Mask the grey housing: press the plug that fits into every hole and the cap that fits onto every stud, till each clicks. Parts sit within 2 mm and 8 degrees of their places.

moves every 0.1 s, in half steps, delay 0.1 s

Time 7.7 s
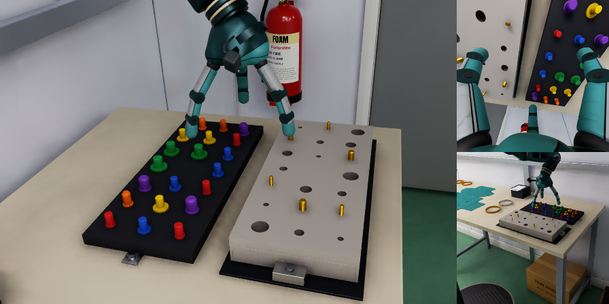C529 R500577416500600500417500556148t500416653i573542653m427542653e525495379

hold
R500500500500490500500t500506500i495497500m505497500
R499498502500476500500t500512500i490494500m510494500
R499496502500466500500t500511500i490494500m510494500
R499496502500464500500t500509500i491495500m509495500
R499496502500464500500t500506500i491495500m509495500
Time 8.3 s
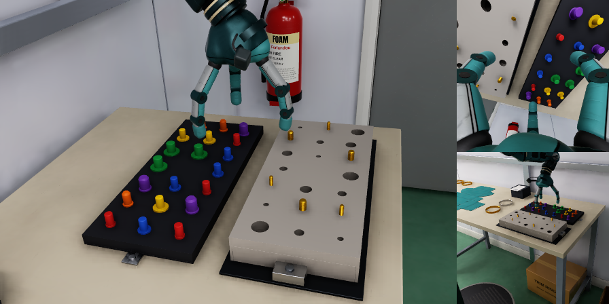C529 R499576416500600500407500537126t500428653i562536653m438536653e525498376

R497496505500464500500t500505500i491495500m509495500
R497496505500464500500t500505500i491495500m509495500
R497496505502462500500t500507500i491495500m509495500
R497496505502464500500t500508500i491495500m510495500
R497494507500464500500t500508500i490494500m510494500
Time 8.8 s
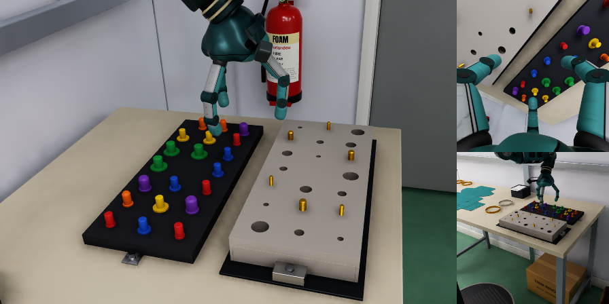C529 R499575417500600500400500503099t500438653i549528653m452528653e526502372

R497494507500464500500t500508500i490494500m510494500
R496494507500464500500t500508500i490494500m510494500
R495494505500464500500t500508500i490494500m510494500
R496494507502464500500t500508500i489494500m511494500
R496494507502464500500t500511500i489494500m511494500
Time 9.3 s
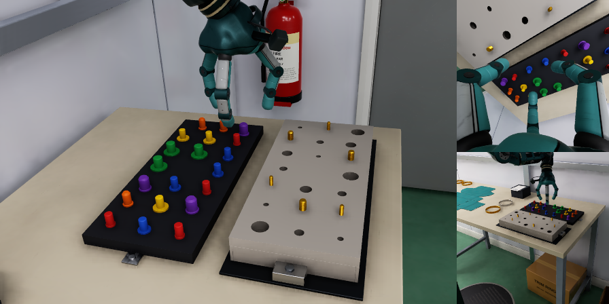C529 R498573419500600500405500469069t500450653i534520653m466520653e528506368

R497494507500464500500t500512500i489493500m511493500
R497492507500464500500t500512500i489493500m511493500
R497492507500464500500t500513499i495497499m506497499
R496492507500464500500t500513499i495497499m505497499
R496494507500464500500t500513500
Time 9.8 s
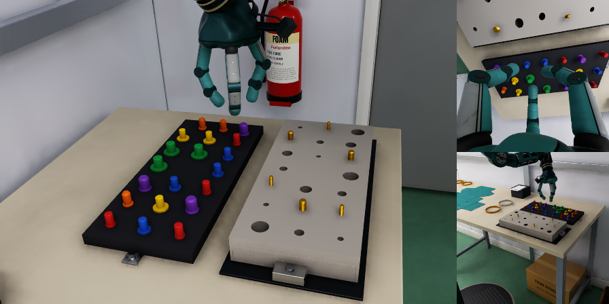C529 R497571421500600500421500439036t500469652i522512652m479512652e530510365

R496494507500464500500t500503499i493496498m507496498
R496494509500464502500t500513494i479488489m521488489
R496494509500464502500t500503500i500500501m500500501
R496492507500464500500t500510497i493496496m507496496
R496492507502464500500t500495503i511506505m489506505
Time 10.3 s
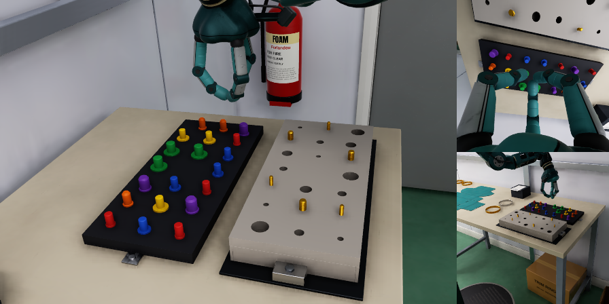C529 R495569423500600500446500416014t500481650i512507649m488507649e533513363

R497494507502464500500t500497502i507504503
R497494507500464500500
R496494507500464500500m496502502
R496494507500464502500
R497494505500464502500
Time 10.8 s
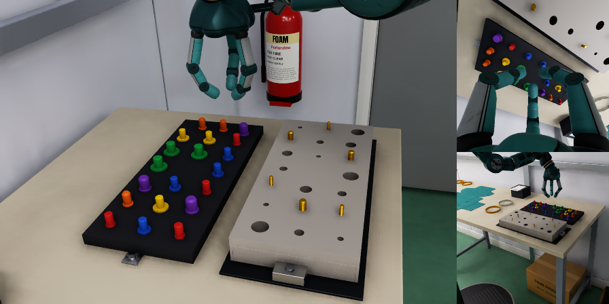C529 R494568425500600500478500402026t500478652i519511652m481511652e536516361

R497494505500464500500
R497494505500464500500
R497494507500464500500
R497496505500464500500
R497496505500464500500
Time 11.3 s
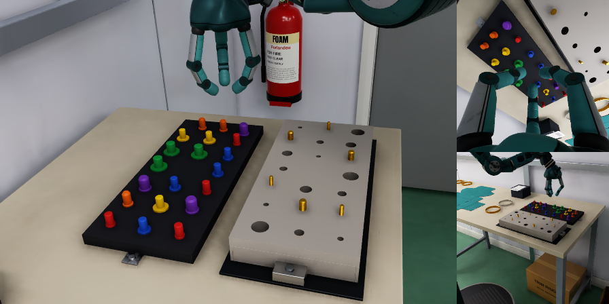C529 R494566427500600500512500401027t500478652i519511652m481511653e539517361

R499496504500464500500
R499498504500464500500
R499498502500462502500
R499498502500472502500
hold
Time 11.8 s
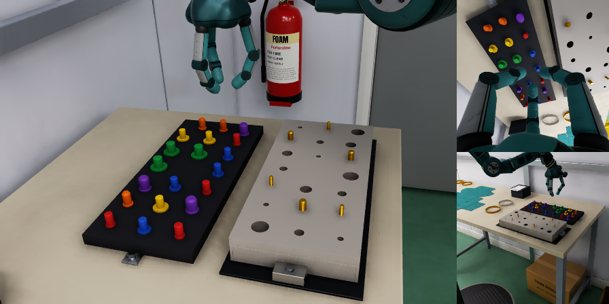C529 R493566428500600501543501410027t500478652i519511652m481511653e542518361

hold
hold
R500500498
R497500497 B500500499
R500500498498500499500 B500500498
R500498498 B500500497
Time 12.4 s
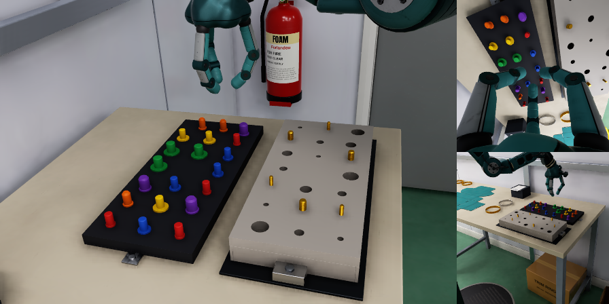C529 R493566428500600500543500410027t500478652i519511652m481511653e542518361

R498498499500498500500 B500500496
R495500497 B500500495
R495502495 B500500495
R494500493500498500500 B500500494
R492500494 B500500493
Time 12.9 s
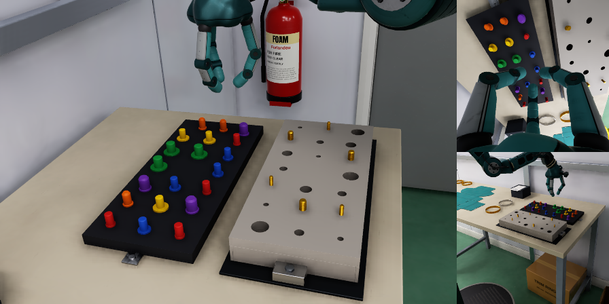C529 R494565428500600500543500410027t500478652i519511652m481511653e543518362

R490500494500498500500 B500500492
R490500492500498500500 B500500491
R490500490500496500500 B500500490
R487500489 B500500490
R485500487500496500500 B500500489
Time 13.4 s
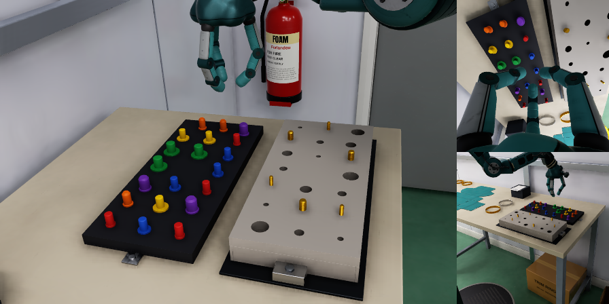C529 R495566429500600500542500409027t500478652i519511652m481511653e543518362

R482500486500496500500 B500500488
R482500486500496500500 B500500488
R482500486500496500500 B500500487
R480500484500494500500 B500500486
R480500484500494500500 B500500485
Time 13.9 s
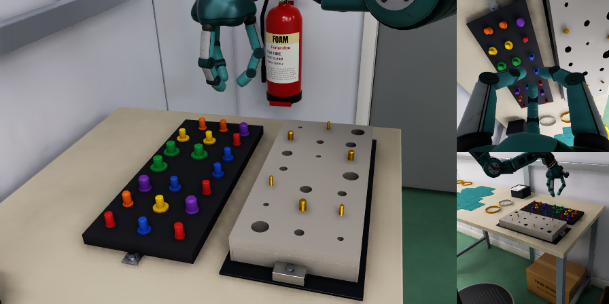C529 R495566430500600500542500409027t500478652i519511652m481511653e544518363

R479498482500494500500 B500500485
R477498481500494500500 B500500484
R475500479500494500500 B500500483
R475500479500494500500 B500500482
R475500479500494500500 B500500482
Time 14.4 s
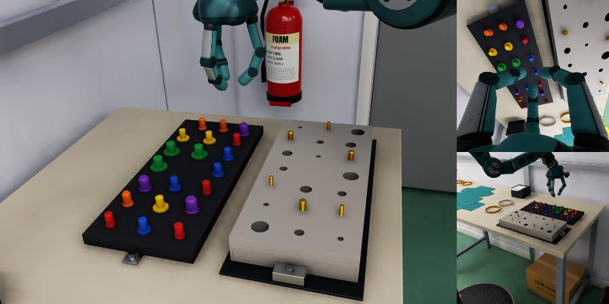C529 R496565430501600500541500409027t500478652i519511652m481511653e544519363

R472500478498494500500 B500500482
R472500476499492502500 B500500481
R470500476500492502500 B500500480
R470500476500492500500 B500500479
R469500474500492500500 B500500479
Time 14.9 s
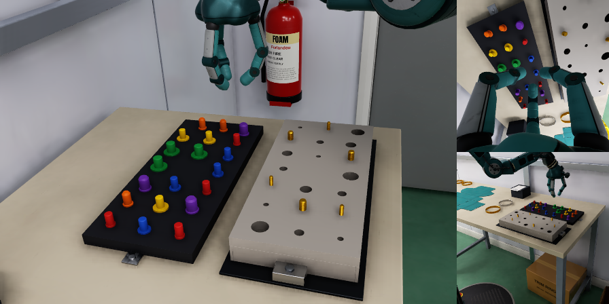C529 R497565431500600500541500409027t500478652i519511652m481511653e545519364

R467500475500492500500 B500500479
R467500473500492500500 B500500479
R465500473500492500500 B500500478
R465500471500492500500 B500500477
R465498473500492500500 B500500477
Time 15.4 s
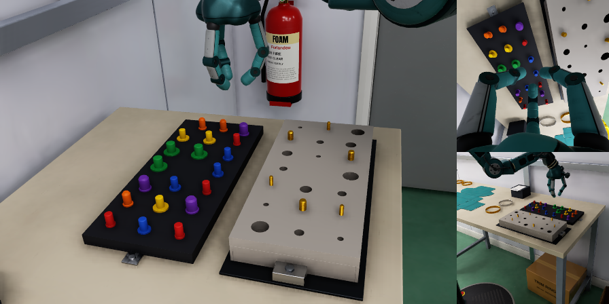C529 R497566431500600500540500408027t500478652i519511652m481511653e546519365

R467498473500492500500 B500500477
R465500471500490500500 B500500476
R464500469500490500500 B500500476
R462500470500490500500 B500500476
R462500468498490500500 B500500475
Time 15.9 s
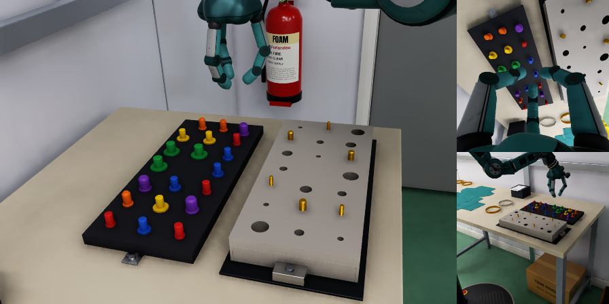C529 R498565431501600500540500408027t500478652i519511652m481511653e547519366

R460500468499490502500 B500500475
R460500470500492502500 B500500475
R462500468500490500500 B500500475
R462500468500490500500 B500500475
R460500468500490500500 B500500475
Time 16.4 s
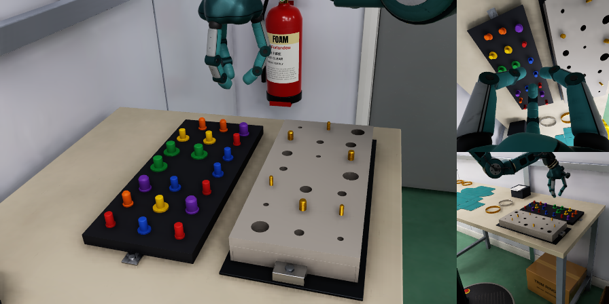C529 R498565431500600500540500408027t500478652i519511652m481511653e548518366

R460500468500490500500 B500500474
R460500468500490500500 B500500474
R460500468500490500500 B500500474
R459500466500490500500 B500500475
R459500466498490500500 B500500475
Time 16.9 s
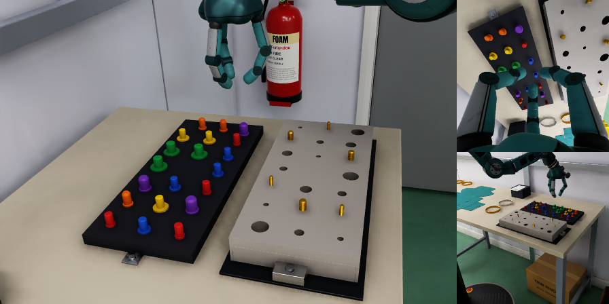C529 R498565432500600501540500408027t500478652i519511652m481511653e549518367

R459500466498490500500 B500500475
R460500468500490500500 B500500475
R460500468500490500500 B500500475
R460500468500490502500 B500500475
R462500468500490502500 B500500475
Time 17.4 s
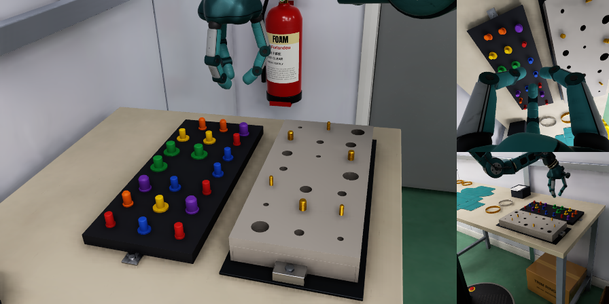C529 R498565432500600500540500408027t500478652i519511652m481511653e550517368

R462500468500490500500 B500500475
R460500468500490500500 B500500476
R460500468500490500500 B500500476
R460500468500490500500 B500500476
R462498470498490500500 B500500476
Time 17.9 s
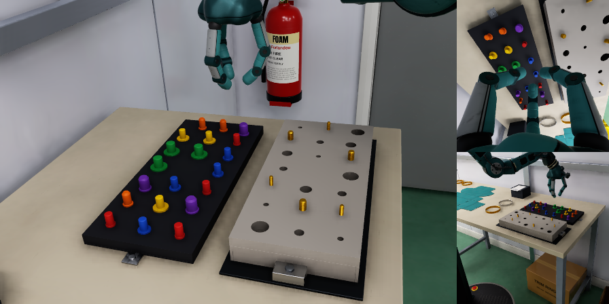C529 R498566431500600501540500408027t500478652i519511652m481511653e550517368

R462498470498490500500 B500500477
R462500470500490500500 B500500478
R464502469500492500500 B500500478
R464500469500492500500 B500500478
R465500471500490500500 B500500478
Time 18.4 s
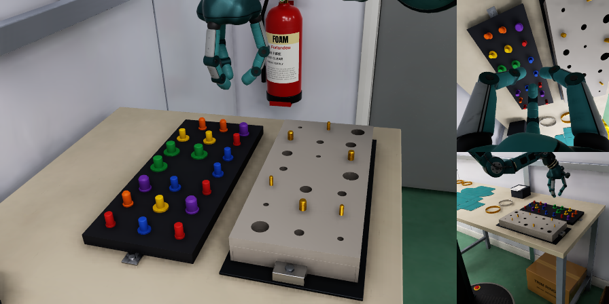C529 R497565431500600500540500408027t500478652i519511652m481511653e551516369

R465500473500490500500 B500500479
R467500473500492500500 B500500480
R467500473500492502500 B500500481
R467500475500492502500 B500500481
R469500474500492500500 B500500481
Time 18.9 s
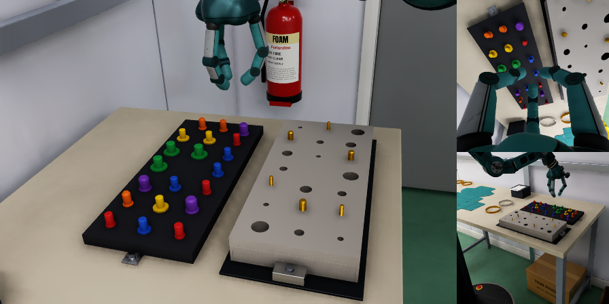C529 R497566431500600500541500409027t500478652i519511652m481511653e551516369

R469498474500492500500 B500500482
R472498476500494500500 B500500483
R472500478500494500500 B500500483
R472500478498492500500 B500500484
R472500478498492500500 B500500485
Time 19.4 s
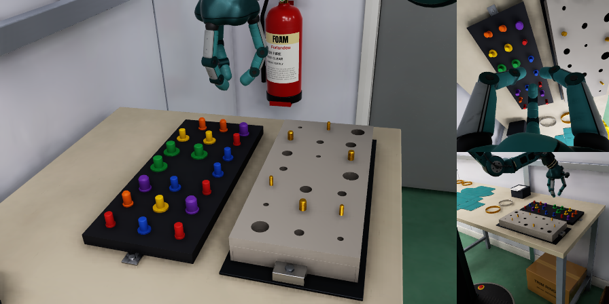C529 R496565430500600500541500409027t500478652i519511652m481511653e551515369

R475500479500494500500 B500500485
R477500481500494500500 B500500485
R477500481500494500500 B500500487
R478500483500494500500 B500500488
R478500483500494500500 B500500488
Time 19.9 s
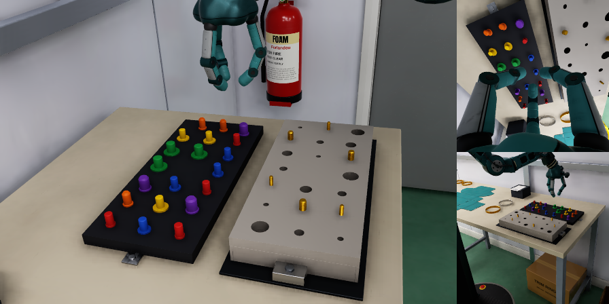C529 R496566430500600500542500409027t500478652i519511652m481511653e551514369

R480500484500496502500 B500500489
R482500484500496502500 B500500490
R482500484500496500500 B500500491
R485498487500496500500 B500500491
R485498489500496500500 B500500492
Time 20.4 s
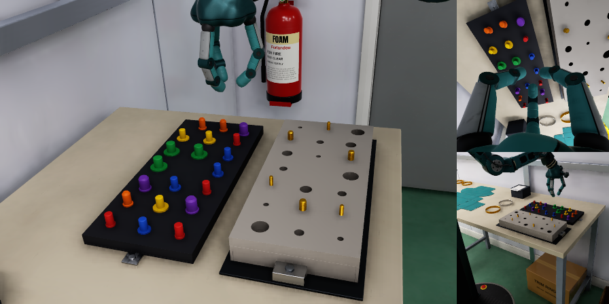C529 R495565429500600500542500409027t500478652i519511652m481511653e551514369

R487500489500496500500 B500500493
R487500489500496500500 B500500494
R490500490 B500500495
R490500492500498500500 B500500496
R492500494 B500500497
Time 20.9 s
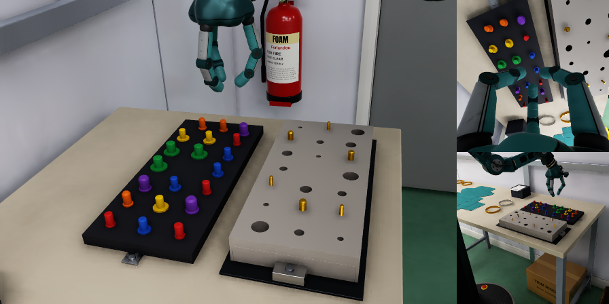C529 R494565428500600500543500410027t500478652i519511652m481511653e551514369

R493500496500498500500 B500500497
R495500495
R497500497
R497500497
R496500493500498500500 B502500500
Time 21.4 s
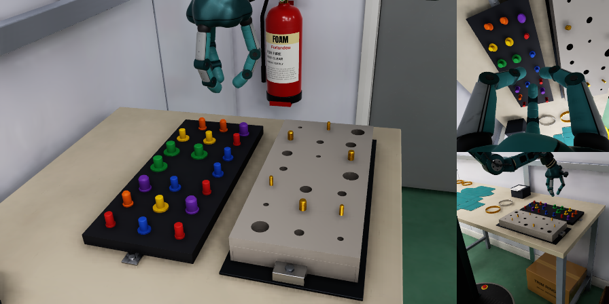C529 R493566428500600500543500410027t500478652i519511652m481511653e551513369

R498500490 B504500500
R498500490 B505500500
R497500488 B506500500
R498500484 B508500500
R497500480 B510500500
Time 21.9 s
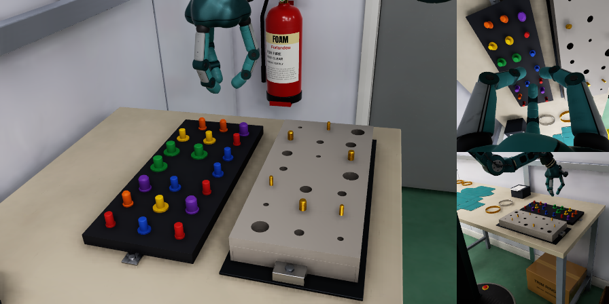C529 R493565427500600500544500410027t500478652i519511652m481511653e552515370

R497500478 B511500500
R497500478 B512500500
R496500474 B513500500
R496500472 B514500500
R495500470 B515500500
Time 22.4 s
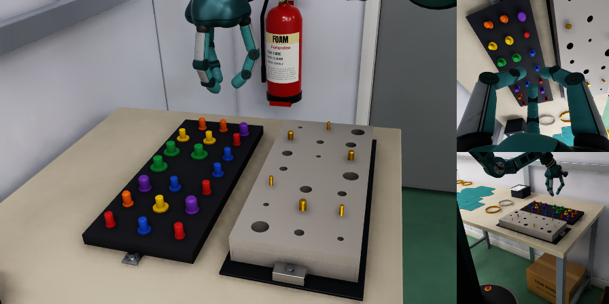C529 R493565427500600501544501410027t500478652i519511652m481511653e554517372

R495500468 B516500500
R495500468 B516500500
R495502468 B517500500
R497500468 B517500500
R495500468 B516500500
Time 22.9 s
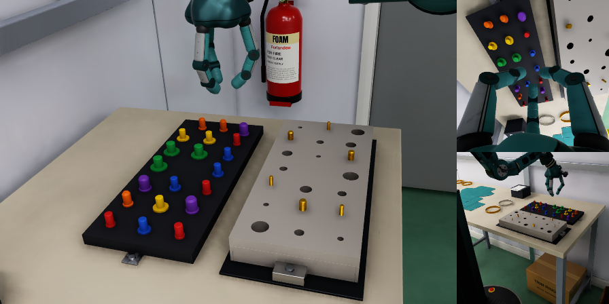C529 R493565427500600501544501410027t500478652i519511652m481511653e556519377

R495500468 B516500500
R497500468 B516500500
R495500470 B515500500
R496500472 B514500500
R496500472 B514500500
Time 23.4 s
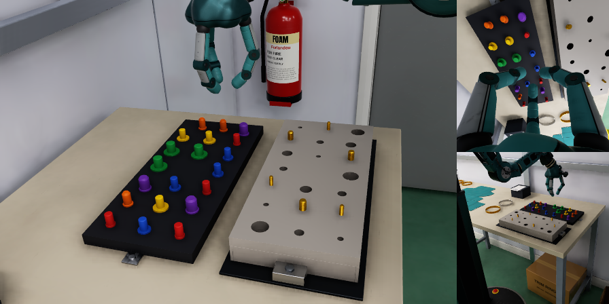C529 R493565427500600501544501410027t500478652i519511652m481511653e558520381

R496500474 B513500500
R497500476 B512500500
R497500480 B510500499
R498498484 B509500499
R497498486 B507500500
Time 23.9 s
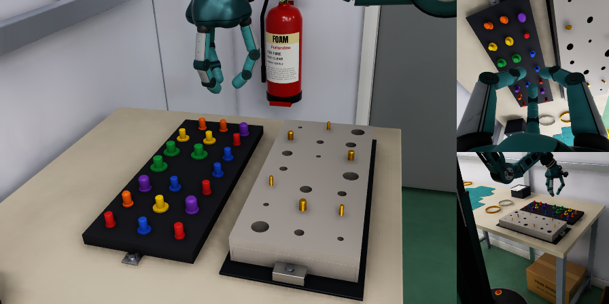C529 R493565428500600500543500410027t500478652i519511652m481511653e560521384

R497500488 B506500500
R498500490 B504500500
hold
hold
hold
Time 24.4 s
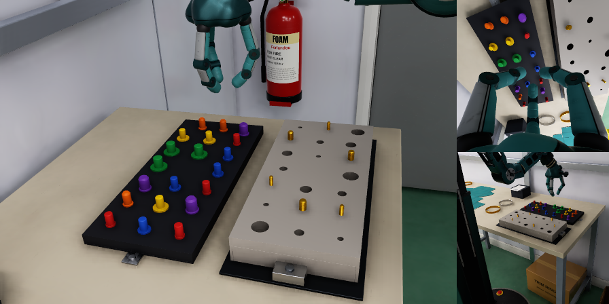C529 R493565428500600500543500410027t500478652i519511652m481511653e560522385

R500502498
R500510500e500510500
R500524502e500526500
R500540502e500540500
R500550500e502544500
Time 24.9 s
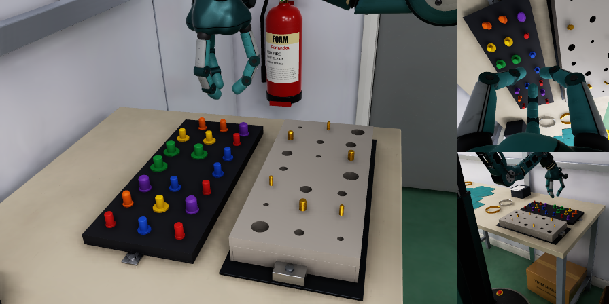C529 R493571428500600500543500410027t500478652i519511652m481511653e560526385

R500552500e502544500
R500548500e502542500
R502542500e500542500
R502538500e500542500
R500540500e500542500
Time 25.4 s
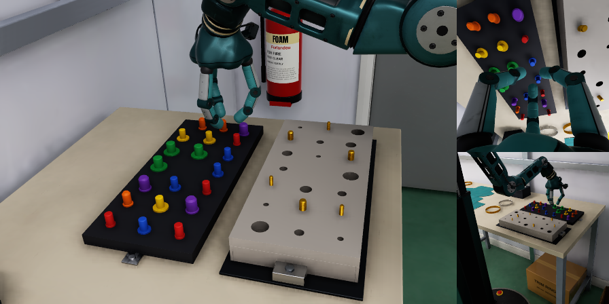C529 R493583428500600500543500410027t500478652i519511652m481511653e560538385

R500542500e500542500
R500536500e500542500
R500526500e498538500
Re498522500
hold
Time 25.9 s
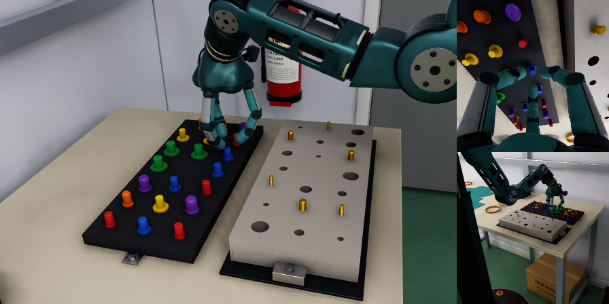C529 R493591428500600500543500410027t500478652i519511652m481511653e560548385

hold
hold
hold
R500524498t500503500i498499500m503498500
R498542499t500505500i496498500m505497500
R498532500t500505500
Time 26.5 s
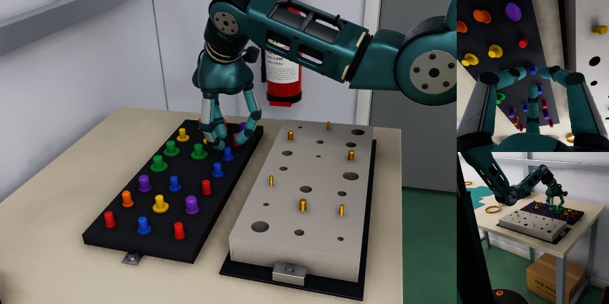C529 R493595428500600500544500410024t500479652i518510652m482510653e560548385

R498512500t500505500i496498500m505497500
R500502500t500505500i496498500m505497500
Rt500505500i496498500m505497500
Rt500505500i496497500m505497500
R500498500t500505500i496497500m505497500
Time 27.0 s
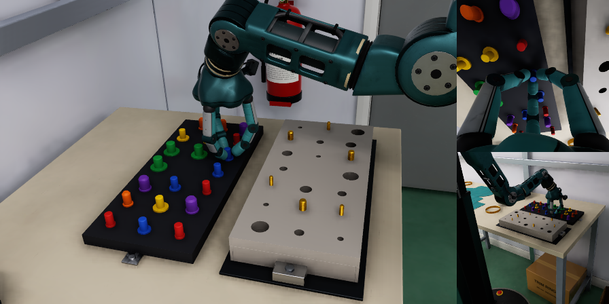C529 R493597428500600500543500410010t500487653i513507653m489506653e560548385

R500484500t500506497i492495496m509495495
R502468500t500518489i477486483m524486482
R512454499t500529478i465480467m536479465
R529446500t500531476i462478463m538478461
R553452500t500530477m537479462
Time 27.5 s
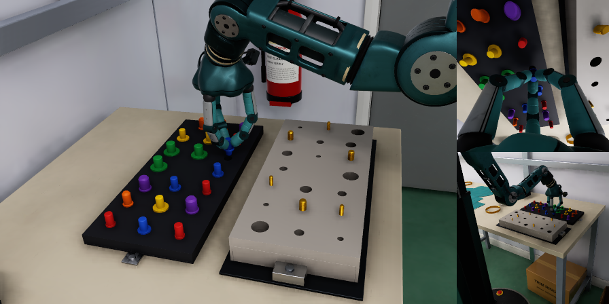C529 R495590428500600501544501410004t500490651i511506652m492505652e561548385

R576462499t500529478i463479464m537479463
R588478498
R590490498
R590496498
R590500498
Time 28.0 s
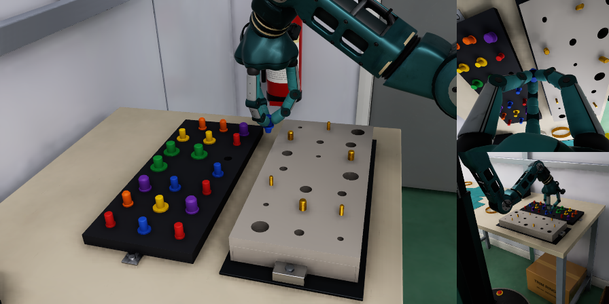C529 R516582427500600501543501410004t500490651i511506652m492505652e577554380

R580508500
R566516499
R543524498
R520526499
R508518500
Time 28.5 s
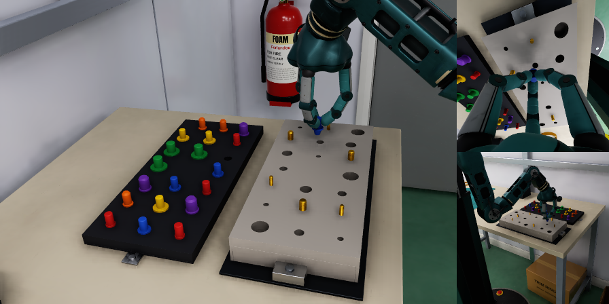C529 R533586427500600500544500410004t500490651i511506652m492505652e589557374

hold
hold
hold
R498502499
R497508497
R498516499
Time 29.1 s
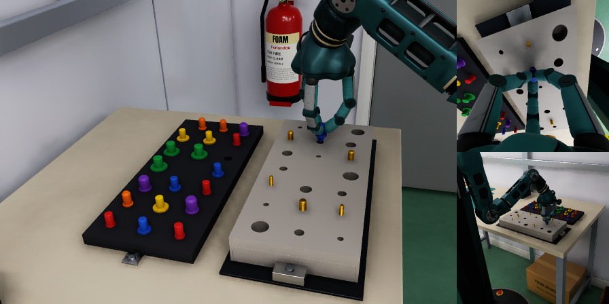C529 R533588426500600500543500410004t500490651i511506652m492505652e589557374

R500524500
R500532500
R500534498
R501530498
R501526496
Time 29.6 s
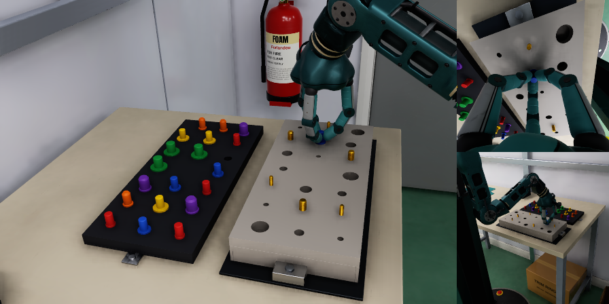C529 R533592427499600502543502410004t500490650i511506651m492505651e590557373

R500512498
R500496498
R501494498
hold
hold
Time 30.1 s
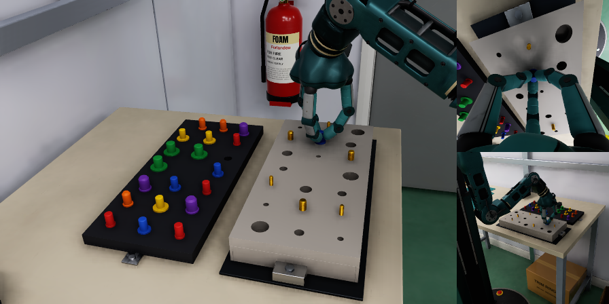C529 R533591427500600500543500410004t500490651i511506651m492505651e590557373

Rt500523485i470483476m529483475
Rt500508496i489494494m511493493
Rt500499500i500500501m500500501
Rt500499500i501500500m499500500
Rt500499499i501501499m499501499
R500498498t500499499i501501499m499501499
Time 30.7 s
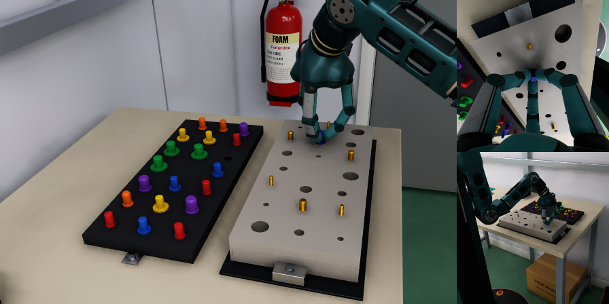C529 R533591427500600500543500410009t500487652i512507652m490506653e590557373

Rt500495499i505503499m494503499
Rt500492500i507504500m491505500
Rt500492501i505503501m492504501
Rt500496501
hold
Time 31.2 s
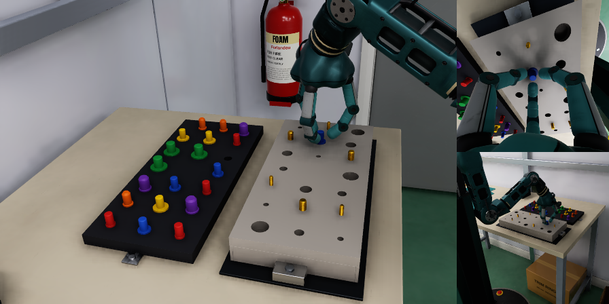C529 R533591426500600500543500410025t500478652i518511652m482510652e590557373

hold
R500496500
R498482500
R495470503
R474472510
R449480520
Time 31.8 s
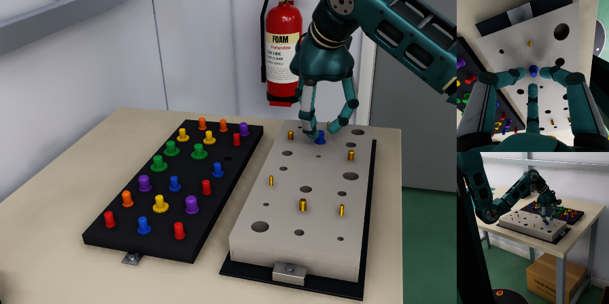C529 R532586427500600501543501410027t500478652i519511652m482511652e586557376

R427496529
R414510534
R410516537
R412516537
R421516531
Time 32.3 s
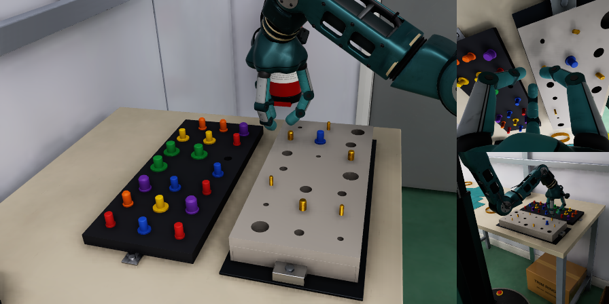C529 R511587435501600500543500410027t500478652i519511652m482511652e568551387

R434514526
R453516519500500502500
R470518513
R487512507
R496504501
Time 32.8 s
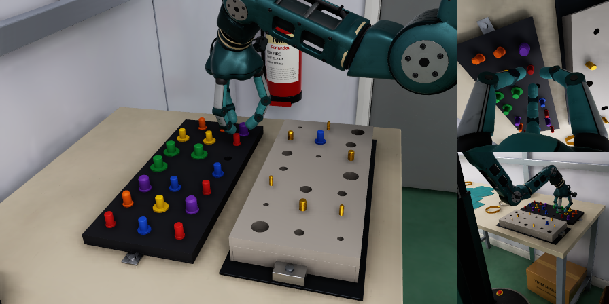C529 R497592441500600500544500410027t500478652i519511652m482511652e560546391

R500500500
hold
R502504500t500502500i498499500m502499500
R500520500t500504500i496498500m504498500
R500536500
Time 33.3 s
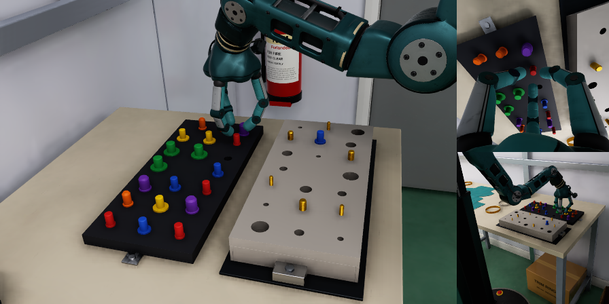C529 R497593441500600500543500410025t500479652i518510652m482510652e560546391

R502528500t500504500i496498500m504497500
R502512500t500504501i496498500m504497500
Ri496498500m504497500
Rt500504500i496498500m505497500
Rt500506500i496498500m505497500
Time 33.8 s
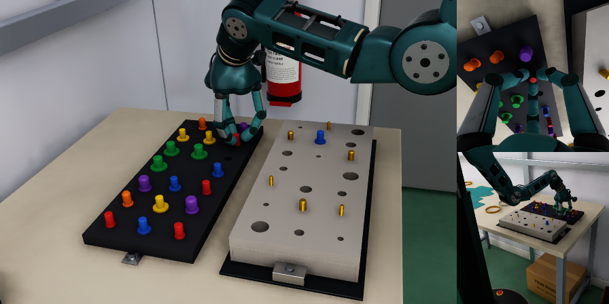C529 R497597441500600500543500410012t500485653i513507652m488507653e561547391

R500496500i496497500m505497500
R500482500t500506497i492495496m508495495
R504464501t500518489i476486483m524486482
R523452501t500529479i465480467m535480466
R549450501t500531476i462478462m538478461
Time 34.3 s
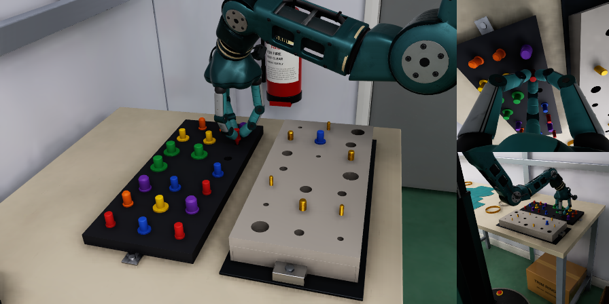C529 R498592441500600500544500410006t500488652i510506652m491505652e562547391

R579464502t500530477i463479463m537479463
R595482505t500530478i463479464
R594496505
R581502504t500529479
R558508503t500527481i465480467m535480467
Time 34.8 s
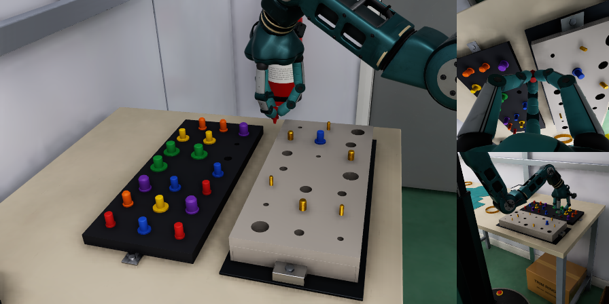C529 R519586442499600500543501410004t500489651i510506652m492505652e576553386

R537512502t500522486i470483475m529483475
R518508500t500521487i472484477m528484477
hold
hold
hold
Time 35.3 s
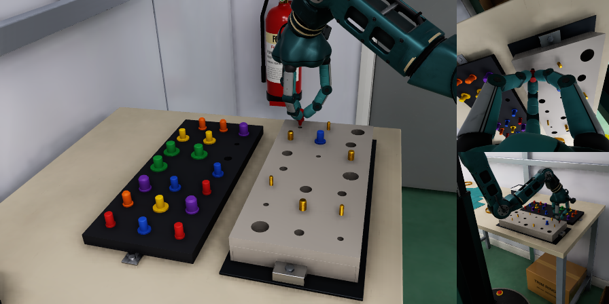C529 R527587442500600500543500410005t500489651i510506652m491505652e579554384

R500502498
R500506498
R500516498
R500526498
R500532498
R500532500
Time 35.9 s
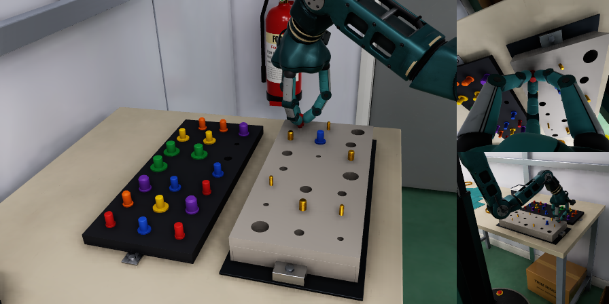C529 R526591442500600500543500410005t500489651i510506652m492505652e580555383

R501532498t500524484i468482473m531483473
R501526498t500527481i466480470m534481469
R502510500t500530478i463479465m536479464
R502496500
R501494498
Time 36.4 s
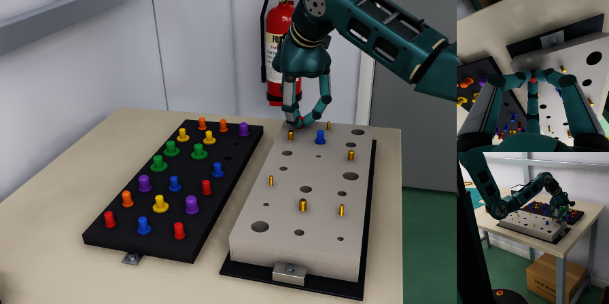C529 R527592442499600501543501410004t500489651i510506651m492505651e580555383

R501494498
hold
hold
Rt500516491i479488486m521488485
Rt500499500i499500500m501500500
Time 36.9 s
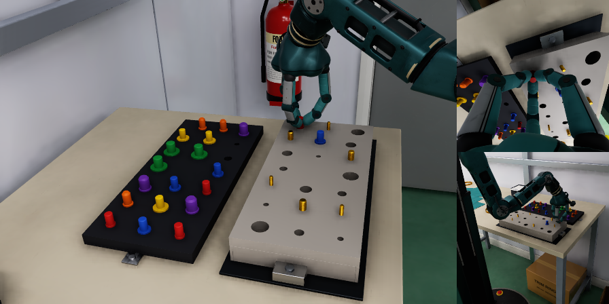C529 R527591442500600500543500410004t500489651i510506651m492505651e580555383

Ri501500500m499500500
Rt500499500m499501500
Rt500499499i501501499m499501499
R500498500t500499499i502501499m499501499
Rt500491500i508505500m491505500
Rt500489501i509505501m490506501
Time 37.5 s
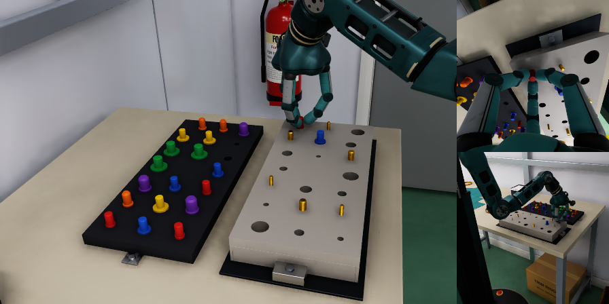C529 R527591442500600500543500410012t500485651i513507651m489506651e580555383

Rt500492501i507504501
hold
hold
hold
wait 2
R500490500
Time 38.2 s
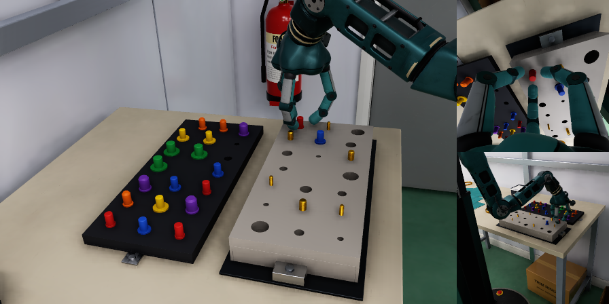C529 R527591442500600500543500410032t500475652i521512652m479512653e580555383

R498474500
R483468506
R458472514
R436488523
R420508529
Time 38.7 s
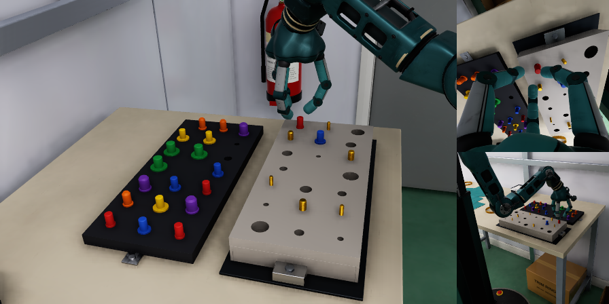C529 R521585444500600500543500410032t500475652i521512652m479512653e573552389

R420522529
R428524525
R445524519
R462522513
R479516509
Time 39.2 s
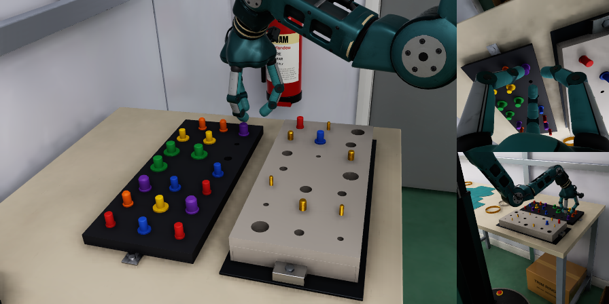C529 R502590450501600500544499410032t500475652i521512652m479512653e561545396

R493508504
hold
hold
hold
R500520500t500505500i496498500m505497500
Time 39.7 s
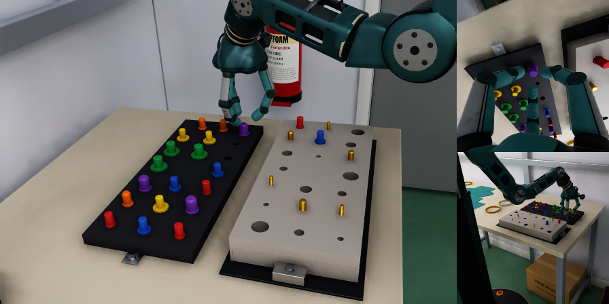C529 R501592451500600500543500410032t500475652i521512652m479512653e560545396

R500538500
R500530500t500505500
R500510500t500505500i496498500m505497500
Rt500505500i496498500m505497500
Rt500505500i496498500m505497500
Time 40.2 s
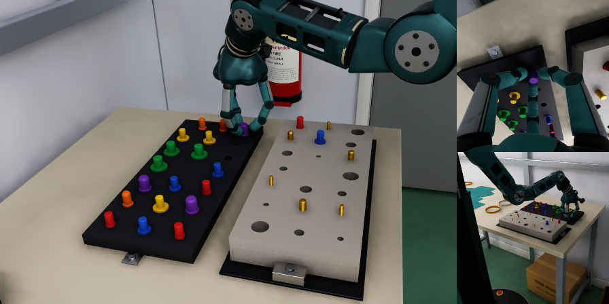C529 R500597451500600500543500410019t500482652i516509652m485509653e561545395

Rt500505500i496498500m505497500
R502498500t500501500i499500500m501499499
R505486497t500512493i484491490m517490489
R510474490t500524485i470483477m531482475
R525466476t500532477i462478464m538478463
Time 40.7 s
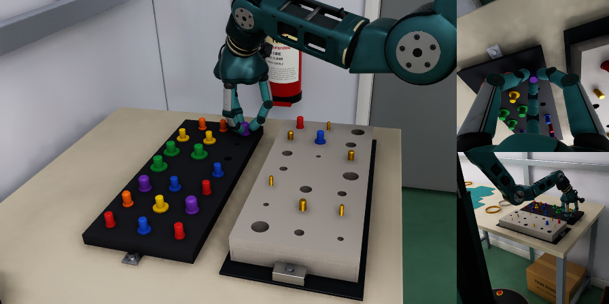C529 R501595451500600500543500410011t500486652i513508652m489506652e562546395

R540466460t500530479i463479466m537479465
R553468447
R560472441t500528480
R559478443
R550486451
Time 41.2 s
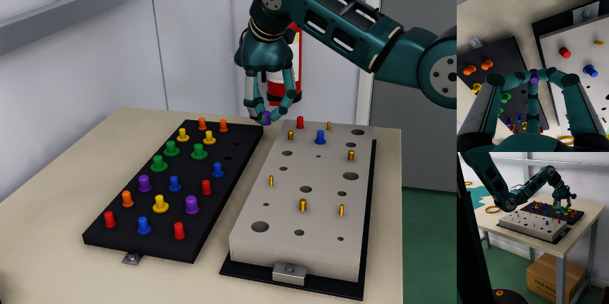C529 R514587438499600501543501410008t500488650i513508651m491505651e573553385

R537496465
R523504476
R511504487
hold
Ri462478465m536480467
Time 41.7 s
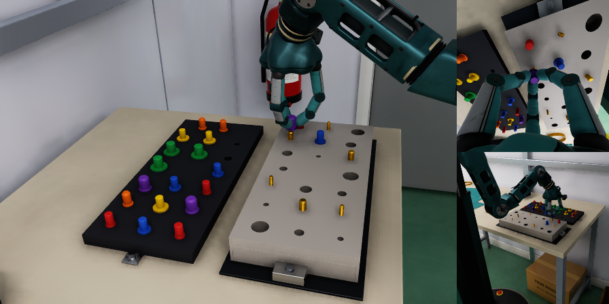C529 R521586431500600500543500410008t500488650i513508651m491505651e579555381

hold
hold
R498504500t500528481m536481467
R498508500m536481467
R498520500m536481467
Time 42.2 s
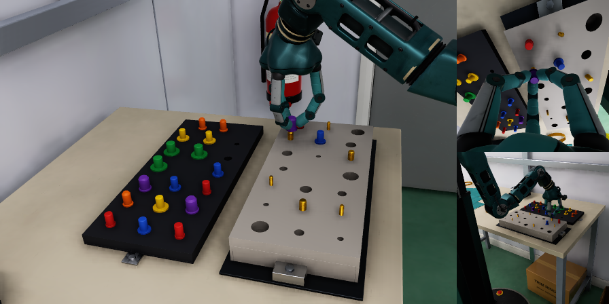C529 R521587431500600500543500410008t500488650i513508651m491505651e579555381

R498534500m536481467
R500540500m536481467
R502538500m536481467
R502532500t500528480i463479467m536479466
R502528500
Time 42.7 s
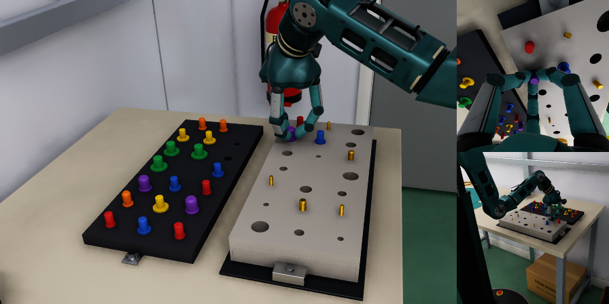C529 R520592431499600502544502410008t500489650i513508651m491505650e580555380

R502512501
R502496501
R502494500
R502494500
hold
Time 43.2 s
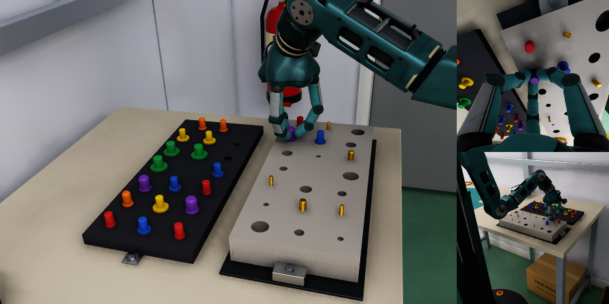C529 R520592431500600500544500410008t500488650i513508651m491505651e580555380

hold
Rt500515492i479488487m521488486
Rt500500499i499500500m501500500
Rt500499500i501500500m499500500
Rt500499499m499500499
Rt500499499i501501499m499500499
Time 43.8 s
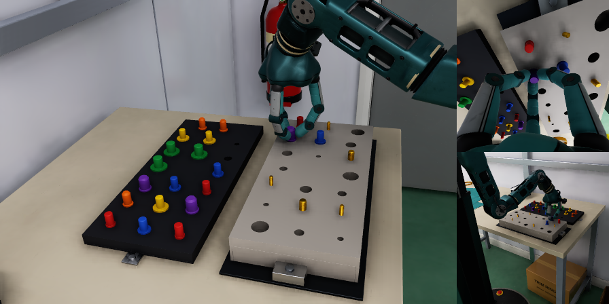C529 R521591431500600500543500410013t500486651i515509652m488507652e580555380

Rt500499499i502501499m499501499
Rt500497499i503502499m498501499
Rt500498500i502501500m498501499
Ri500500501
Rt500498501i500500501m496502501
Rt500497502i500500501
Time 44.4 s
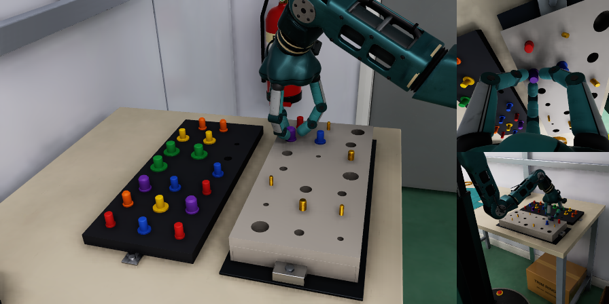C529 R521591431500600500543500410019t500483650i517510651m486508651e580555380

Rt500497502i501501501m496502502
R500490500t500497501
R498474500
R485464506
R464464514
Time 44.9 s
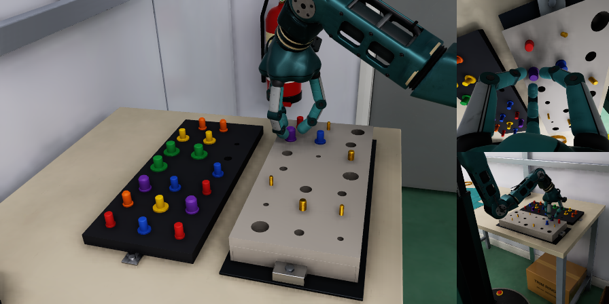C529 R520587431500600500543500410025t500479652i518511652m482510653e578555381

R442478524
R421502531
R408518536
R404522537
R412520535
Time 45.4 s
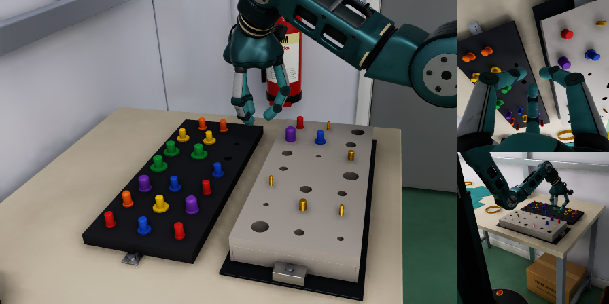C529 R501586438501600500543500410026t500478652i518511653m482511653e560546391

R423518530
R439518522
R458520516
R478518509
hold
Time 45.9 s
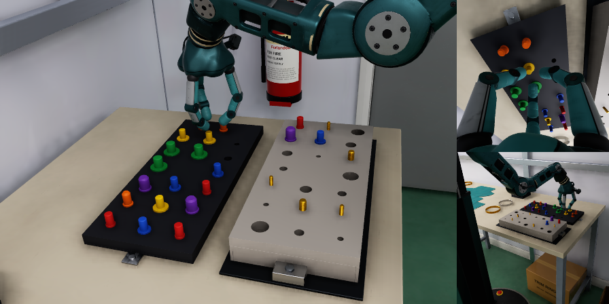C529 R484591445501600500543499410026t500478652i518511653m482511653e549538396

R500502500
hold
hold
R500520500t500504500i496497500m505497500
R500538500
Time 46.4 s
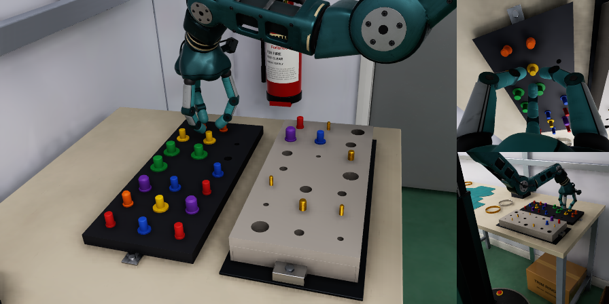C529 R484592445500600500543500410026t500478652i518511653m482511653e549538396

R500530500t500504501i495497500
R500510500t500504501i495497500m505497500
R500502500t500505500i495497500m505497500
Rt500506500i495497500m505497500
Rt500506500i495497500m505497500
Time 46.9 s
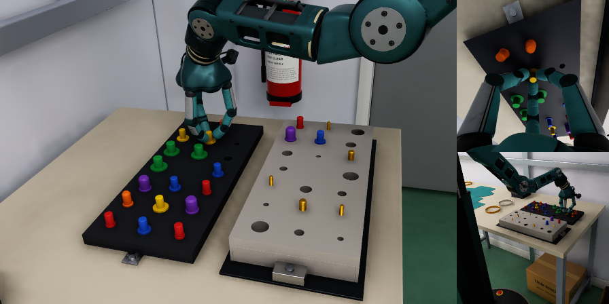C529 R484598445500600500543500410010t500485653i511507653m489506653e549538396

R500496500t500506497i491495495m509495495
R500482500t500519488i476486481m524486481
R502464500t500529478i464479465m536479465
R512446497t500532476i462478462m538478461
R525436492t500531477i463479464m537479463
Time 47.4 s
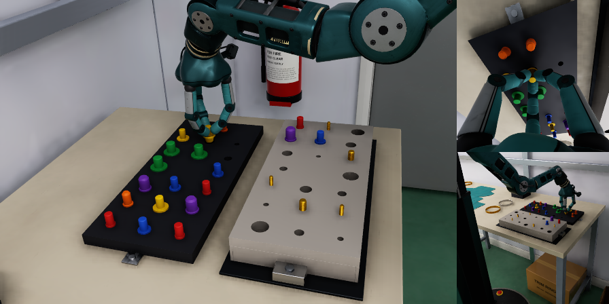C529 R484592445500600500543500410005t500488652i509505652m491505652e550538396

R551440482
R576456472
R591476469
R597488467
R599496465
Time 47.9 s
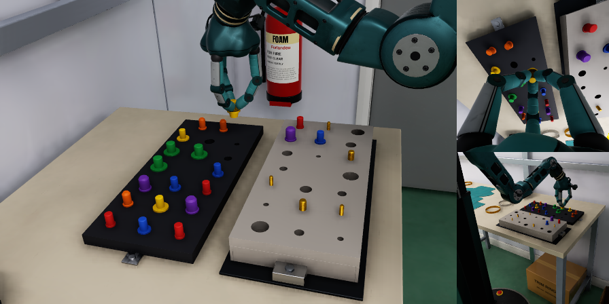C529 R502580439499600501543501410004t500488651i509505652m491505652e564548389

R597500465
R597502465
R597502467
R597502465
R595506466
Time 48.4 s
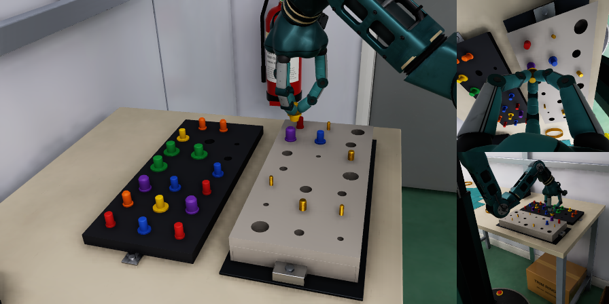C529 R528580430499600501543501410004t500488651i509505652m491505652e584556378

R583516470
R564526477
R540534487
R519534494
R506522499
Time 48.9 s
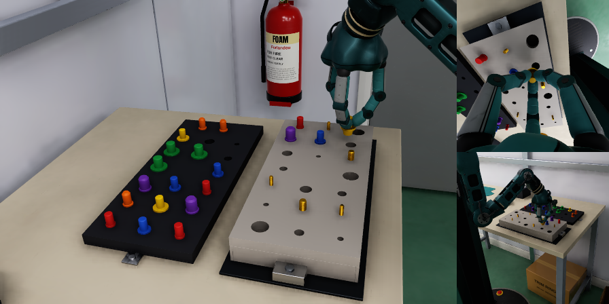C529 R546586423500600500543500410004t500488651i509505652m491505652e598558367

hold
R500500500
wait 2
R500502498
R500506498
R500516498
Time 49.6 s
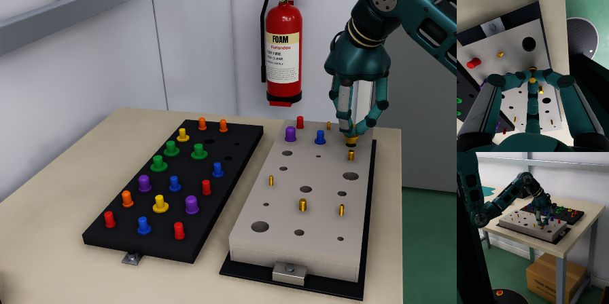C529 R546588423500600500543500410004t500488651i509505652m491505652e598557367

R501524498
R500532498
R500534500
R500528500
R500524500
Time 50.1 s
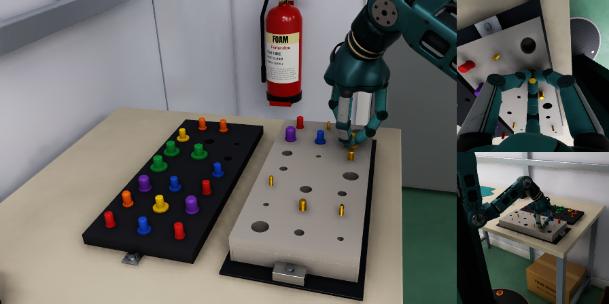C529 R546592423499600501543502410004t500488651i509505651m492505651e600557365

R500510500
R500494500
R500492500
hold
hold
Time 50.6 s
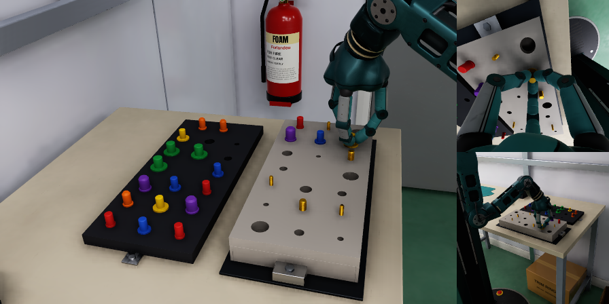C529 R546592423500600500543500410004t500488651i509505651m492505651e600558366

Rt500524485i470483475m530483475
Rt500509496i489493494m511493494
Rt500499500i501500500m499500500
hold
Rt500499499i501501499m499501499
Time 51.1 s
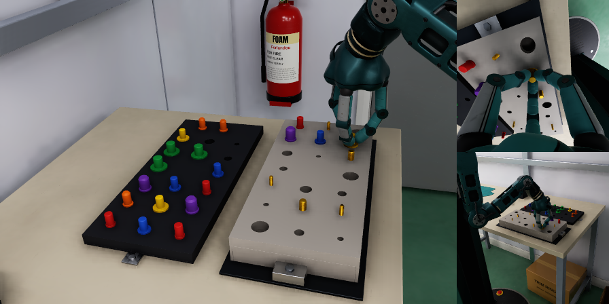C529 R546591423500600500543500410007t500487652i510506652m490506653e600557366

Rt500499499i501501499m499501499
Rt500495499i506503499m494503499
Rt500491500i508505500m492505500
Rt500493501i507504501
Rt500497501i504502501m496502501
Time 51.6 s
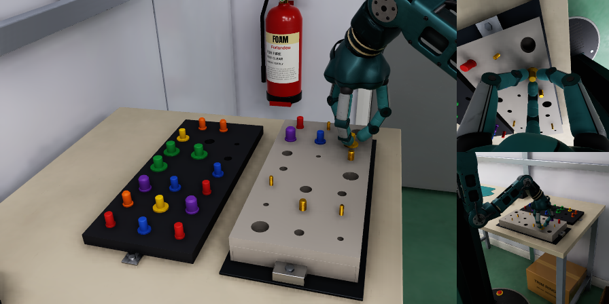C529 R546591423500600500543500410022t500479651i517510652m484509652e599557366

hold
R500500500
R500496500
R498482500
R491466504
R466464512
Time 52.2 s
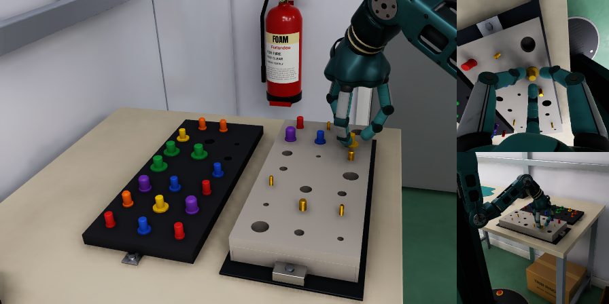C529 R546588423500600500543500410027t500478652i519511652m481511652e598558367

R439470522
R417486530
R401500535
R397508536
R399510536
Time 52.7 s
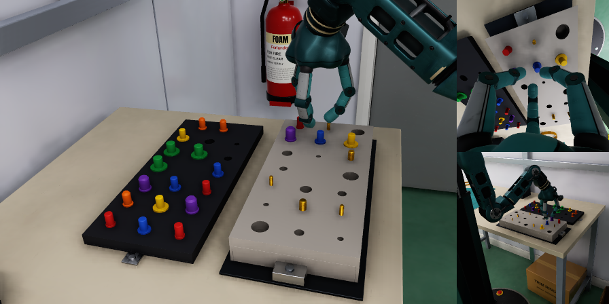C529 R526584430500600500543500410027t500478652i519511652m481511652e579555381

R399510536
R397510536
R397512536
R397512536
R399512536
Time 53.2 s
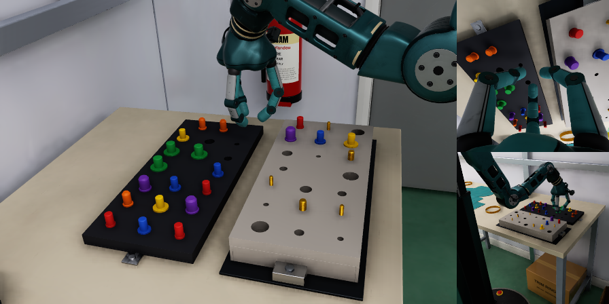C529 R498587440501600500543499410027t500478652i519511652m481511652e558545392

R401512535
R411514531
R424514528
R443514521
R462514515
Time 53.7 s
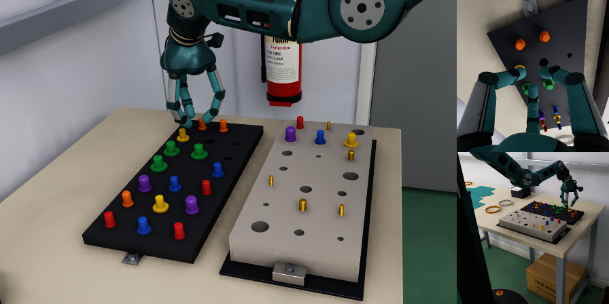C529 R474590448501600500543499410027t500478652i519511652m481511652e538526401

R483510506
hold
R500502500
hold
R500500500
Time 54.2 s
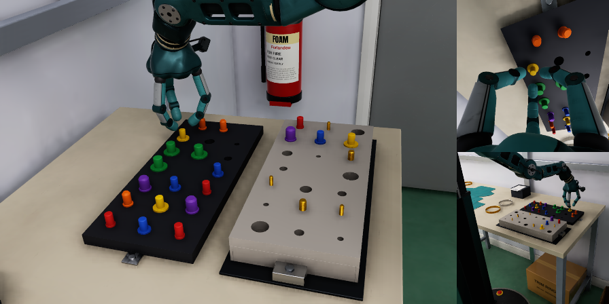C529 R471592449500600500544500410027t500478652i519511652m481511652e535522402

R500502500t500502500i498499500m502499500
R500520500t500504500i496498500m504498500
R500536500m504498500
R500528500t500504500i496498500m504497500
R500510500t500504500i496498500m504497500
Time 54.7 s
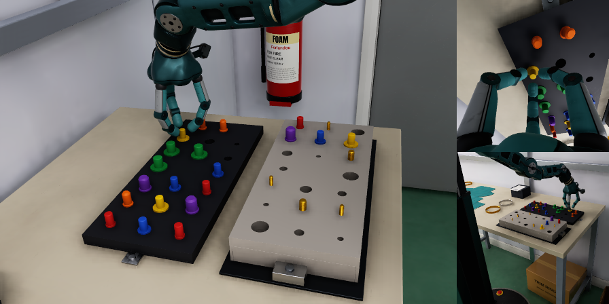C529 R471597449500600500543500410019t500482652i516509652m484509653e533519403

Rt500504500i496498500m504497500
Rt500504500i496497500m505497500
Rt500504500i496497500m505497500
R500498502t500504501i495497500m505497500
R502484500t500505497i492495495m508495495
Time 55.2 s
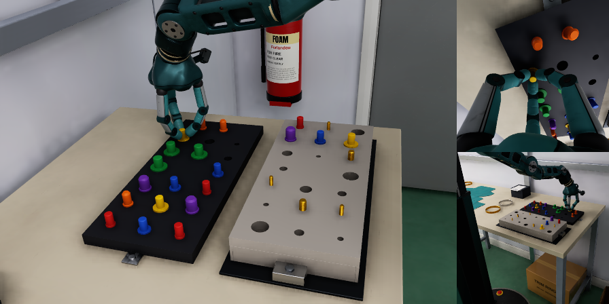C529 R471597449500600500543500410009t500487653i512507653m489506653e533519403

R507468496t500518489i476486482m524486482
R527470484t500529479i465480467m536479466
R545478471t500531477i463479463m537478462
R560484459t500530478
R577482449i464479465m537479463
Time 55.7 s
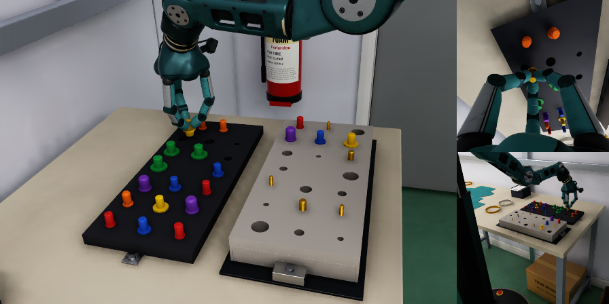C529 R477591445500600500543501410005t500489651i509505651m491505652e545535396

R590484444
R593484442
R591484442
R591484442
R587488443
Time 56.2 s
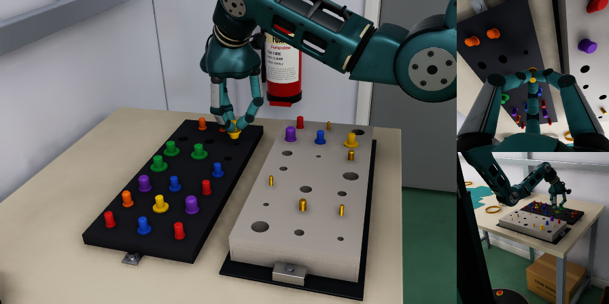C529 R501586430499600501543501410005t500489651i509505651m491505652e567551384

R577494449
R561502461
R541514474
R524516486
R509510494
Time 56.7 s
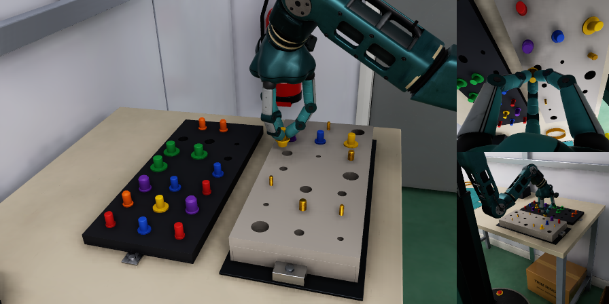C529 R518587419500600500544501410005t500489651i509505651m491505652e581556376

hold
hold
hold
R500502498
R499506496
R500516498
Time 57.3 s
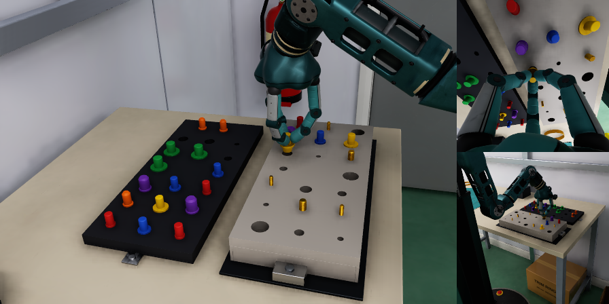C529 R518588418500600500543500410005t500489651i509505651m491505652e581556376

R500526500
R500532500
R500532500
R501532498
R500526500
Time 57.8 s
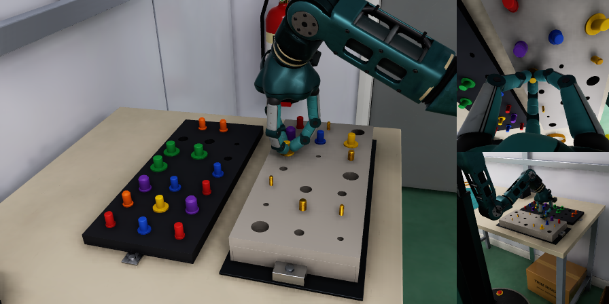C529 R518592418499600501543502410004t500489651i509505651m492505651e582556375

R500510500
R500496500
R500494500
hold
hold
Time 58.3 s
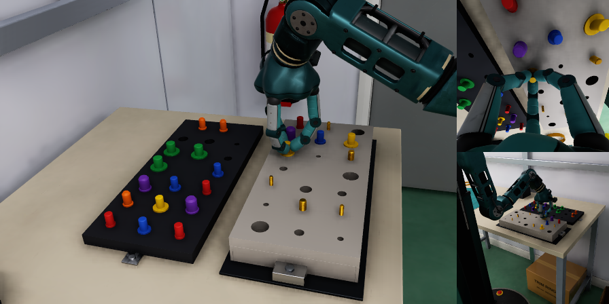C529 R518591418500600500544500410004t500489651i509505651m492505651e582556375

Rt500523485i471483476m529483475
Rt500508496i489494494m511493494
Rt500499500i500500501m500500501
Rt500499500i501500500m499500500
Rt500499499i501501499m499501499
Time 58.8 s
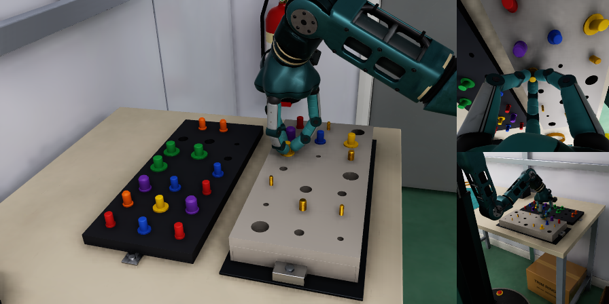C529 R518591418500600500544500410009t500486652i511506653m490506653e582556376

Rt500499499i501501498m499501498
Rt500495500i505503499m494503499
Rt500489501i510506500m489506500
Rt500491501i508505501m491505501
Rt500496501
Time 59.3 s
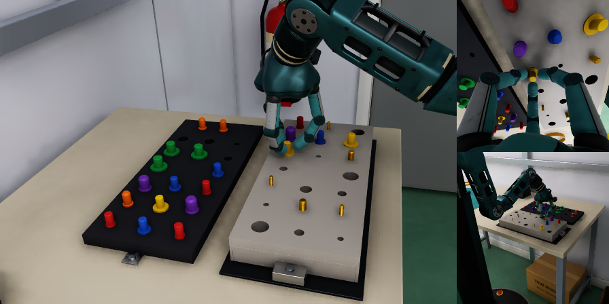C529 R518591418500600500543500410028t500477652i519511652m481511652e582556376

R500500500
hold
R500496500t500499500
R498482500t500499500
R492466502
R472464511
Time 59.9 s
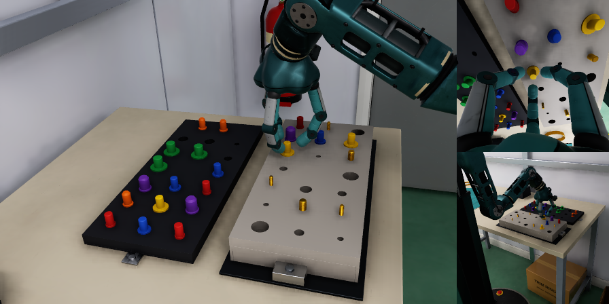C529 R517587418500600500543500410031t500476652i521512652m480512652e580556376

R447472518
R424492528
R409512533
R405520534
R407520534
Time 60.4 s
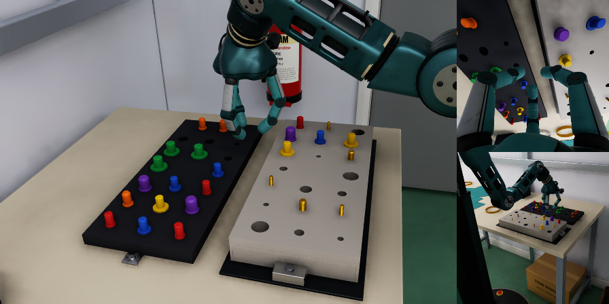C529 R497586426501600500543499410031t500476652i521512652m480512652e562549384

R417520530
R430520524
R449520518
R466520512
R483512506
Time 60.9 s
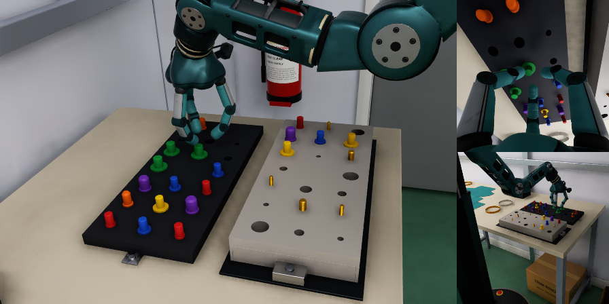C529 R480592432501600500543500410031t500476652i521512652m480512652e548540390

hold
hold
hold
hold
R500522500t500502500i498499500m502499500
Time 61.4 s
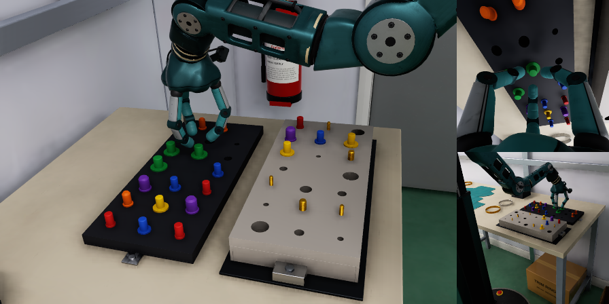C529 R480592432500600500543500410031t500476652i521512652m480512652e548539390

R500538500t500505500i496498500m504498500
R500530500
R500512500t500505500i496498500m504498500
Rt500505500i496498500m504498500
Rt500505500i496498500m504498500
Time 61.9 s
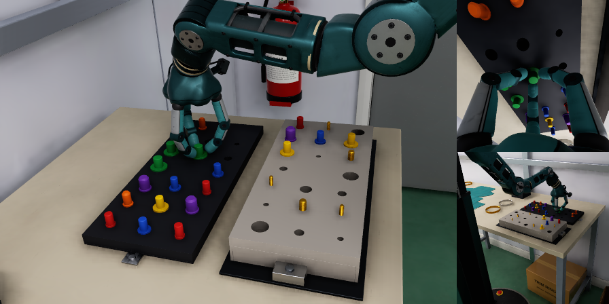C529 R480598432500600500543500410020t500482652i516509652m484509652e548540390

Rt500505500i496498500m504498500
R500496500t500505500i496498500m504498500
R500480500t500499500i496498500m501500500
R504464499t500512494i485491491m515491491
R515448492t500524485i471483477m530483477
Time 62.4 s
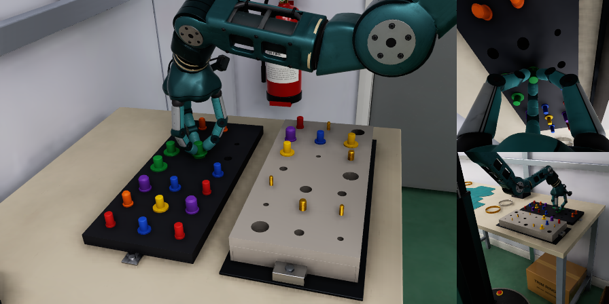C529 R480594432500600500543500410012t500486652i512507653m487508653e548540390

R533442482t500533476i463479464m538478463
R556450469i464479466m537478465
R578466457t500530478
R589480451
R593490450
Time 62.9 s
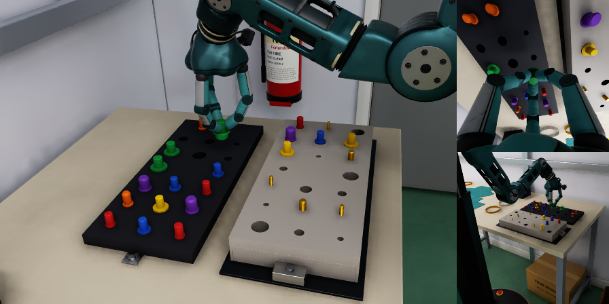C529 R494583424499600501543501410009t500488651i511506651m488507651e557546385

R593494450
R591496450
R593496450
R593496450
R591498450
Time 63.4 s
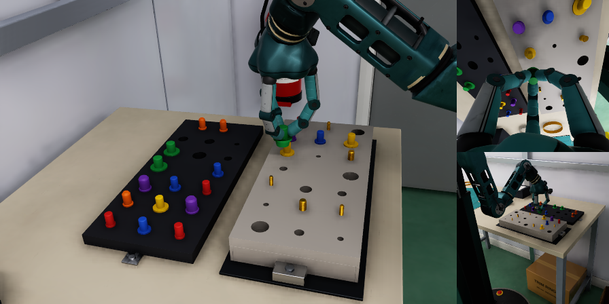C529 R521581409499600501543501410009t500488651i511506651m488507651e583556374

R589502451
R578512457
R564524467
R540532478
R518532490
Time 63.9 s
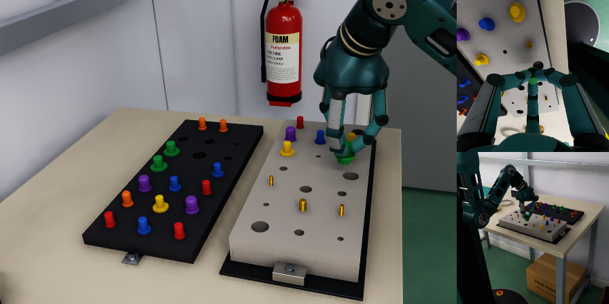C529 R540585399499600500543501410009t500488651i511506651m488507651e604557366

R505522497
hold
hold
hold
R500502500
R500506500
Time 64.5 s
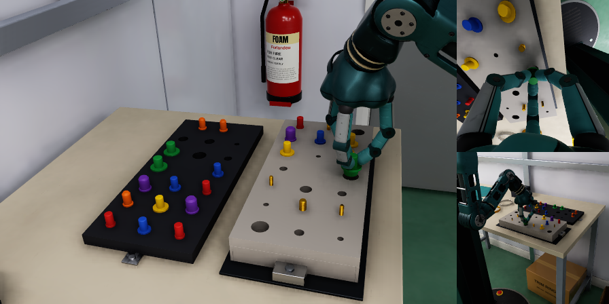C529 R540587399500600500543500410009t500488651i511506651m488507651e606557366

R500516500
R500526500
R500532500
R500532500
R502530500
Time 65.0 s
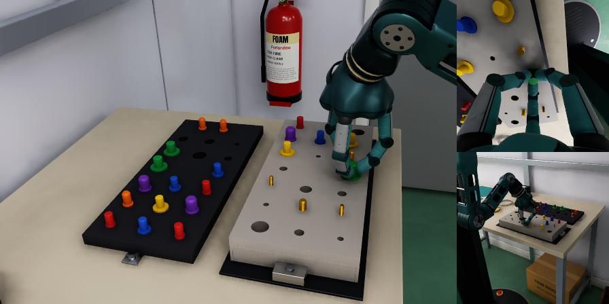C529 R540592399499600501543501410009t500488651i511506651m488507651e608557365

R500524500
R500508502
R500494502
R500492502
hold
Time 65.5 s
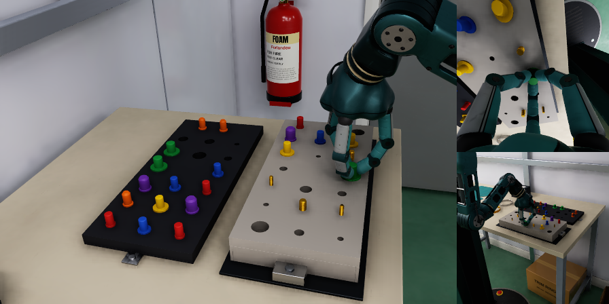C529 R540592399500600500543500410009t500488650i511506651m488507651e607557365

hold
R500492500500500500500t500523486i471483477m530483477
Rt500508496i489494494m511493494
R500494502t500499500i501500500m499500500
hold
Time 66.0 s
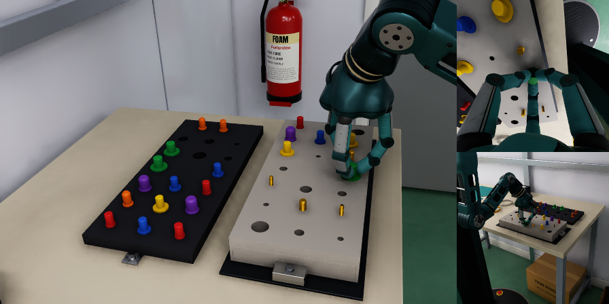C529 R540591399500600500544499410011t500487651i512507652m488507652e607557365

Rt500499499i501501499m499500499
Rt500498499i501501499m499500499
Rt500496499i503502499m498501499
Rt500497500m498501499
Ri502501500
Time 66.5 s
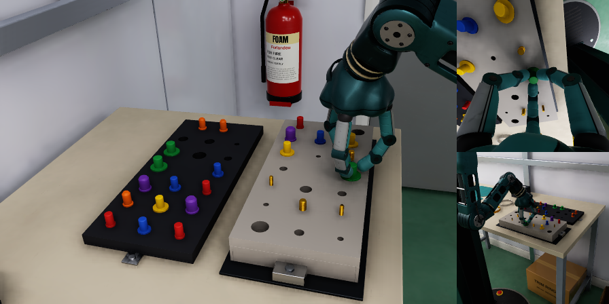C529 R540591399500600500544500410018t500483650i515509651m484509651e607557365

Rt500499501i502501501m498501500
Rt500498501i502501501m498501501
Rt500497501i502501501
R500496500t500497501i502501501
R498482500m499501501
R490468502
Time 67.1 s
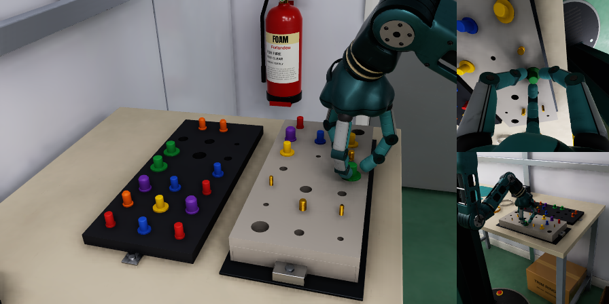C529 R540590399500600500543500410025t500479652i518510652m482510652e606557366

R465470510
R439480518
R418496525
R404508530
R400512531
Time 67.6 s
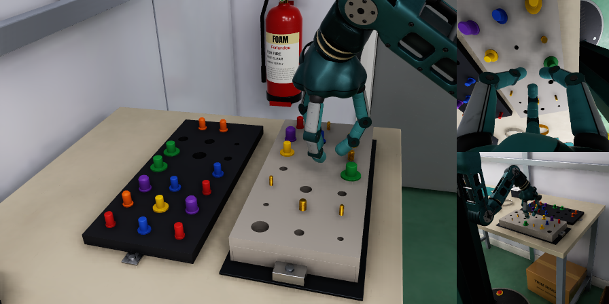C529 R526585403500600500544500410026t500479652i518511652m481511653e587557371

R402512529
R402512529
R402512529
R414512526
R427512523
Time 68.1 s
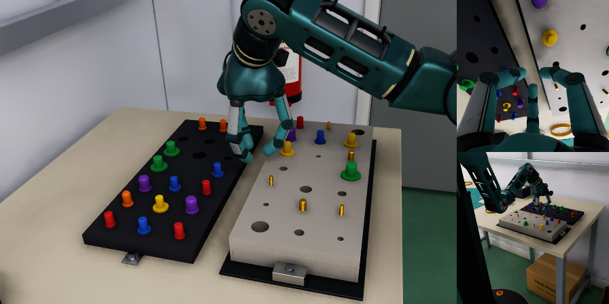C529 R499589411501600499544499410026t500479652i518511652m481511653e565551378

R446514517
R466516512
R485510506
R496504501
hold
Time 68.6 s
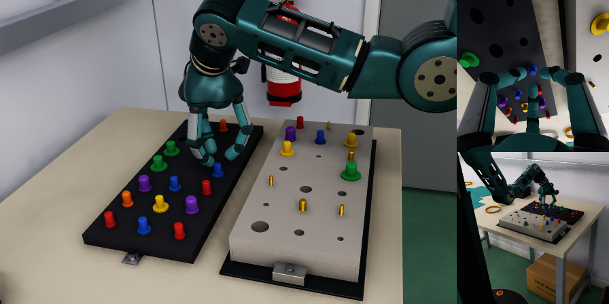C529 R489592415501600500544499410026t500479652i518511652m481511653e558548380

hold
R500520500t500502500i498499500m503498500
R500538500t500504500i496498500m505497500
R502530500t500504500
Rt500504500i496498500m505497500
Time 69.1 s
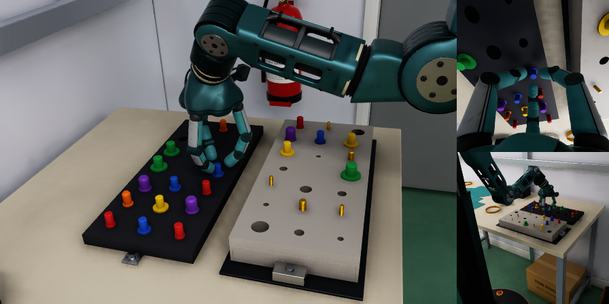C529 R489597415501600500544499410021t500481652i516509652m484509653e559548380

Rt500504500i496498500m505497500
R500500500t500504500i496498500m505497500
Rt500504500i496498500m505497499
R500498500t500504500i496498500m505497499
R500482500t500501500i499499499m502499499
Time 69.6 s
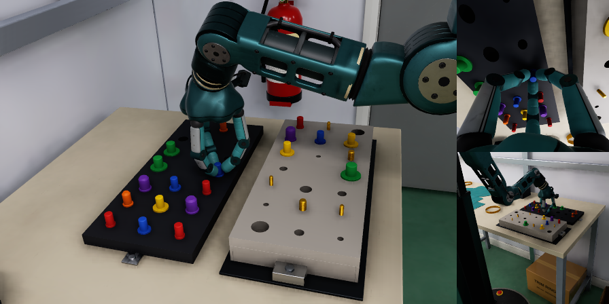C529 R489597415500600500544500410009t500487652i512507653m490506653e559548380

R504464499t500512493i483490489m517490489
R521452493t500524484i470482475m531482474
R542450486t500531477i462478464m538478462
R569464480
R588482473t500529479
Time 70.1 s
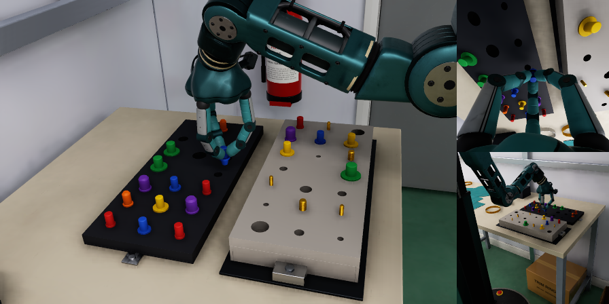C529 R495587413500600500544500410005t500489651i510506651m492505652e565551378

R588494473
R575500477
R554508483
R535512490t500527481i465480468m535480467
R516510496t500521486i471483476m529483475
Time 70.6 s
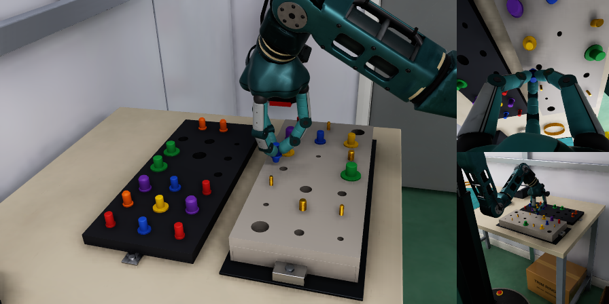C529 R514587407500600500544500410004t500489651i510506651m492505652e580556373

Rt500520487i472484478m528484477
hold
R500500500
hold
R499502496
R499506494
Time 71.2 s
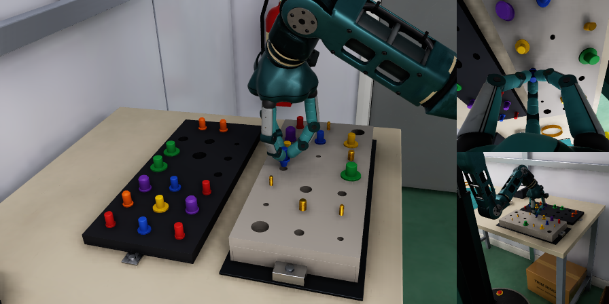C529 R516588407500600500544500410005t500489651i510506652m492505652e581556373

R499516496
R500524498
R500532500
R500534500
R502530500t500522486i471483476m529483475
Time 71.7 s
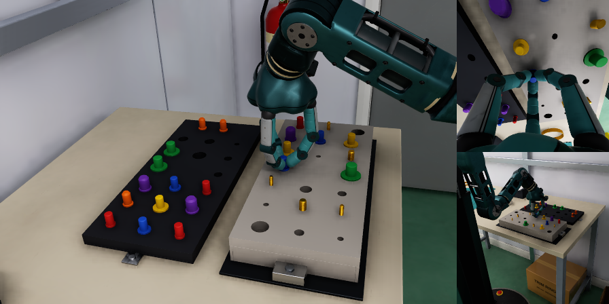C529 R515592406500600500544500410005t500489651i510506651m492505651e583556373

R502524500t500525484i468481473m532481472
R500510500t500528481i465480469m535480467
R502494500t500529479i464479466m536479464
R501492498
hold
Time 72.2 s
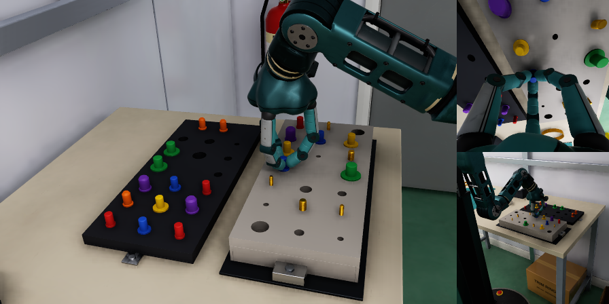C529 R515592406500600500544499410004t500489650i510506651m492505651e582556373

hold
Rt500523485i471483476m529483475
Rt500508496i489494494m511494493
Rt500499500i501500500m499500500
Rt500499500
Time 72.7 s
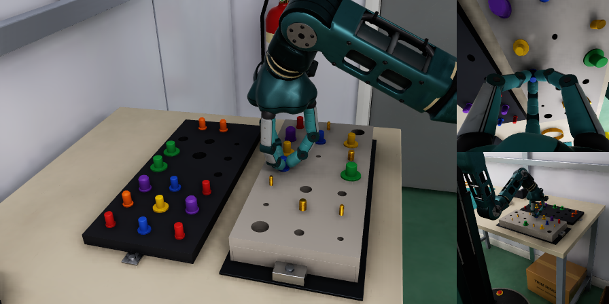C529 R515591406500600500544500410007t500487651i511506652m491505652e582556373

Rt500499499i501501499m499501499
Rt500499499i501501499m499501499
Rt500495500i505503500m494504500
Rt500490501i508505501m490506501
Rt500490501
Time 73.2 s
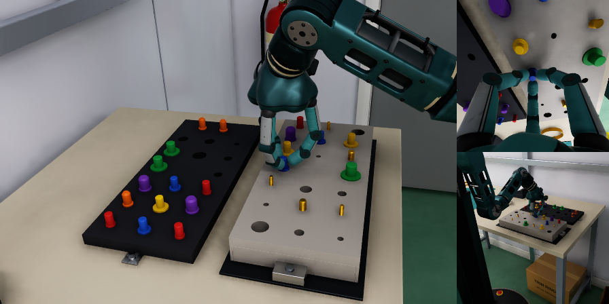C529 R515591406500600500544500410019t500481651i516509651m486508651e582556373

Rt500495501
hold
R500500502
R500496502m499501500
R498484500
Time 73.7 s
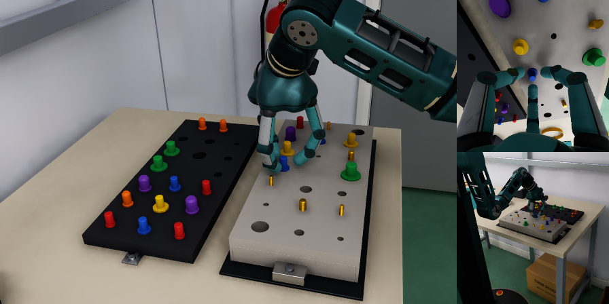C529 R515591406500600500544500410030t500476652i520512652m480512652e582556373

R496470501
R481460506
R462462513
R437482521
R418504525
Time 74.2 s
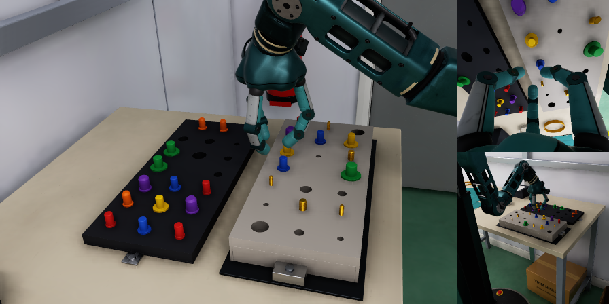C529 R507583408500600500544500410031t500476652i520512652m479512652e572554376

R412514529
R412514529
R412514529
R412514529
R412514529
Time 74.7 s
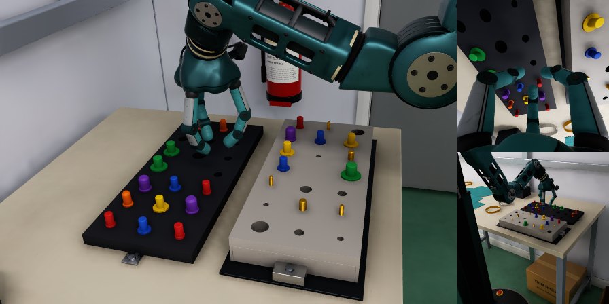C529 R483586416501600499544499410031t500476652i520512652m479512652e552544382

R412514529
R421514524
R433514520
R454516515
R471516509
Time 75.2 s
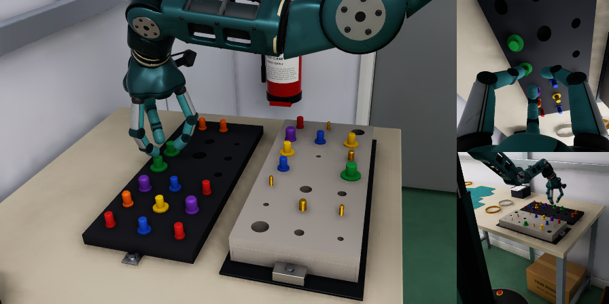C529 R465590422501600499544499410031t500476652i520512652m479512652e537531387

R487512505
R496504501
hold
hold
R500520500t500505500i497498500m504498500
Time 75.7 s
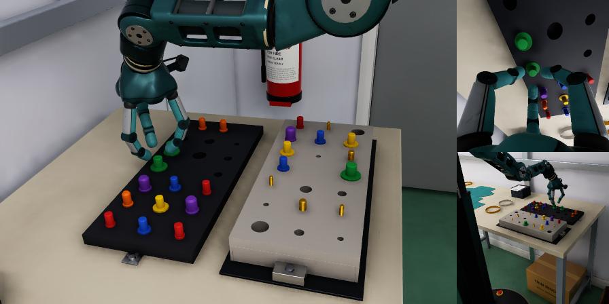C529 R463592423500600500543500410031t500476652i520512652m479512652e533526388

R500538500
R500530500t500505500
Rt500505500i496498500m504498500
Rt500505500m504498500
Rt500505500i496498500m504498500
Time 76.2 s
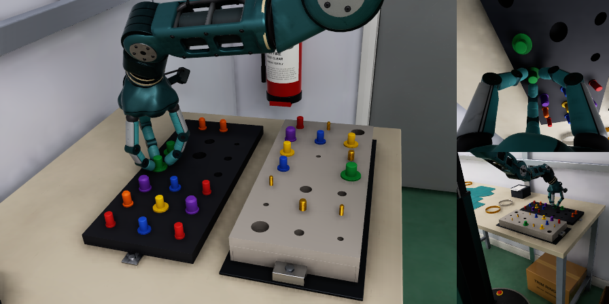C529 R463597423500600500544500410019t500483652i516509652m484509652e532525388

R500500500t500505500i496498500m504498500
R500498500t500505500i496498500m504498500
R500482500t500500499i499499500m501500500
R505466495t500512493i485491491m516491490
R519458477t500524484i471483477m530483476
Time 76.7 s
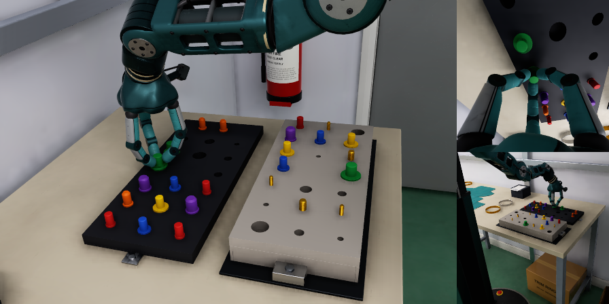C529 R463594423500600500544500410012t500487652i513508652m487507652e533527388

R539462454t500532477i462478464m538478464
R554472432t500531478i463479466m537479466
R564484420t500530479
R569492416
R571496416
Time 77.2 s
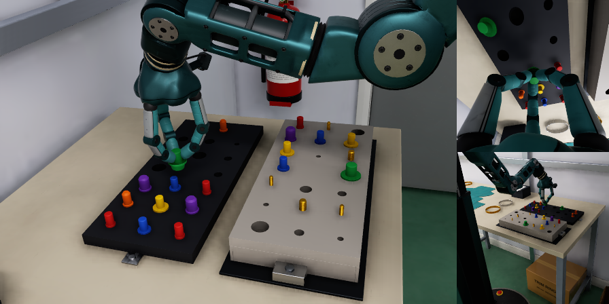C529 R477587405499600500544500410009t500489651i512507651m488507651e549542377

R568498414
R568498414
R568498414
R567498417
R561500424
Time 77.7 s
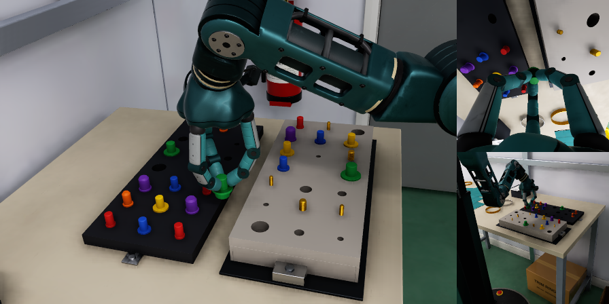C529 R495586382499600500544500410009t500489651i512507651m488507651e565552368

R553502434
R538508452
R524512470
R511508485
hold
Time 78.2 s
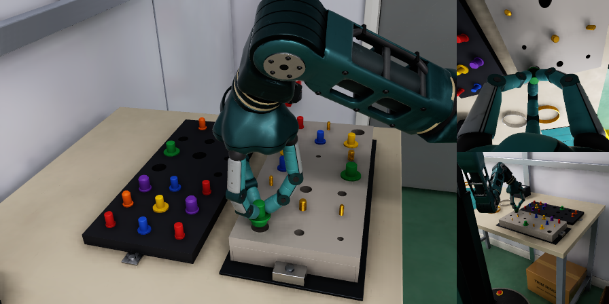C529 R504588371500600500544500410009t500489651i512507651m488507651e573554365

R500500500
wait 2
R500502500
R498506500t500529480
R498516500
R500524500
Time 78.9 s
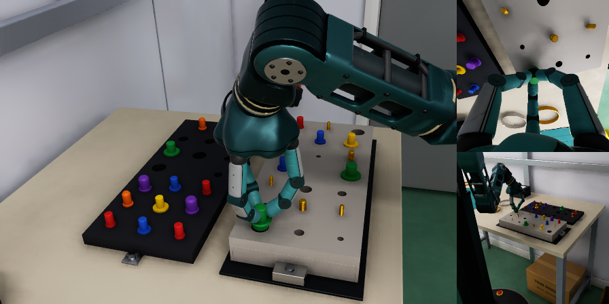C529 R504589371500600500543500410009t500489651i512507651m488507651e573554365

R502532500
R502534500
R502532500
R502528500
R502512500
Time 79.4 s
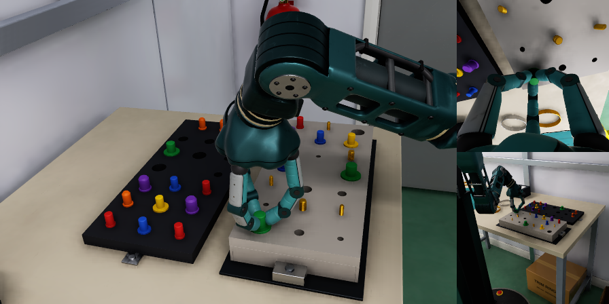C529 R504592371499600500543501410008t500489651i512507650m488507651e574554365

R502496500
R502494500
hold
hold
Rt500516491i479488486m521488486
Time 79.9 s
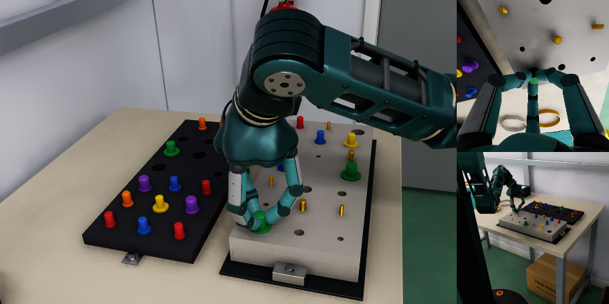C529 R504591371500600500544500410009t500489651i512507651m488507651e574555365

Rt500501500i499500500m501500500
Rt500499500i501500500m499500500
Rt500499500i501501500m499500500
Rt500499499i501501499m499500499
Rt500498499i502501499m499501499
Rt500494499i504502500m496502499
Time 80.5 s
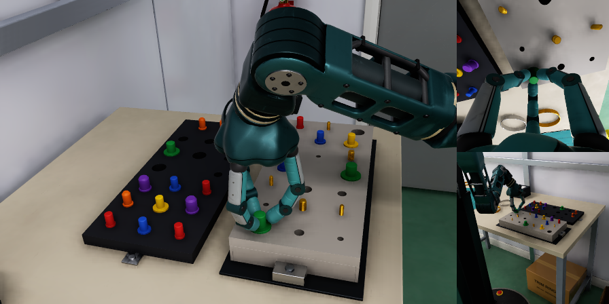C529 R504591371500600500544500410015t500486652i514508651m485508652e574554365

Rt500492500m495503500
Rt500494501i503502501m496502501
Ri502501501m498501501
hold
hold
R498490500
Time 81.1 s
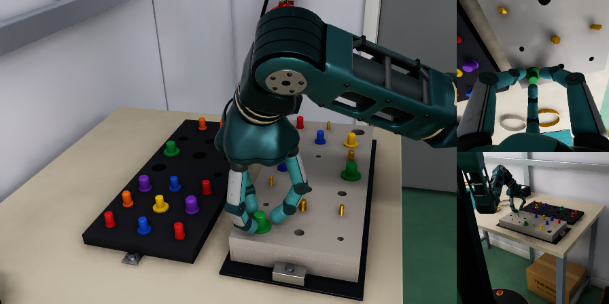C529 R504591371500600500544500410027t500478652i518511652m481511652e574554365

R498472500
R482466504
R455476508
R427492515
R408506519
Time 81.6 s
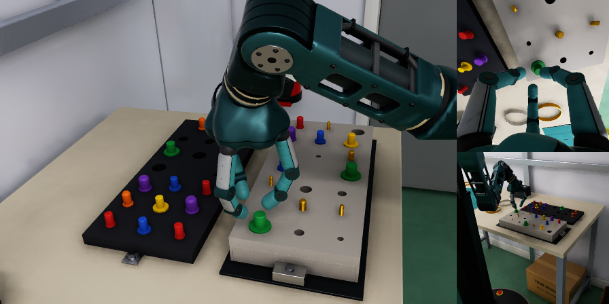C529 R498585372500600500544500410027t500478652i519511652m481511652e564551365

R400514521
R400516521
R406514520
R418512517
R435514513
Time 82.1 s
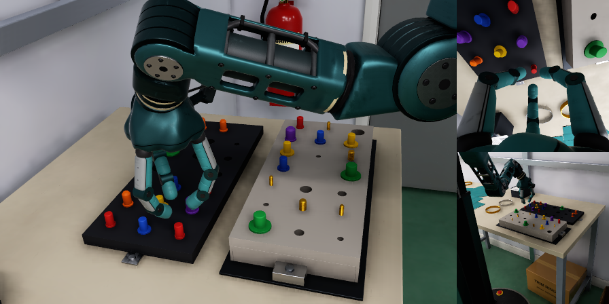C529 R472589378501600500544499410027t500478652i519511652m481511652e543539366

R455520508
R476518503
R492508502
hold
hold
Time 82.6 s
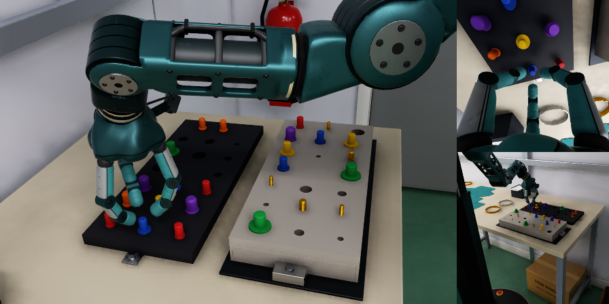C529 R464592379500600500544499410027t500478652i519511652m481511652e537534366

R500500500
R498510500t500504500i496498500m504498500
R500530500
R502534500t500504500
R500520500t500504500i496498500m504498500
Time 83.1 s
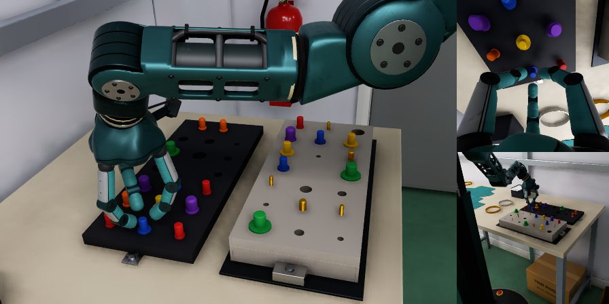C529 R464596379500600500544500410020t500481652i516509652m484509652e537534366

Rt500504500i496498500m504498500
Rt500504500i496498500m504498500
Rt500504500i496498500m504498500
Rt500504500i496498500m504498500
R500490500t500502500i496498500m504498500
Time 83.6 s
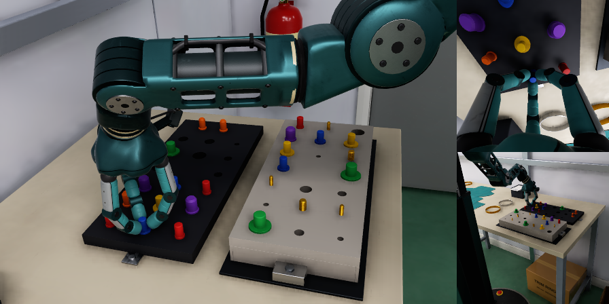C529 R463597379500600500544500410010t500487652i511507653m488507653e537533366

R502474500t500511494i485491491m515491491
R508458498500498502500t500523485i471483476m529483476
R523444495500494500500t500531476i462478461m537478462
R547444489500492500500t500530478i464479463m536479464
R572456483500492500500i464479464
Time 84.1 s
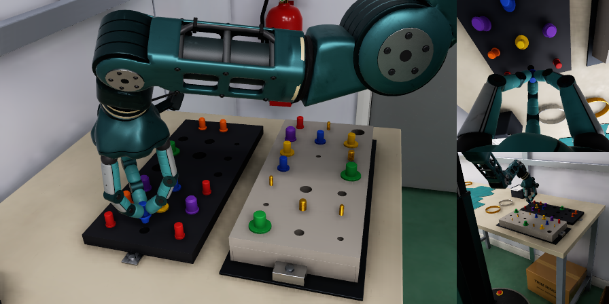C529 R467587379499600500546500411004t500489651i509505652m491505651e542538366

R590472479500492498500m535480466
R595484476500492498500i465479465
R597492476501492498500
R599496477501492498500
R599496477500492498500
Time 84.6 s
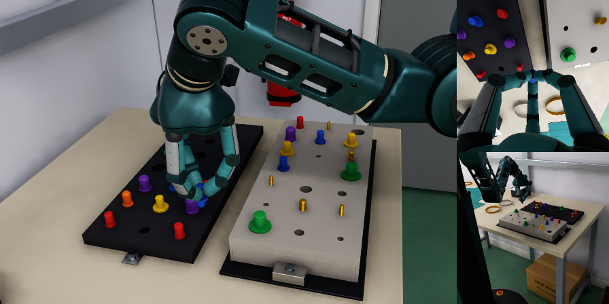C529 R491581373499600501552501415004t500489651i509505651m491505651e563551364

R597498477500492498500
R590506479500492498500
R576518482500492498500
R555528487
R529534493
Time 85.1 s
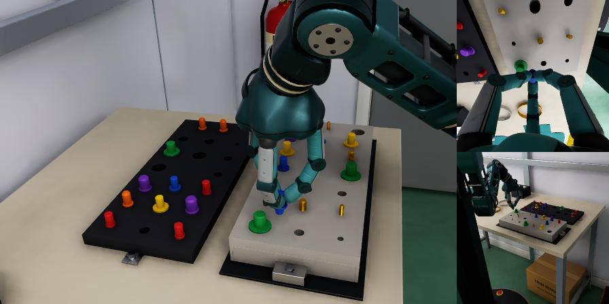C529 R514583368500600500558501419004t500489651i509505651m491505651e583556366

R512528497
hold
R500504500
hold
hold
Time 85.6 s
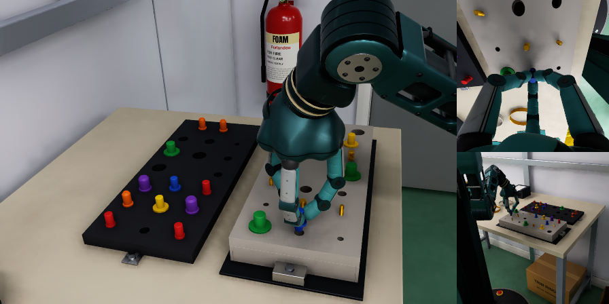C529 R517588367500600500558500419004t500489651i509505651m491505651e586557366

R501502498
R501506498
R501516498500498500500
R500524500
R500530500
R500532500
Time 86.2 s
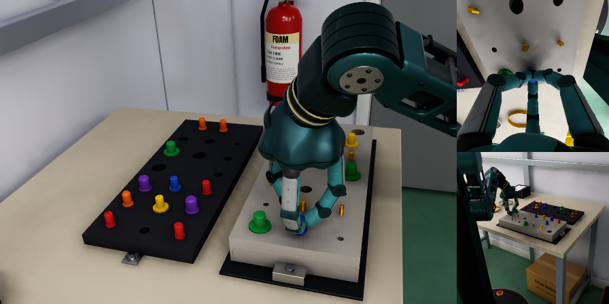C529 R517591367500600500559500419004t500489651i509505651m491505651e587557367

R502530500
R502526500
R502510500
R502496500
R502494500
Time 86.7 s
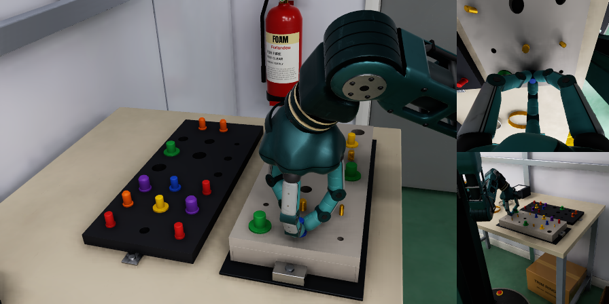C529 R517592367500600500559500419004t500489651i509505651m491505651e588557367

hold
hold
Rt500523485i471483476m529484476
Rt500508496i489494494m511494494
Rt500499500i501500500m500500501
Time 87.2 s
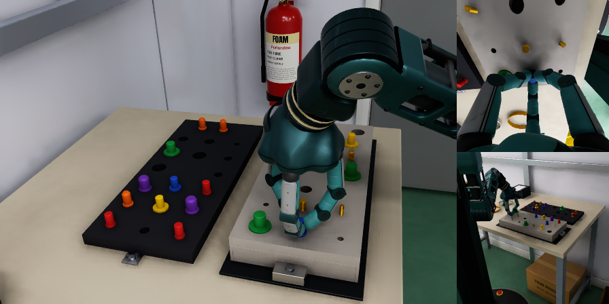C529 R517591367500600500559500419004t500489651i509505651m491505651e587557367

R502496500t500499500m499500500
Rt500499499i501501499m499501499
Rt500499499i501501499m499501499
Rt500495500i506503500m495503500
Rt500492501i507504501m493504501
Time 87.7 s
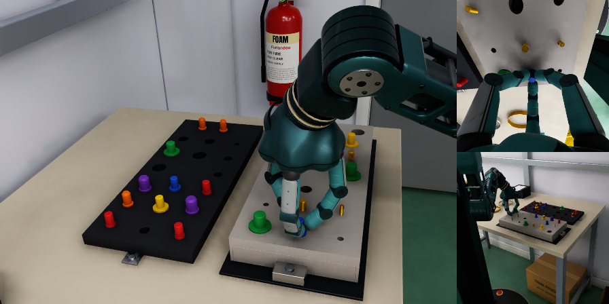C529 R517591366500600500559500419011t500485651i511506651m488507651e587557366

hold
Rt500497501i504502501
hold
hold
R500496500
R498482500
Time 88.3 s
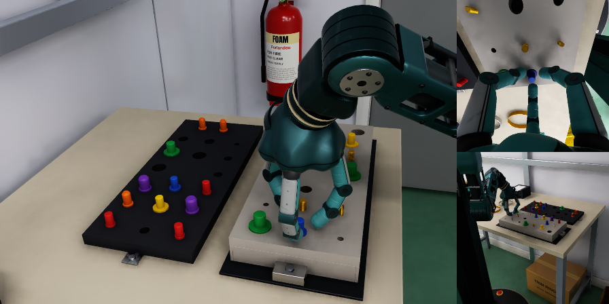C529 R517591366500600500559500419026t500478652i518510652m481511652e587557366

R490468502
R465466508
R440472514
R416488517
R404504520
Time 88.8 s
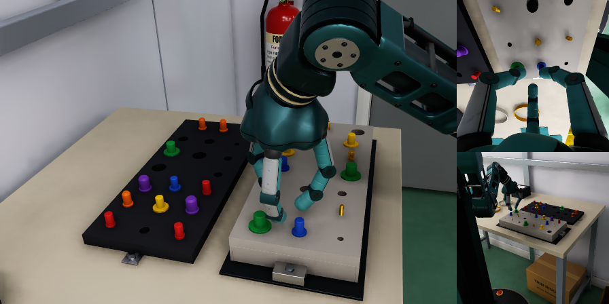C529 R508584369500600500559500419026t500478652i518510652m481511652e574555365

R400514521
R402518521
R412520518
R426522515
R449524512
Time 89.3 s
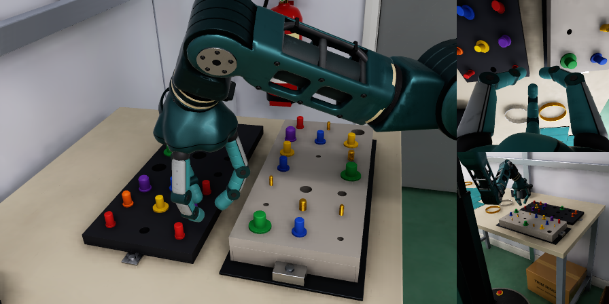C529 R483588374501600500559499419026t500478652i518510652m481511652e555547365

R469524507
R486516503
hold
hold
hold
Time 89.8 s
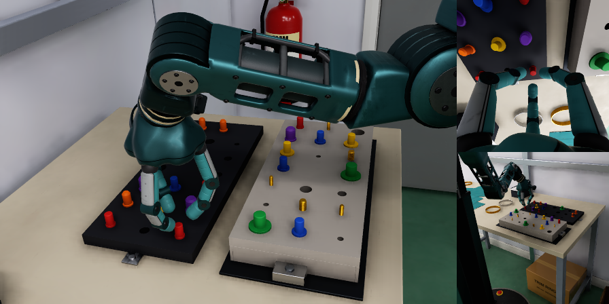C529 R477592375500600500559500419026t500478652i518510652m481511652e552545366

R500522500t500503500i498499500m502499500
R500538500t500505500i496498500m504497500
R502530500t500505500
R500510500t500505500i496498500m505497500
R500502500t500505500i496498500m505497500
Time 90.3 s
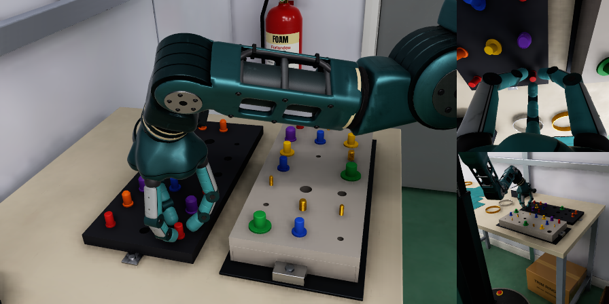C529 R477597375500600500559500419018t500483652i515509652m485509653e553545366

Rt500505500i496498500
Rt500505500i496498500m505497500
R500496500t500505500i496498500m505497500
R500482500t500506497i492496496m508495495
R502464500t500518488i477487483m524486482
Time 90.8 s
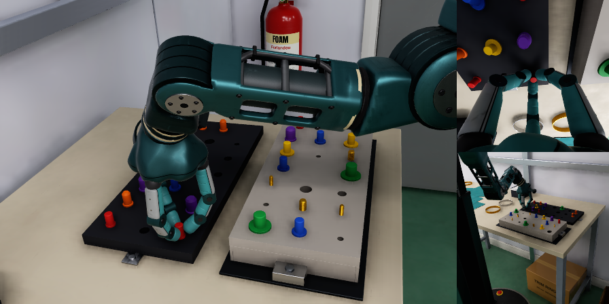C529 R477597375500600500559500419008t500488653i512507653m489506654e552545366

R512446497t500529478i465480467m535480466
R525436494500498500500t500531476i463479463m537479462
R553442488500496500500t500530478i463479465m537479464
R576454482500496500500
R594474478500496498500
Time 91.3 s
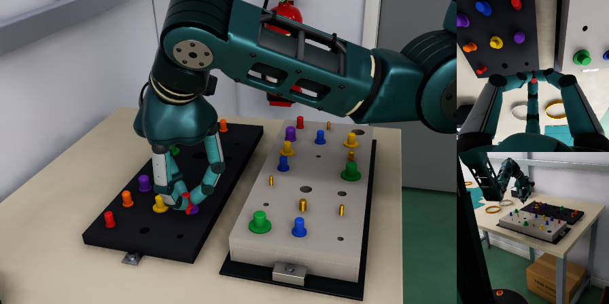C529 R485583373499600500560501420004t500491651i510506651m491505651e559549365

R599490477500496498500
R601498477500496498500
R599500477500496498500
R599502477500496498500
R597508476500496498500
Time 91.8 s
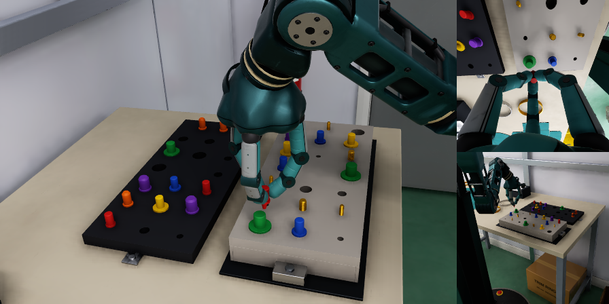C529 R511580367499600500563501423004t500491651i510506651m491505651e581556365

R585518478500496498500
R566526485
R541532491500498500500
R519532495
R506522499
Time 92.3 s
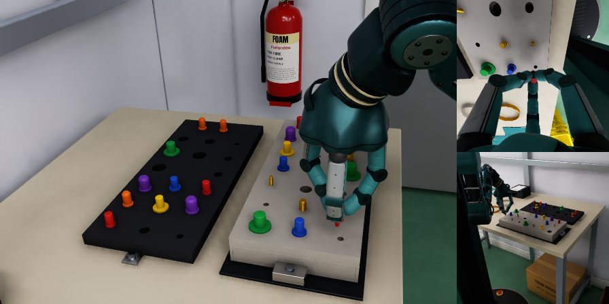C529 R529586363499600500566501424004t500491651i510506651m491505651e597558369

hold
hold
hold
R500502500
R500506500500500498500
R500516500
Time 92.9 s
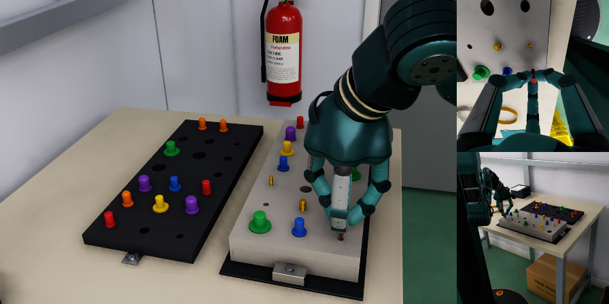C529 R529588363500600500566500424004t500491651i510506651m491505651e598558369

R500526498
R500532500
R502532500
R502530500
R502526500
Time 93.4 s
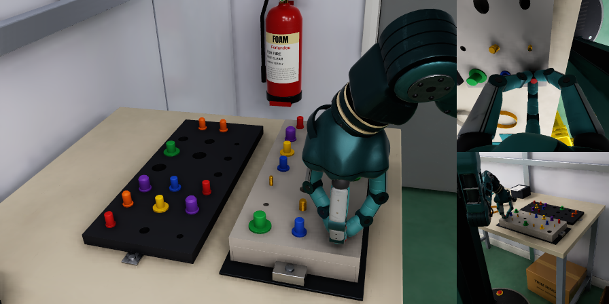C529 R529592363499600500565501424004t500491651i510506651m491505651e599557370

R502510500
R502496500
R502494500
hold
hold
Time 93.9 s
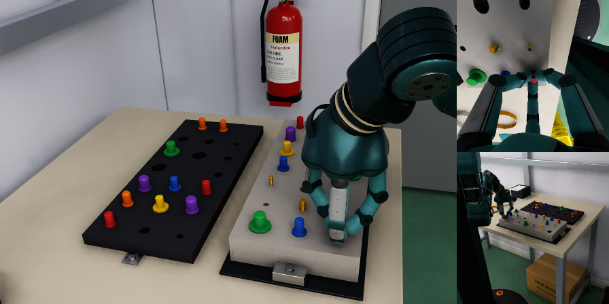C529 R529591363501600500566500424004t500490651i510506651m491505651e599558369

Rt500523485i471483476m529483476
Rt500508496i489494494m511493494
Rt500499500i500500501m499500500
Rt500499500i501500500
Rt500499499i501501499m499501499
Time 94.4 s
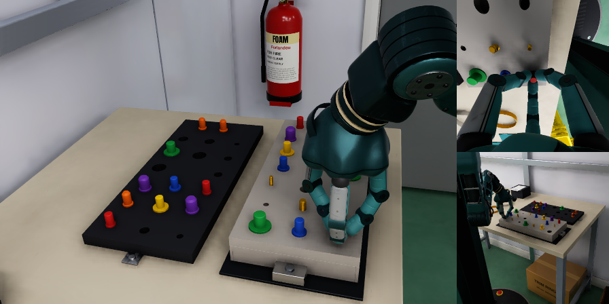C529 R529591363500600500566500424009t500488652i512507653m489506652e599558369

Rt500499499i502501499m499501499
Rt500495499i505503499m495503499
Rt500491500i507504500m492505500
Rt500492501i505503501m494504501
Rt500496501i503502501
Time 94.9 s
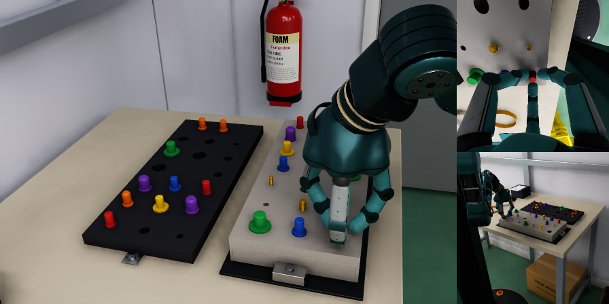C529 R529591363500600500566500424024t500479652i518510652m482510652e599558369

Rt500499501
hold
R500496500
R498482500
R495468503
R475462508
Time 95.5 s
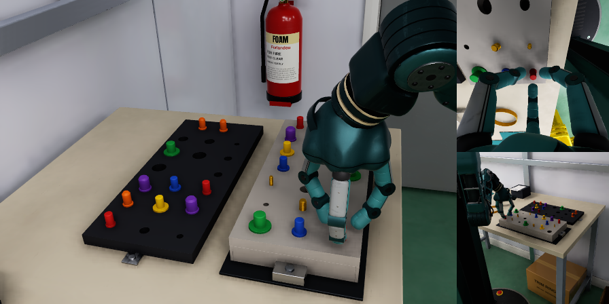C529 R529587363500600500566500425026t500478652i518511652m481511652e597558369

R452464513
R426482519
R411500523
R405508524
R405510524
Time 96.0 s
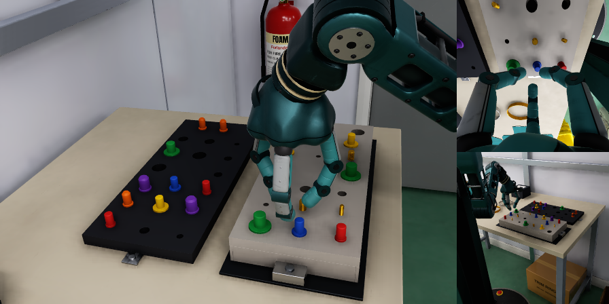C529 R509584368501600500566499424026t500478652i518511652m481511652e578556365

R405510524
R405510526
R405510526
R405510524
R405510524
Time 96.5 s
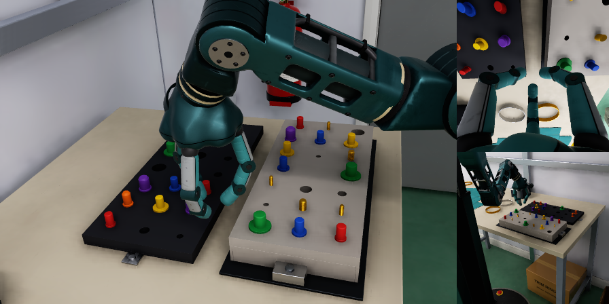C529 R483586375501600500566499425026t500478652i518511652m481511652e557548366

R405510524
R405510524
R409510523
R416512519
R428512517
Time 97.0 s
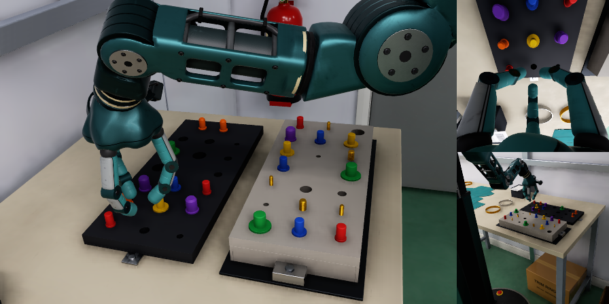C529 R459589381501600500566499425026t500478652i518511652m481511652e535532368

R447514512
R467514508
R484510504
hold
hold
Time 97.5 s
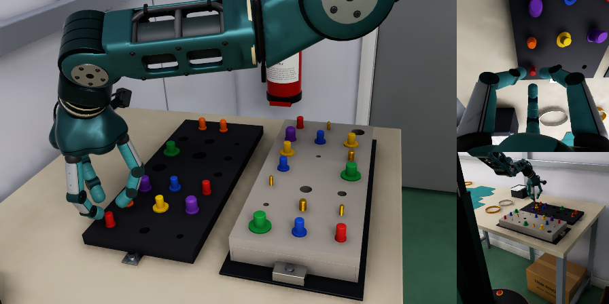C529 R450592384501600500566500424026t500478652i518511652m481511652e526522369

hold
R500522500t500505500i496498500m504498500
R500538500
R500528500t500505500m504498500
R498510499t500505500i496498500m504497500
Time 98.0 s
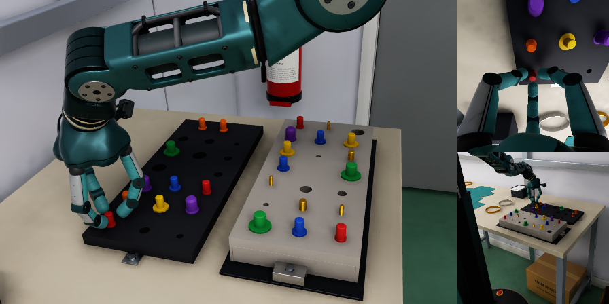C529 R450597384501600500566500424018t500483652i515509652m485509652e524519369

Rt500505500i496498500m504498500
Rt500505500i496498500m504497500
R502500500t500505500i496498500m505497500
R502498500t500503500i496498500m505497500
R504484501t500507496i492495495m508495495
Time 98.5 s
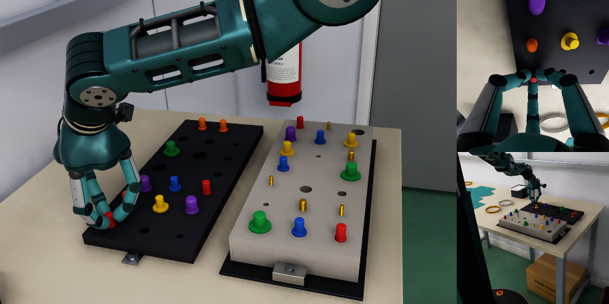C529 R450597383500600500566500424009t500488653i512507653m489506654e524518369

R510468500t500519488i476486483m523486482
R531470501500504500500t500529478i465480467m535480466
R555478500500506500500t500531476i463479463m537479463
R576484499500508500500t500530478i463479464m536479465
R594482499500508500500
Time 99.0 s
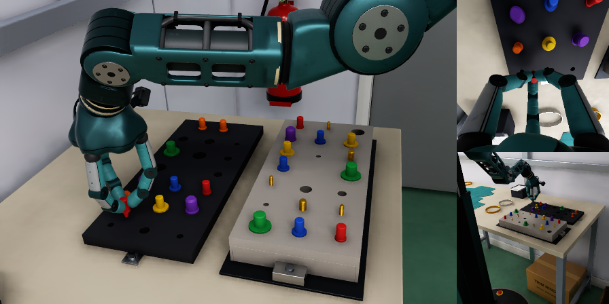C529 R461591383500600500563500422004t500491651i510506651m491505651e538535369

R607482500500508500500
R611484499500510498500
R611486499500510498500
R611486499500510498500
R602488499500510498500
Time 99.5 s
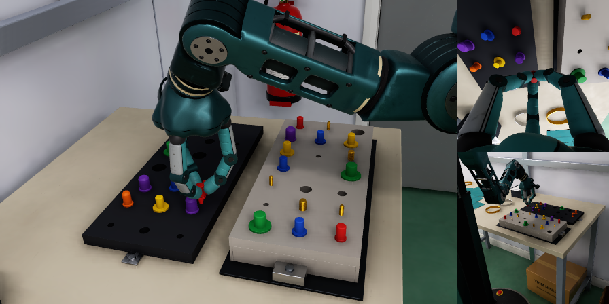C529 R490586383499600500556500417004t500491651i510506651m491505651e563551369

R590494500500510498500
R572504500
R548514501501504498500
R525516500
R508508500
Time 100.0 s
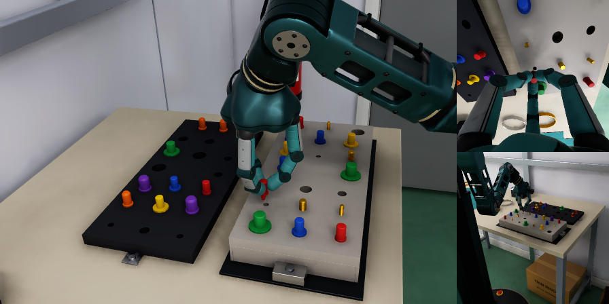C529 R507587383500600500551500414004t500491651i510506651m491505651e577555368

hold
hold
R500504500
R500508500
R500516498
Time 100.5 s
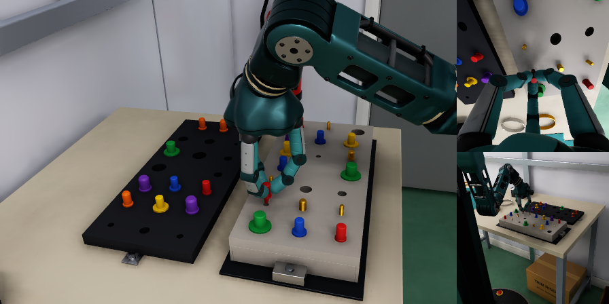C529 R507588383500600500551500414004t500491651i510506651m491505651e577555368

R500524498
R500532500
R500534500
R502530500
R502526500
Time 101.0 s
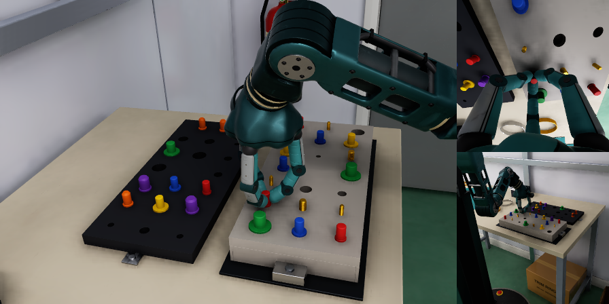C529 R507592383498600501551502414004t500491651i510506651m491505651e578555368

R502512500i464479467
R502496500
R502494500
hold
hold
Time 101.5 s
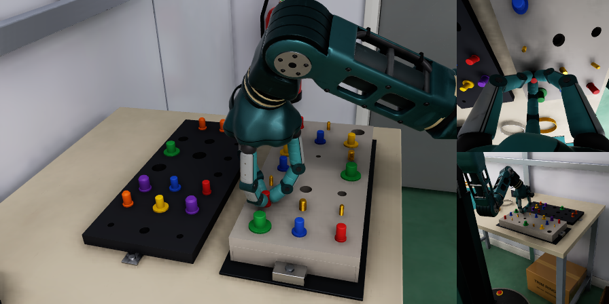C529 R507591383500600500551500414004t500491651i510506651m491505651e578556368

Rt500516490i479488485m521488485
Rt500501500i499500500m501500500
Rt500499500i501500500m499500500
Rt500499500i501501500m499501500
Rt500499499i501501499m499500499
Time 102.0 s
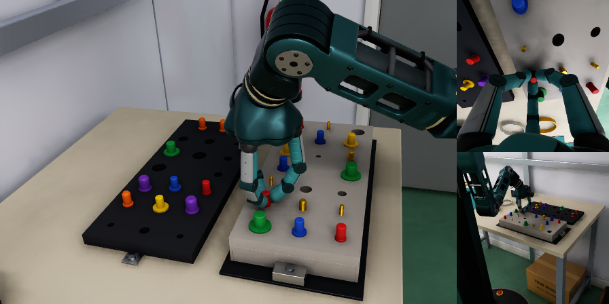C529 R507591383500600500551500414010t500487652i512507652m488507652e578556368

Rt500499499i502501499m499501499
Rt500492499i507504500m493504499
Rt500489500m492505500
Rt500492501i505503501m494504501
hold
hold
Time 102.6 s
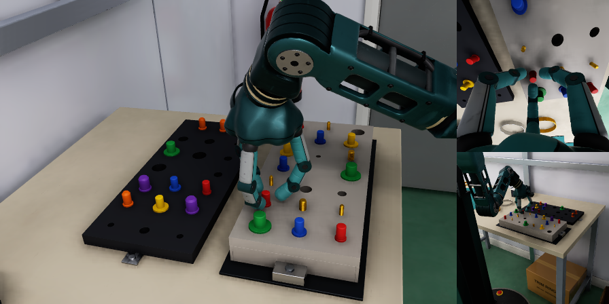C529 R507591383500600500551500414028t500477652i519511652m481511652e578556368

hold
R498490500
R496472501
R479464505
R454468513
R426482519
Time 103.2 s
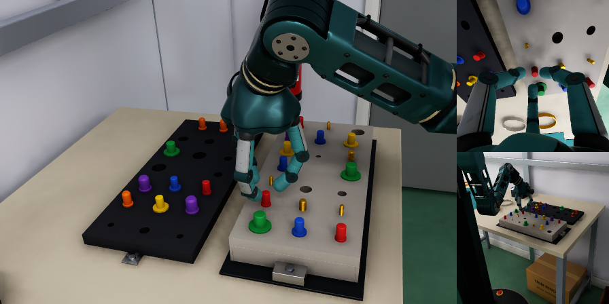C529 R505586383500600500551500414028t500477652i519511652m481511652e575555368

R409498523
R399508525
R399514525
R399516523
R399516523
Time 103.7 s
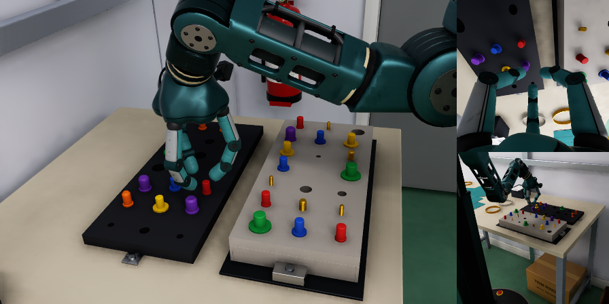C529 R479586390501600500551500414028t500477652i519511652m481511652e549543371

R405516524
R415518522
R434518515
R453518511
R473514506
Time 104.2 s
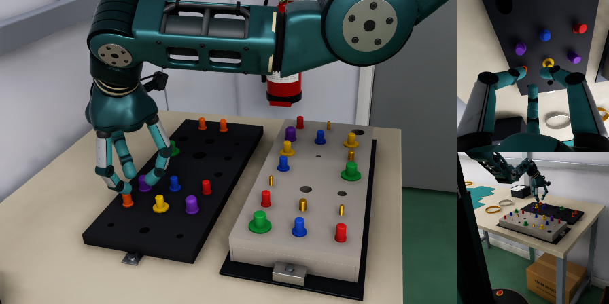C529 R457591395501600500551499414028t500477652i519511652m481511652e530525375

R488506503
hold
hold
R500520500t500502500i499499500m502499500
R500538500t500505500i497498500m504498500
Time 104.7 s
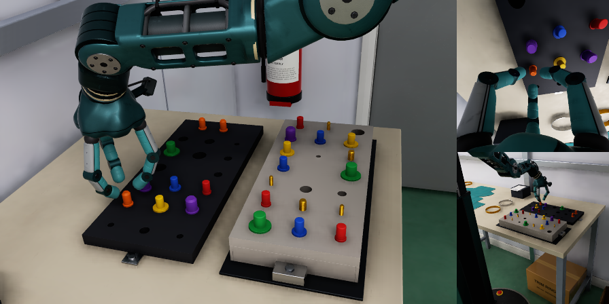C529 R454592396500600500551500414028t500477652i519511652m481511652e527522375

R500528500
R500510500t500505500i497498500m504498500
R500502500t500505500i496498500m504498500
Rm504498500
Rt500505500i496498500m504498500
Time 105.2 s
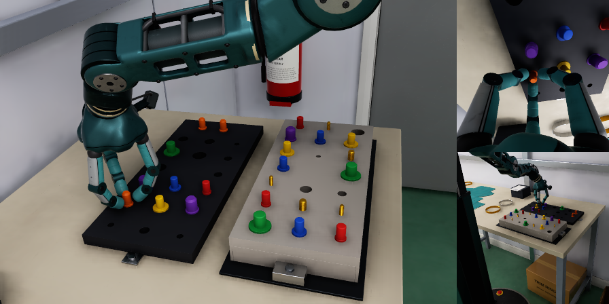C529 R454598396500600500551500414015t500485652i515508652m486508652e526520375

R502496500t500505500i496498500m504498500
R506482499i496498500m504498500
R516468496t500505497i493496496m507496496
R537464489t500517489i478487484m523487483
R556468485t500528480i466480469m535480468
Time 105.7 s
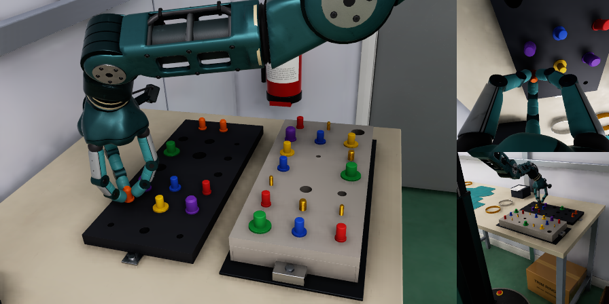C529 R456593395500600500551500414008t500489652i512507652m489506653e533529374

R577474480t500531477i463479465m537479464
R597480476m535480466
R606484471t500529479i463479465m535480467
R608486471t500528480
R608488471
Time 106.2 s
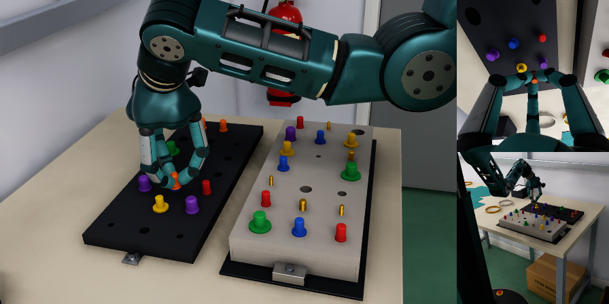C529 R480587389499600500551501414005t500491650i511506651m491505651e556547370

R606490471
R606490471
R606488471
R608488471
R608490471
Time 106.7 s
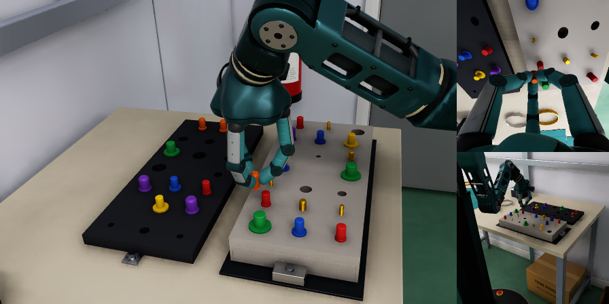C529 R509583381499600500551501414005t500491650i511506651m491505651e580556368

R598496473
R583506479i463478464m535481468
R560518484
R537526489
R516522496
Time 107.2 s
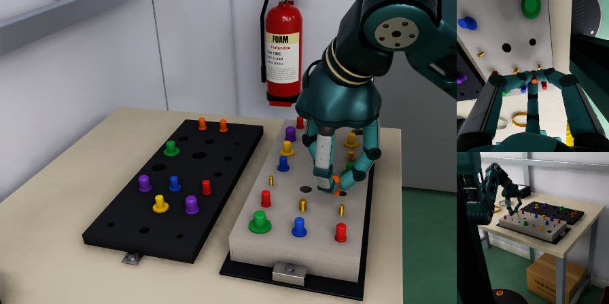C529 R531584376499600500551501414005t500491650i511506651m491505651e599558369

R504510499
hold
Rm535481468
R500500500m535481468
R500502500m535482468
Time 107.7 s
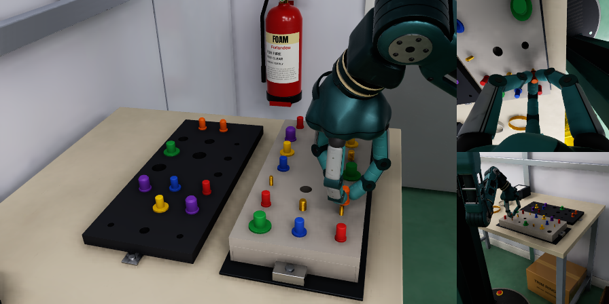C529 R532586375500600500551500414005t500491650i511506651m491505651e600557369

R498504499m535482468
R498516499t501528480m535482468
R498530500t501528480m535482468
R500540500t501528480m535482468
R502542500t501528480m535482468
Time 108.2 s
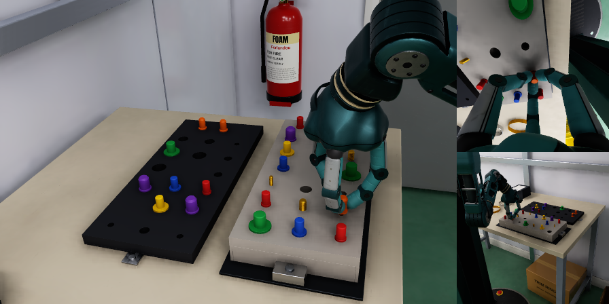C529 R531592375500600500551500414004t500491650i511506651m491505650e601557369

R502534500t500528479i463479466m535480467
hold
R502516500
R502496500
R504492499
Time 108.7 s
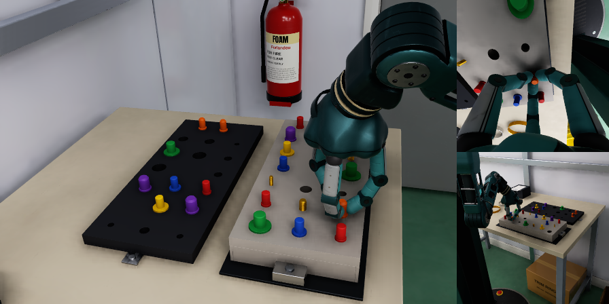C529 R531592375500600500551500414004t500492650i512507651m492505650e601557369

hold
hold
Rt500526483i466480471m532481471
Rt500512493i483490489m516491489
Rt500500499i500500501m501500500
Rt500499499i501500500m499500500
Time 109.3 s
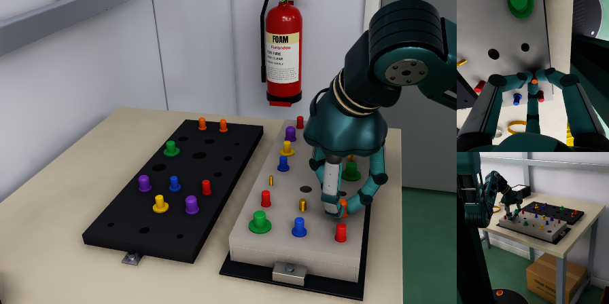C529 R531592375500600500551500414006t500490650i512507651m491505651e602557369

R502496500t500499500i501501500m499500500
Rt500499499i502501499m499500499
Rt500498499i503502499m498501499
Rt500490500i508504500m491505500
Rt500487501i506504501m489506500
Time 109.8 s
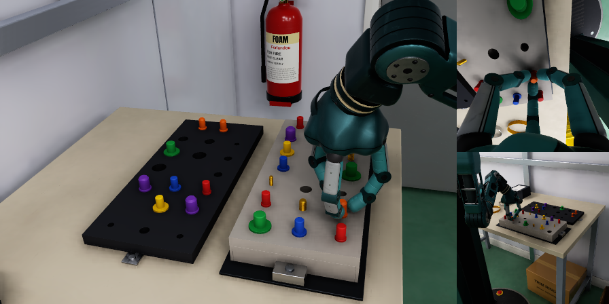C529 R532591375500600500551500414016t500485650i516509651m487508651e601557369

Rt500491502m492505501
Ri502501501
hold
Rm500500501
R499486502
R497468503
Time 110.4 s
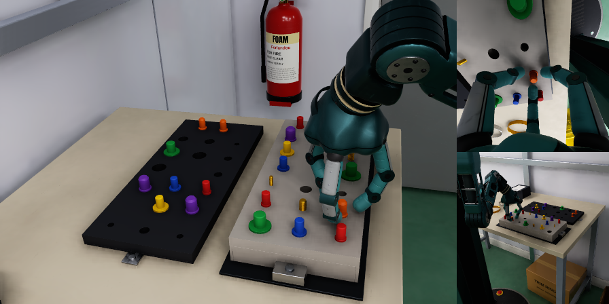C529 R532591375500600500551500414032t500476652i520512652m479512652e601557369

R478462509500496500500
R453464519500492500500
R429478531500490500500
R411498539500490500500
R401510543500490500500
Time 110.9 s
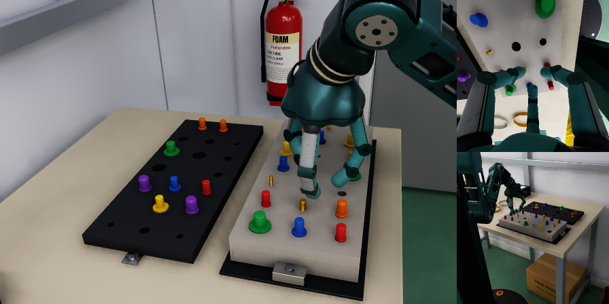C529 R520583380500600500556500417031t500476652i520512652m479512653e585557368

R399510544500490500500
R401510541500490502500
R401512541500490502500
R401512541500490502500
R399512544500490502500
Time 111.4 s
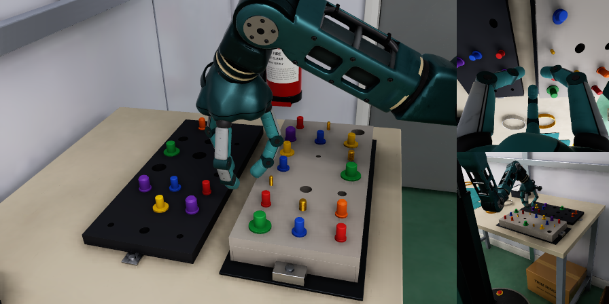C529 R493586392501600500564499423031t500476652i520512652m479512653e563551373

R399512544500490502500
R401512541500490502500
R408512538500490502500
R421512531501490504500
R440512524
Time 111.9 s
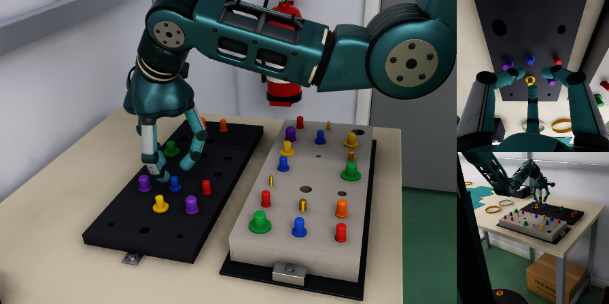C529 R469589402501600499570499429031t500476652i520512652m479512653e545540378

R458516516500498502500
R477514507
hold
hold
hold
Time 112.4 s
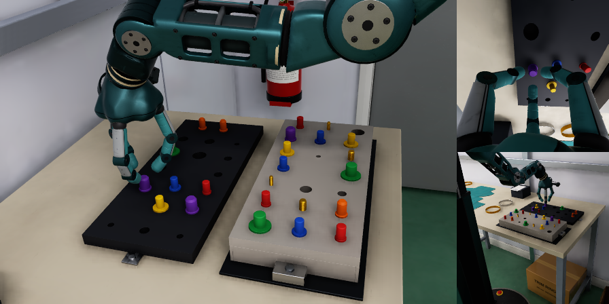C529 R459592406500600500572500431031t500476652i520512652m479512653e536532381

R500520500t500503500i497498500m504498500
R500538500t500504500i496498500
R500530500t500504500m505497500
R498512500t500504500i496498500m505497500
Rt500504500i496498500m505497500
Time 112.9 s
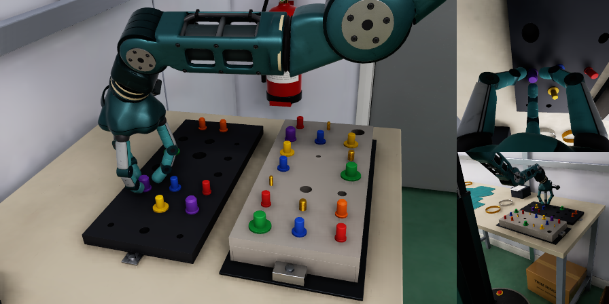C529 R459598406500600500572500430023t500480652i517510652m483510653e536531381

Rt500504500i496498500m505497500
Rt500504500i496498500m505497500
R502498500t500504500i496498500m505497500
R506484501t500501500i499499499m502499499
R515468501t500512493i483490489m517490488
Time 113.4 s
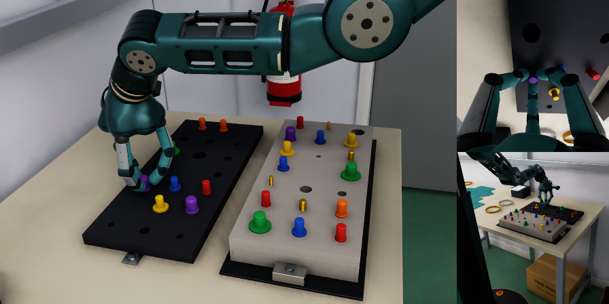C529 R459597406500600500572500430014t500484653i514508653m488507654e537532381

R535464502500504500500t500524485i469482476m531482474
R560466503500510500500t500532478i462478465m538478463
R583474505500512500500t500530479
R596480507500512500500m537479465
R602486505500512498500t500528480
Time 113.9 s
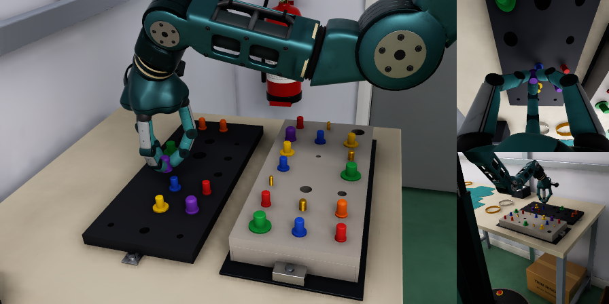C529 R474589407499600500567501426009t500487651i512507652m490506651e552544379

R602488505500512498500
R602490507500512498500
R602490507500512498500
R600490506500512498500
R600490506500512498500
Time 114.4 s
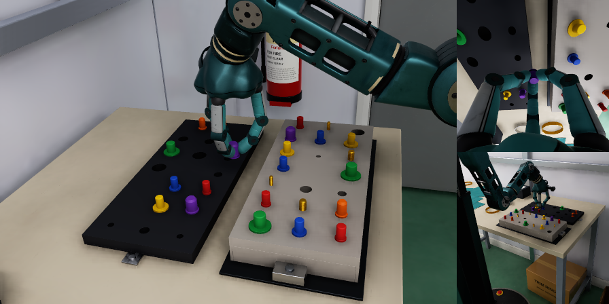C529 R501585409499600500558501419009t500488650i512507652m490506651e572554376

R602490507500512498500
R602490507500510498500
R600490506500510498500
R598494506501512498500
R588502506501512498500t500527481m536480466
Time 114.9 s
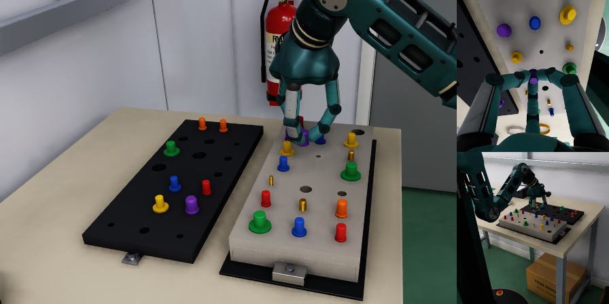C529 R529582410499600500550500413008t500488650i512507652m490506651e592557371

R573510504500512498500
R548518501
R527524502
R511518502i462479465m536481466
Rm536481466
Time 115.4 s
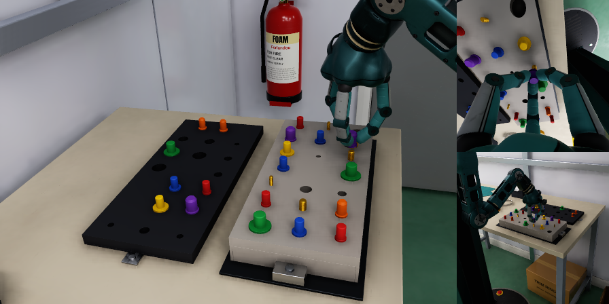C529 R543586411500600500544500410009t500488650i512507652m490506651e602557365

Rm536481466
R500500500m536481466
Rm536481467
R500502498m536481467
R498508499m537481466
R498522499m537481466
R500534500m537481466
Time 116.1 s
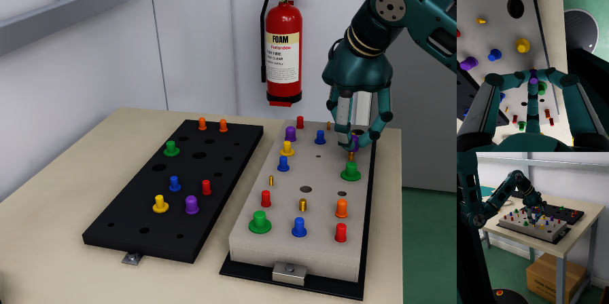C529 R543588411500600500544500410008t500487650i512507652m490506651e603557365

R500540500m537481466
R500538500m537481466
R502534500
R502528500
R502512501t500527481i463478467
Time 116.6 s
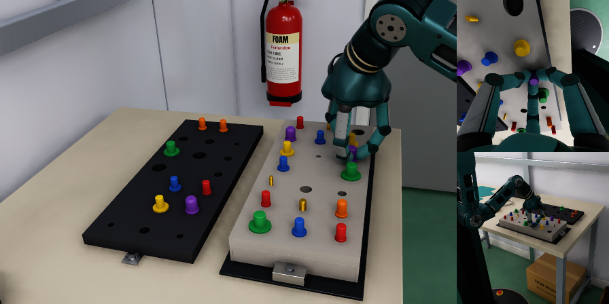C529 R543592411499600501544502410008t500488650i513507651m491505650e605557364

R502496501
R502494501
hold
hold
Rt500521487i470482477m529483477
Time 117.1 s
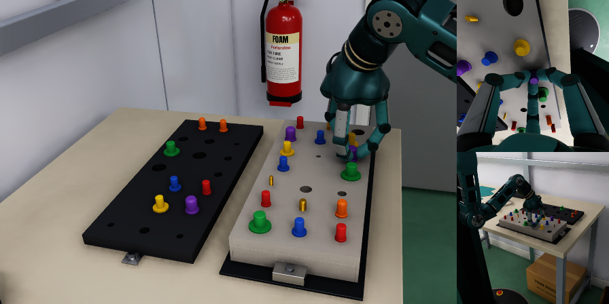C529 R543592411500600500544500410008t500488650i513507651m491505651e604557364

Rt500508496i488493494m511494494
Rt500499500i500500501m500500501
Ri501500500m499500500
Rt500499499i501501499m499500499
Rt500499499i502501499m499500499
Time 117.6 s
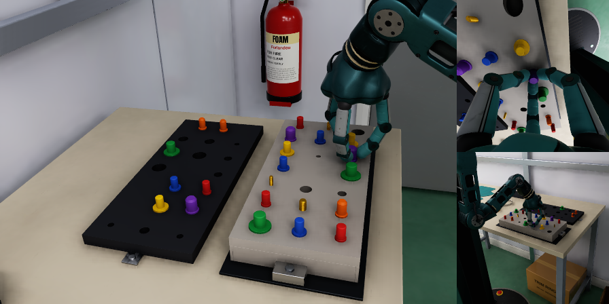C529 R543591411500600500544500410014t500485651i515508652m488507652e604557364

Rt500494500i505503499m494503499
Rt500491501i505503500m491505500
Rt500493502m491505501
Ri503501501m495503501
hold
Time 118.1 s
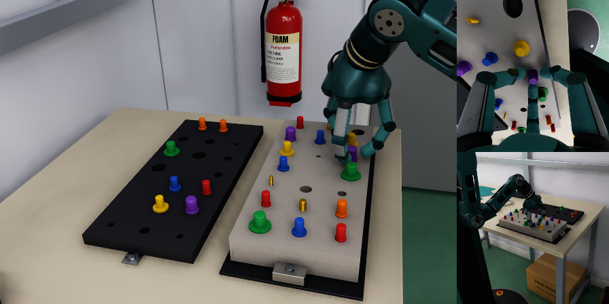C529 R543591411500600500544500410030t500476652i520511652m479512652e604557364

hold
R500496500
R500482500
R496466501
R477460507
R456464514
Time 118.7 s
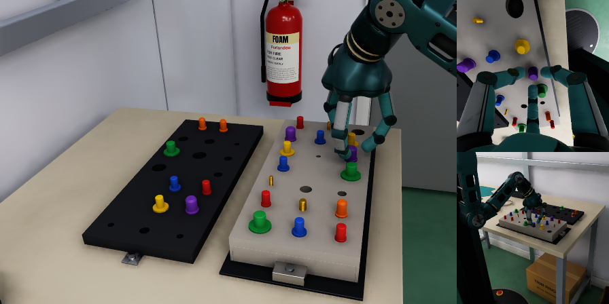C529 R542586411500600500544500410031t500476652i520512652m479512652e600557366

R433480522
R416500528
R407510532
R405510532
R406508530
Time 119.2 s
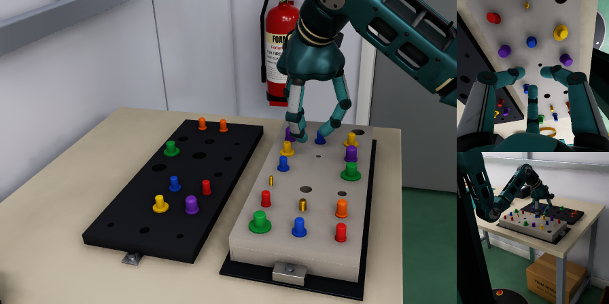C529 R522584418500600500544499410031t500476652i520512652m479512652e580556377

R408508529
R408510529
R407510532
R407510532
R409510531
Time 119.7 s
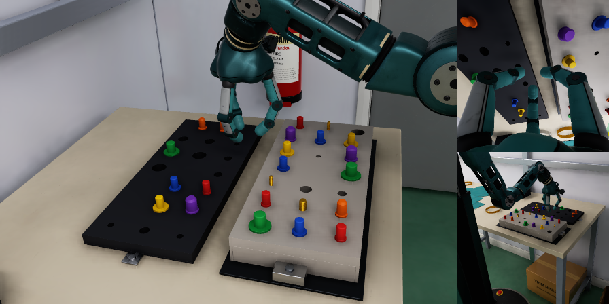C529 R496587426501600499544499410031t500476652i520512652m479512652e559547385

R408510529
R408508529
R416508528
R430510524
R451514518
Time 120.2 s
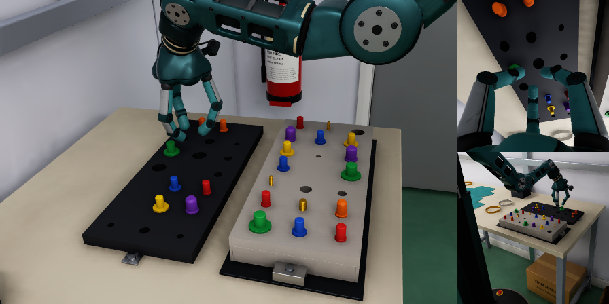C529 R472590434501600499544499410031t500476652i520512652m479512652e539531393

R469516509
R487512505
hold
hold
hold
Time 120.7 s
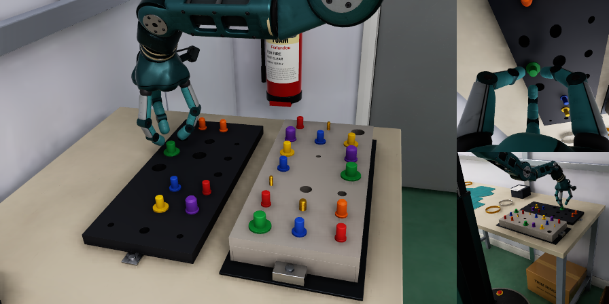C529 R467592436500600500544500410031t500476652i520512652m479512652e535525395

R500520500t500502500i498499500m502499500
R500538500t500504500i496498500m503498500
R500528500
R500510500t500504500i496498500m504498500
Rt500504500i496498500m504498500
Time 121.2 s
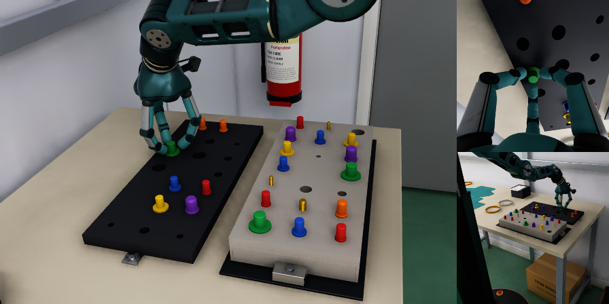C529 R466597436500600500544500410024t500480652i517510652m482511652e533524395

Rt500504500i496498500
Rt500504500i496498500m504498500
R500498500t500504500i496498500m504498500
R500482500t500504500i496498500m504498500
R506464499t500500499i499499499m501499499
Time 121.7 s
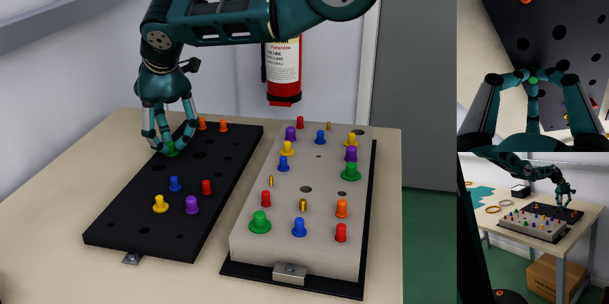C529 R466597436500600500544500410014t500485652i513508653m486508653e534524395

R527450500500502500500t500512493i483490489m516491490
R551448500500506500500t500524484i470482475m530483476
R578458498500506500500t500531478i462478464m537478465
R598472498500506500500i464479466m536479467
R608482498500506498500
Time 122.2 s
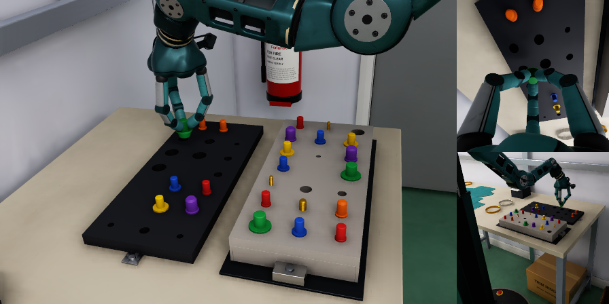C529 R479585436499600500541501409009t500487651i511506651m488507651e548539391

R611488499500506498500t500530480
R611490499500506498500
R611490499500506498500
R611490499500506498500
R610490497498506499500
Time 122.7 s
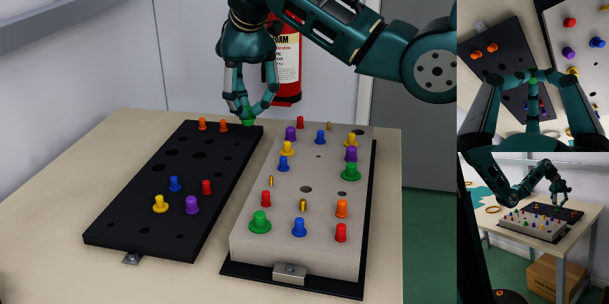C529 R509581435499600501535501407009t500487651i511506651m488507651e569551386

R610490497500506498500
R611492499500506498500
R609494500500506498500
R604500498500506498500
R590516500500506498500
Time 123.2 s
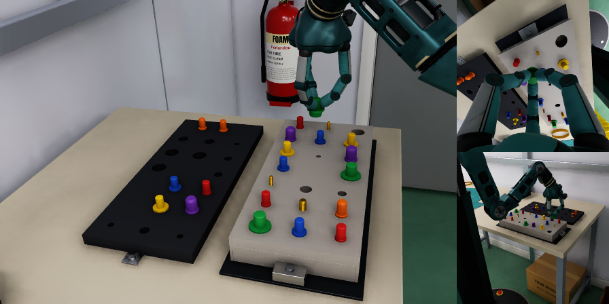C529 R538579435499600500530501405009t500487651i511506651m488507651e587556378

R569532498500504498500
R541540499
R518538500
R504524501
R500508500500502500500
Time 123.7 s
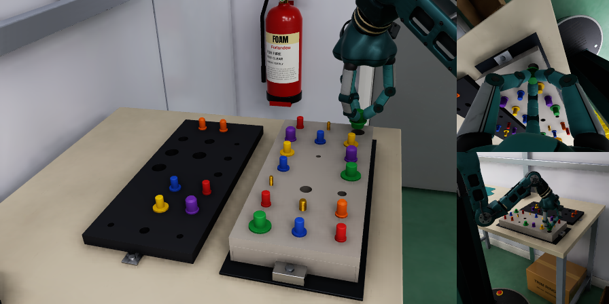C529 R552588434500600500528500404009t500487651i511506651m488507651e594557371

hold
hold
R500502498
R500506498
R502516500
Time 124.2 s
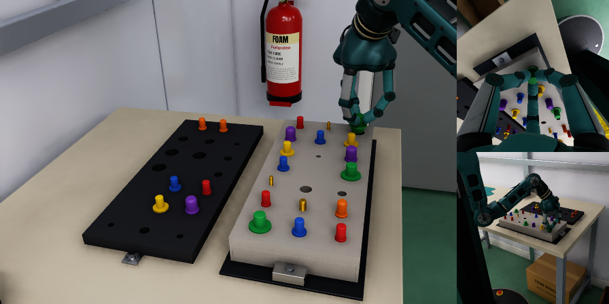C529 R552588434500600500527500404009t500487651i511506651m488507651e595558371

R502524500
R500532500
R500532500
R500532498
R500530500
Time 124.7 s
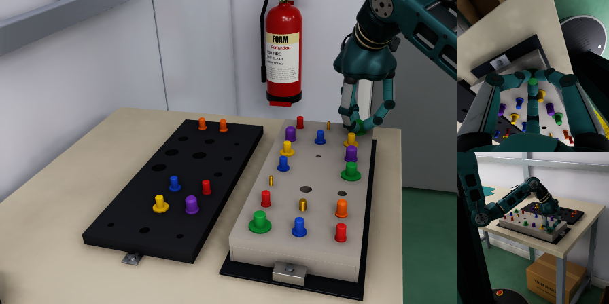C529 R552592434499600502527502404009t500487650i511506650m488507650e596557369

R500514500
R500498500
R500496500
hold
hold
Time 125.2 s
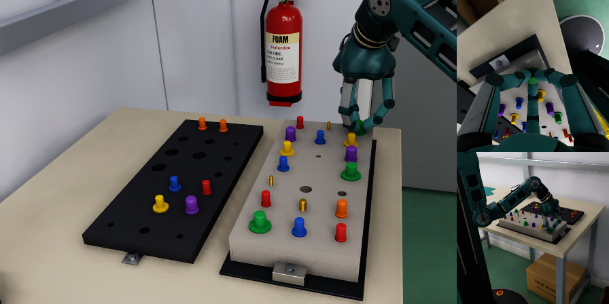C529 R552591434500600500527500404009t500487651i511506651m488507651e596558370

Rt500523486i471483477m529483478
Rt500508496i489494494m511494494
Rt500499500i500500501m500500501
Rt500499500i501500500m499500500
Rt500499499i501501499m499501499
R500500500t500499499i501501499m499501499
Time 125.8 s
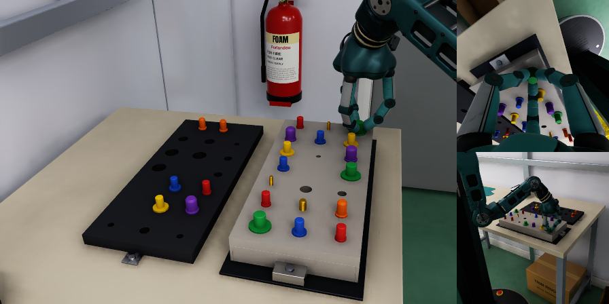C529 R552591434500600500527500404014t500484651i513508652m486508651e595558370

Rt500497499i503502499m497502499
Rt500496500
Rt500498500i503502500m498501500
Rt500498501i503502501m498501501
Rt500498501i503502501m498501501
Rt500497501m498501501
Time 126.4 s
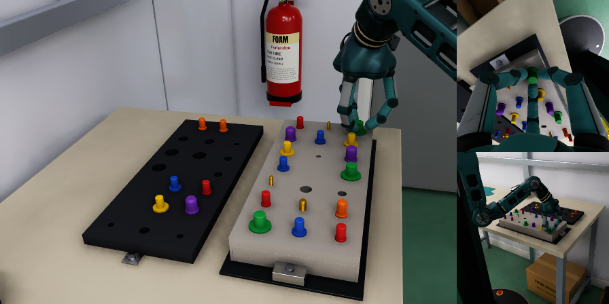C529 R552591434500600500527500404023t500480651i517510651m483510651e595558370

R500496500t500498501i502501501m498501501
R498482500
R491466504
R468464512500498500500
R441470520500496500500
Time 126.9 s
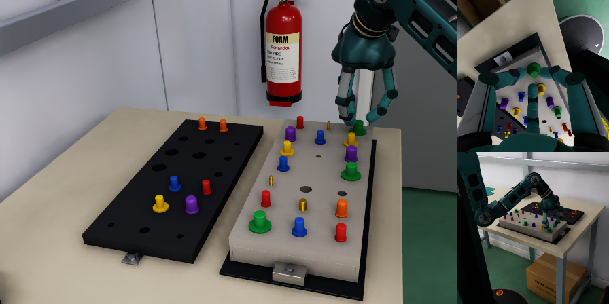C529 R549585435500600500528500404027t500478652i519511652m481511652e592557374

R418484529500496500500
R405498534500496500500
R402506537500496500500
R401508535500496500500
R401510535500496500500
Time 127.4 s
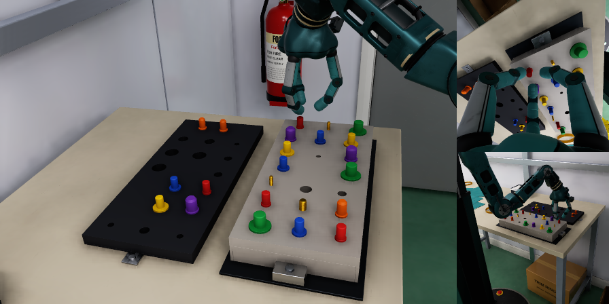C529 R524585444500600500531500405027t500478652i519511652m481511652e575553388

R401510535500496502500
R401512535500496502500
R403512535500496502500
R415514530
R430518524502496501500
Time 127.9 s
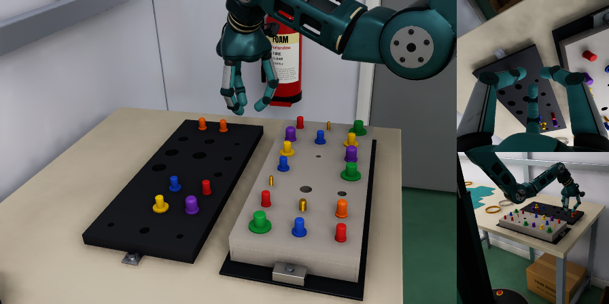C529 R500587453501600499535499406027t500478652i519511652m481511652e559544397

R451522518
R470522511
R487514507
R497506503
hold
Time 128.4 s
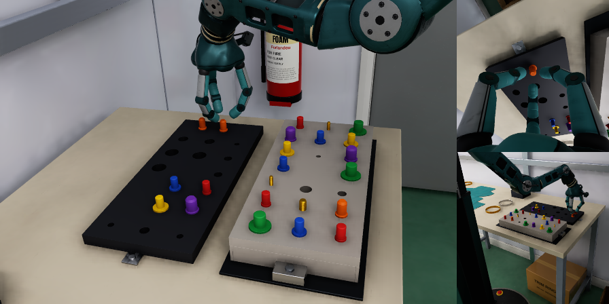C529 R490592456500600500536500407027t500478652i519511652m481511652e550536401

hold
R502520500t500502500i498499500m502499500
R502536500t500505500i496498500m504498500
R500530500
Rt500505500i496498500m504498500
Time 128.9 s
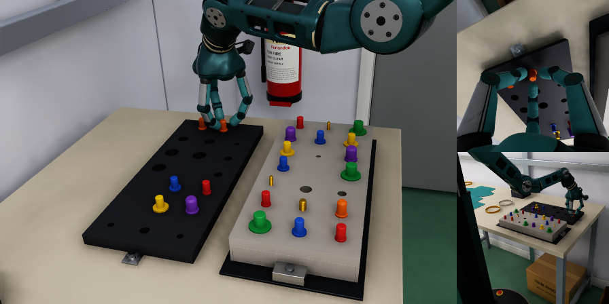C529 R490597456500600500536500407020t500482652i516509652m484509652e550536401

Rt500505500i496497500m504498500
R500500500i496498500m504498500
Rt500505500i496497500m504498500
R502498500t500505500i495497500m504498500
R506482499t500501500i499499500m501500500
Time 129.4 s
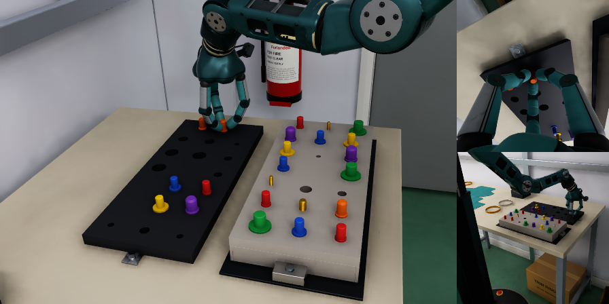C529 R490598456500600500536500407010t500488653i512507653m488507653e551537401

R513468495t500511493i484491489m516491489
R534462488t500523484i470483475m530482475
R557462479t500531477i462478463m538478463
R578466472i464479465
R589474467i465480467
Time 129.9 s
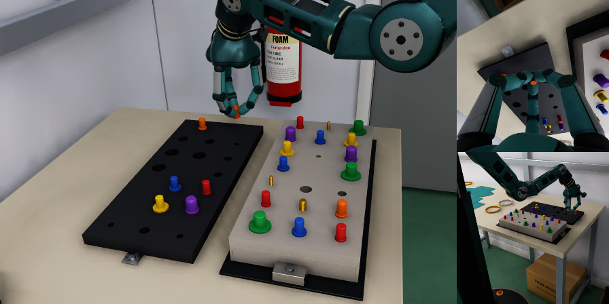C529 R502588452499600501536501407005t500491650i509505651m489506652e560544396

R595480466t500528480
R596482463
R596482463
R595486466
R585494470
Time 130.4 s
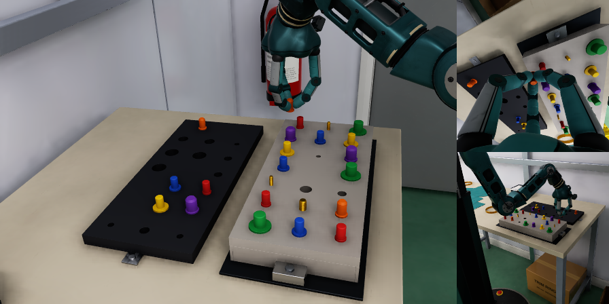C529 R527583443499600501536501407005t500491650i509505651m489506652e578554385

R572504473
R549516482
R527524492
R509518496
hold
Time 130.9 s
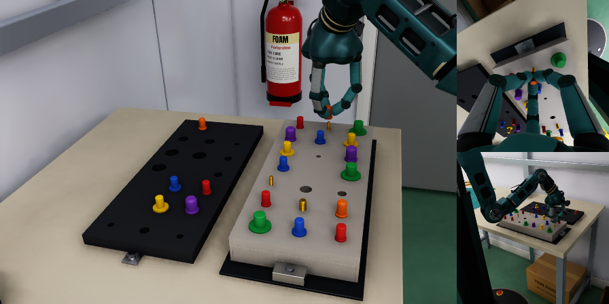C529 R539586438500600500536500407005t500491650i509505651m489506652e587556378

hold
Ri465481467m538478463
Ri465481467
R500502502i465481467
R502508501i465482467
R502522501t499527480i465482467
R500534500t499527480i465482467
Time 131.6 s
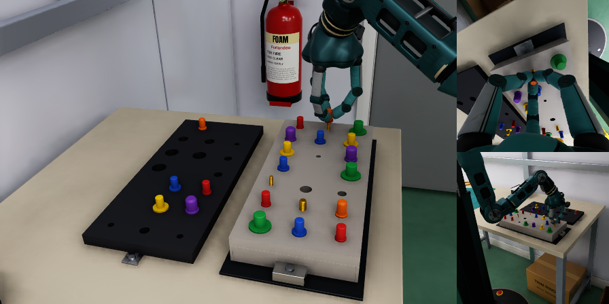C529 R539589439500600500536500407005t500491650i509505651m489506652e588557378

R500540500t499527480i465482467
R500538500t499527481i465482468
R501534498t500528480i465480467m537479465
R500528498
R500512498
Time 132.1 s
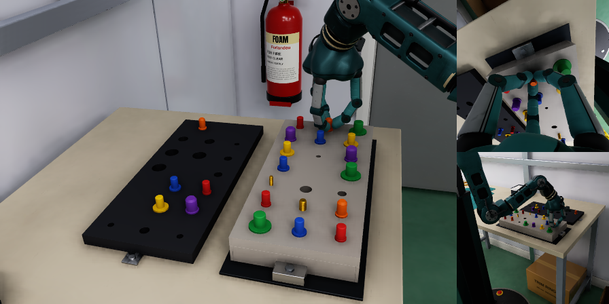C529 R539592439499600502536502407004t500491650i509505650m489506651e589557377

R500496498
R500496498
hold
hold
Rt500515491i480488486m521488486
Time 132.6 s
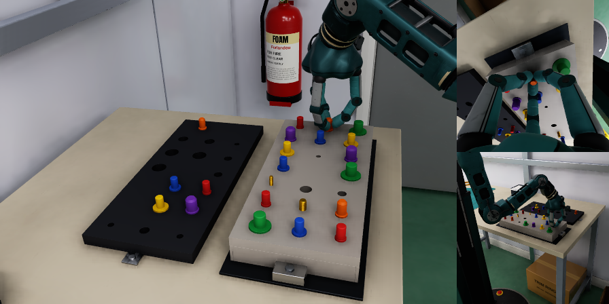C529 R539592439500600500536500407004t500491650i509505650m489506651e588557377

Rt500501500i499500500m501500500
Rt500499500i501500500m499500500
Rt500499500i501500500m499501500
Rt500499499i501500499m499501499
R500500500t500499499i501501499m498501499
Rt500492500i507504500m494504500
Rt500490501i509505501
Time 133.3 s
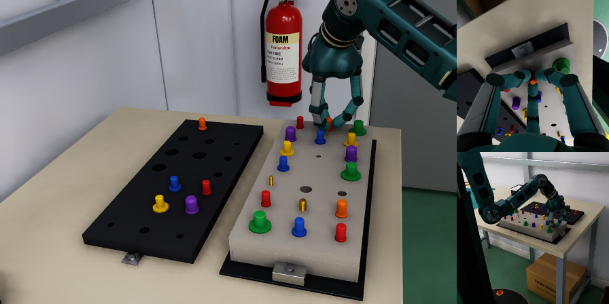C529 R539592439500600500536500407012t500487651i512507651m486508651e588557377

Ri507504501m496502501
Rt500496501i503502501m498501501
hold
hold
R500490500
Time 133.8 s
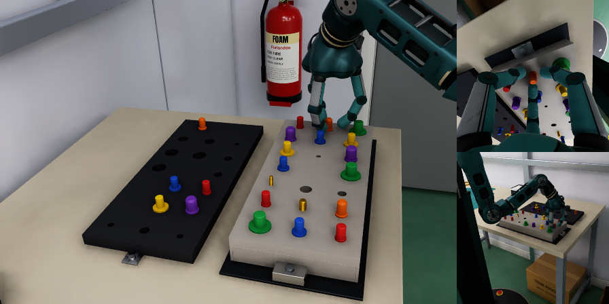C529 R539592439500600500536500407028t500477652i519511652m481511652e588557377

R496474501
R481464506
R457466516500498500500
R434478524
R415492530498496500500
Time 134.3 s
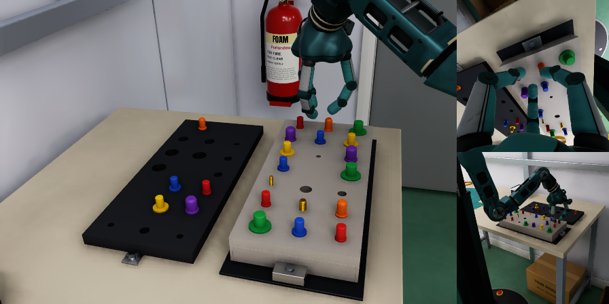C529 R531584442500600500537500407028t500477652i519511652m481511652e580555384

R405504534500496500500
R405510534500496500500
R407512532500496502500
R405512534500496502500
R405514534500496502500
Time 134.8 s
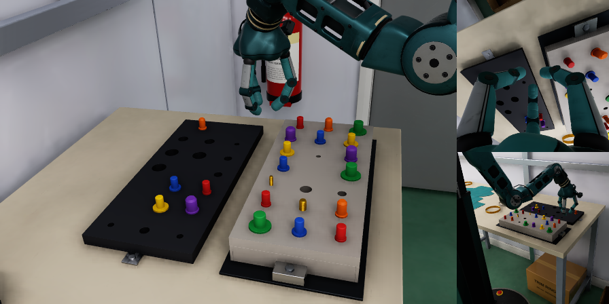C529 R505587451500600499540499408028t500477652i519511652m481511652e562546395

R405514534502496501500
R411514531502496501500
R420514529500496502500
R437514523
R457514516
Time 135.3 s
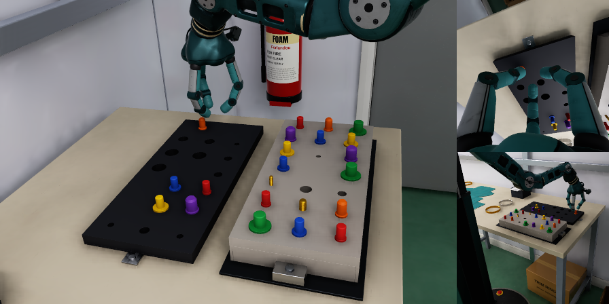C529 R483590459501600499543499410028t500477652i519511652m481511652e544529405

R476512510
R490506502
hold
hold
hold
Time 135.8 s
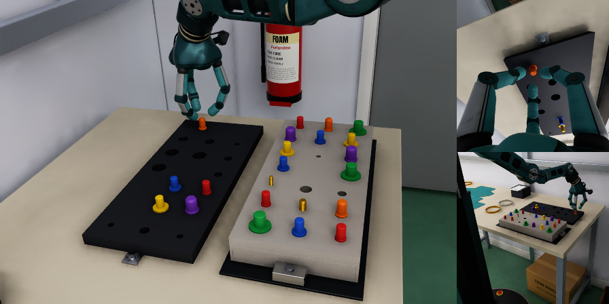C529 R480592460500600500543500410028t500477652i519511652m481511652e541525407

R500522502t500504500i496498500m504498500
R500538502
R500530500t500504500i496498500m504498500
Rt500504500i496498500m504498500
Rt500504500i496498500m504498500
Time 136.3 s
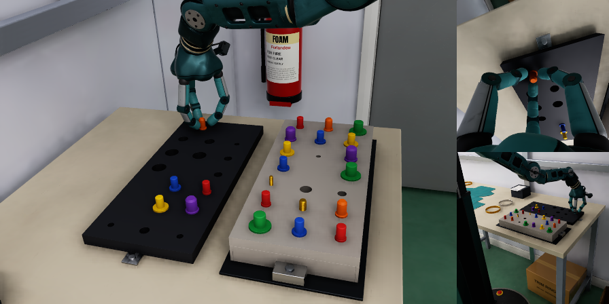C529 R480598460500600499543500410019t500482652i515509652m485509652e540524408

R502500500t500504500i496498500m504498500
Rt500504500i496498500m504497500
R502498500t500504500i496498500m504497500
R503484493t500505500i496497500m505497500
R508472482t500506497i491495495m509495495
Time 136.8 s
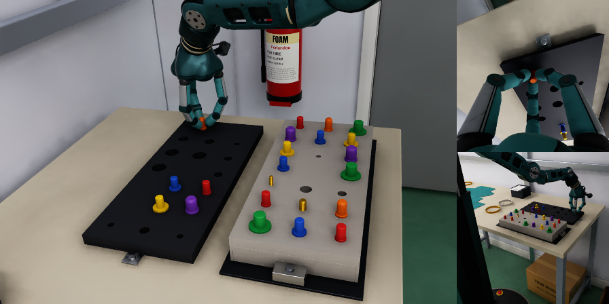C529 R480596459500600500543500410010t500487653i511507653m489507654e541525407

R519470457t500518489i476486482m524486482
R532474433t500529479i464479466m536479465
R542480414t500531477i463479463m538478462
R545484403t500529479i464479465
R547488401i465480466m538478462
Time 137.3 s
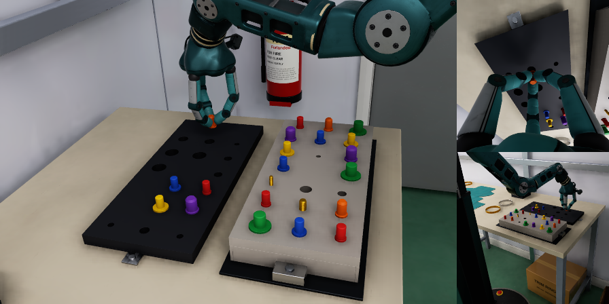C529 R488590441499600500543501410005t500490651i509505651m489506652e553542393

R547488401500500498500m538478463
R548490398
R548490398
R546490399
R545490401
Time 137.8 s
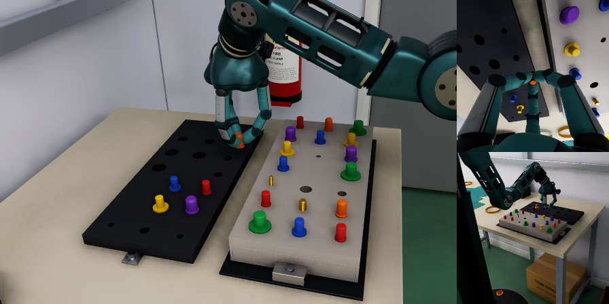C529 R501587414499600501544501410005t500490651i509505651m489506652e568552378

R541492410
R536496424
R526502445
R516508463
R506508482t500527480i465481467m538478462
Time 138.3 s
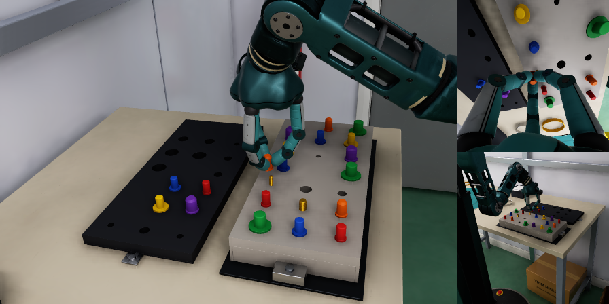C529 R510586396500600500543501410005t500490651i509505651m489506652e577555371

hold
R500500500i465481467
Ri465481467
R500500500i465481467
R500502500i464481467m538478461
R500508500i464481467
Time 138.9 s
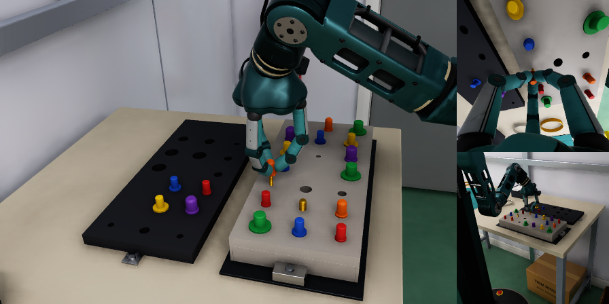C529 R510587395500600500543500410005t500490650i509505651m490506652e578555371

R502522500i464482467
R502534500i464482467
R500540500t499527481i464482467
R500538500i464482467
R500532498t500528480i465480466m537479464
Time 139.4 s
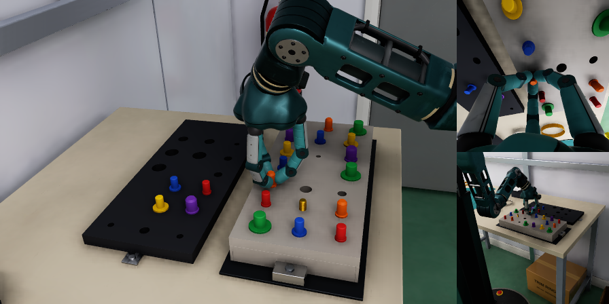C529 R510592395499600500543501410004t500490650i509505651m490506651e580556371

R500528498
R500512498
R500498498
R500496498
R500496498
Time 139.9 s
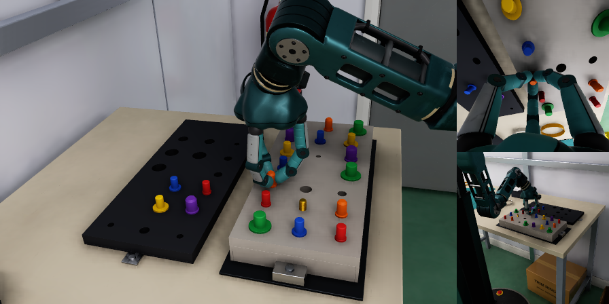C529 R510592395500600500543500410004t500490650i509505650m489506651e580556371

hold
hold
Rt500515491i480488486m522488486
Rt500500499i499500500m501500500
Rt500499500i501500500m499500500
Rt500499500m499501500
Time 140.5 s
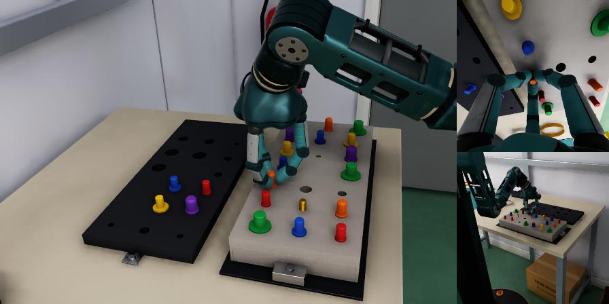C529 R510591395500600500543500410009t500487651i510506652m488507652e579556371

Rt500499499i501500499m499501499
Rt500499499i501501499m498501499
Rt500493500i506504500m494503500
Rt500491502i508505501
Rt500494502i507504501
Ri503502501
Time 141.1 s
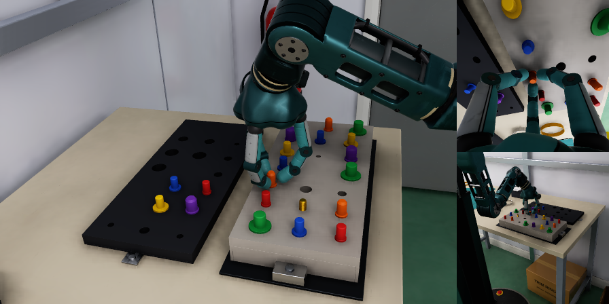C529 R510591395500600500543500410023t500479652i517510652m483510652e579556371

hold
hold
R500490500
R498474500
R484460504t500499500
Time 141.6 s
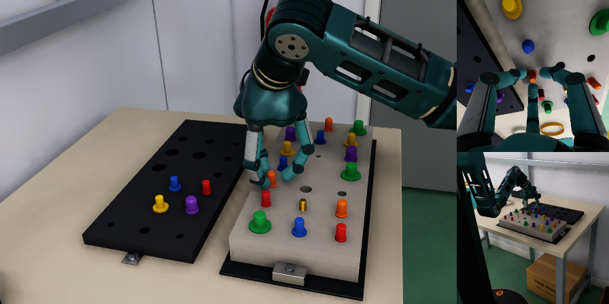C529 R510589395500600500543500410026t500479653i519511652m482511652e578556371

R463456511
R440472518
R417498523
R403518526
R402524529
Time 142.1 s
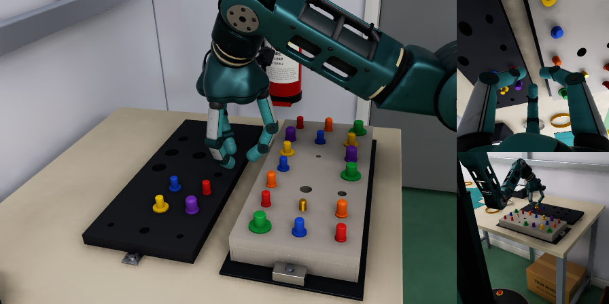C529 R492585400501600500543500410026t500478653i519511652m482511652e561550374

R409524525
R419522523
R437522519
R456524512
R475518506
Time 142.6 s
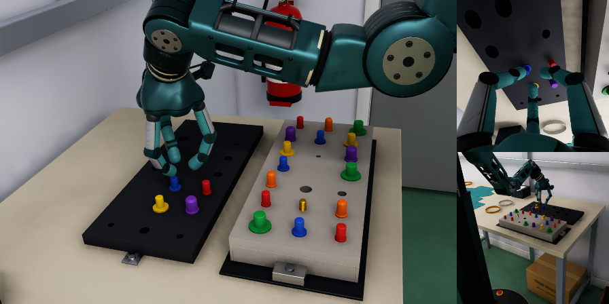C529 R473591405501600500543499410026t500478653i519511652m482511652e545540378

R490508502
hold
hold
hold
R500520500t500505500i496498500m503498500
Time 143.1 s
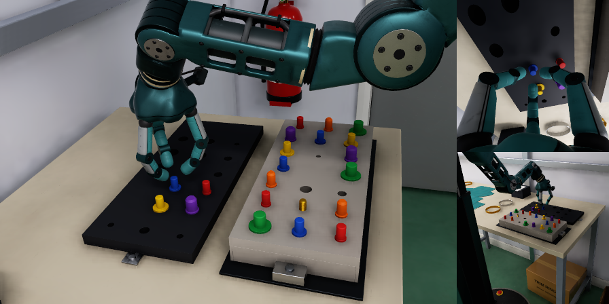C529 R472592406500600500543500410026t500478653i519511652m482511652e544539378

R500538500
R502530500t500505500i496498500m503498500
Rt500505500i496498500m504498500
R500502500t500505500i496498500
Rt500505500i496498500m504498500
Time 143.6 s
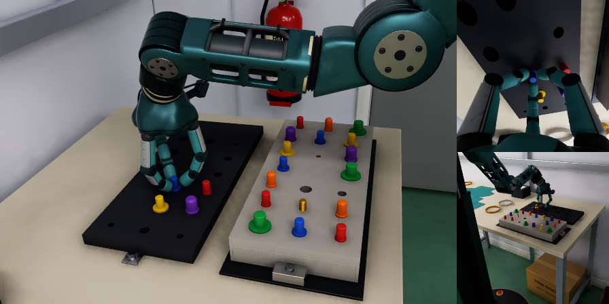C529 R472598406500600500543500410014t500486653i513508652m486508652e544539378

Rt500505500i496498500m504498500
R500496500t500505500i496497500m504498500
R500482500t500501499i498499499m501499499
R504464499t500513492i483490488m516491489
R512446497t500525483i469482474m530483475
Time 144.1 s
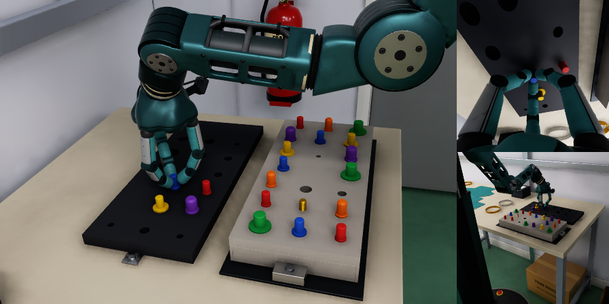C529 R472594406500600500543500410007t500489652i511506652m489507652e544539378

R525436494t500532476i462478463m537479464
R552440486i463479465m536479466
R577454478t500529478
R592474473t500529479
R598490471
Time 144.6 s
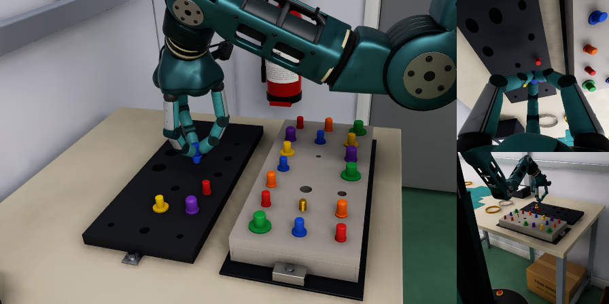C529 R487580401499600500543500410004t500491651i510506651m490506651e556547375

R600498471
R600500471
R600502471
R600502471
R600502473
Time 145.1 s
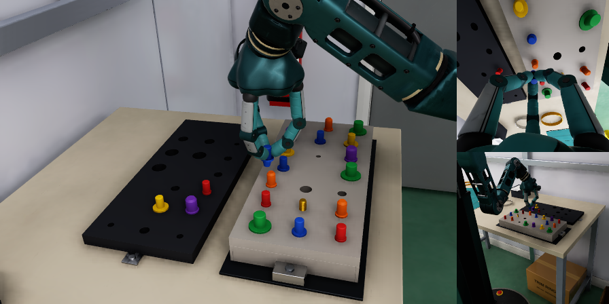C529 R514580393499600500543500410004t500491651i510506651m490506651e579556371

R597506474
R583518477
R565528481
R540532489
R519532494
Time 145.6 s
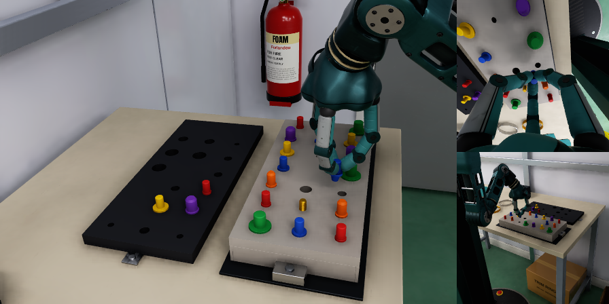C529 R534585388500600500543500410004t500491651i510506651m490506651e600557368

R505522497t500528479i463480464
R502508500
hold
hold
R500502502
R500506502
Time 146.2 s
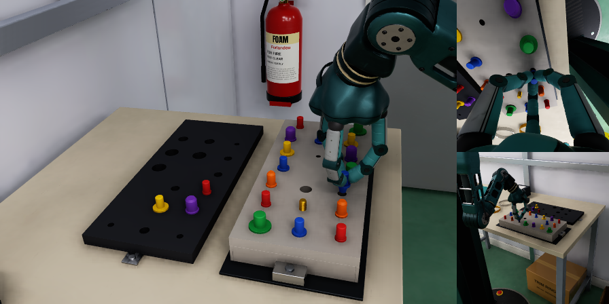C529 R535588388500600500543500410004t500491651i510506651m490506651e603557368

R500516502
R500526502
R500532500
R500532500
R502528500
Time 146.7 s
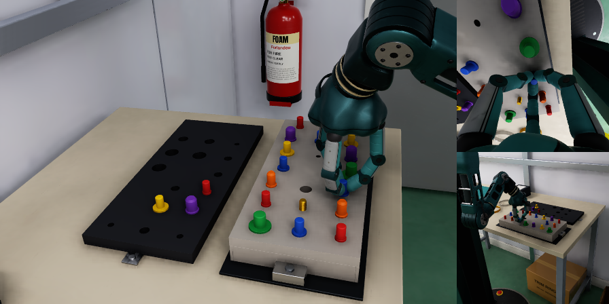C529 R535592388499600500543501410004t500492650i509505650m490506650e604557368

R502524500t500528479i464479466
R502508501
R502494500
R502492500
hold
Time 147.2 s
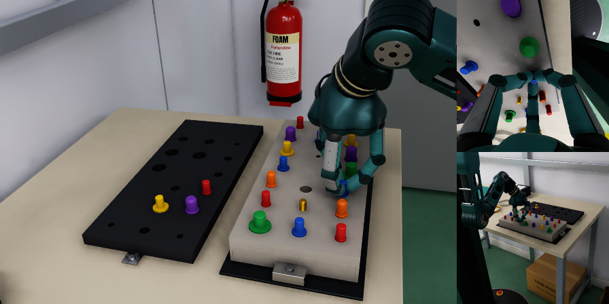C529 R535592388500600500543500410004t500492650i510506651m490506651e604557368

hold
Rt500523485i471483476m529483477
Rt500508496i489494494m511494494
Rt500499500i500500501m500500501
Ri501500500m499500500
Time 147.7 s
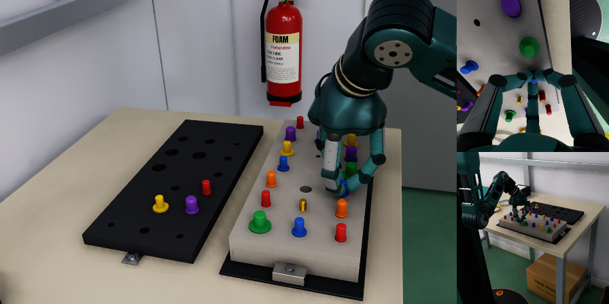C529 R535591388500600500543500410007t500490651i510506652m488507652e604557368

Rt500499499i501501499m499501499
Rt500499499i501501499m499501499
Rt500494499i505503499m496502499
Rt500488501i509505501m491505500
hold
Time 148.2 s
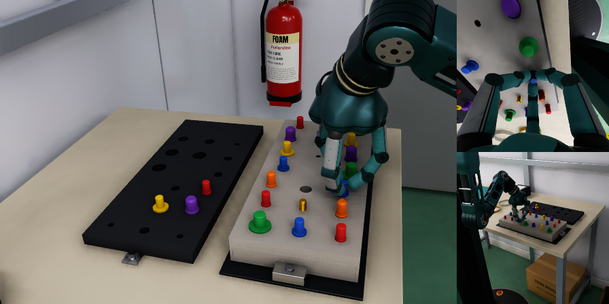C529 R535591388500600500543500410019t500483651i515509651m484509651e604557368

Rm495503501
hold
hold
R500496500i501501500
R496480501
R488466501
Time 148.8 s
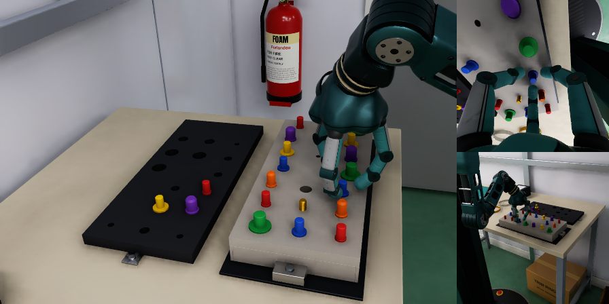C529 R535591388500600500543500410031t500476652i520512652m479512652e604557368

R466466502
R437472502
R411486504
R397500505
R392508504
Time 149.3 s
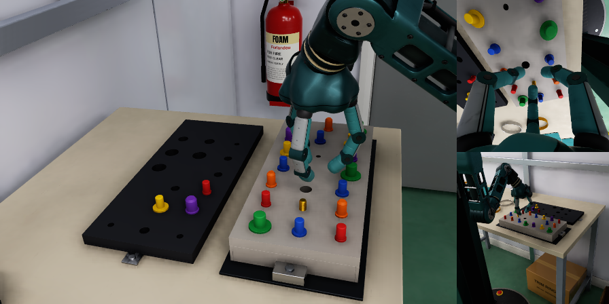C529 R519584388500600500543500410032t500476652i521512652m479512652e582556369

R392512504
R392514504
R396514503
R406516503
R423520503
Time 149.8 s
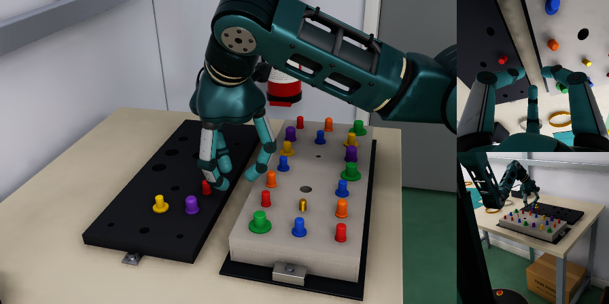C529 R491587390501600500543500410032t500476652i521512652m479512652e559549371

R445524502
R467524501
R485514499
hold
hold
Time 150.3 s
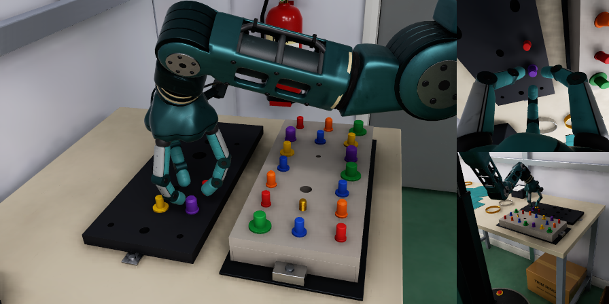C529 R480592390500600500543500410032t500476652i521512652m479512652e552545371

hold
R500522500t500504500i496498500m504498500
R500538500
R502530501i496498500m504498500
Rt500504500i496498500m504498500
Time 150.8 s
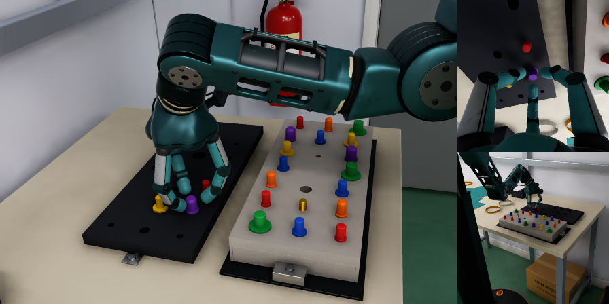C529 R480597390500600500543500410025t500480652i518511652m481511652e553546371

R500502500i496498500m504498500
Rt500504500i496498500m504498500
Rt500504500i496497500m504498500
R500496500t500504500i496497500m504498500
R502480500t500504500i496497500m504498500
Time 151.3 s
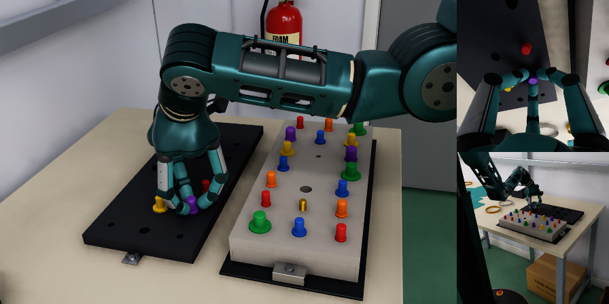C529 R480598390500600500543500410015t500485652i513508653m486508653e553546371

R508464498t500505497i492495495m508495495
R527452492t500518490i476486483m524486483
R550450486t500528480i465480467m535480468
R576460480t500531478i463479464m537479465
R595472474i464479466m536479466
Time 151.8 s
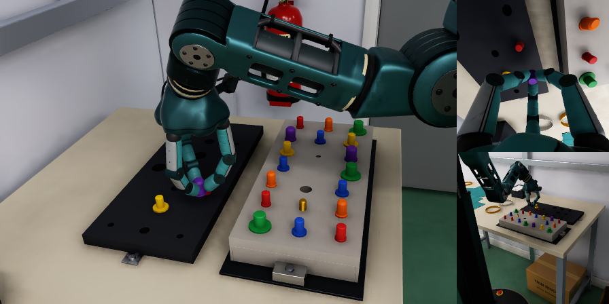C529 R487587388499600500543500410009t500487651i511506651m489507651e560550370

R604482472t500530479i465480467m536479467
R602490472
R591498475
R577504478
R556514485
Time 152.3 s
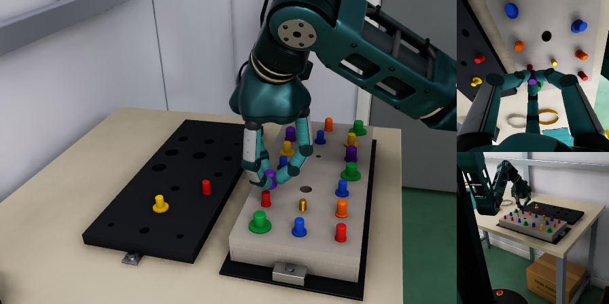C529 R513583381499600500543500410009t500487651i510506651m489507651e582556368

R535520490
R516514496
hold
hold
R500502498
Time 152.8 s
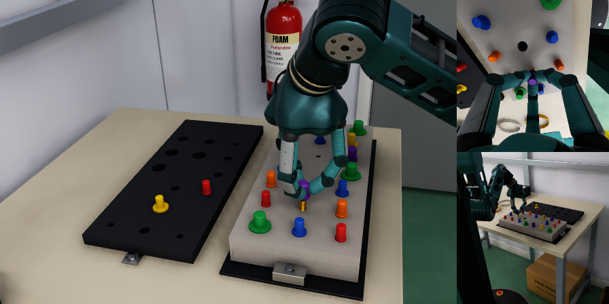C529 R520586379500600500543500410009t500487651i510506651m489507651e587557368

R502508500
R504522499
R502534500
R500540500
R500538500
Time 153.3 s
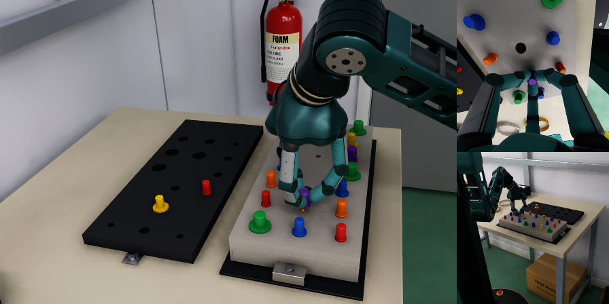C529 R520592379500600500543500410009t500487651i510506651m489507651e589557368

R502534500
R502528500
R500512502
R500496502
R500496500
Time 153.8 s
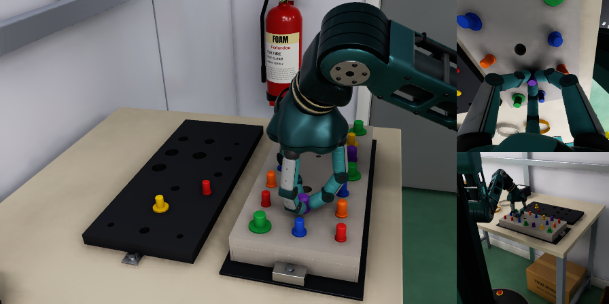C529 R520592379499600500543500410009t500487650i510506650m488507651e589557368

hold
R502496500
hold
Rt500523486i472484478m529483477
Rt500508496i489494494m511494494
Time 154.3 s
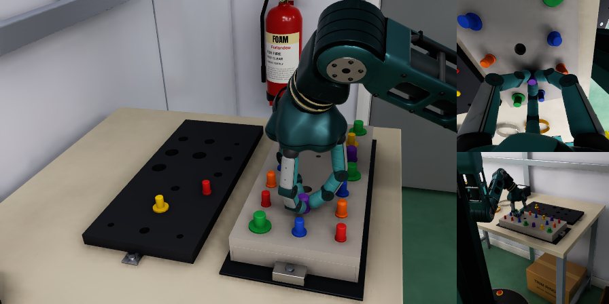C529 R520592379500600500543500410009t500487651i510506650m488507651e589557368

Rt500499500i500500501m500500501
Rt500499500i501500500m499500500
Rt500499499i501501499m499501499
R500500502t500499499i501501499m499501499
Rt500497499i503501499m498501499
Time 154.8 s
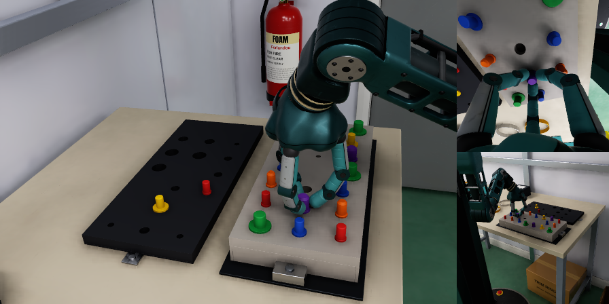C529 R520591379500600500543500410015t500484651i513507651m486508652e589557368

hold
Rt500499500m499501500
hold
Rt500499501i502501501m498501501
Rt500498502i503502502m498501501
R500496500t500497502m498501501
R498482500t500498501i503502501m498501501
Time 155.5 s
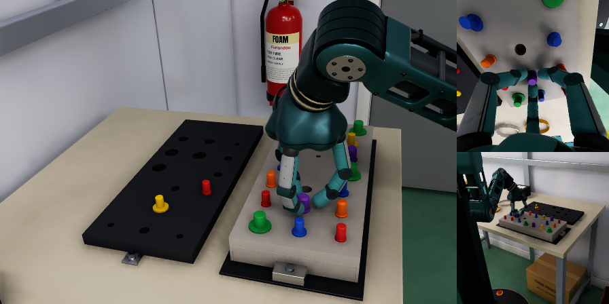C529 R520591379500600500543500410023t500480652i517510652m483510652e589557368

R492466502
R469462507t500499500
R444470515
R419488521
R403506524
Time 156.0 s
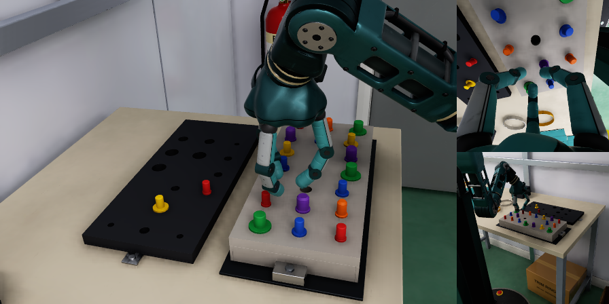C529 R509584382500600500543500410026t500478653i519511652m482511653e576555368

R397514526
R397516526
R397516526
R400516527
R409516523
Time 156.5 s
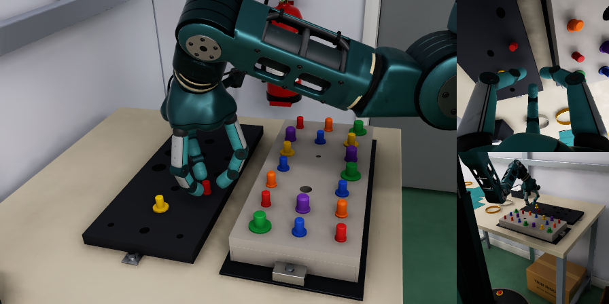C529 R481588389501600500543499410026t500478653i519511652m482511653e552545371

R423516520
R444516515
R465516508
R484512502
hold
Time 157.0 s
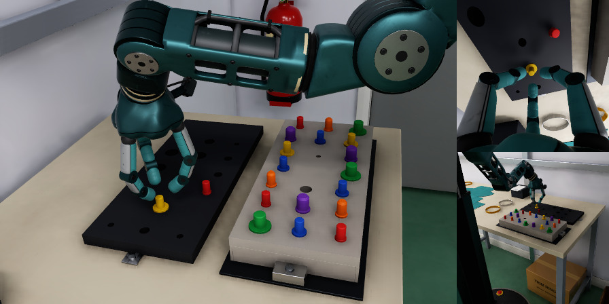C529 R468592393500600500543500410026t500478653i519511652m482511653e541537372

R500502500
R500500500
R500504500t500503500i498499500m503498500
R500520500t500505500i496498500m505497500
R500536500t500505500
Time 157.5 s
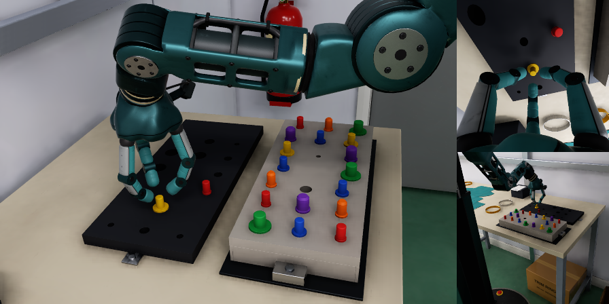C529 R467594393500600500543500410022t500481653i518510652m484510653e541537372

R500528500t500505500i496498500m505497500
R500510500t500505500i496498500m505497500
Rt500505500i496498500m505497500
Rt500505500i496497500m505497500
Ri496497500m506497499
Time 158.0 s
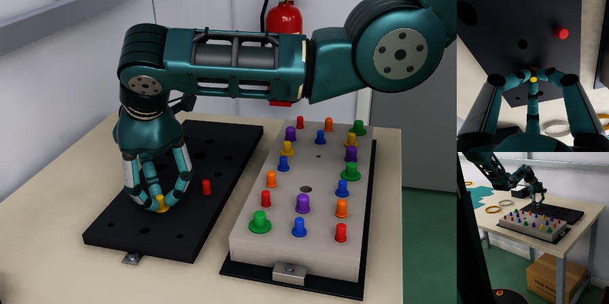C529 R467597393500600500543500410010t500487653i513507653m490506654e541537372

R500498500t500507496i492495495m510494494
R502484500t500519488i476486483m525486481
R504468501t500530478i465480467m536479465
R525456500t500531476i463478463m538478461
R547454499t500530477i463479464m537479462
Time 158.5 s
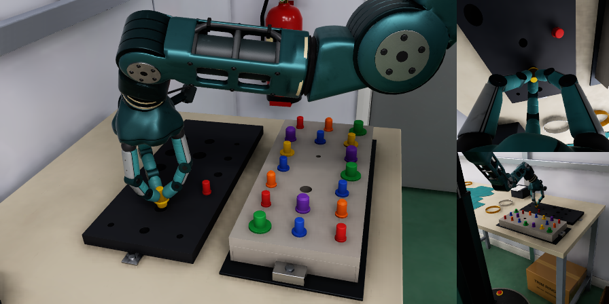C529 R469591393500600500543500410004t500490651i511506652m492505652e543539372

R571460498t500530478m537479463
R588468498
R596476498
R596480498
R598482498
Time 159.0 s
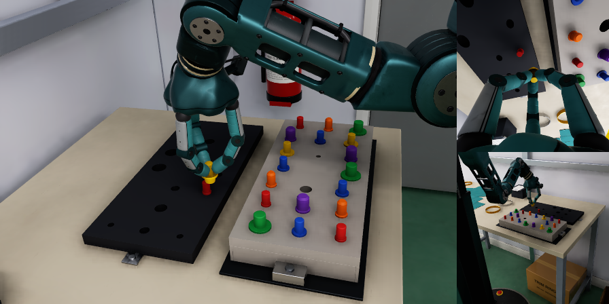C529 R492583392499600500543500410004t500490651i511506652m492505652e561550371

R598482498
R598488498
R596496498
R582512500
R562528500
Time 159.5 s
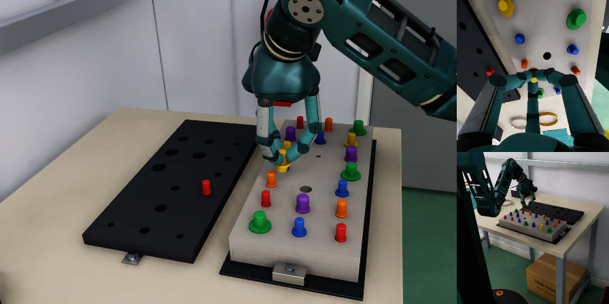C529 R517581391499600500543500410004t500490651i511506652m492505652e582556370

R536536498
R516534498
R504522499
hold
hold
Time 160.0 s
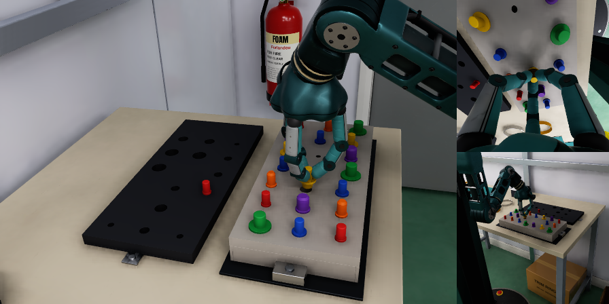C529 R522588391500600500543500410004t500490651i511506652m492505652e590557369

hold
R498502499
R495506497
R497514497
R500524500
R500532500t500529479m537479463
R500534500
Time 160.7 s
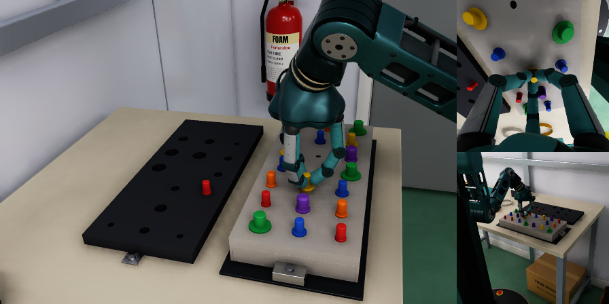C529 R522591391500600500543500410004t500490651i511506651m492505652e591557369

R502530500
R502526500
R502510500t500530479i463479467
R502496500
R502494500
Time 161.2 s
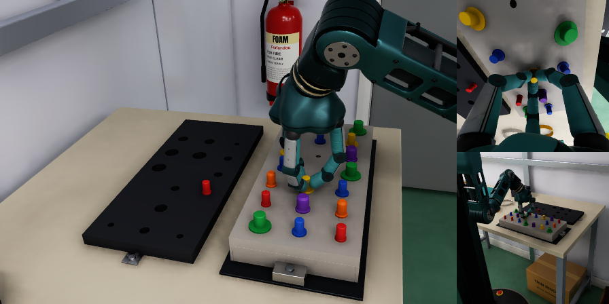C529 R522592391499600500543500410004t500490651i511507651m493504651e591557369

R502494500
hold
hold
Rt500516491i479488486m521488485
Rt500499500i499500500m501500500
Ri501500500m499500500
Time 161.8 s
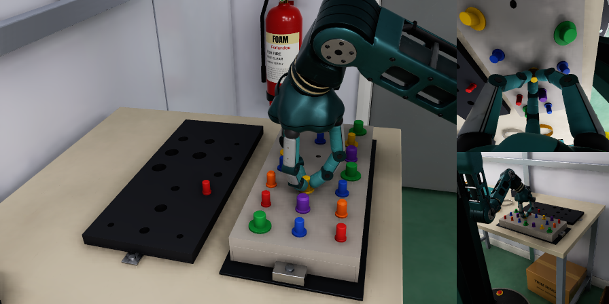C529 R522591391500600500543500410005t500490651i511507651m492504652e591557369

Rt500499500i501501500
Rt500499499i501501499m499500499
Rt500498499i502501499m499501499
Rt500492500i507504500m491505499
Rt500492501m491505500
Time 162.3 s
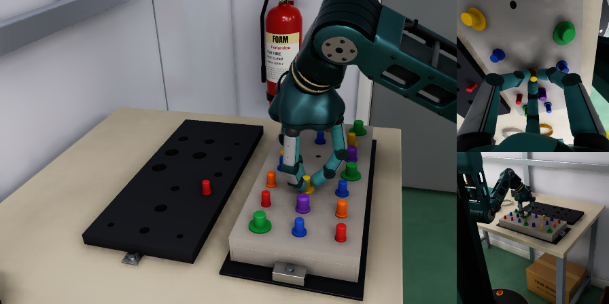C529 R522591391500600500543500410014t500484651i515509651m488507652e591557369

Ri504502501
Rm497502501
hold
hold
R500490500
R498474500
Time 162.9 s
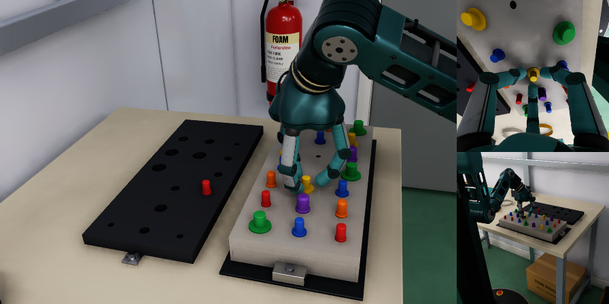C529 R522591391500600500543500410027t500478652i519511652m481511653e590557369

R482464504
R461464511
R437476519
R417496523
R408514527
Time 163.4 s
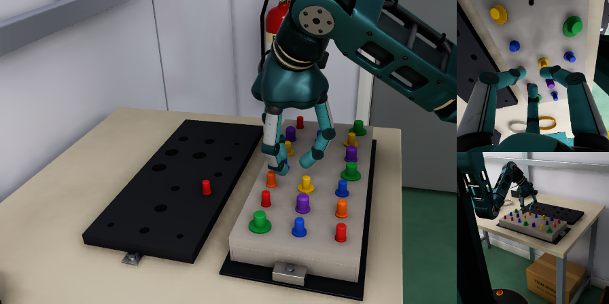C529 R512583394500600500543500410027t500478652i519511652m481511653e576555371

R408522527
R413524524
R425526521
R442524517
R460522511
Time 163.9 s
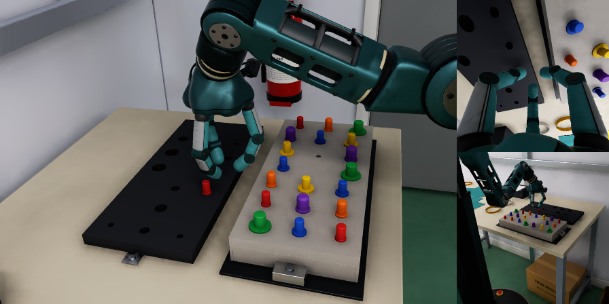C529 R489589400501600500543499410027t500478652i519511652m481511653e558548375

R475516506
R490508502
hold
hold
hold
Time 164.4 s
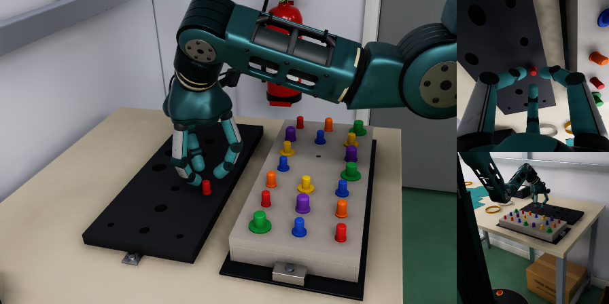C529 R485592402500600500543500410027t500478652i519511652m481511653e556547375

R500520500500498500500t500505500i496498500m504497500
R500538500
R502530500t500505500i496498500m505497500
R500510500t500505500i496498500m505497500
R500502500t500505500i496498500m505497500
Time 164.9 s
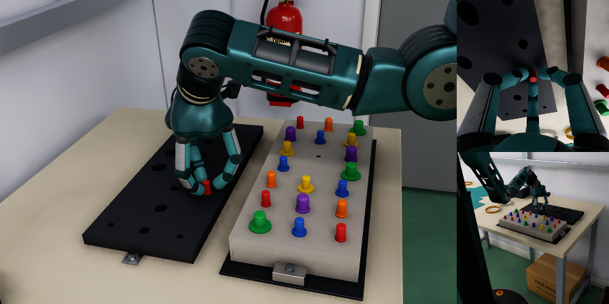C529 R485597402500600500544500410017t500483652i516509652m485508653e557548375

Rt500505500i496498500m505497500
Rt500505500i496498500m505497500
R500496500t500501500i496497500m501499500
R502482500t500512494i485491491m516491490
R504464501t500524484i471483476m530483474
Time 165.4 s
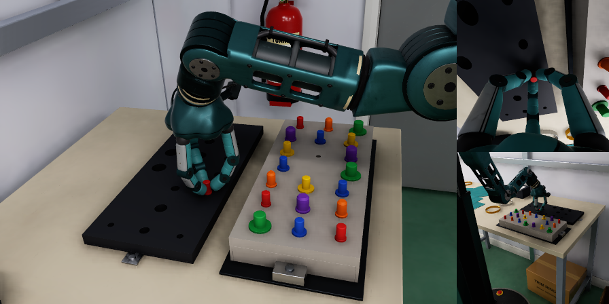C529 R485597402500600500544500410009t500488653i512507653m489506654e557548375

R517448504t500532475i462478462m539478460
R535440510t500527481i468481471m533481470
R564448520t500527480i466481469m534480468
R588464527t500529478i464479465m537479464
R601480528
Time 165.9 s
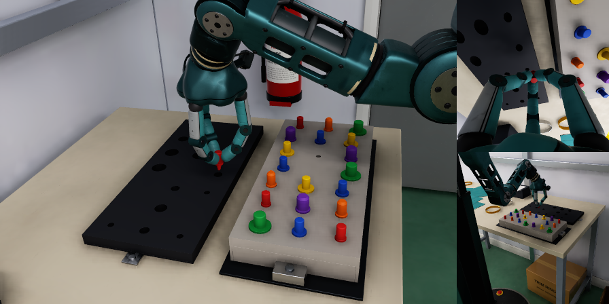C529 R495584405500600500544500410004t500490651i511506652m491505652e565551376

R603488529
R601494530
R599498528
R588508525
R570520521
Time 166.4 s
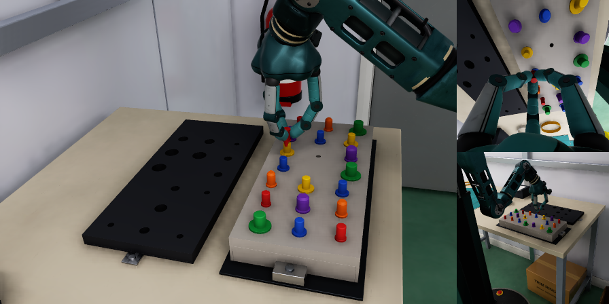C529 R522581412499600500544500410004t500491651i511506652m491505652e585557374

R544530514
R522534507
R507522503
hold
hold
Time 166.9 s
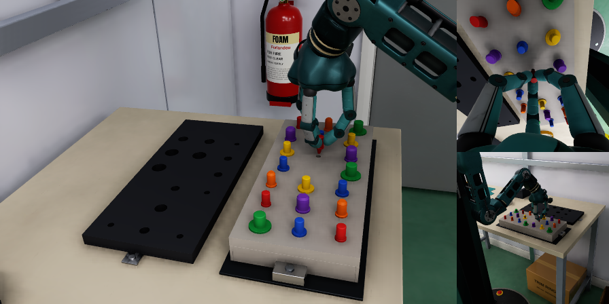C529 R531588415500600500544500410004t500491651i511506652m491505652e592557371

hold
R500502500
R500506498
R500516498t500529479i463479464
R500526500
R500532500
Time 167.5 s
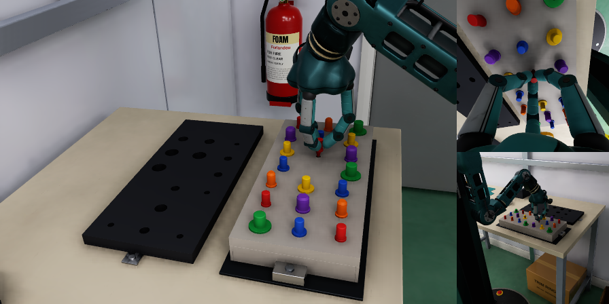C529 R531590415500600500544500410004t500491651i510506652m491505652e593557371

R500532500
R502530500
R502526500i464479466
R502510500
R502496500
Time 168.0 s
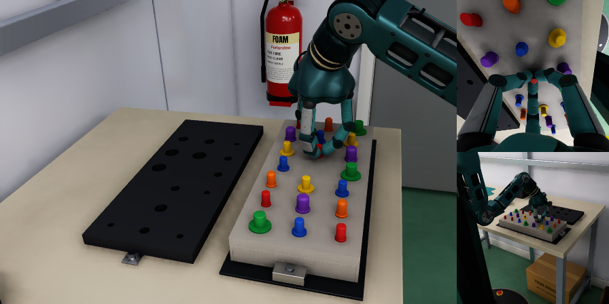C529 R530592415499600501544501410004t500491651i510506651m491505651e593557370

R502494500
R502494500
hold
hold
Rt500516491i479488486m521488485
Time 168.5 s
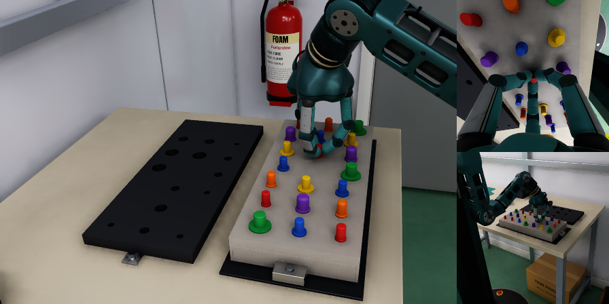C529 R530592415500600500544500410004t500490651i510506651m491505651e593558370

Rt500499500i499500500m501500500
Ri501500500m499500500
Rt500499499i501501499m499500499
Rt500499499i501501499m499500499
Rt500498499i502501499m499501499
Rt500491500i507504500m491505499
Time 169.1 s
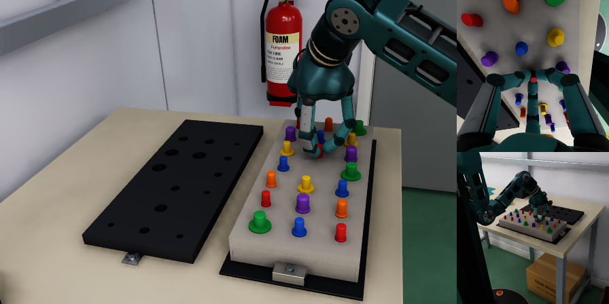C529 R531591415500600500544500410010t500487651i513507651m489507652e593557370

Rt500485501i512507501m485509500
Rt500483501i514508501m485509500
Ri510506501m490506501
hold
hold
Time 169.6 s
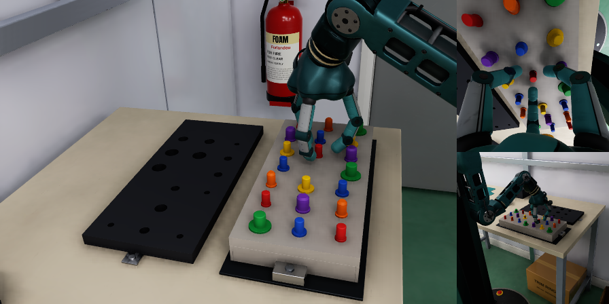C529 R531591415500600500544500410045t500469652i527515652m473515652e593557370

hold
hold
R500488500
R500470500
R488454501
R471442499
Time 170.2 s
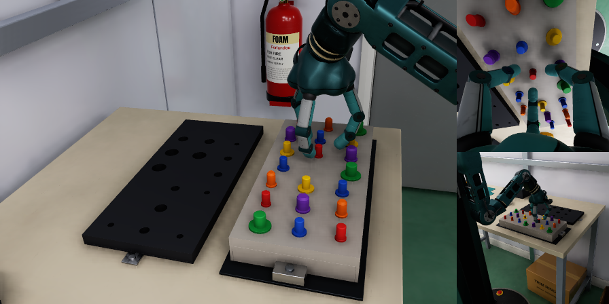C529 R530587415500600500544500410047t500468652i528516652m473516652e590557372

R448440498
R425448497
R415462495
R419474494
R431482495
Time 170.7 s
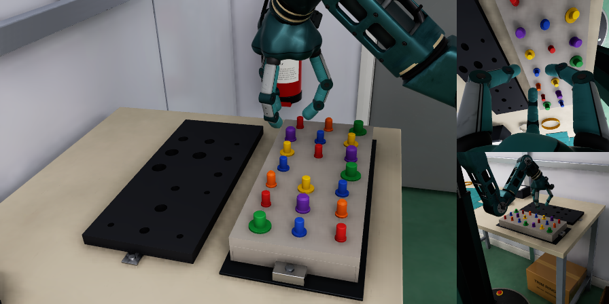C529 R513573414500600500544500410047t500468652i528516652m473516652e570553379

R448488498
R467494497
R485498499
hold
hold
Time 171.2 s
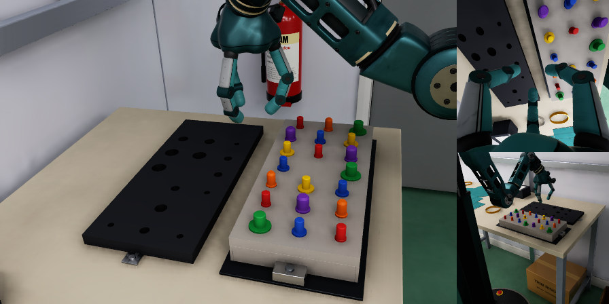C529 R503571413500600500544500410047t500468652i528516652m473516652e563550380

hold
hold
hold
hold
hold
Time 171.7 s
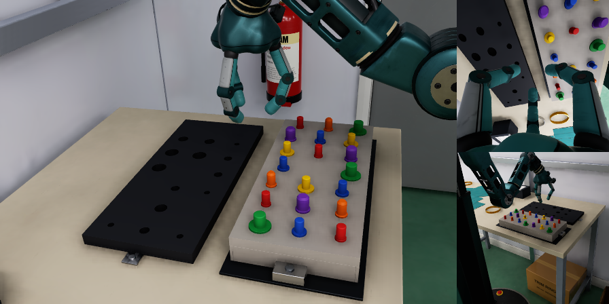C529 R503571413500600500544500410047t500468652i528516652m473516652e563550380

hold
hold
hold
hold
hold
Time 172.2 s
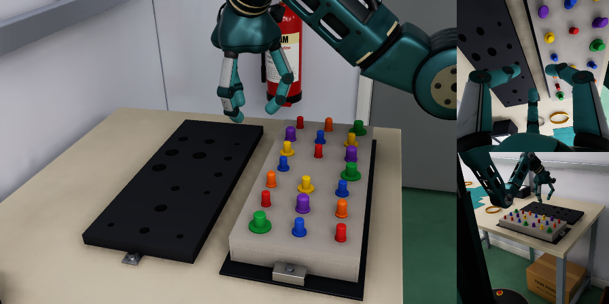C529 R503571413500600500544500410047t500468652i528516652m473516652e563550380

done
